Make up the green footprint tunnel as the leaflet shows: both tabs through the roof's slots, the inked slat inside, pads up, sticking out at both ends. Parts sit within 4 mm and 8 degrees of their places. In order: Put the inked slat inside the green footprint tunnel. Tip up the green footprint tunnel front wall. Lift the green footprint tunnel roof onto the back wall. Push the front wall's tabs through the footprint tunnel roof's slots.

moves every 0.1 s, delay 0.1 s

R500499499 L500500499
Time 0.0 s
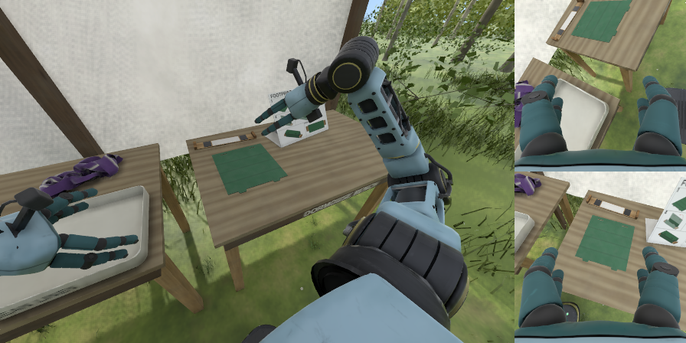C541 R515550370454568557575495566112t519434631i519566631m481566631r481434631e590568320 L426571298523566571575535443112t519566631i519434631m481434631r481566631e386574200 E459541

B501497502
B503490508
B506480516
R502501501 L502499501 B509469524
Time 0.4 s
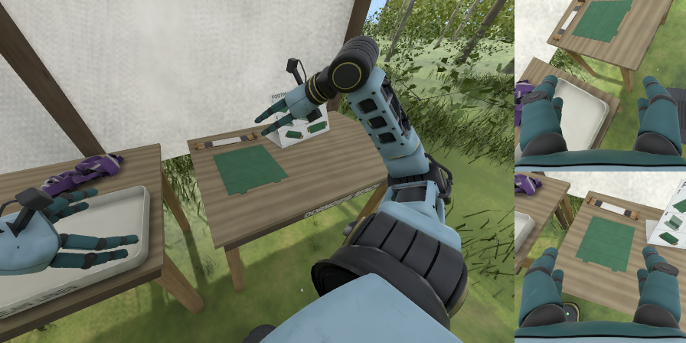C541 R515550370454568557575495566112t519434631i519566631m481566631r481434631e591568319 L426571299523566571575535444112t519566631i519434631m481434631r481566631e386574201 E459541

B511459531
B514451538
B517445544
B519440548
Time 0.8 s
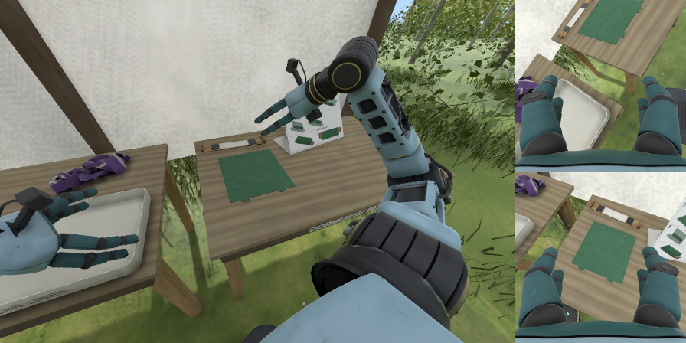C541 R515550370454568557575495566112t519434631i519566631m481566631r481434631e590568320 L426570299523566571575535444112t519566631i519434631m481434631r481566631e386574201 E459541

B520437550
B520435551
B520435551
B519437550
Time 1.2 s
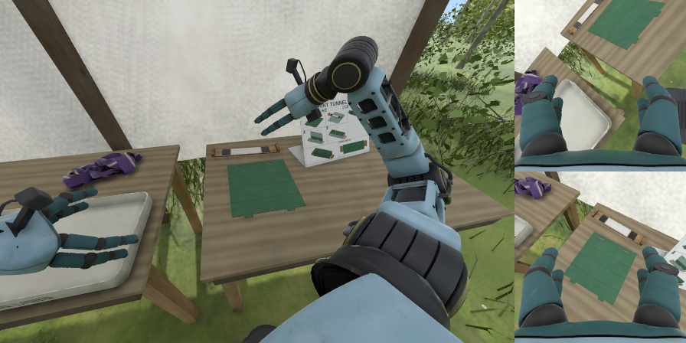C541 R515550370454568557575496566112t519434631i519566631m481566631r481434631e590568320 L426570299523566571575534443112t519566631i519434631m481434631r481566631e386574200 E459541

B518441547
B516446542
B514453537
B512462530
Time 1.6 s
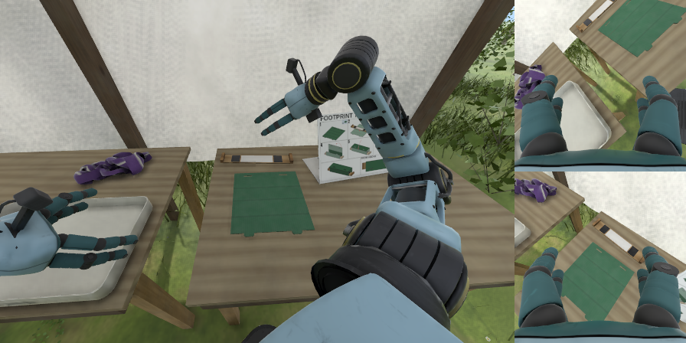C541 R515550370454568557575496566112t519434631i519566631m481566631r481434631e589568319 L426570298523566571575535443112t519566631i519434631m481434631r481566631e386574199 E459541

B509472523
B505482514
hold
hold
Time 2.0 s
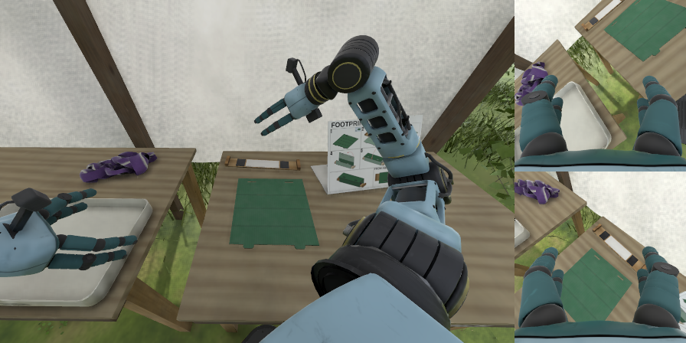C541 R515550369454568557575496566112t519434631i519566631m481566631r481434631e590567319 L426570298523566571575534443112t519566631i519434631m481434631r481566631e386574199 E459541

hold
hold
hold
hold
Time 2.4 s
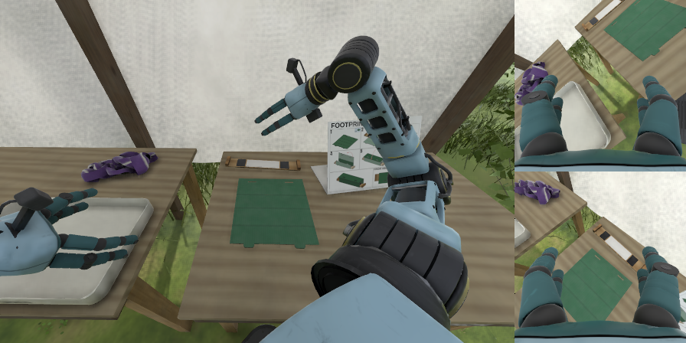C541 R515550370454568557575496566112t519434631i519566631m481566631r481434631e590568320 L426571298523566571575534443112t519566631i519434631m481434631r481566631e386574200 E459541

hold
hold
hold
hold
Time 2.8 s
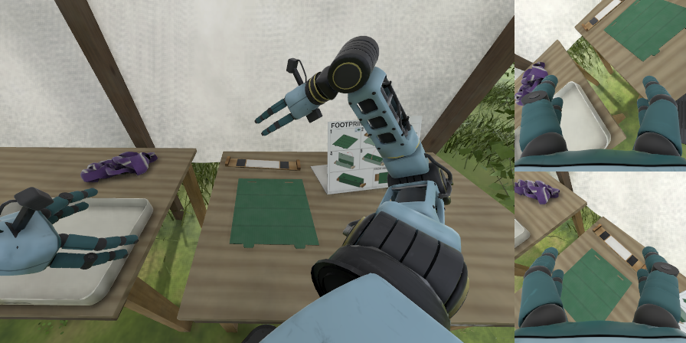C541 R515550370454568557575496566112t519434631i519566631m481566631r481434631e590568320 L426570298523566571575535443112t519566631i519434631m481434631r481566631e386574200 E459541

L500500499
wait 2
Re497502502
Re491508506
Re486514509
Re482518511
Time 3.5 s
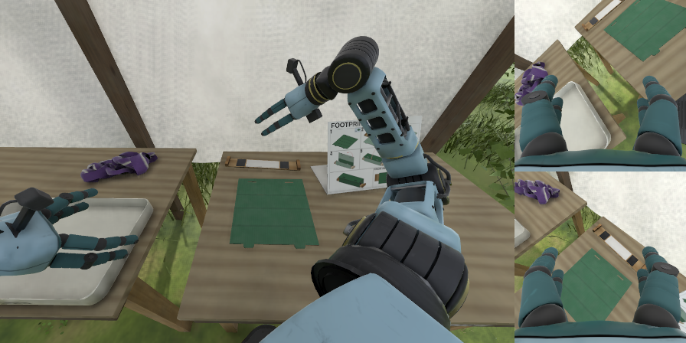C541 R515550370454568557575495566112t519434631i519566631m481566631r481434631e588570321 L426571298523566571575535443112t519566631i519434631m481434631r481566631e386574200 E459541

Re477520513
Re472522514
R499501500500501500500e468524514
R497513511501506501500e473527507
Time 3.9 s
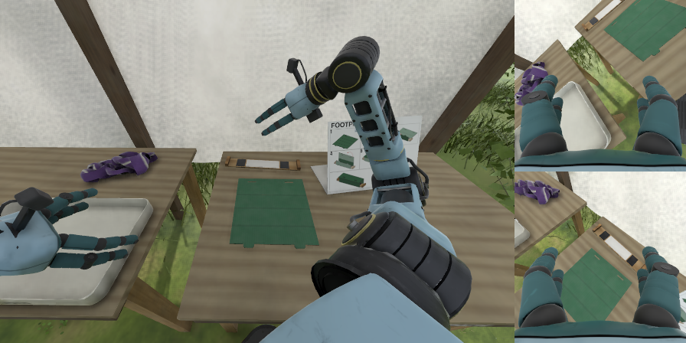C541 R516550370454568557575496566112t519434631i519566631m481566631r481434631e580577325 L426571298523566571575535444112t519566631i519434631m481434631r481566631e386574200 E459541

R493529524502513501500e482528498
R491542536503518502500e491527491
R490549542504521502500
R491551544504522502500
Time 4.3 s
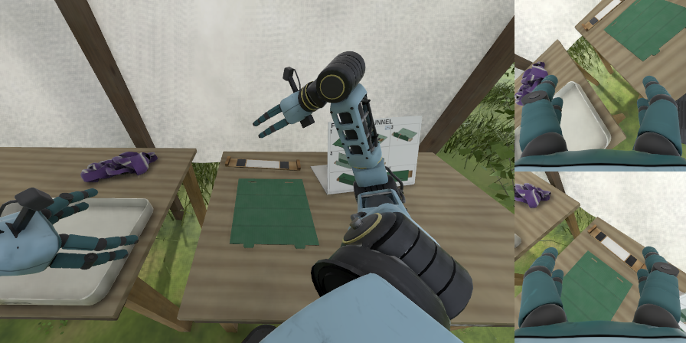C541 R513561380462566564584496554112t519434631i519566631m481566631r481434631e576585324 L426571298523566571575535443112t519566631i519434631m481434631r481566631e386574200 E459541

R491552545504523502500
R490552545504523503500
R490552545505523503500
R490552545505523503500
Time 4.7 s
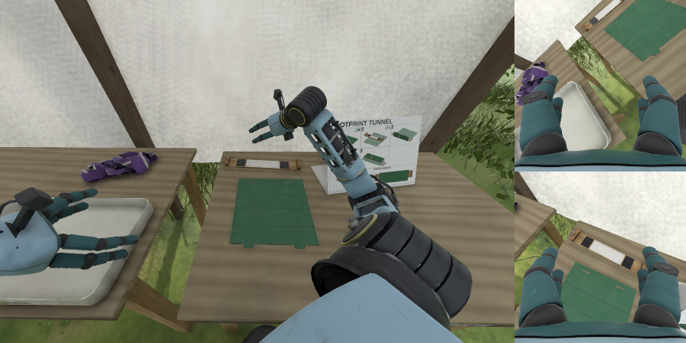C541 R511577394478564574595497532112t519434631i519566631m481566631r481434631e573589322 L426570298523566571575535444112t519566631i519434631m481434631r481566631e386574200 E459541

R490552545505523502500
R490552546505522502500
R489552546505522502500e465513506
R490552546505520502500e463512506
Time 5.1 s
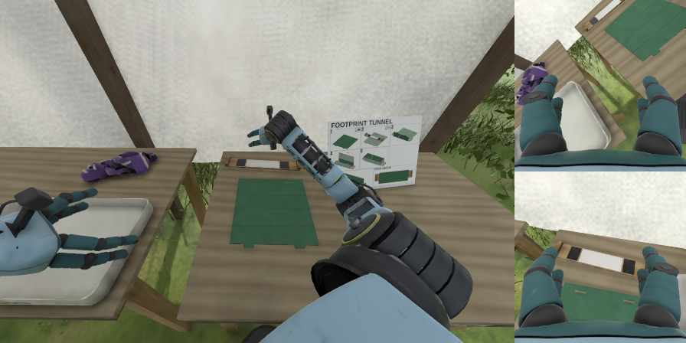C541 R508591407493561579599498511112t519434631i519566631m481566631r481434631e565594323 L426570298523566571575535444112t519566631i519434631m481434631r481566631e386574200 E459541

R492550545504518502500e462509507
R496548545504512501500e466506506
R500545546e471501506
R503543546503503500500e474497507
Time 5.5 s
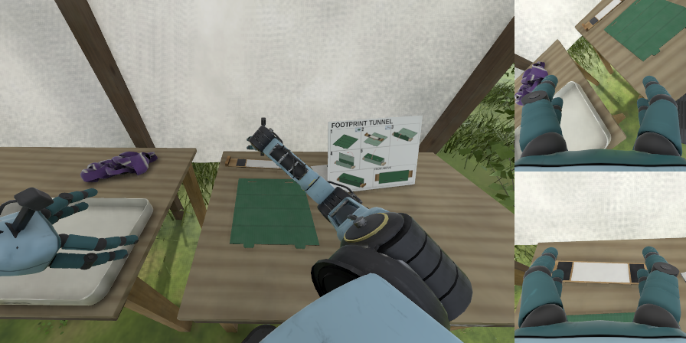C541 R506606422506558581600500492112t519434631i519566631m481566631r481434631e554596326 L427570298523566571575535444112t519566631i519434631m481434631r481566631e386574200 E459541

R505542546
R505542540
R505541532
R504538521
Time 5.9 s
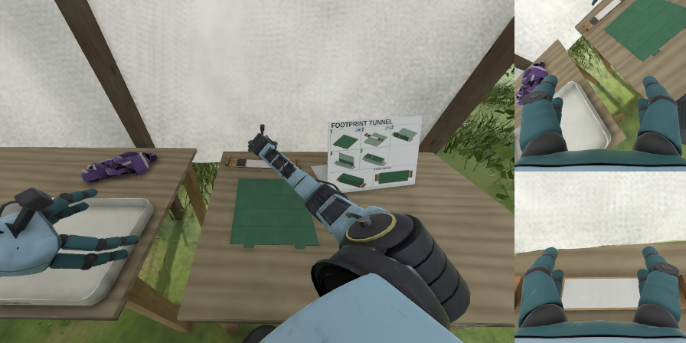C541 R507619436508557582600500490112t519434631i519566631m481566631r481434631e545594328 L427571298523566571575535444112t519566631i519434631m481434631r481566631e386574200 E459541

R504533513
R503526506
R503521502
R502517500
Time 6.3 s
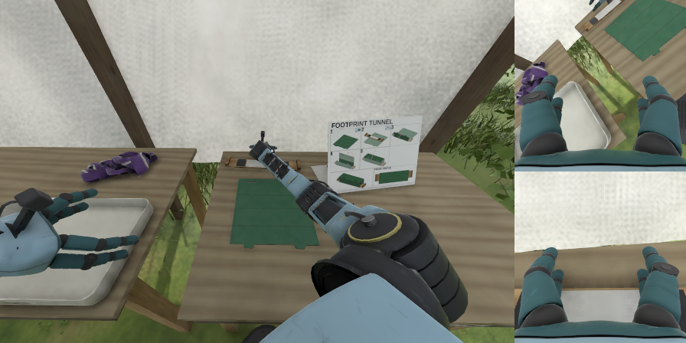C541 R508629441508556582600500491112t519434631i519566631m481566631r481434631e541594329 L427571298523566571575535444112t519566631i519434631m481434631r481566631e386574200 E459541

R502513500
R501509499
hold
hold
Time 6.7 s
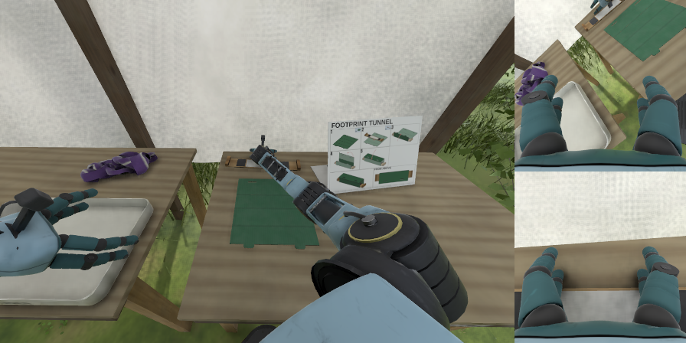C541 R508633441508556583600500491112t519434631i519566631m481566631r481434631e540594329 L427571298523566571575535444112t519566631i519434631m481434631r481566631e386574200 E459541

hold
R500502494
R500501489
R502501484500499500500
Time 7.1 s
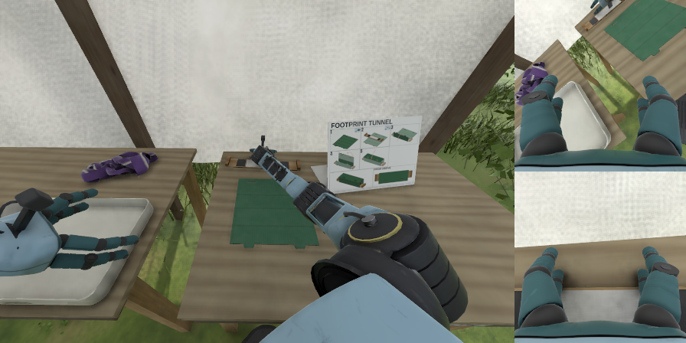C541 R508633440507556583600500491112t519434631i519566631m481566631r481434631e541595328 L426571298523566571575534443112t519566631i519434631m481434631r481566631e386574200 E459541

R504500481
R508500476499498500500
R511500472498497500500e533510487
R514500468498497500500e538509486
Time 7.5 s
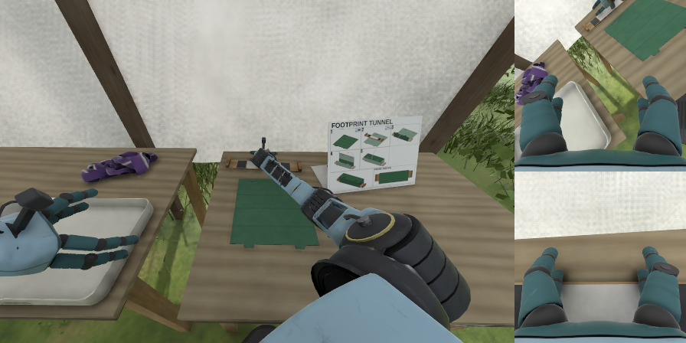C541 R509633434506556582600500493112t519434631i519566631m481566631r481434631e548599324 L427571298523566571575534443112t519566631i519434631m481434631r481566631e386574200 E459541

R516500465498496500500
R515500465497496500500
R513500466
R511500467497497500500
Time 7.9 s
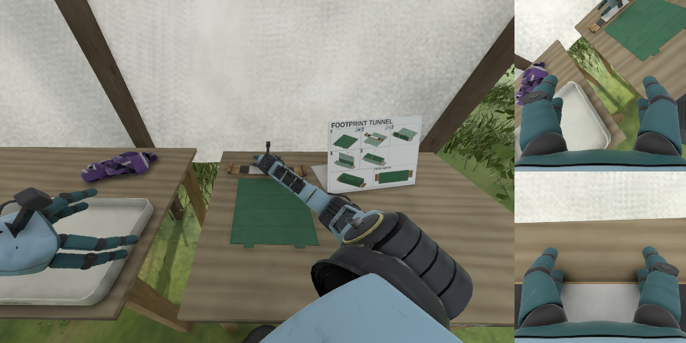C541 R513632424503558581600500497112t519434631i519566631m481566631r481434631e560600319 L426570298523566571575534443112t519566631i519434631m481434631r481566631e386574200 E459541

R509500467497498500500
R506500464497499500500
R503500459497499500500r500501500e523501485
R501500455496500500500e522501484
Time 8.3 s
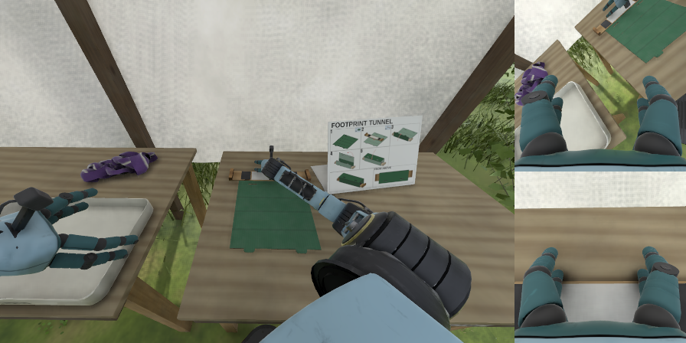C541 R515633413501560580600501498112t519434631i519566631m481566631r481434631e568601314 L426570298523566571575534443112t519566631i519434631m481434631r481566631e386574200 E459541

R501500452e520502482
R500501451496500500500e513509476
R500501451496500499500e510512473
R500500452
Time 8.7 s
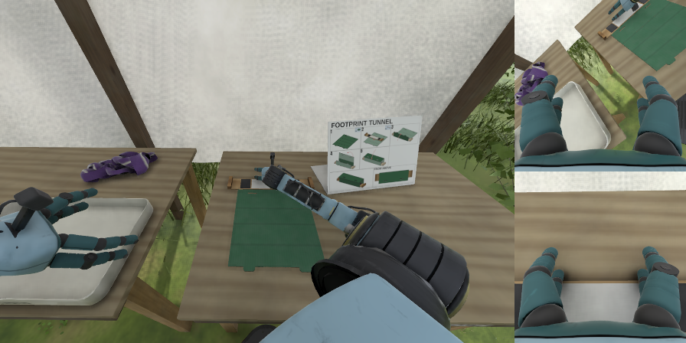C541 R515633399500563578600500499112t519434631i519566631m481566631r481435631e574603308 L426570298523566571575534443112t519566631i519434631m481434631r481566631e386574200 E459541

R500500452497500500500
R500500452497500500500e506512471
R501500452496501500500r500500501e504513469
R501501452496501500500
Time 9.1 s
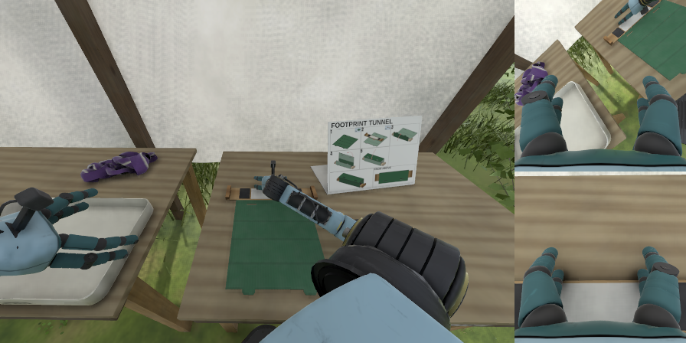C541 R514633384500565576600500499112t519434631i519566631m481566631r481434631e576606299 L426571298523566571575534443112t519566631i519434631m481434631r481566631e386574200 E459541

R501500452496501500500
R500501452
R500500454497500500500m500499500e501509468
R500500461497500500500e498509470
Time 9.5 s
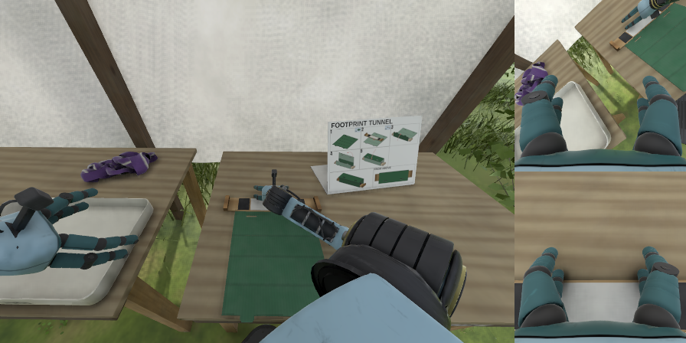C541 R514633370500568574600501499112t519434631i519566631m481566631r481434632e578608290 L426571298523566571575534443112t519566631i519434631m481434631r481566631e386574200 E459541

R500499470r500500499e498507477
R500495482
R500488493
R496479501
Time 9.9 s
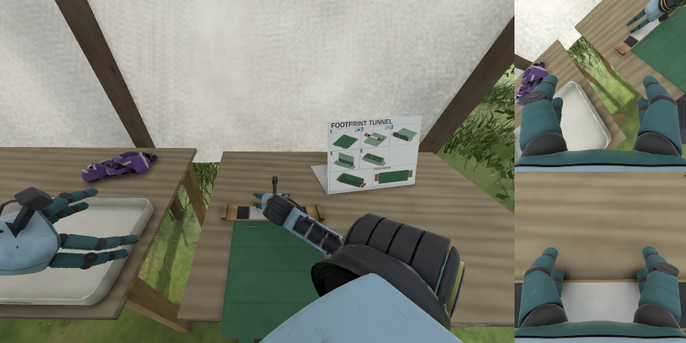C541 R514632363500569572600500499112t519434631i519566631m481565631r481434631e578610284 L426570299523566571575534443112t519566631i519434631m481434631r481566631e386574201 E459541

R490471506m500501500
R484465507e478505528
R482463508e475504531
R486472506
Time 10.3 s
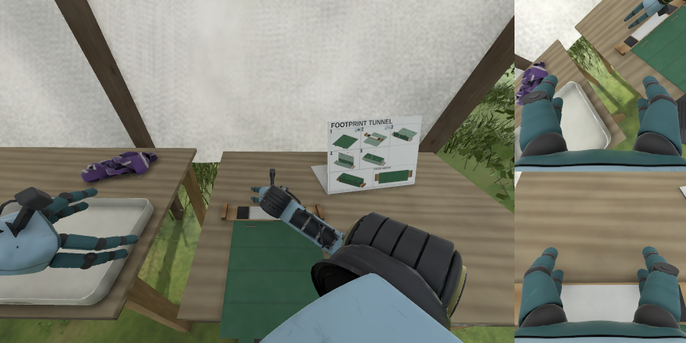C541 R510622365501569572600500499112t519434631i519566631m481566631r481434631e573612291 L426570299523566571575535444112t519566631i519434631m481434631r481566631e386574201 E459541

R492483503
hold
R500497499500500500500
hold
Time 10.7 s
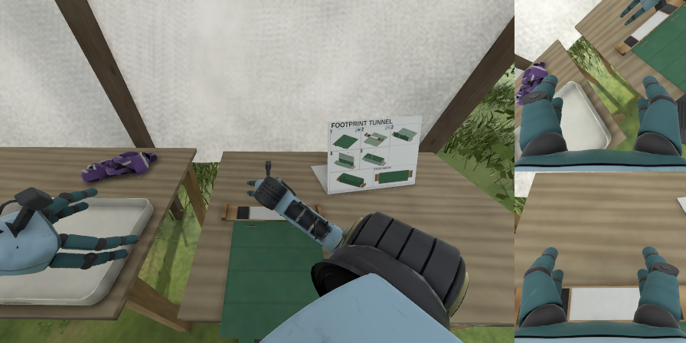C541 R508618366501569572600500499112t519434631i519566631m481566631r481434631e570612294 L426570298523566571575535443112t519566631i519434631m481434631r481566631e386574200 E459541

hold
R492498502500492500500
R483497504500484500500
R476496506500477500500
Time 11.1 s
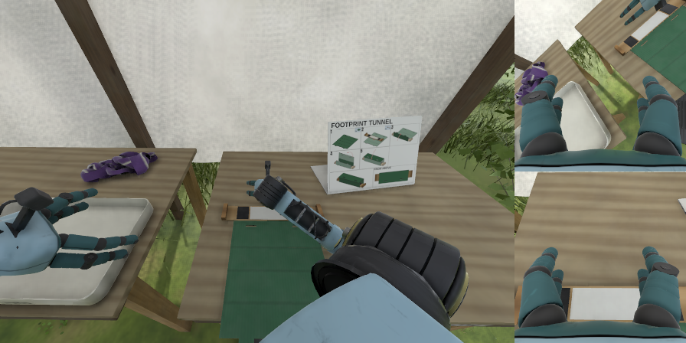C541 R506618367497569572600500505112t519434631i519566631m481566631r481434631e570612295 L426571298523566571575535443112t519566631i519434631m481434631r481566631e386574200 E459541

R474496506500475500500
R475496503500473500500e511489511
R477495498500473500500e514488510
R479495495500473500500
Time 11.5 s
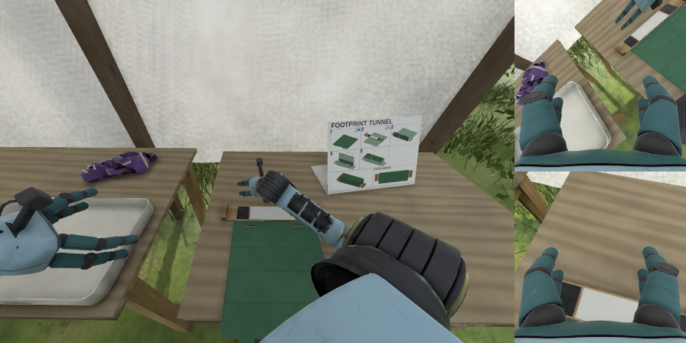C541 R498617368478570568595499531112t519434631i519566631m481566631r481434631e573609298 L426571298523566571575534443112t519566631i519434631m481434631r481566631e386574200 E459541

R480495493500473500500
R480495492500473500500
R480495492500472500500
R480495491500472500500
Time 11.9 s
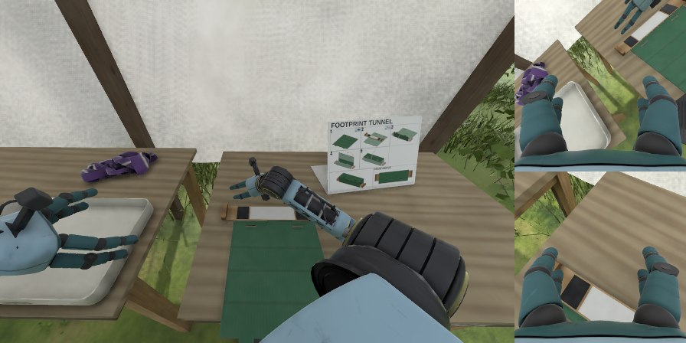C541 R491616366460570559582499557112t519434631i519566631m481566631r481434631e576605301 L426571298523566571575535443112t519566631i519434631m481434631r481566631e386574200 E459541

R480495492500472501500e511485513
R480495493500473501500
R479495495500473501500
R478495496500473500500
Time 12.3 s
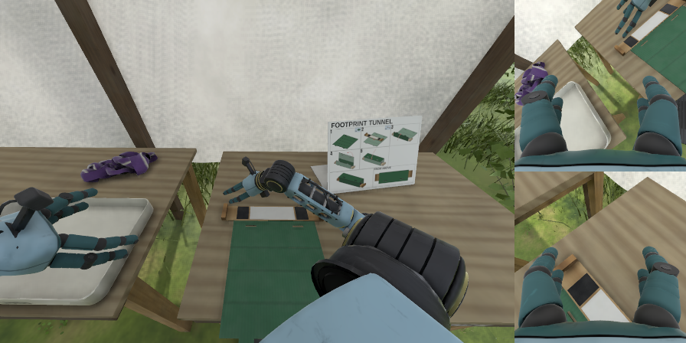C541 R484614364445570545563499578112t519434631i519566631m481566631r481434631e579601305 L426570298523566571575535443112t519566631i519434631m481434631r481566631e386574200 E459541

R477495497500473500500
R477495497499473500500
R477495498500473500500
R477495498500472500500
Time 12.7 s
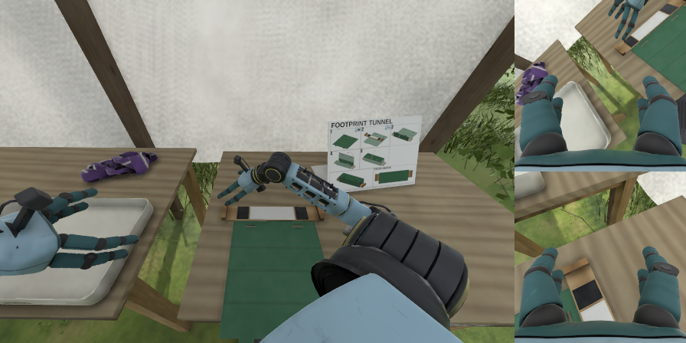C541 R477613362435570528539499592112t519434631i519566631m481566631r481434631e577597312 L426570298523566571575535444112t519566631i519434631m481434631r481566631e386574200 E459541

R476495498500472500500
R476495498500473500500
R476495497499473500500
R476495497499473501500
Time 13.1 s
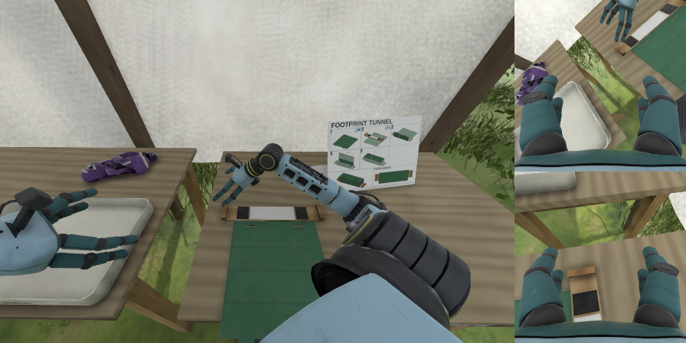C541 R468612362430571505507499600112t519434631i519566631m481566631r481434631e571595319 L426570298523566571575535444112t519566631i519434631m481434631r481566631e386574200 E459541

R476494497500473501500
R476494498500473501500
R476494497500473500500
R476495497500473500500
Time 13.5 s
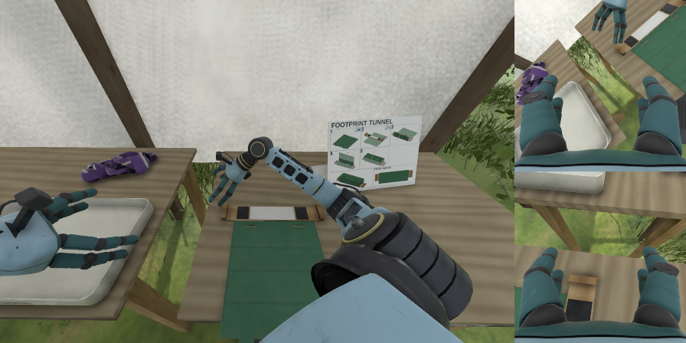C541 R462611361430570487482500598112t519434631i519566631m481566631r481434631e560595325 L426570298523566571575535444112t519566631i519434631m481434631r481566631e386574200 E459541

R476495497500473500500
R475495498500474500500
R475494498500474500500
R475494497501474500500
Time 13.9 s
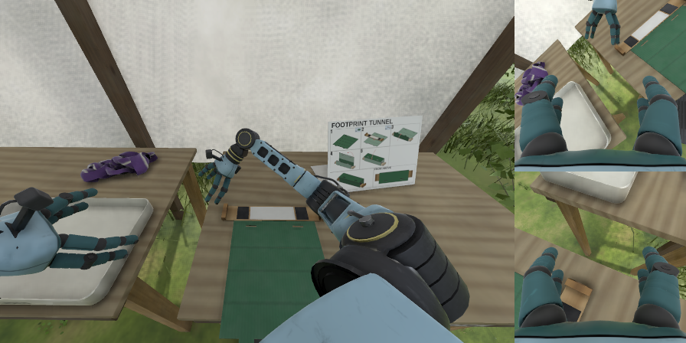C541 R454609360438570465451500587112t519434631i519566631m481566631r481434631e546592330 L427570298523566571575535444112t519566631i519434631m481434631r481566631e386574200 E459541

R477495497501475499500
R483496497501482500500
R490497498
R496498498500496500500
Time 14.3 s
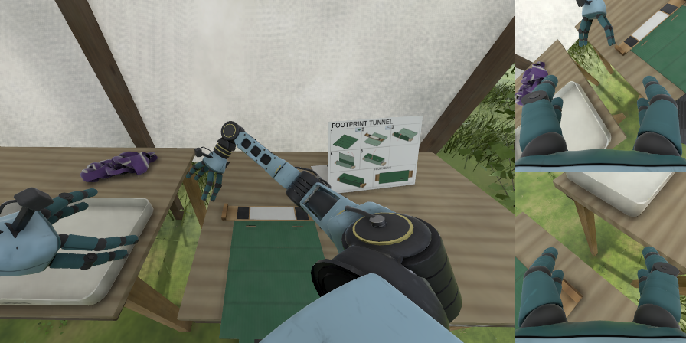C541 R449608359446570454435500576112t519434631i519566631m481566631r481434631e534586333 L427570298523566571575534444112t519566631i519434631m481434631r481566631e387574200 E459541

hold
R501499499
hold
hold
B499500494
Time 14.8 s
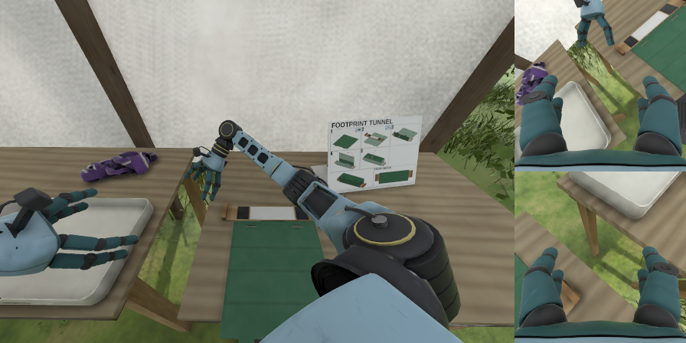C541 R448608359446570454435500576112t519434631i519566631m481566631r481434631e532586333 L427570298523566571575534443112t519566631i519434631m481434631r481566631e386574200 E459541

B497500483
B495501469
B494501457
B492501447
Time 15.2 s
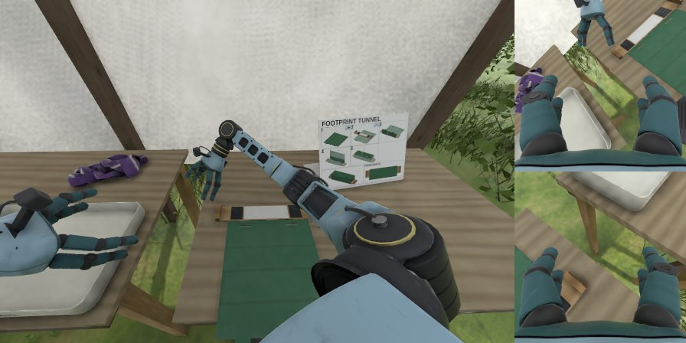C541 R448608359446571454435500576112t519434631i519566631m481566631r481434631e530586334 L427570298523566571575535443112t519566631i519434631m481434631r481566631e387574198 E459541

B491501438
B489502429
B489503423
B488503419
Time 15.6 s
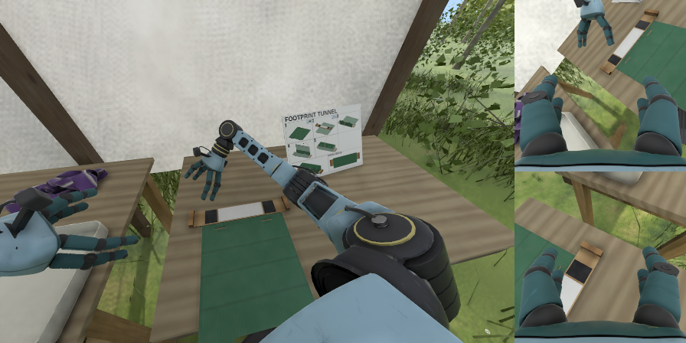C541 R448608359446570454435500576112t519434631i519566631m481566631r481434631e533586333 L427570298523566571575534443112t519566631i519434631m481434631r481566631e386574200 E459541

B488502418
B487502418
B488502421
B489502426
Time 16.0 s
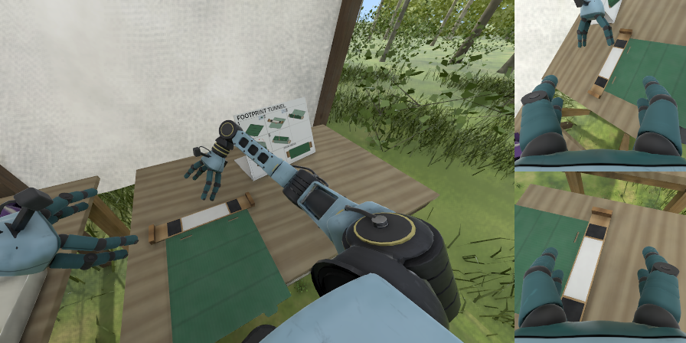C541 R448608359446570454435500576112t519434631i519566631m481566631r481434631e529586334 L427570298523566571575535443112t519566631i519434631m481434631r481566631e386574197 E459541

B490502433
B491502441
B493501451
B494500462
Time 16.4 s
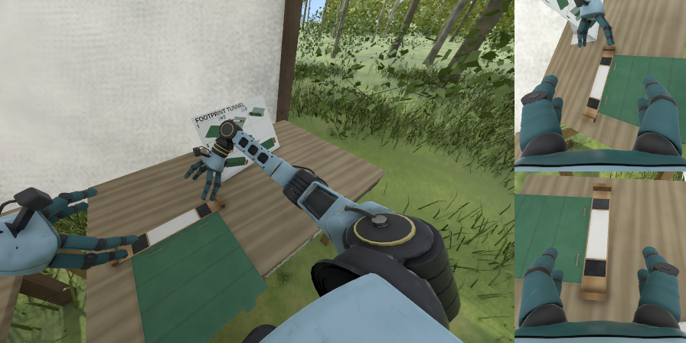C541 R448608359446570454435500576112t519434631i519566631m481566631r481434631e531586334 L427570298523566571575535443112t519566631i519434631m481434631r481566631e386574199 E459541

B496500475
B498500488
hold
hold
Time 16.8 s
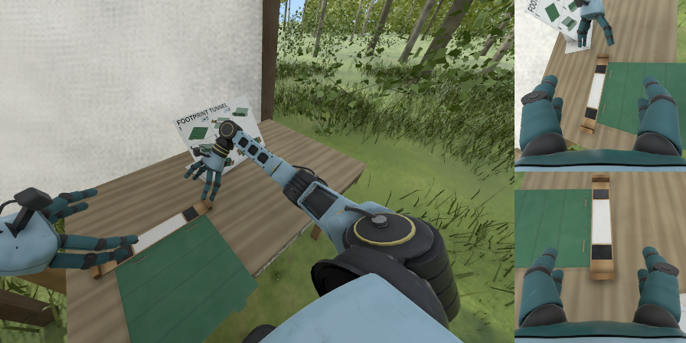C541 R448608359446570454435500576112t519434631i519566631m481566631r481434631e532586333 L427570298523566571575534443112t519566631i519434631m481434631r481566631e386574200 E459541

hold
hold
hold
E506502
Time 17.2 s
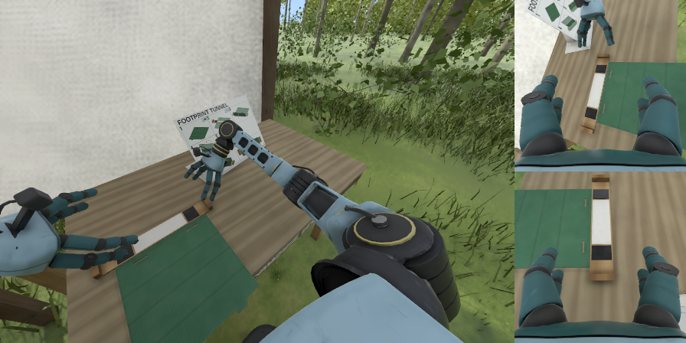C541 R448608359446570454435500576112t519434631i519566631m481566631r481434631e533586333 L427570298523566571575535443112t519566631i519434631m481434631r481566631e386574200 E459541

E527510
E559521
E592533
E612540
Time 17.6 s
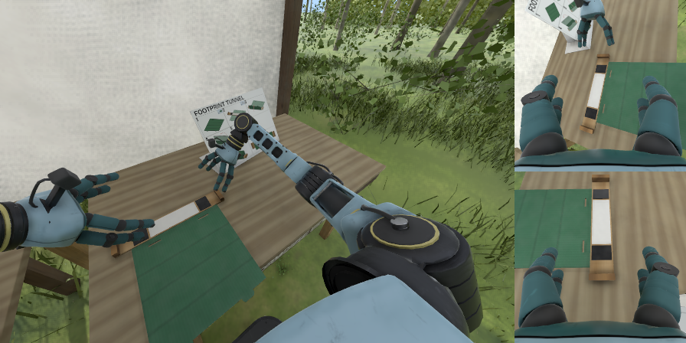C545 R472607367439570464450500587112t519434631i519566631m481566631r481434631e550585326 L440569311536566566563534431112t519566631i519434631m481434631r481566631e382573222 E470545

E612540
E590532
E556520
hold
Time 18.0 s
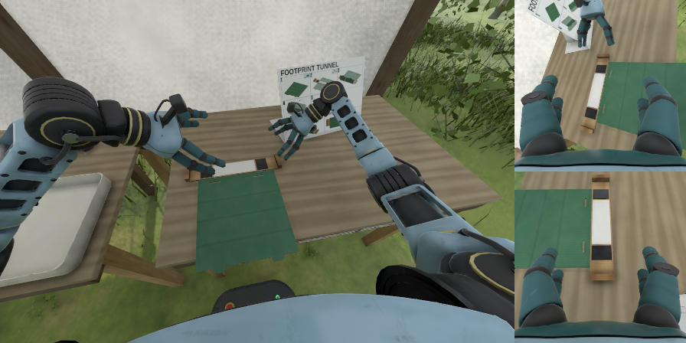C553 R527605369430570491488500599112t519434631i519566631m481566631r481434631e583582301 L475567330559566546531534411112t519566631i519434631m481434631r481566631e388571271 E493553

hold
hold
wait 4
L503499497498500498500
L509497495495501492500e501501500
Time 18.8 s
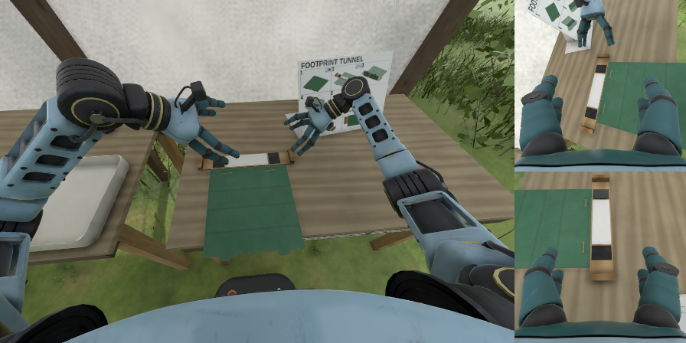C554 R532605368429570494492500600112t519434631i519566631m481566631r481434631e585582298 L479567331560566544528534410112t519566631i519434631m481434631r481566631e389570275 E495554

L518494490490501485500e501503500
L528489486483502476500e501504500
L535481482476501467500e502505500
L540470480467501458500e503507500
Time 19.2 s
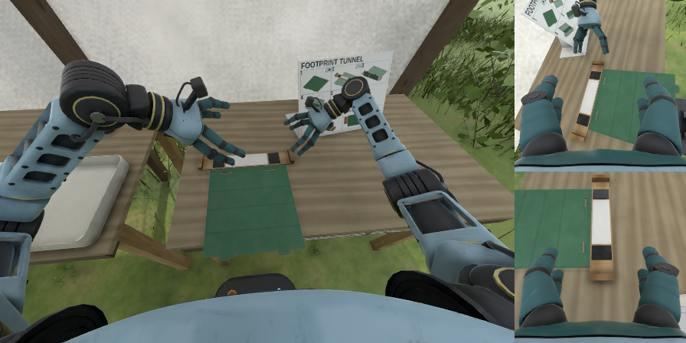C554 R532605368429571494492500600112t519434631i519566631m481566631r481434631e585582298 L485565328571560536531519407112t519566631i519434631m481434631r481566631e389571275 E495554

L540458481458499449500e503509499
L534445488448497442500e504510499
L523434501437495436500e504512498
L507427521427492431500e505513498
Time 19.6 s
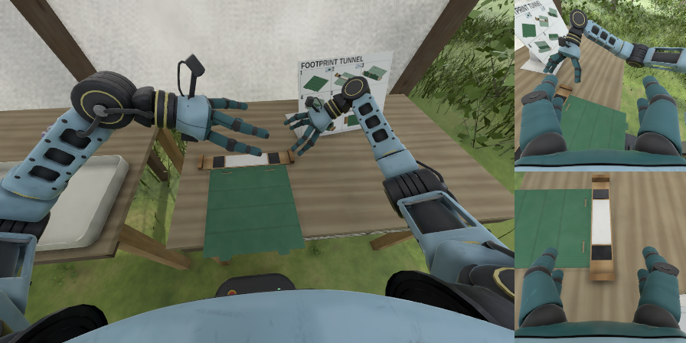C554 R532604368429570494492500600112t519434631i519566631m481566631r481434631e585582298 L497551323594528517528461412112t519566631i519434631m481434631r481566631e390573275 E495554

L488430546417490427500e506515498
L467444574409487424500e507516498
L446470600402484421500e508517498
L428507618397481420500e509517498
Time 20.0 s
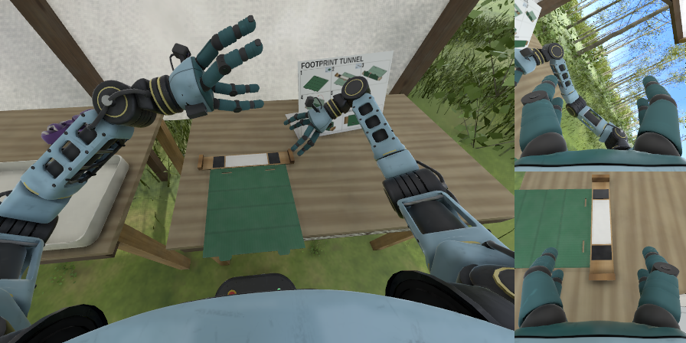C554 R532604368429570494492500600112t519434631i519566631m481566631r481434631e585582298 L494529337592472529478405478112t519566631i519434631m481434631r481566631e392576275 E495554

L414550624394477419500
L407592616393473420500
L407625596395468421500
L413644567398464423500
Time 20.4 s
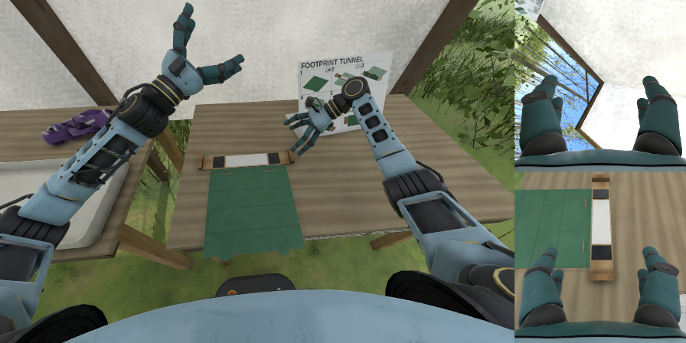C554 R532605368429571494492500600112t519434631i519566631m481566631r481434631e585582298 L468542375550475583414475544112t519566631i519434631m481434631r481566631e394581274 E495554

L424647535402461426500e512507508
L439637505407461430500e512503511
L456616481412462434500e511498513
L474590465418465439500e512496515
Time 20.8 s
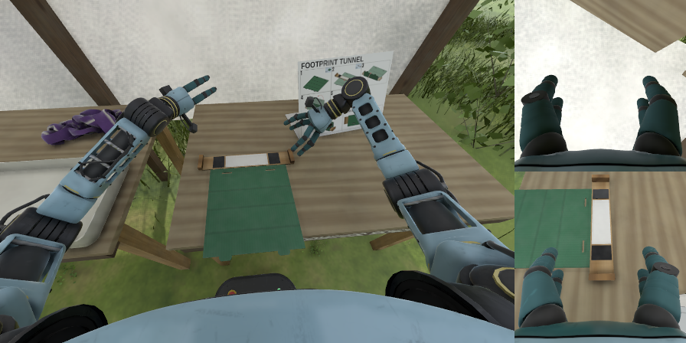C554 R532605368429571494492500600112t519434631i519566631m481566631r481434631e585582298 L444588388521545587427567483112t519566631i519434631m481434631r481566631e397583276 E495554

L489562456425469444500e512494516
L501536453433474449500e512494516
L509515454441480455500e511494514
L512500459449485460500e511494513
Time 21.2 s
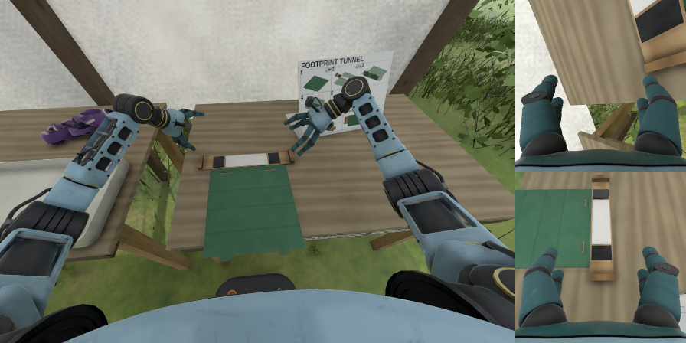C554 R532605368429571494492500600112t519434631i519566631m481566631r481434631e585582297 L440609373543582538490546412112t519566631i519434631m481434631r481566631e400581279 E495554

L513491465458490466500e510495512
L511487472467494473500e508495510
L508486479476497480500
L505490486485498487500
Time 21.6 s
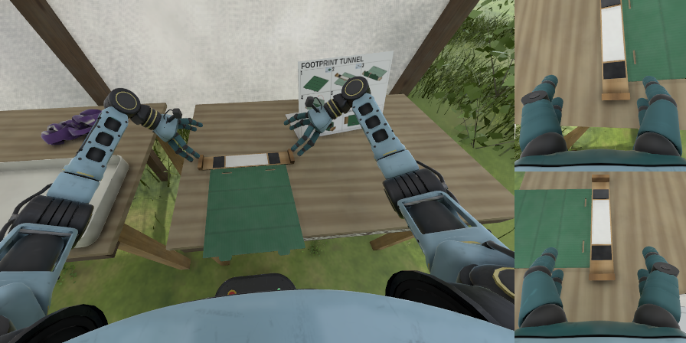C554 R532605368429571494492500600112t519434631i519566631m481566631r481434631e585582297 L444606363566574511508508401112t519566631i519434631m481434631r481566631e402580282 E495554

hold
L501497496496500497500
hold
hold
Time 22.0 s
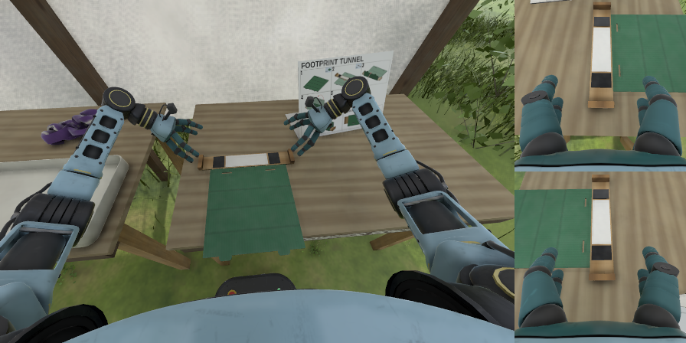C554 R532604368429571494492500600112t519434631i519566631m481566631r481434631e585582298 L445605362570571507509500400112t519566631i519434631m481434631r481566631e402580282 E495554

hold
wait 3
L501498498
hold
hold
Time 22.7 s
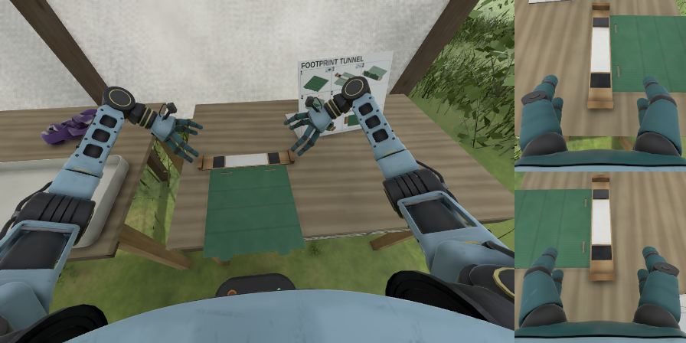C554 R532605368429571494492500600112t519434631i519566631m481566631r481434631e585582298 L445605361571571506509500400112t519566631i519434631m481434631r481566631e402580283 E495554

L500499498
hold
hold
R500516500t500507500i500493500m500493500r500508500 L500517498t500493500i500507500m500507500r500493500
R499533500t500512500i500488500m500488500r500513500 L501534498t500488500i500512500m500512500r500488500
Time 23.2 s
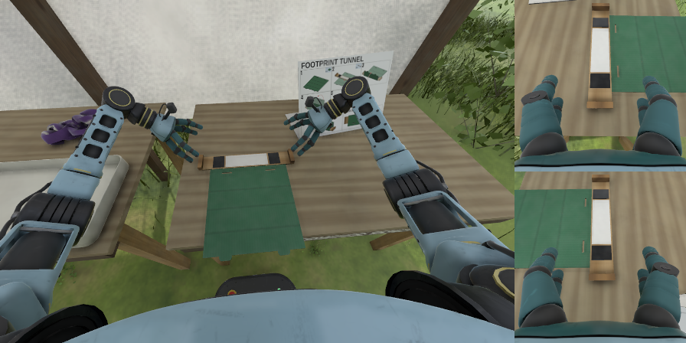C554 R532605368429570494492500600112t519435631i519565631m481565631r481435631e585582298 L445605361571571506509500400112t519565631i519435631m481435631r481565631e402580282 E495554

R499547501t500512500i500488500m500488500r500512500 L501547498t500488500i500512500m500512500r500488500
R499549501t500511500i500489500m500489500r500512500 L501549498t500489500i500511500m500511500r500489500
R500541501t500511500i500489500m500489500r500512500 L500541498t500489500i500511500m500511500r500489500
R500532499t500511500i500489500m500489500r500512500 L500532498t500489500i500511500m500511500r500489500
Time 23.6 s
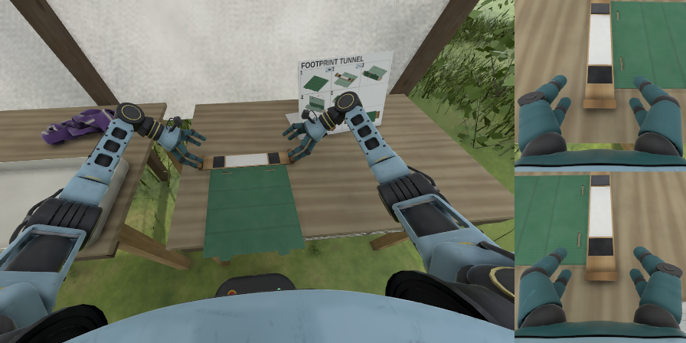C554 R532619369429570493491501600084t519451631i519551631m481551631r481450631e583586296 L445619361571570506509499400084t519550631i519449631m481449631r481551631e405585281 E495554

R500525499t500511500i500489500m500489500r500512500 L501525498t500489500i500511500m500511500r500489500
R500521499t500504500i500490500m500489500r500505500 L500521499t500496500i500510500m500510500r500490500
R500515499t500504500i500496500m500496500r500505500 L500514499t500496500i500504500m500504500r500496500
Rt500503500i500496500m500496500r500503500 L500508499t500496500i500504500m500504500r500496500
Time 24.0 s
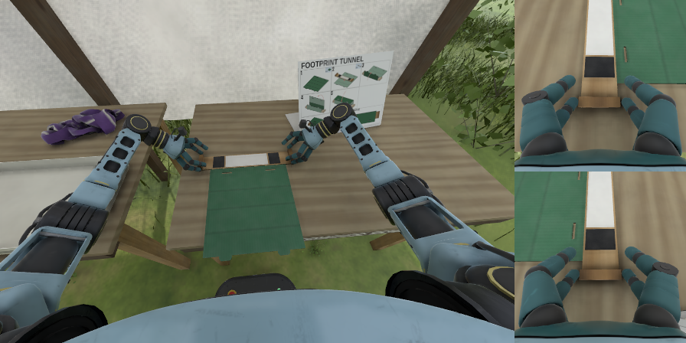C554 R532627369429570494492500600063t519460631i519540632m481540631r481460631e581587296 L445627361571570506509500400064t519540631i519460631m481459631r481540631e406586281 E495554

Rt500502500r500504500 Lt500498500
Rt500505499i500492499m500492499r500509499 Lt500496499i500508499m500508499r500492499
Rt500508499i500487499m500486499r500515499 Lt500493499i500513498m500514498r500486498
Rt500508499i500487498m500484498r500516498 Lt500492499i500513498m500516498r500485498
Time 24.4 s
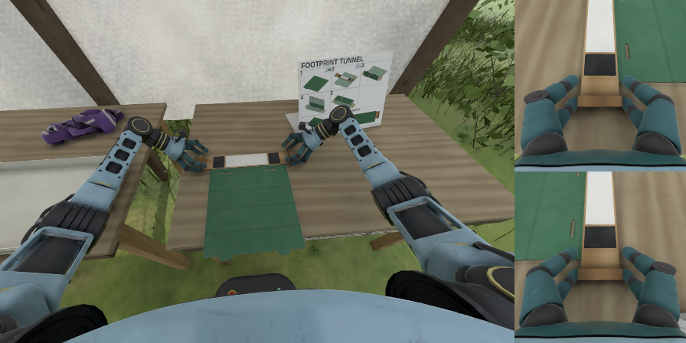C554 R532627369429571494492500600048t519467631i519531631m481539631r481461631e581588296 L446628361571571506509500400049t519534631i519469630m481461631r481538631e406587281 E495554

Rt500498500i500503500m500498500r500502500 Lt500502500i500497500m500502500r500498500
Rm500498500r500502500 Li500492501m500503500
Ri500509501m500497500r500503500
Lr500497500
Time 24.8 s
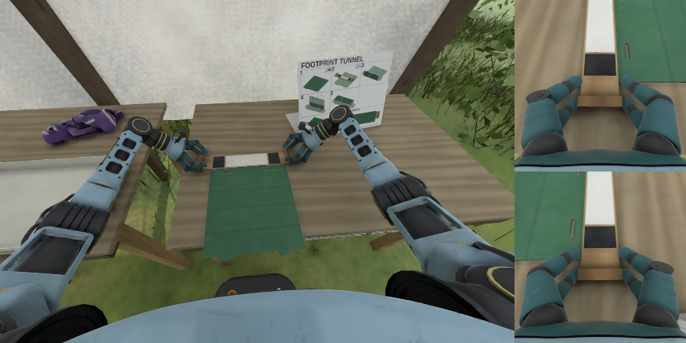C554 R532627369429571494492500600056t519463631i519535631m481540631r481460631e581588296 L446628361571571506509500400057t519537631i519464631m481460631r481539631e406587281 E495554

Rm500496499r500505500 Lm500505500
R501500498m500495499 Lr500496500
Lm500506500
Rm500494500r500506500 Lr500495500
Rr500506500 Lm500507500
Rm500493500 Lr500494500
Rr500507500 Lm500508499
Rm500492500
R500498499 L500499499m500508499r500493499
R500493499m500491500r500508500 L500493499m500509499
R500486497 L500486497r500492499
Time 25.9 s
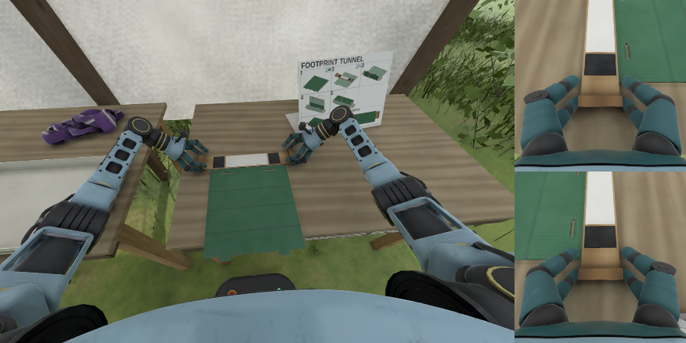C554 R532627369429571494492500600057t519463631i519537631m481539631r481461631e581588296 L446628361571571506509500400058t519537631i519463631m481461631r481539631e406587281 E495554

R501476489m500490500 L501476488
R502469478r500509499 L502469477m500509500r500491500
R504468465m500490499 L504468464501499500500
R505470453500499500500r500510499 L505470454m500510500r500490500
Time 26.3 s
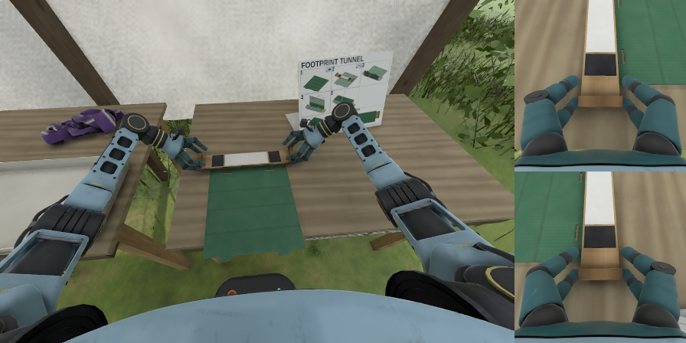C554 R532621365430571494492500600057t519463631i519537631m481539632r481461631e586589292 L446621357570571506509500400058t519537631i519463631m481461631r481539631e401587276 E495554

R506475444m500490499 L506475444500500500500r500490499e468504457
R507481437m500489499r500511499 L507481438r500489499e467501453
R507487433e540505453 L508487433
R508493431 L508493430m500511499r500489499
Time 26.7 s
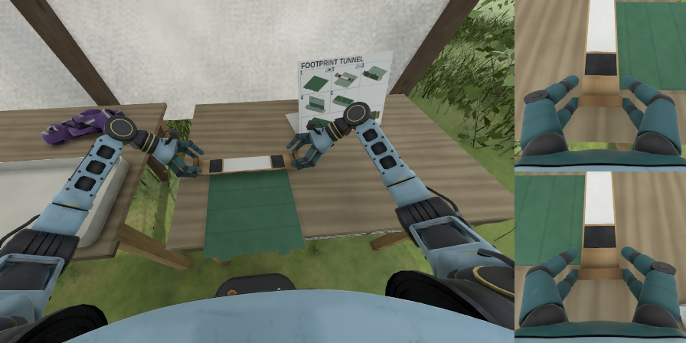C554 R534614349430571495492499600057t519463631i519537631m481539631r481461631e598592279 L448614342570571508510501401058t519537631i519463631m481461632r481539631e391589262 E495554

R508497429r500512499 L508497429r500488499
R507499430m500488498r500512498 L508499430
R507500433 L507500433m500512498
R506500437r500513498 L506501438
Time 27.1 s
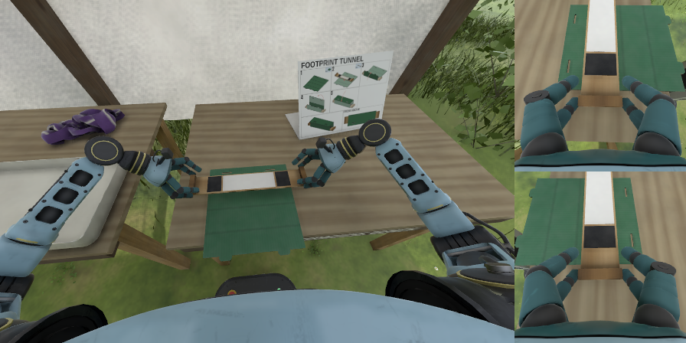C554 R536612326430571495492499600057t519463631i519537631m481539631r481461631e610590263 L450612318570571508510501401058t519537631i519463631m481461631r481539631e382584244 E495554

R506501444 L506502444r500487498
R505502451m500487498 L506502451m500513498
R504502466r500513498 L505501466r500486498
Rr500514499
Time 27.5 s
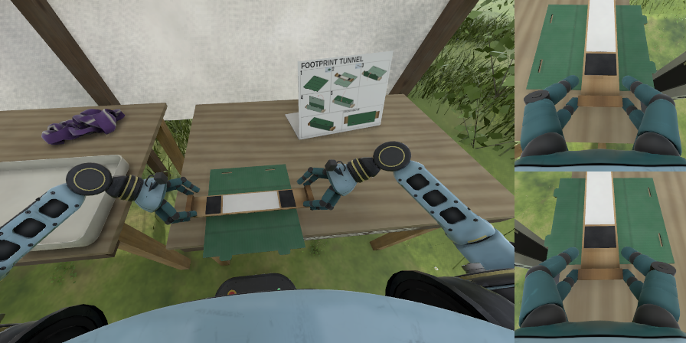C554 R538613312430571494492499600057t519463631i519537631m481539631r481461631e616586249 L452613304570571507510501400058t519537631i519463631m481461631r481539631e376574232 E495554

R501500492m500486499 L501500492
Lm500514498
Rr500515499 Lr500485498
Rm500485498
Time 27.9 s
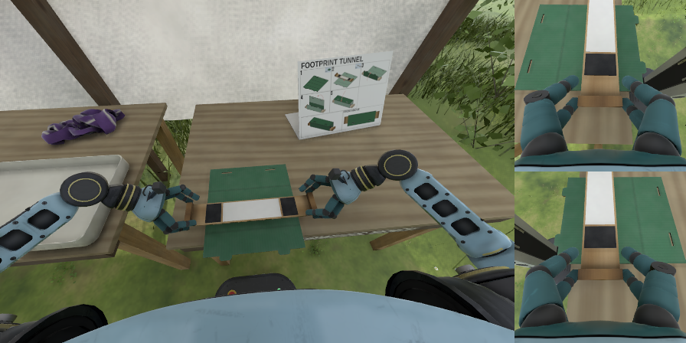C554 R538613309430571494491500600057t519463631i519537631m481539631r481461631e616586248 L452613301570571507509500400058t519537631i519463631m481461631r481539631e376573231 E495554

Lm500515498
Rr500515498
Rm500484498r500516498
R500499498 Lm500516498r500484498
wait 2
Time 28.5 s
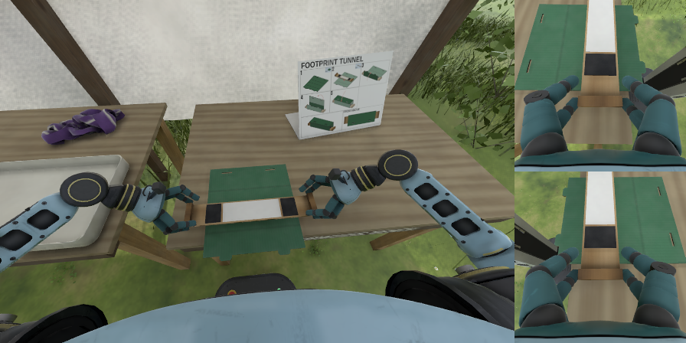C554 R538613309430571493491500600057t519463631i519537631m481538631r481461631e616586248 L452613301570571507509500400058t519537631i519463631m481461631r481538631e376573231 E495554

Rm500483498r500517498 Lr500483498
Lm500517498
hold
Rr500518497
R500507499m500482498 L500506499m500518498r500482498
R500519499 L501519499
R500528499 L501528500
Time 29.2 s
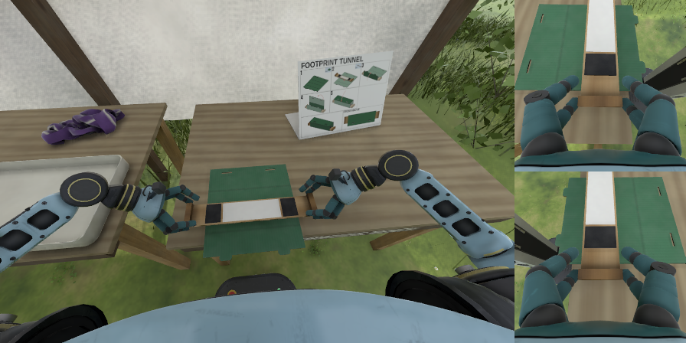C554 R538614309430571494491500600057t519463631i519537631m481539631r481462631e616586247 L452614301570571507509500400058t519537631i519463631m481462631r481538631e376574231 E495554

R500529499m500481498r500518497 L501530500r500481498
R500525499 L501525500m500519498
R500519499r500519497 L500519499
R500515499m500480498 L501515499
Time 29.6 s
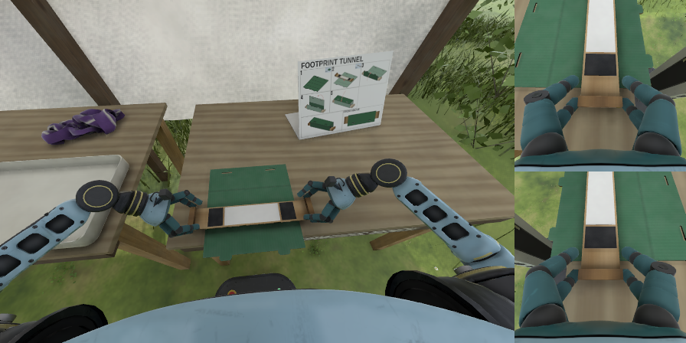C554 R538622309429571494491500600057t519463631i519537631m481539631r481462631e615588246 L452623301570571506509500400058t519537631i519463631m481462631r481538631e378578231 E495554

R500513498 L500513499r500480498
R500510499 L501510499m500519498
R500507499m500479497 L500506499
Lm500520497
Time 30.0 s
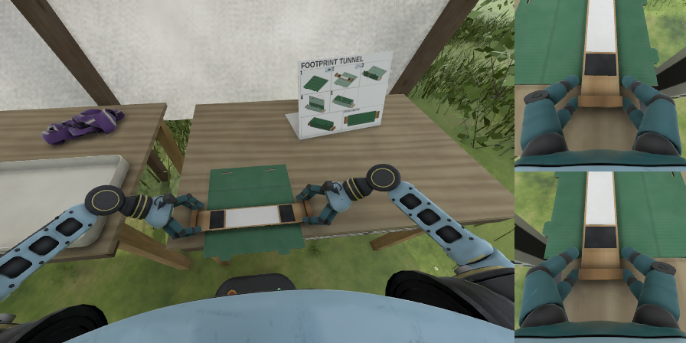C554 R538626309430571494491500600057t519463631i519537631m481539631r481462631e614589245 L452627301570571506509500400058t519537631i519463631m481462631r481538631e378579230 E495554

Rr500520497 Lr500479497
hold
Rm500478497 Lm500521497
hold
L500500499
Rm500477497 Lr500478497
Rr500521497
Lm500522496
Rm500477496
Lr500478496
Rm500476496 Lr500477496
Rr500522497 Lm500523496
Rt500492500i500508500m500483498r500515499 Lt500507500i500492500m500515498r500485498
R499500499500500498500t500481500i500520500m500497502r500501502 L500500499500500498500t500519500i500480500m500502502r500498502
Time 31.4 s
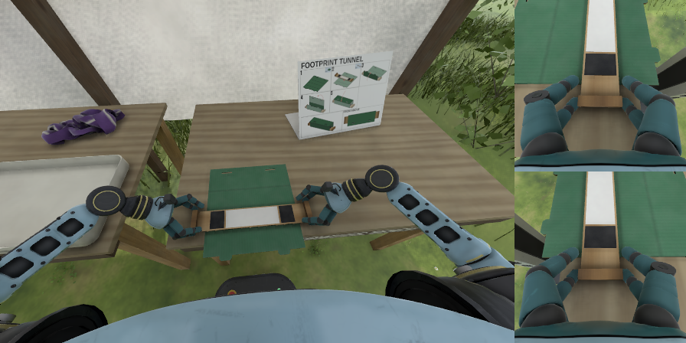C554 R538627309430571494491500600057t519463631i519537631m481538631r481462631e614589245 L452627302570571506509500400058t519537631i519463631m481462631r481538631e378579230 E495554

R499500499500500496500t500478501i500522500m500505504r500493504 L499501499501500496500t500521500i500478500m500494503r500506503
R498500498501500494500t500484500m500509503r500489503 L499501499501500494500t500516500m500490503r500510503
R498500499501500494500i500509499m500512502r500487501 L499501499501499494500m500487502r500513502
R499499499501500494500m500515498r500486498 L499499499501499494500m500485498r500515498
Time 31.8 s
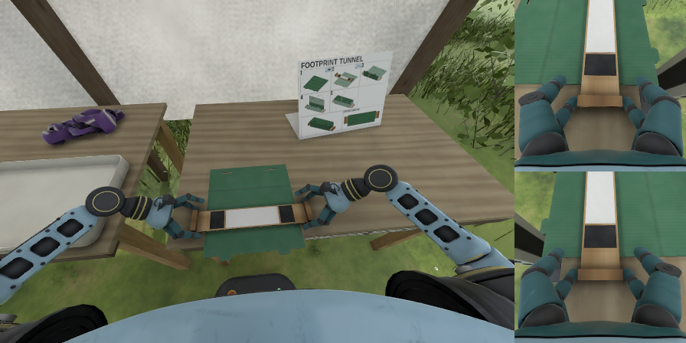C554 R538627309433574494491500600100t519441631i519557632m481544634r481454634e614588247 L452627301573568507509500400100t519559631i519442631m481455634r481545634e379580229 E495554

R499499499501500494500m500513497r500488497 L499499499501500494500m500488497r500512497
R499500499501500494500m500510497 L499499500501500493500r500509497
R499499499501500494500r500495498 L499499499501500494500m500495498
R499496499 L499496499
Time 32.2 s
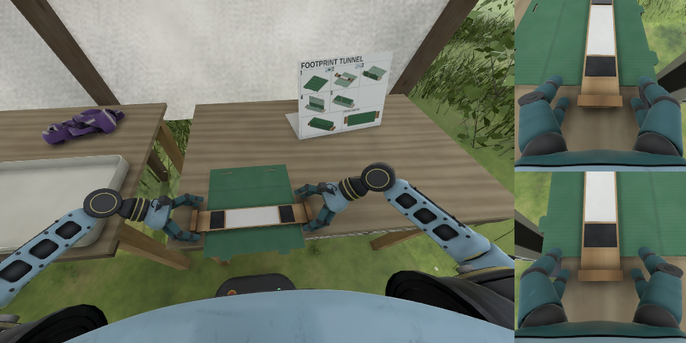C554 R538627309438578495491500600103t519440631i519560631m481559632r481441632e615587249 L452627301578562508510500400104t519560631i519441631m481441632r481559632e380581227 E495554

R501490499 L500491499500500498500
R503482499500500499500 L500482499
R506473500 L501473498
R509464500 L503464497
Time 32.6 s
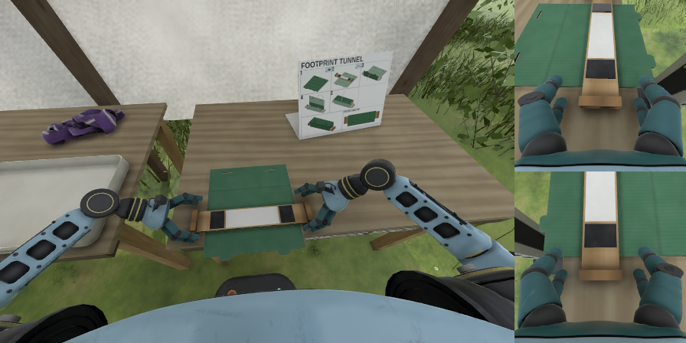C554 R538624309440580495491500600103t519440631i519560631m481560632r481440631e616586250 L452624301579561508510500400104t519560631i519440631m481440631r481560631e379580227 E495554

R511460502501499500500 L508460496500499499500
R506467508506494499500 L517469500501493498500
R500478515511489498500 L525481506502487496500
R494487520515485497500 L530492518503481495500
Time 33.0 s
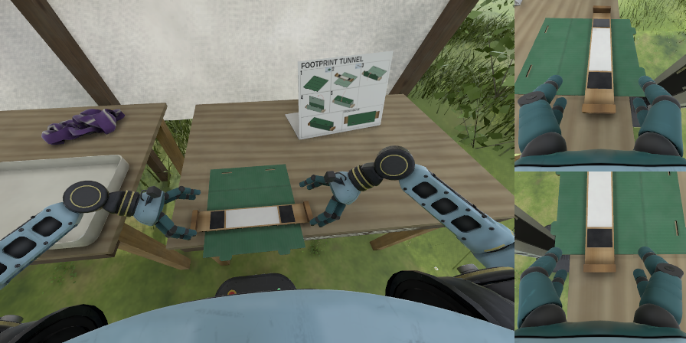C554 R541613310441580496489497599103t519440631i519560631m481560632r481440631e618582253 L454613301579560511513500401104t519560631i519440631m481440631r481560631e377576227 E495554

R492492523517484497500 L531497529504479495500
R491493524518483497500 L533499536504478495500
R491493524518483497500 L535499539505477495500
R490493524518483497500 L540499538505477495500
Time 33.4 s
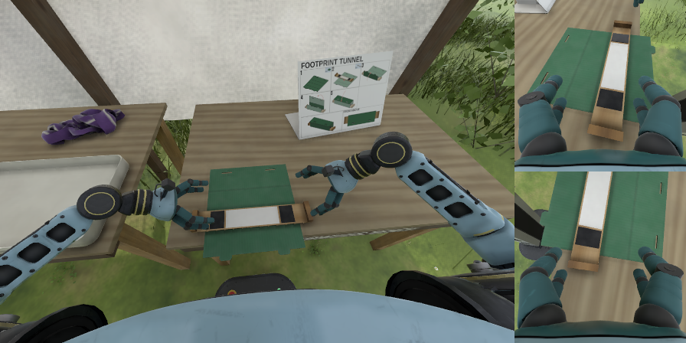C554 R538610317444583500471481594103t519440631i519560631m481560632r481440631e615584260 L464612310577557529534502406104t519560631i519440631m481440631r481560631e380583231 E495554

R491493524518484497500 L545498536505477494500
R490494524519484497500 L552498531505478494500
R491494523519484497500 L557498525504477495500
R491494523519483497500 L560498516504477495500
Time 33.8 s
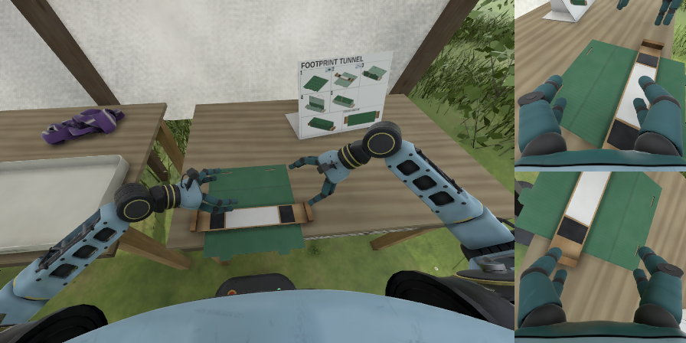C554 R535609326447584507453463580103t519440631i519560631m481560632r481440631e612585267 L480612322570550551557504418104t519560631i519440631m481440631r481560631e393599237 E495554

R491493523518483497500 L560497508504477495500
R491493524518483497500 L558497498504477495500
R490493523518484497500 L553498489504476495500
R490494524519484497500 L545498481504476495500
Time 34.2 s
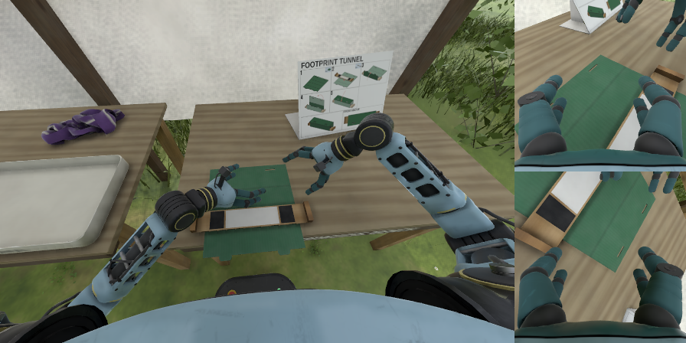C554 R533607333447584512440453564103t519440631i519560631m481560632r481440631e608587272 L495612324560545566573503431104t519560631i519440631m481440631r481560631e418614233 E495554

R490494523519484497500 L535498476504476495500
R490494523519484497500 L524497473504477495500
R491494522517485497500 L515498475504479496500
R493495516512489497500 L507498481503485497500
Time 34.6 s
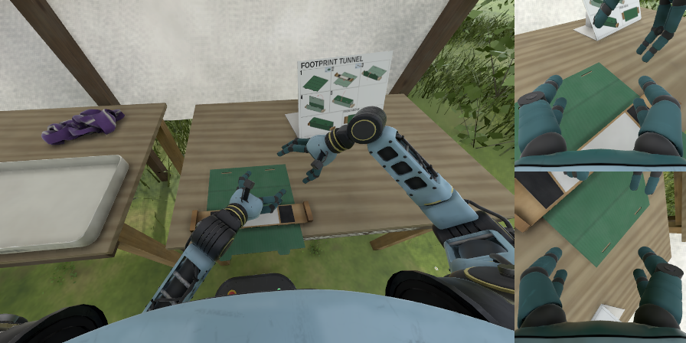C554 R530605341447583519428444542103t519440631i519560631m481560632r481440631e605587277 L505612318544540580588501452104t519560631i519440631m481440631r481560631e438615215 E495554

hold
L501499495501496499500
hold
R499499499501500500500
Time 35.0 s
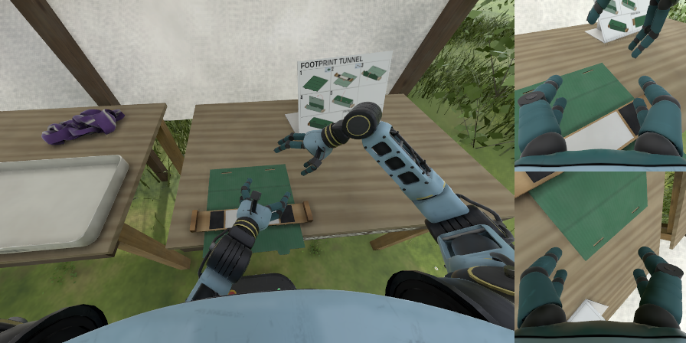C554 R529604344448582522424443532103t519440631i519560631m481560632r481440631e604587278 L506612315536538585592500461104t519560631i519440631m481440631r481560631e444613208 E495554

hold
hold
hold
hold
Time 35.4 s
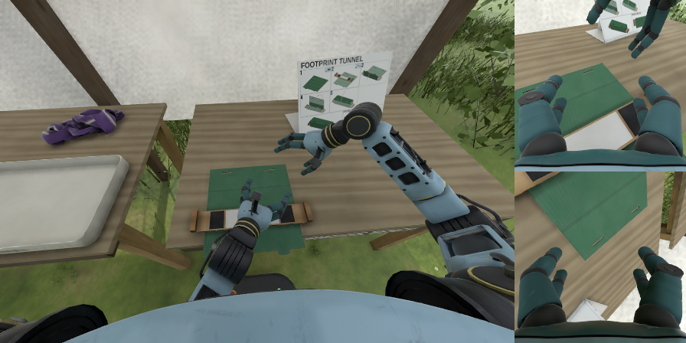C554 R529604344447582522424443532103t519440631i519560631m481560632r481440631e604587278 L506612315536537585592500461104t519560631i519440631m481440631r481560631e444613208 E495554

L498500499
R498499499
hold
hold
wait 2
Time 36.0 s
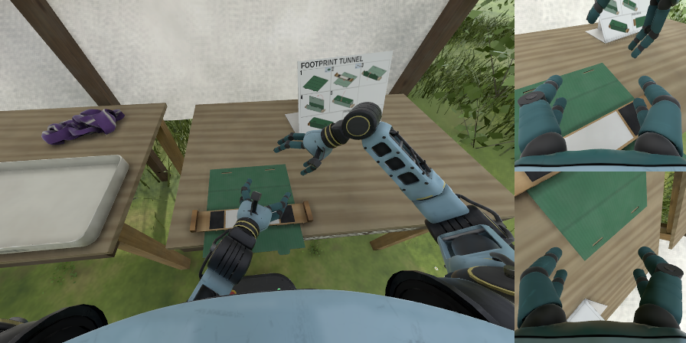C554 R528604344447582522424443532103t519440631i519560631m481560632r481440631e604587278 L506612315536537585592500461104t519560631i519440631m481440631r481560631e444613208 E495554

Le492504508
Le480508520
Le469511531
R499500500 L499499500e463510539
Le467507537
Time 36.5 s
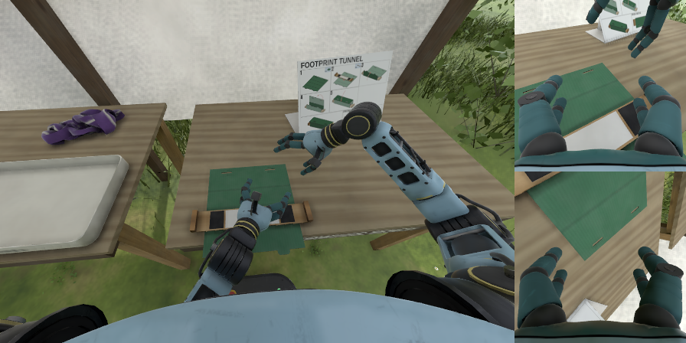C554 R528604344447582523424443532103t519440631i519560631m481560632r481440631e604587278 L506611315536537586592500461104t519560631i519440631m481440631r481560631e436615215 E495554

hold
hold
L499500499
hold
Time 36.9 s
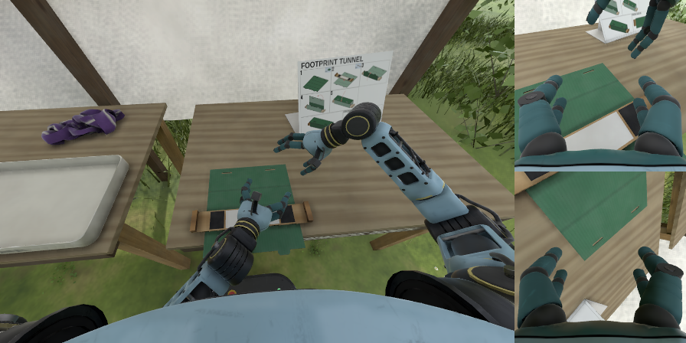C554 R528605344447582522424443532103t519440631i519560631m481560632r481440631e604587278 L506612315536537586592500461104t519560631i519440631m481440631r481560631e431616221 E495554

hold
B499499501
B493496508
B484491520
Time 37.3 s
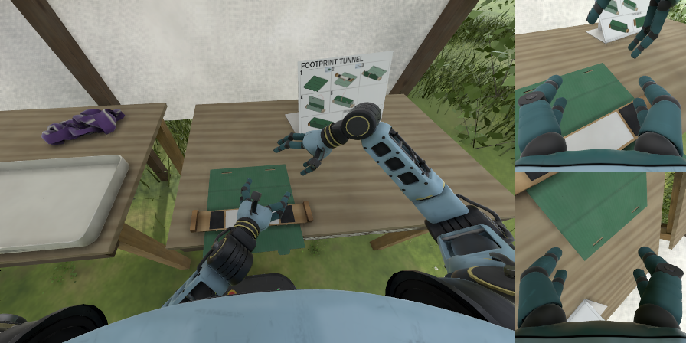C554 R528605344448582522424443532103t519440631i519560631m481560632r481440631e604587277 L506612315536538585592500461104t519560631i519440631m481440631r481560631e431616221 E495554

B472483535
B462476547
B453471558
R502499498 B448467565
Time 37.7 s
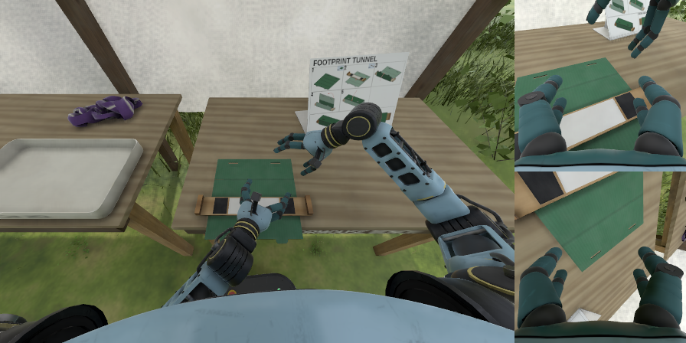C554 R528604344448582523424443532103t519440631i519560631m481560632r481440631e604587278 L506612314536537585592500461104t519560631i519440631m481440631r481560631e431616221 E495554

B444464570
B443463572
B444464570
B448466565
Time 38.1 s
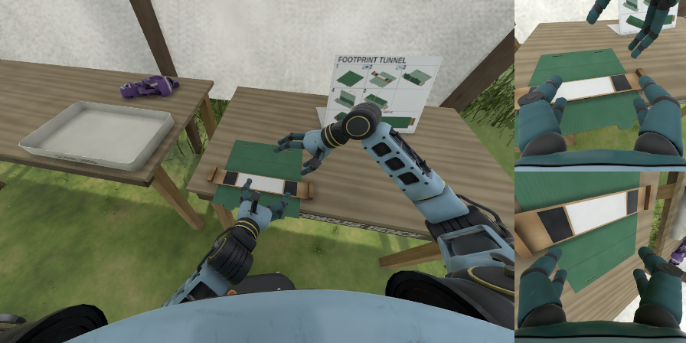C554 R528604344448582523424443532103t519440631i519560631m481560632r481440631e604587279 L506612315536537585592500461104t519560631i519440631m481440631r481560631e431616222 E495554

B454471557
B462476548
B472483535
B483490521
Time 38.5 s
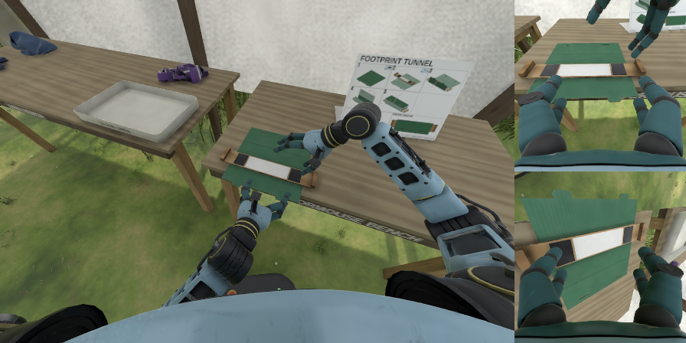C554 R528604345447582523425443532103t519440631i519560631m481560632r481440631e603587279 L506612315536537586592500461104t519560631i519440631m481440631r481560631e431616223 E495554

hold
hold
hold
hold
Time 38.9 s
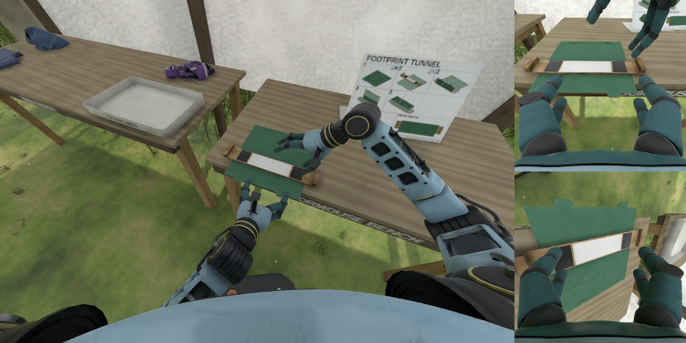C554 R528605344448582522424443532103t519440631i519560631m481560632r481440631e604587278 L506612315536538585592500461104t519560631i519440631m481440631r481560631e431616221 E495554

hold
hold
hold
hold
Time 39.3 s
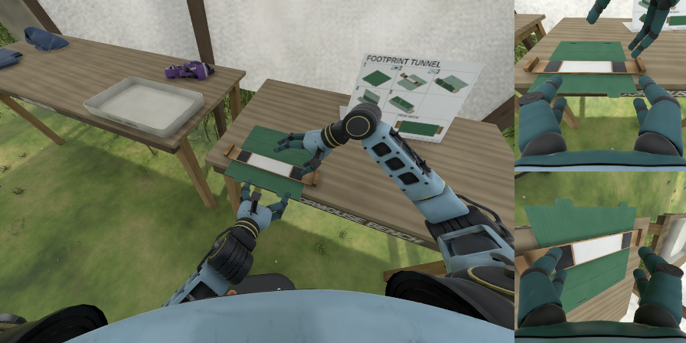C554 R528605344447582523424443532103t519440631i519560631m481560632r481440631e604587278 L506612315536537585592500461104t519560631i519440631m481440631r481560631e431616222 E495554

R506510503t500509500i500490500m500492499r500509500 L505517497t500495500i500505500m500505500r500491500
R513521506t500512500i500488500m500489499r500512500 L511533494
R519530509t500511500i500488500m500489500r500512500 L517548491t500495500m500505500r500496500e506498486
R521534510500499500500t500502501i500495501m500496501r500504501 L519553491t500495500i500504500m500505500r500496500e509498488
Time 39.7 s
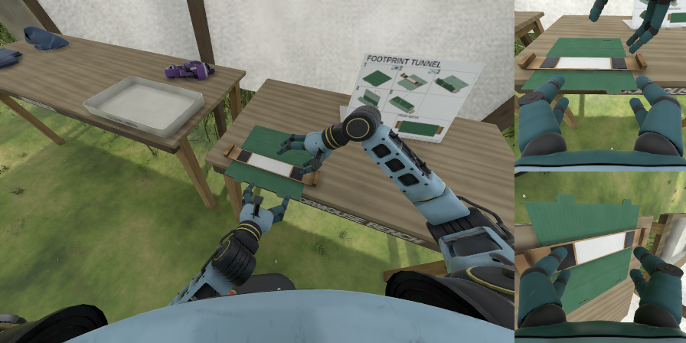C554 R531609346447582522425443532083t519450631i519550631m481551631r481450631e605588276 L509619314536537586592500461094t519555631i519445631m481444631r481553631e432616219 E495554

R519533509t500513500i500480500m500480500r500520500 L517554496500500500500t500495500i500504500m500505500e510499493
R515530507t500504500i500493500m500493500r500506500 L513551502t500497501i500505501m500505501r500495501e512501499
R509524504t500516499i500477498m500477498r500523498 L511545510t500488501i500520501m500520501r500480500e513502507
R505519502t500496499i500507499m500506499r500494499 L510538517t500496500i500506500m500506500r500495500
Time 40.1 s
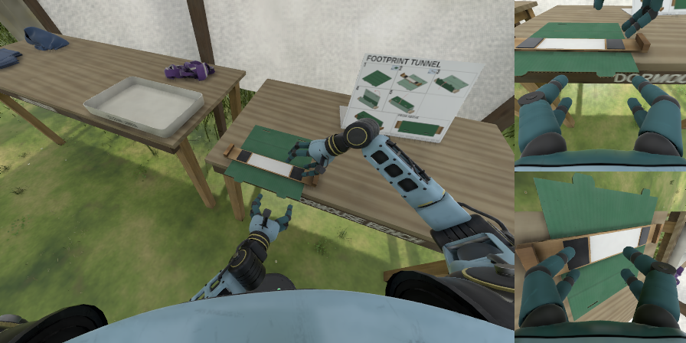C554 R537620349447582522424443531056t519462631i519534631m481535631r481465631e606589273 L514637315535537586592500462075t519546632i519456632m481456632r481543632e436616218 E495554

R501515500 L510527524t500489500i500515500m500516500r500486500
R500512499 L511516528t500506499i500492499m500491499r500510499
R499510499 L511506528
R499509499 L510498526m500489499
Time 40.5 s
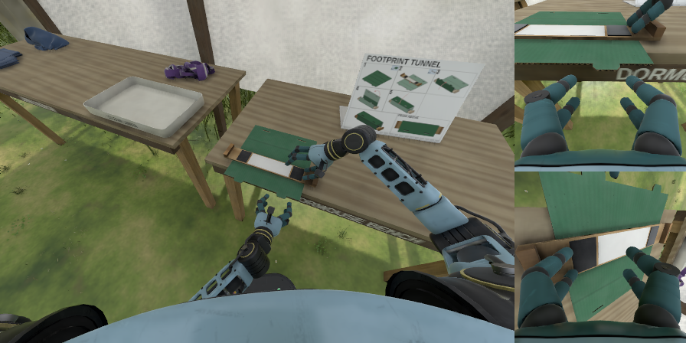C554 R537623349447582522424443531073t519456631i519545631m481545631r481456631e605590272 L518642323535537586592500462080t519549631i519453632m481453632r481547632e441617224 E495554

R499508499r500498500 L507490518i500494499
Rt500497501 L504483511
Rr500495500 L502478506e498502510
Rt500494501r500493500 L501475505e498502510
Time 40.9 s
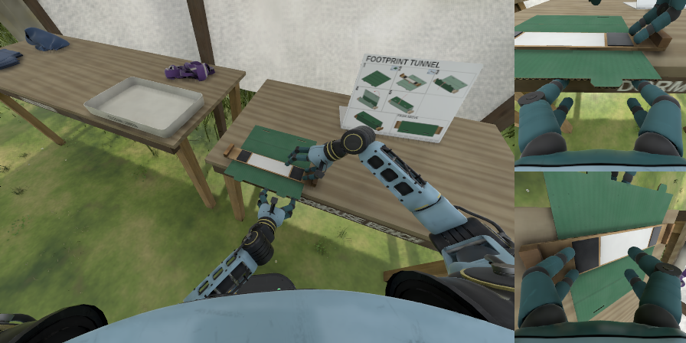C554 R537624349448583522424444531071t519458631i519545631m481545631r481458631e605590273 L519639327535537586592500462085t518550631i519449631m481450631r481550631e443618229 E495554

Rt500493500 L502474507e500501512
Rt500492500r500492500 L503474509e503501512
Rt500491500r500491500 L505475512e506500514
Rt500490500r500490499 L506477514e508500516
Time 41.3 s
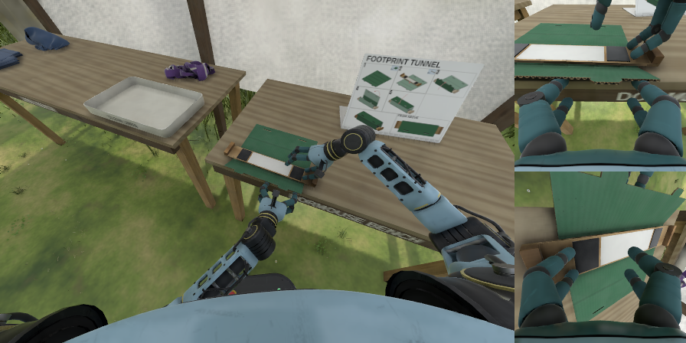C554 R537623349448583522424444532071t519458631i519545631m481545631r481458631e605590273 L520632329536538585592500461085t518550631i519449631m481450631r481550631e443618232 E495554

Rt500489500r500490499 L507479517
Rr500489499 L508481519t502501500
Rt500489499 L509484521
Rt500488499r500489499 L509487521
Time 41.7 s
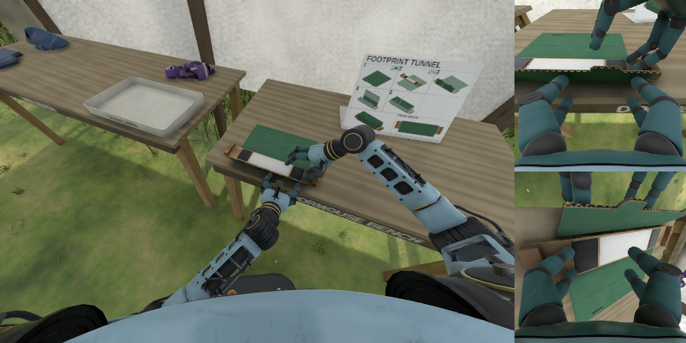C554 R537623349448583522424444531072t518457631i519545631m481545631r481456631e606590273 L522627335536538585592501461085t517550631i519449631m481450631r481550631e446618238 E495554

L507491517t503501500
Rt500488499r500489499 L504494510
Rt500487499r500489499 L500490499
L496484491
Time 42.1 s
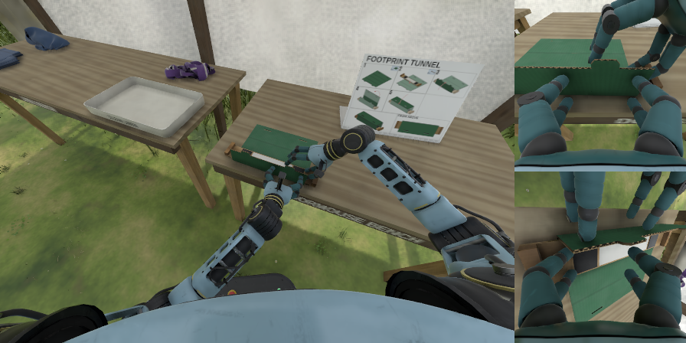C554 R537623349448583522424444531073t518456631i519545631m481545631r481455631e606590273 L524624338536537585592501461086t519552631i519449631m481450631r481550631e448617241 E495554

Rr500488499 L494478487
Rt500486498 L494474487t501499500e497501495
L496471490e499500499
R500507499r500488499 L498471494t499499500e501500503
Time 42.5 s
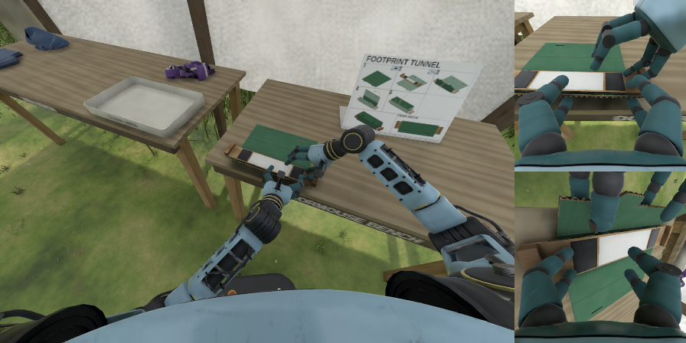C554 R537623349448583522424443531074t518455631i519545631m481545631r481455631e606590273 L522617334536538585592500461086t520551631i519449631m481450631r481551631e447618239 E495554

R500502499t501486498 L500478499
R501495499t501486498 L501489504
R502483500 L503498507t499500500
R506472503501501502500 L503502507
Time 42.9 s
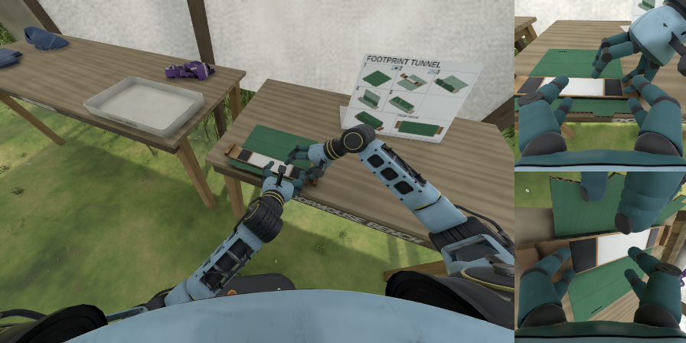C554 R537622349448583522424444532083t519446630i519545631m481545631r481448631e606589273 L522612334536538585592500461086t519551631i519449631m481450631r481551631e448617240 E495554

R518471514502502504500t500505501i500495501m500495501r500505501 L502505505
R532478525502504505500t499521501i500481499m500481499r500525500 L500509503
R544486536503505507500t499533499i500465494m500465494r500542496 L499513500
R550492542504506507500t499534496i500459489m500459489r500547490 L499517499
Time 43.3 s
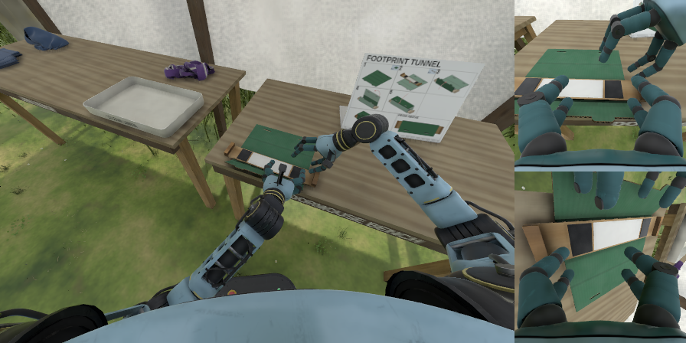C554 R545614355445580525428439533053t519461631i519530631m481530631r481464631e607587274 L523615336536537586592500462086t518551631i519449631m481450631r481551631e448617241 E495554

R550496545504507508500t500493500i500516500m500516500r500490499 L498517496
R547501547505507508500r500475502 L497516493
R541508551505508508500 L496516490
R536514555506509508500t500491500 L495515489
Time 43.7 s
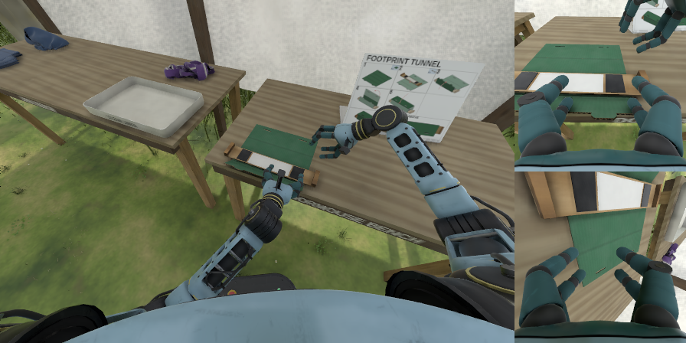C554 R560614370439573532436432535067t518457631i519540631m481540631r481460631e605586278 L522620334536537586592500462086t518551631i519449631m481450631r481551631e447618238 E495554

R532519557506510508500i500506500m500506500 L495516489
R529520555506510508500 L496516490e492501492
R520516540 L497512493
hold
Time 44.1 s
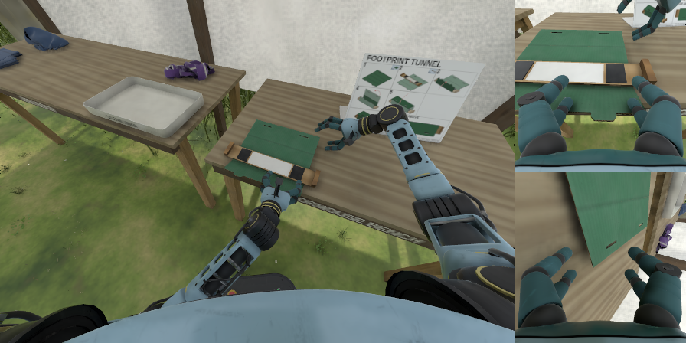C554 R570620388436565542446424536076t518454631i519546631m481546631r481455631e596585288 L521625331536537586592500461086t518551631i519449631m481450631r481551631e445618234 E495554

hold
R500500501501502499500
R499499500
hold
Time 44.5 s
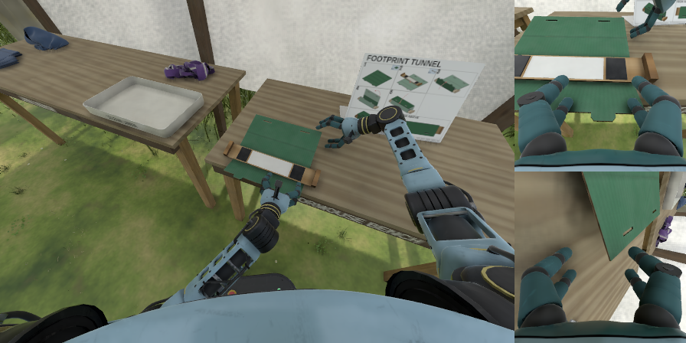C554 R570620389437564543447424537076t518454631i519546631m481546631r481455631e595585289 L521625331536537586592500461086t518551631i519449631m481450631r481551631e444618235 E495554

hold
R487502503500501500500
R475504507500502500500
R464504512
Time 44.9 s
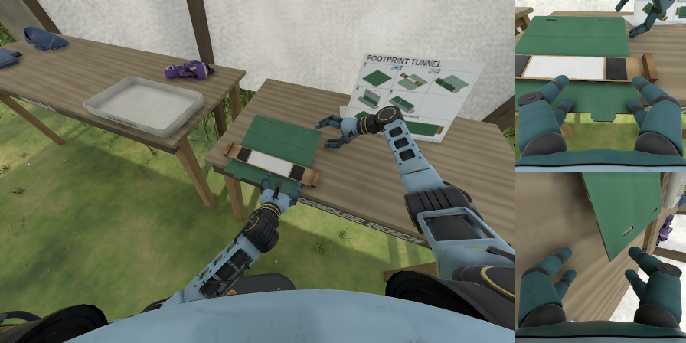C554 R568621390437565544447424537076t518454631i519546631m481546631r481455631e594586290 L521625331536537586592500461086t518551631i519449631m481450631r481551631e444618235 E495554

R462502514 L499498500m500499500
R471500511 L500492504500501500500
L502484509500502500500
L505477515
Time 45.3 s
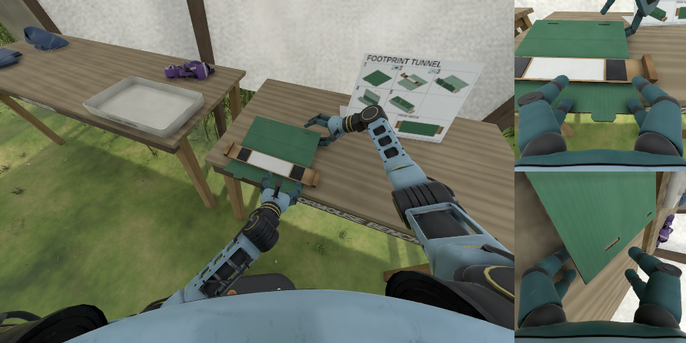C554 R559622394438565544447424538076t518454631i519546631m481546631r481455631e589586293 L521623332536538585592500461086t518551631i519449631m481449631r481551631e445618236 E495554

R497499499 L506474520
L502480527499501500500m500501500
L495490534498501501500
L490500541e500494536
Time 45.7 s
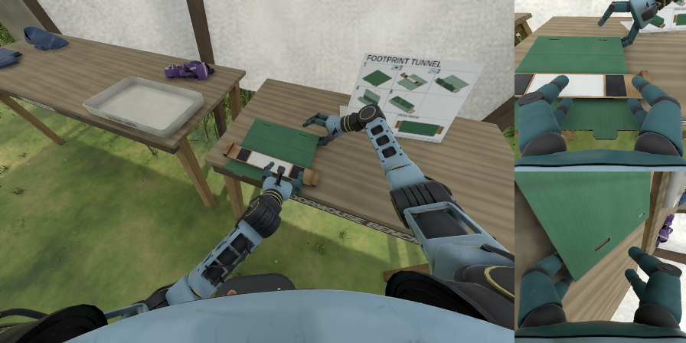C554 R558622394438565545448424538076t518454631i519546631m481546631r481455631e589586293 L522617341537539584591500460086t518551631i519449631m481449631r481551631e447617244 E495554

L489507546498500501500e498492537
R499499499 L490511548e499491537
L492513548
Rt500501500 L496514539
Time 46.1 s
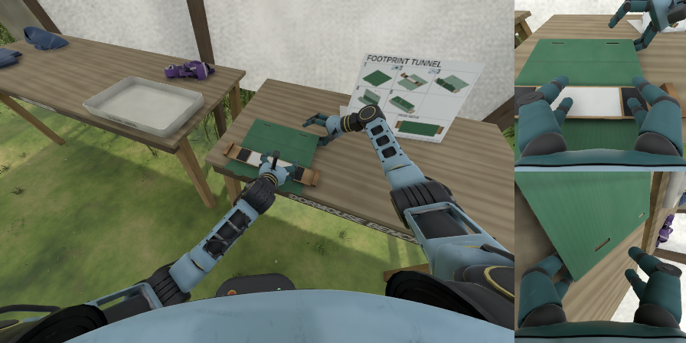C554 R558622394438565545448424538076t518454631i519546631m481546631r481455631e589586293 L520620354537540584591501460086t518551631i519449631m481450631r481551631e447615254 E495554

L500515529
L502514517
L502514510
L502513505
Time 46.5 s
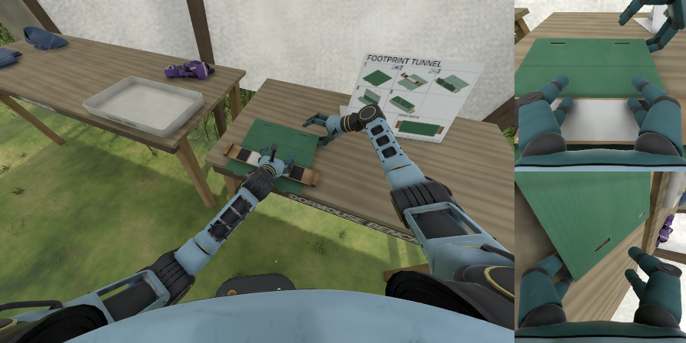C554 R558622394438565545448424538076t518454631i519546631m481546631r481455631e589586293 L520625362537540584591500460086t518551631i519449631m481450631r481551631e449613259 E495554

R499497498 L501512504
R498486497500498500500 L501510502
R496473495500495500500 Lr500499500
R494463492500493500500t501501500
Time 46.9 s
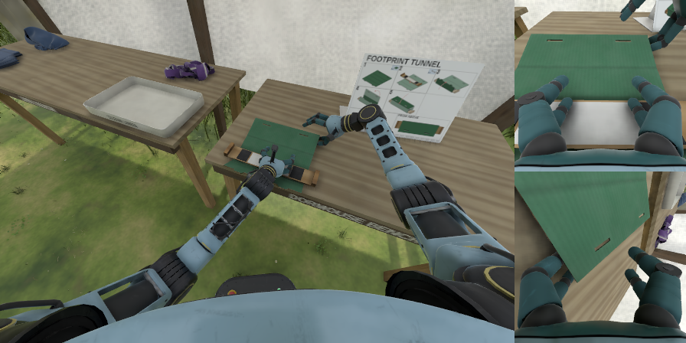C554 R558619394437564544447423536077t518453631i519546631m481546631r481455631e590586293 L521626364537540584591500459086t518551631i519449631m481449631r481551631e450612260 E495554

R492459489500493500500
R491459484499493500500t501503501
R489461480499492500500
R487463476499492500500t500504501 Lm500502501
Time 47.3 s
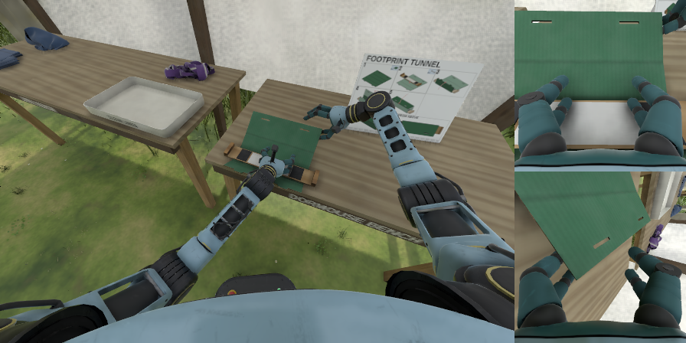C554 R555607390434564539444423532078t519452631i519546631m481546631r481455631e593584293 L521626364537540584591500460086t518551631i519449631m481448631r481550631e450612260 E495554

R486465474499492500500 Lr500500501
R485468471500492500500t500505500
R484471469499493500500
R483475466t500504500
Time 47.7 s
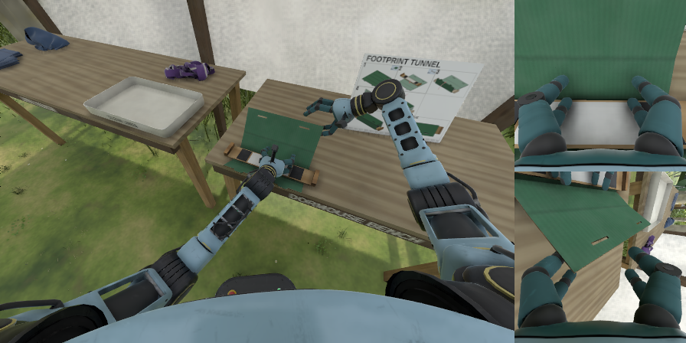C554 R551597381432565534442424527076t519454631i519546631m481546631r481455631e597583290 L521626364537540584591500459086t518551631i519449631m481449631r481550631e450612260 E495554

R483479464499496501500e517501483 Lm500503501
R482485462t499503500
R482490460
R482498459t500502500
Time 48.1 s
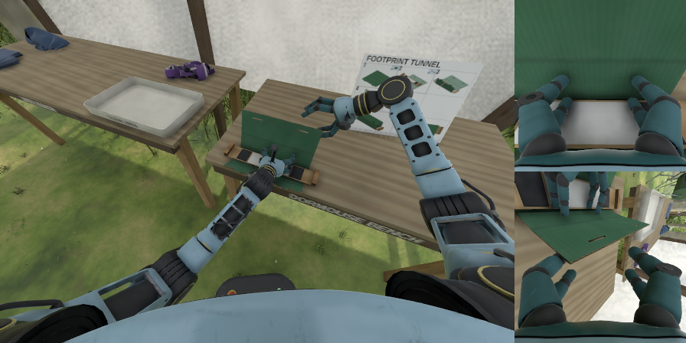C554 R546592370430564532441423526074t518456631i519546631m481546631r481455631e602584284 L521626364537540584591500459086t518551631i519449631m481449631r481551631e450612261 E495554

R482504460t500501500
R482513462 Lm500503501
R483518465t501499500
R487516474 L499508501498500501500
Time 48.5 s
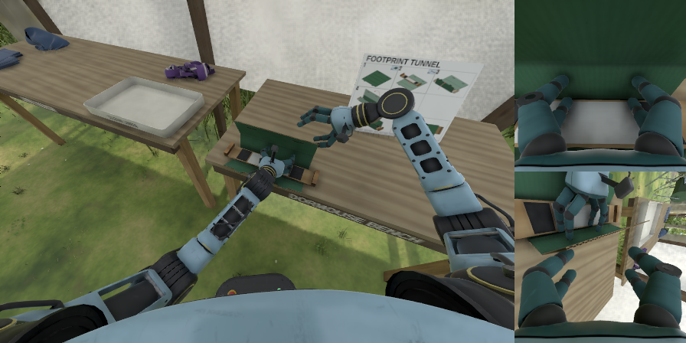C554 R540594357430564532441423525073t517457631i519546631m481546631r481455631e606586276 L521626364537539584592500460086t518551631i519449631m481449632r481551631e450613260 E495554

R492511485t502498500 Li500501501m500503500
Rt502497500
Rt502496500
Rt502496500 Lm500503500
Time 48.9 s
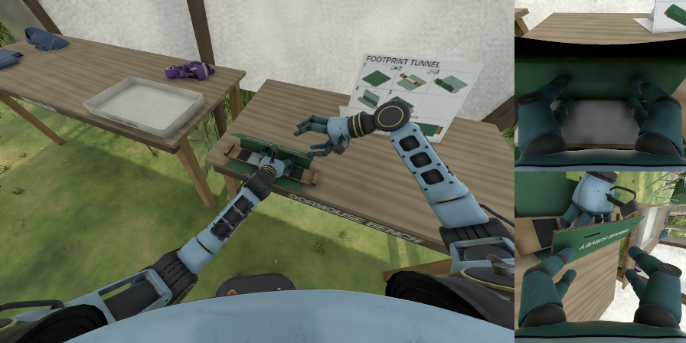C554 R539596355430564531441423525073t518457631i519546631m481546631r481455631e608587273 L521626364537539584592500460086t518551631i519449631m481449631r481551631e450612260 E495554

Rt502495500 Lt501499501r500499500
hold
Rt502495499
Rt502495499
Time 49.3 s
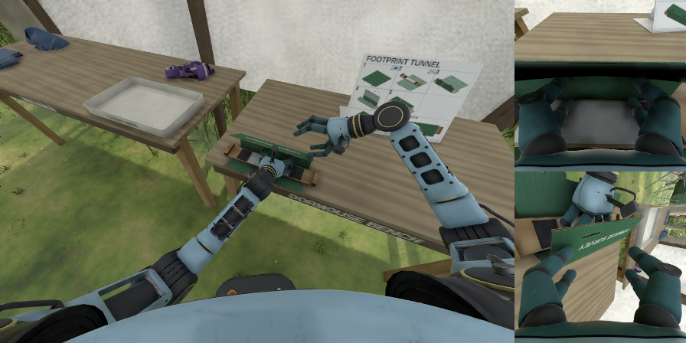C554 R539596355430564531441423525074t519456631i519546631m481546631r481455631e608587273 L521626364537539584592500460086t519551631i519450631m481450631r481551631e450612260 E495554

Rt502494499 L500500500500500500500t500499500i500502500m500504500r500498500
Lt500496501i500507501m500508501r500493501
Rt501494500 Lt500492501i500513501m500514501r500487501
Rt500494500 Lt500491501i500514501m500514501r500486501
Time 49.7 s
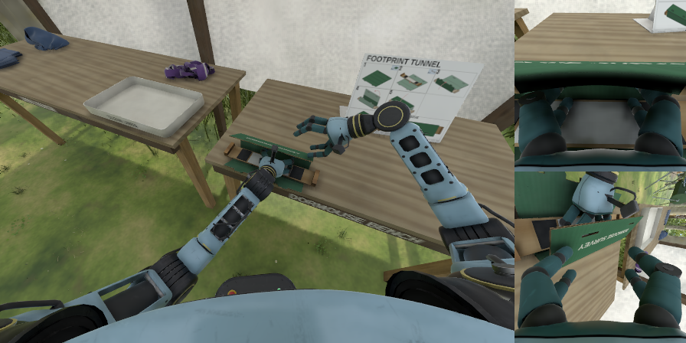C554 R539596354430564531441423526075t520455631i519546631m481546631r481455631e607587272 L521626363537539584592500460081t518550632i519453632m481454632r481547632e450613260 E495554

Lt500491500r500488500
L499499499500500500500
Rt500494499
Rt499494499
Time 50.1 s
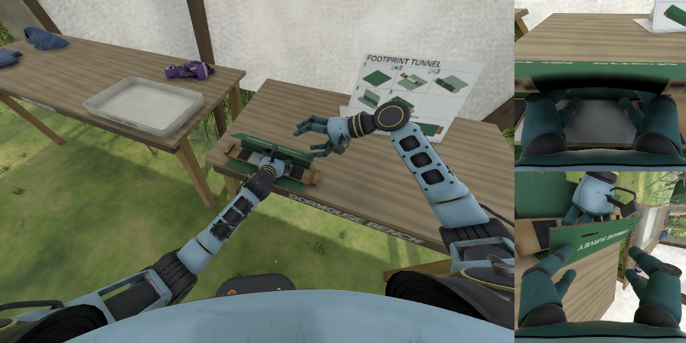C554 R539596354430564531441423526075t520454631i519546631m481546631r481455631e608587272 L521626363537539584591500460064t518542632i519462632m481463632r481536632e450613259 E495554

hold
L500500499
R502499504 Li500500499m500499500r500501500
R506493514t500495500 Lt500504500i500494500m500494500r500507500
R510494524500499502500 L499502500t500509499i500487499m500487499r500513499
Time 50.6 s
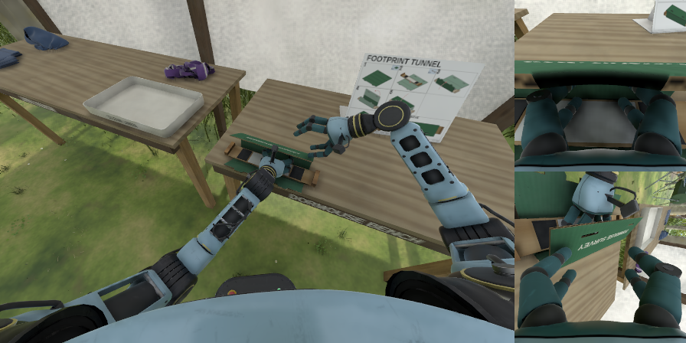C554 R540595355430564531441423526077t518453631i519546631m481546631r481455631e607587273 L521626363537539584591500460063t518542632i519463632m481463632r481537632e450613259 E495554

R513505529501497506500t500496500 L499506501499500501500t500510499i500485499m500485499r500515499
R514518530501494511500 L499508501498500501500m500487499r500512499
R515528530501493514500t500499500 Lt500504500m500491499r500511499
R512534526501492514500 L499508500m500491499r500510499
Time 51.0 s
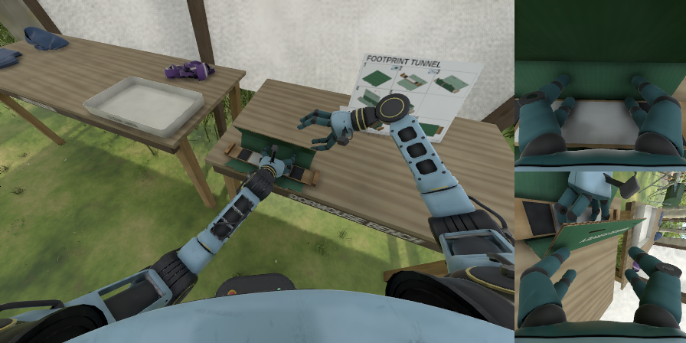C554 R544598364423558527447418523078t518451631i519546631m481546631r481455631e603589278 L521626364537539584591500459087t518551631i519449631m481452632r481546631e450612260 E495554

R506537516503490512500 Lr500511499
R500539505505489510500t501499500 Lm500492499r500511499
R495540495507488508500t501499500 Lm500492499r500511499
R492536491509489507500
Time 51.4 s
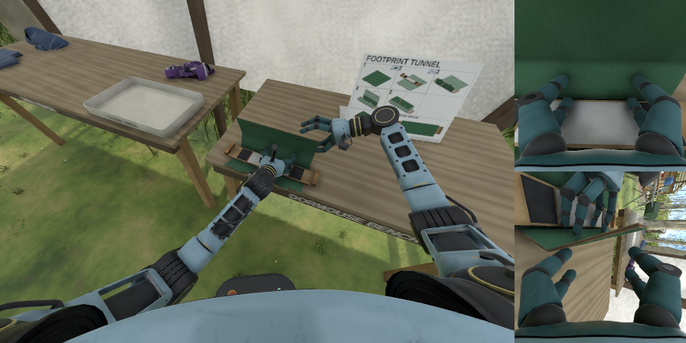C554 R546607368414547520455412513068t518462631i519546631m481546631r481455631e597592282 L521626364537539584591500459088t518553631i519448631m481448631r481551631e450612261 E495554

R487532490513491507500
R484525491518494508500t501480500 Lr500508498
R487510492522496509500t501491499 Lm500495499
R490507490524497507500t501496499
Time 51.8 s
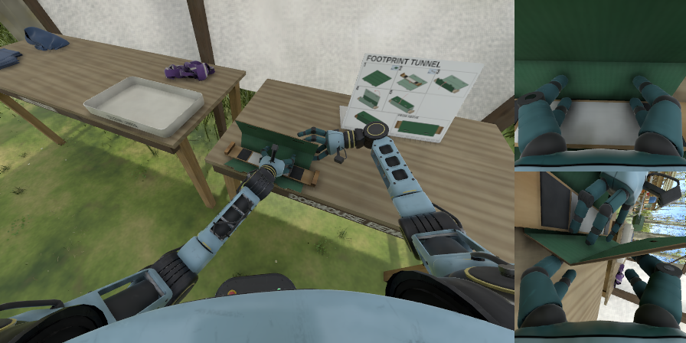C554 R542615365408535520463407492082t519449631i519548631m481546631r481454631e594597278 L521626364537539584591500459088t518553631i519448631m481447631r481555631e451612260 E495554

R490508489524497502500t500503500i500495500m500496500r500504500 Lr500504499
R491510487524498497500t500511501i500487500m500489500r500511500 Lr500503499
R492511486524499493500t499516501i500478499m500480499r500520499 Lm500496499r500502500
R493511487520499492500t499502500i500499500m500503500r500496500 L498505499r500501500
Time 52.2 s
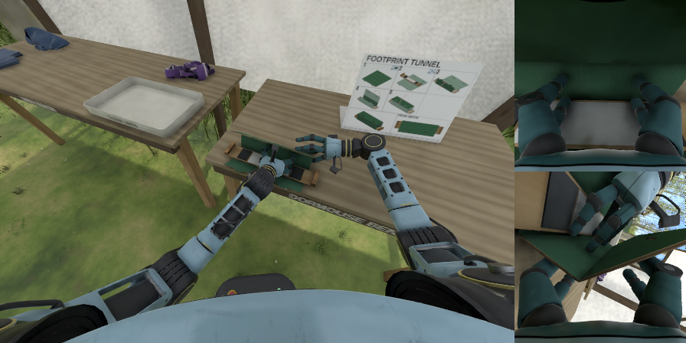C554 R540617362409531527461413469071t518456631i519544631m481534631r481466631e593602272 L521626364538539584591500459088t518552631i519448631m481446631r481556631e450612260 E495554

R495509491514499494500t500499500r500491500 L498500498m500497499
Rt501497500 L496496495r500500499
Rt501498500i500501501 L495492492t500499500r500499500
L493489486m500499500r500498500
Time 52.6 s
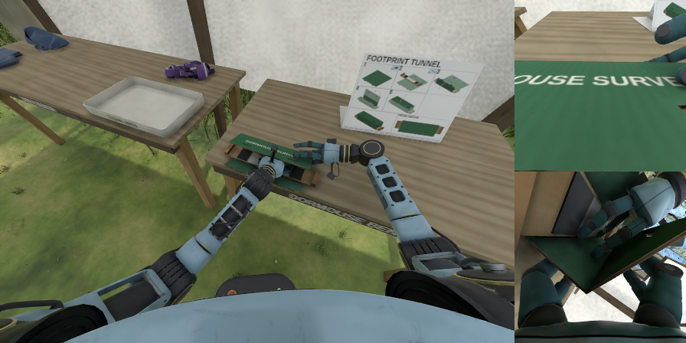C554 R539618360410532529458418461078t519454631i519549630m481545631r481455631e593603267 L520626362537540583591500459089t518553631i519448631m481444630r481556630e449613259 E495554

L490486476m500503501r500497501
Ri500495501 L485484467e484509478
Ri500493501 L481481459m500504501e480510473
R498502499500500500500 L480478453e478509469
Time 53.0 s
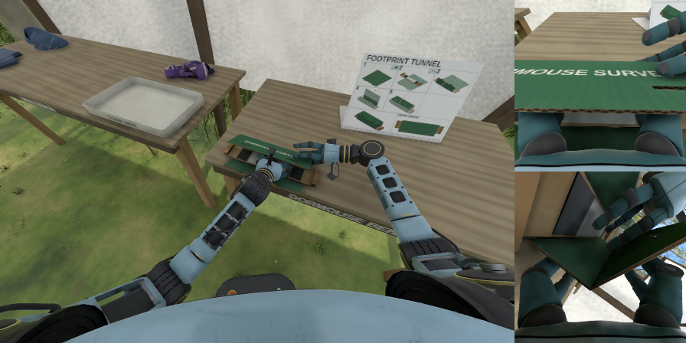C554 R539618359410532528459418461081t519453631i519551631m481545631r481455631e593603267 L516621354537541584591500459088t518552631i519448631m481446631r481553631e445615253 E495554

Ri500492501 L482476448r500499500e480508465
R499502500t500501500i500491501 L487480443e484507461
Ri500490501 L495487439e489505456
L502499438499500500500e494503454
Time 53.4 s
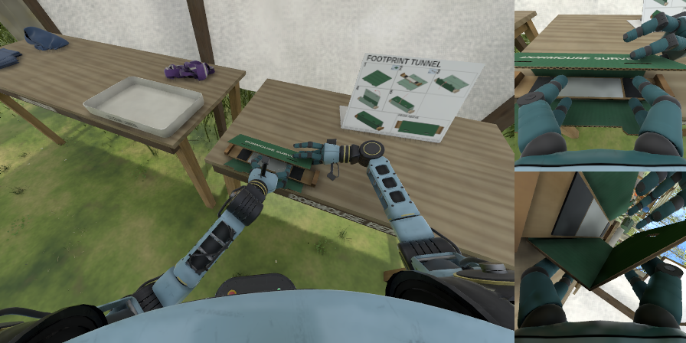C554 R539618360409531528460417461080t519454631i519550631m481545631r481455631e593603268 L512615335537541584591500459088t518552631i519448631m481448631r481552631e439618242 E495554

Ri500489500 L508513443497500501500e498501456
R499503500i500489500 L510528453495500502500e500500464
Ri500488500 L509542468492500503500e501499476
R499503500500500499500 L507550482492500504500e502499487
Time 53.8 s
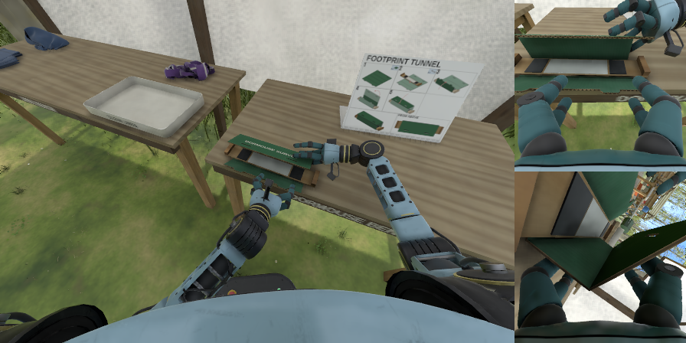C554 R539618360409531528459417461079t519454631i519549631m481545631r481455631e593603268 L515623322536546581591500459088t518552631i519448631m481448631r481552631e439618230 E495554

Ri500488500 L505549495494500503500e502499496
Ri500487500 L506539504e504500503
R500503500500500499500 L509522513e509501511
Ri500487501 L510509516e511501515
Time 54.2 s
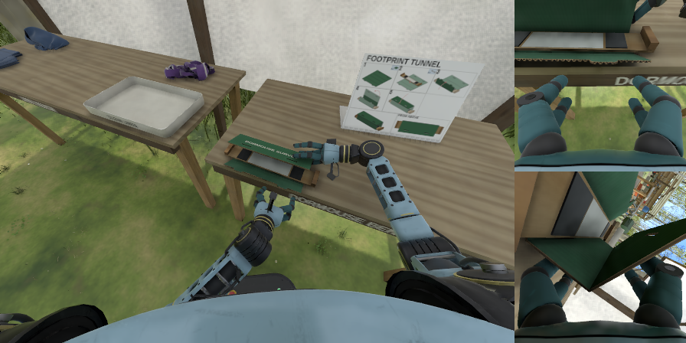C554 R539618360409531528459417462077t519454631i519548631m481545631r481455631e593603268 L517635323535550579591500460088t518552631i519448631m481448631r481552631e440618229 E495554

hold
Rt499500500i500487501
R499502500 L501499502
hold
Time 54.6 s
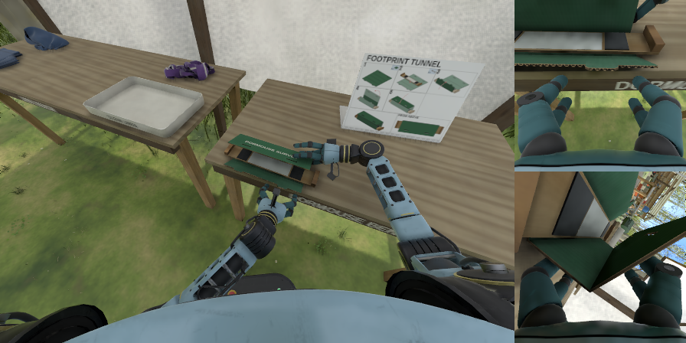C554 R539618360409531528459417462077t518454631i519547631m481545631r481455631e593603268 L519635325535550579591500459088t518552631i519448631m481448631r481552631e442618232 E495554

Ri500487500
Rt501500500i500487500
hold
hold
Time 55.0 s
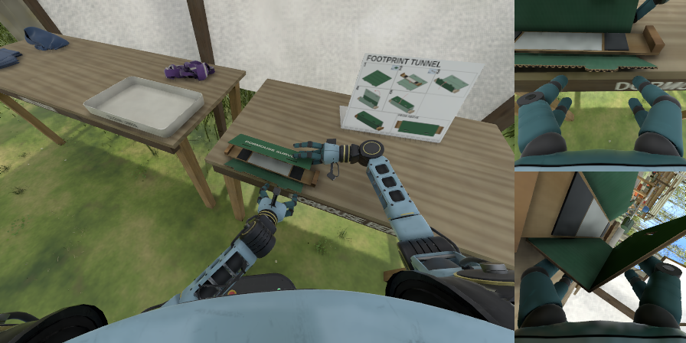C554 R539618360409531528460417462076t519454631i519546631m481545631r481455631e593603268 L519635326535550579591500459088t518552631i519448631m481448631r481552631e442618233 E495554

L500494502t500502500i500498500m500498500r500502500
Ri500487500 L502489505
L503484509
L504483511
L505484513
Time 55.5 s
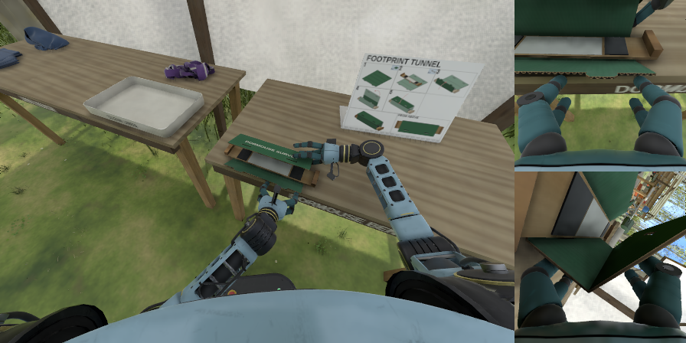C554 R539618360409531528460417462076t519454631i519546631m481545631r481455631e593603268 L520632327535550579591500459091t518553631i519446631m481446631r481554631e444618235 E495554

L506485514
R499503498502500498500 L507489515
R498504496504500498500i500487501 L507491516
R498504495505500497500 L507494516
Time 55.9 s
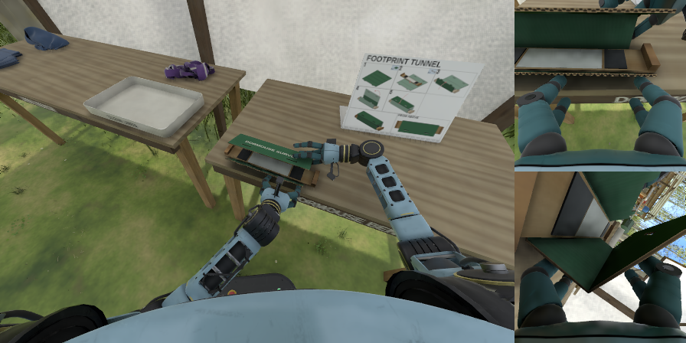C554 R539618360409532528459417461076t519454631i519545631m481545631r481455631e593603268 L522628332535550579591500459091t518554631i519446631m481446631r481554631e447618239 E495554

R497505494505501496500 L506495516
R498505495504503493500t500501501i500489500 L505498513
R499505496502506491500 L503499509t501500501
R500505496500508488500 L502500505
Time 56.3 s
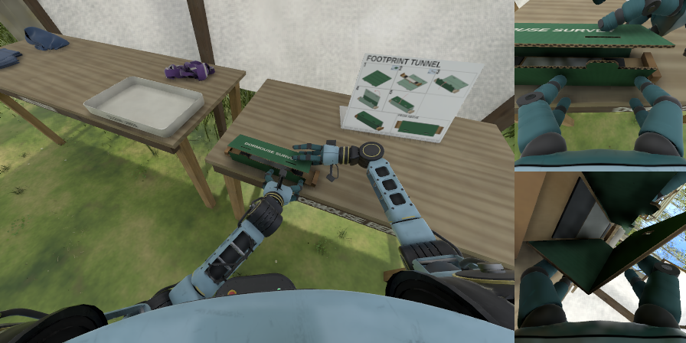C554 R538619359412535532454422458075t518453631i519545631m481546631r481455631e594604265 L524626336536550579591500459092t518554631i519446631m481446631r481554631e449617243 E495554

R501504497499509488500 L501500504
R501504497499507490500t501502500i500490500 L501500504
L501500504t501499500
Rt501504499 L502500505
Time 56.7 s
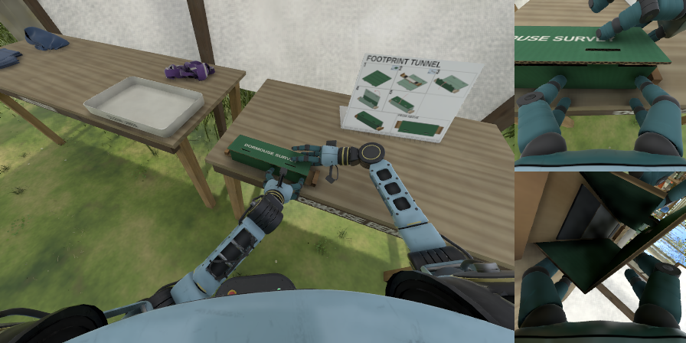C554 R539619358418543538444426462077t518452632i519545631m481546631r481454631e597603263 L524626337536550579591500459093t518555631i519446631m481446631r481554631e450617243 E495554

L502500506
Ri500489501 L502500506
Rt501504500 L502501506t501499500e503498507
L502501506t501498500e503498507
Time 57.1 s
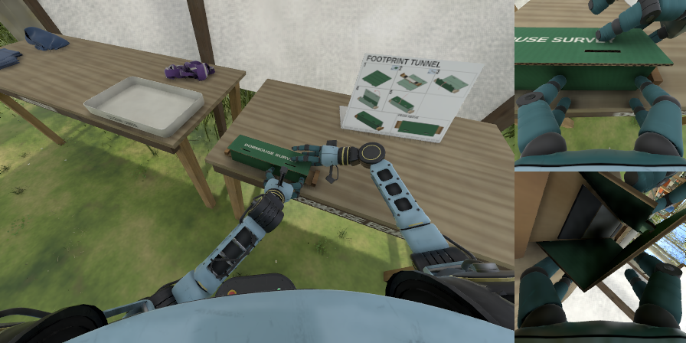C554 R539619358419544538443427462077t518453631i519547631m481546631r481454631e597602262 L524626338536550579591500459093t519554631i519446631m481446631r481554631e450617244 E495554

L501501505i500501501e502499506
R499504499500501497500t501504500 L501501504e503499504
R499504498500502496500 L500501502e502500502
R499505498499503495500 L499501500t501498501
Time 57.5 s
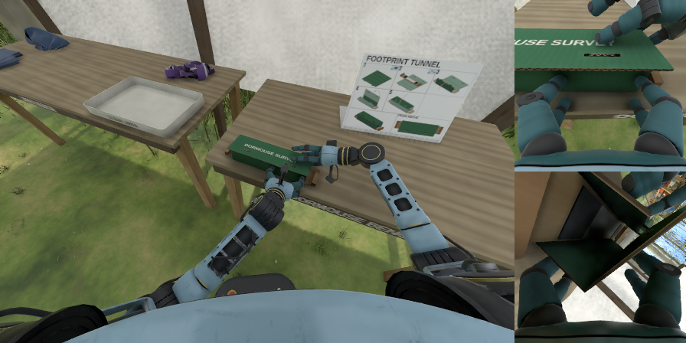C554 R539619358419545539442428462077t518453631i519546631m481546631r481454631e598602262 L525626339536549579591500459093t519554631i519445631m481446631r481554631e450617245 E495554

R499505497499504495500t502505501 L498502499
Li500502500
L499501499
hold
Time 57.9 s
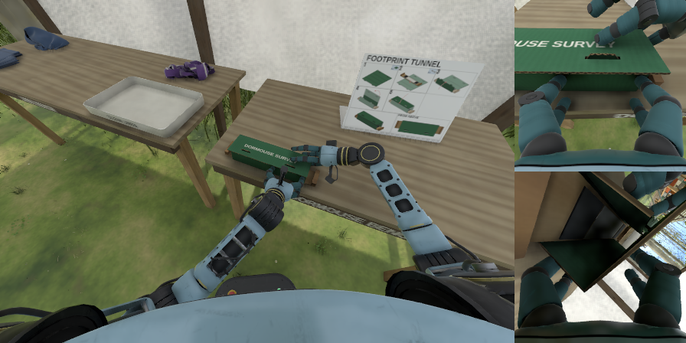C554 R539619358422547541439430463076t519454631i519546631m481546631r481454631e598602261 L524627338536549579591500458092t519555631i519446631m481446631r481554631e449617244 E495554

R499504498499501498500 Lt500497501i500500499
Ri500489500 Li500499500
Rt501504500
Lt500499501i500497500m500498500r500502500
R500504498497502498500e504496500 Li500498500
R500504499496504497500 L500501502t499500501
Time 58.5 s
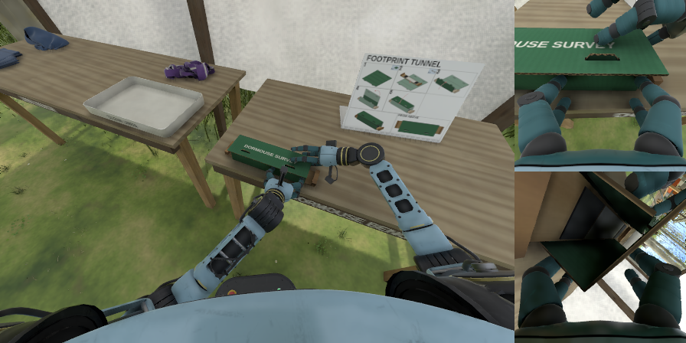C554 R539619358422547541438430463075t519454631i519546631m481546631r481454631e599602261 L524626338536550579591500458093t519554631i519446631m481445631r481555631e449617244 E495554

R501504498496507493500t501504499
R501505497497510489500
R502506496497512485500
R502506496498513484500t502503500 Lt500499500
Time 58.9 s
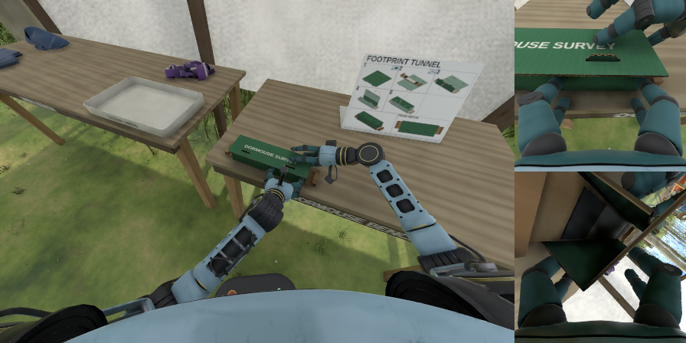C554 R540620358428553544432434469076t518454631i519546631m481546631r481454631e601600261 L525627338537549579591500458094t518555632i519445631m481444631r481556631e449617244 E495554

Ri500488501 Lt501499500
R500506497499507492500
Ri500484502 Lt501500500
R498507498
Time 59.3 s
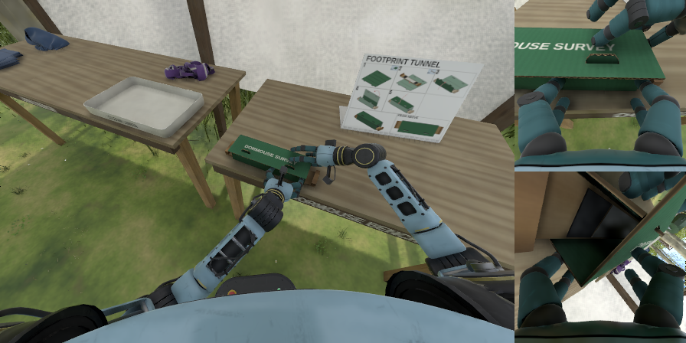C554 R541620358437560549424440474081t519453631i519550630m481546631r481454631e603598261 L524627338537549579591500458094t518555632i519445631m481444631r481556631e449617245 E495554

Rt501505500i500482502 Lt501501499
hold
Rt500499501i500487503m500507500r500493500 L500500501t501504500i500497500m500498500r500502500
R498502500t500497501i500488503 L498500498t501504500
R499497501t500497501i500489503 L497500494t501504500r500502500
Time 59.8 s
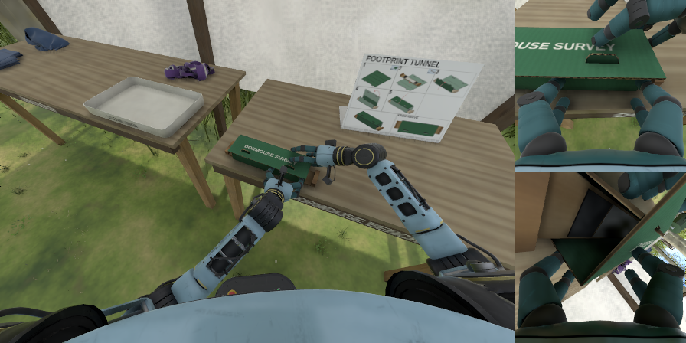C554 R541620358437560550424441475082t519451631i519550631m481548631r481452631e603598261 L524627338536550579591500458096t518556631i519444631m481443631r481556631e449617245 E495554

R501493503t501498501i500490503 L494499488t501503500
R505489505t500498501i500491503m500502500r500498500 L492497482t500501500
R515485503t500499500i500493502 L490493477t499499500
R525483500i500497501 L489491474
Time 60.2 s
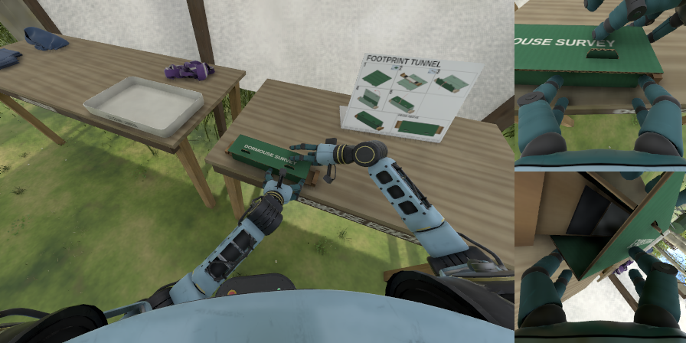C554 R542617358439562550422442477079t519447632i519543634m481553631r481447631e604597261 L523626333535550579591500459101t519559631i519442631m481442631r481558631e448617240 E495554

R534481496i500506499 L487488474
R540481493i500510497 L486484475e487502484
R543479488i500510497 L483478479e488501489
R544477483 L481471484e489501494
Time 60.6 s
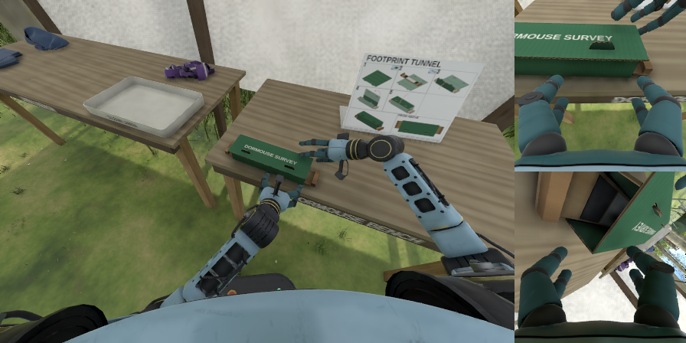C554 R552612357439562550422442477084t519447632i519548633m481553631r481447631e609592258 L519622327535550579591500459100t518558631i519442631m481442631r481558631e444618235 E495554

R543473476 L479466487e492501497
R542470470 L479463489e494500499
R542468465 L479463489e496500501
R540468465 L479464490e497500502
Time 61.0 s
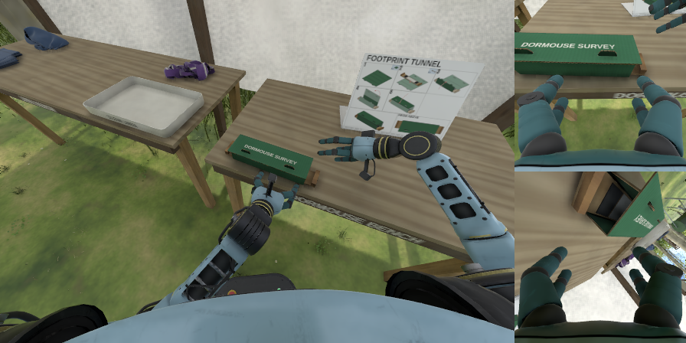C554 R565604350440562551422442477089t519447632i519553631m481553631r481447631e614588248 L513612323535550579591500459100t518558631i519442631m481442631r481558631e441618234 E495554

R529476473 L485474492
L491484496
L496493498
hold
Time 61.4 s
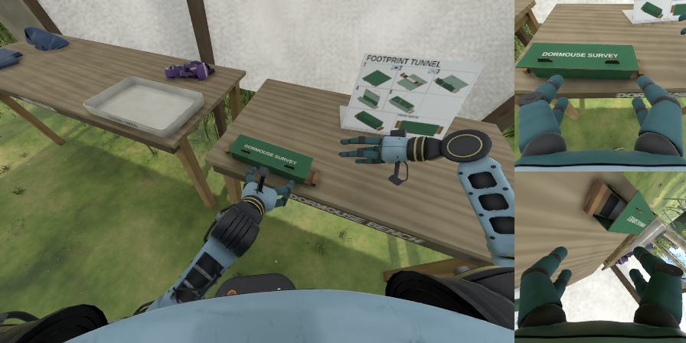C554 R574597343440562550422442477089t519447632i519553631m481553631r481447631e614588243 L509605321535550579591500459100t518558631i519442631m481442631r481558631e441618235 E495554

hold
hold
hold
hold
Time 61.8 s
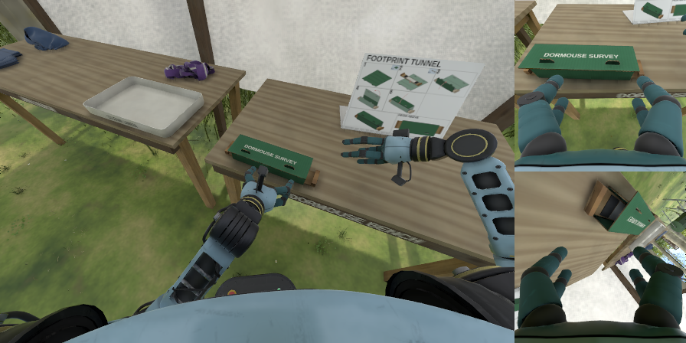C554 R574597342440562550422442477089t519447632i519553631m481553631r481447631e614588243 L509604321535550579591500459100t518558631i519442631m481442631r481558631e441618234 E495554

hold
hold
hold
hold
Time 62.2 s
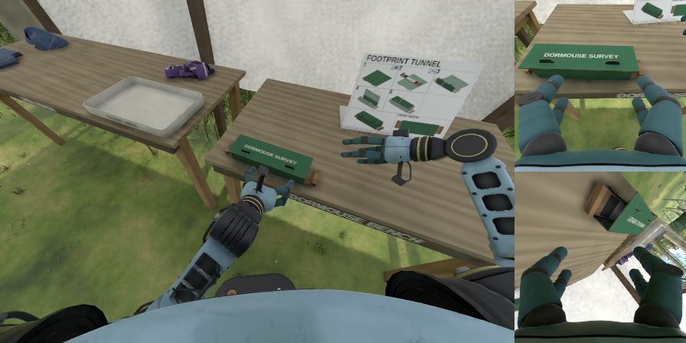C554 R575597342440562550422442477089t519447632i519553631m481553631r481447631e614588243 L509604321535550579591500459100t518558631i519442631m481442631r481558631e441618234 E495554

hold
hold
hold
hold
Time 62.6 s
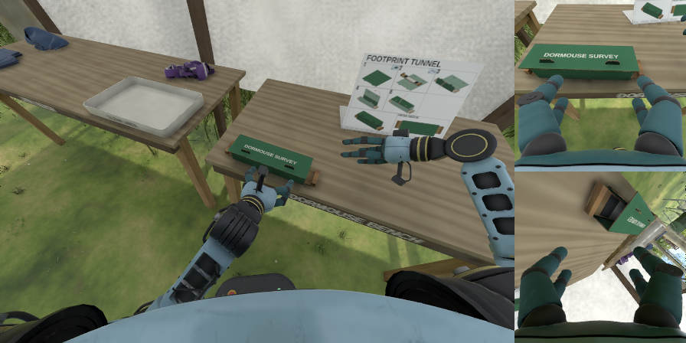C554 R575597342440562550422442477089t519447632i519553631m481553631r481447631e614588243 L509604321535550579591500459100t518558631i519442631m481442631r481558631e441618234 E495554

done
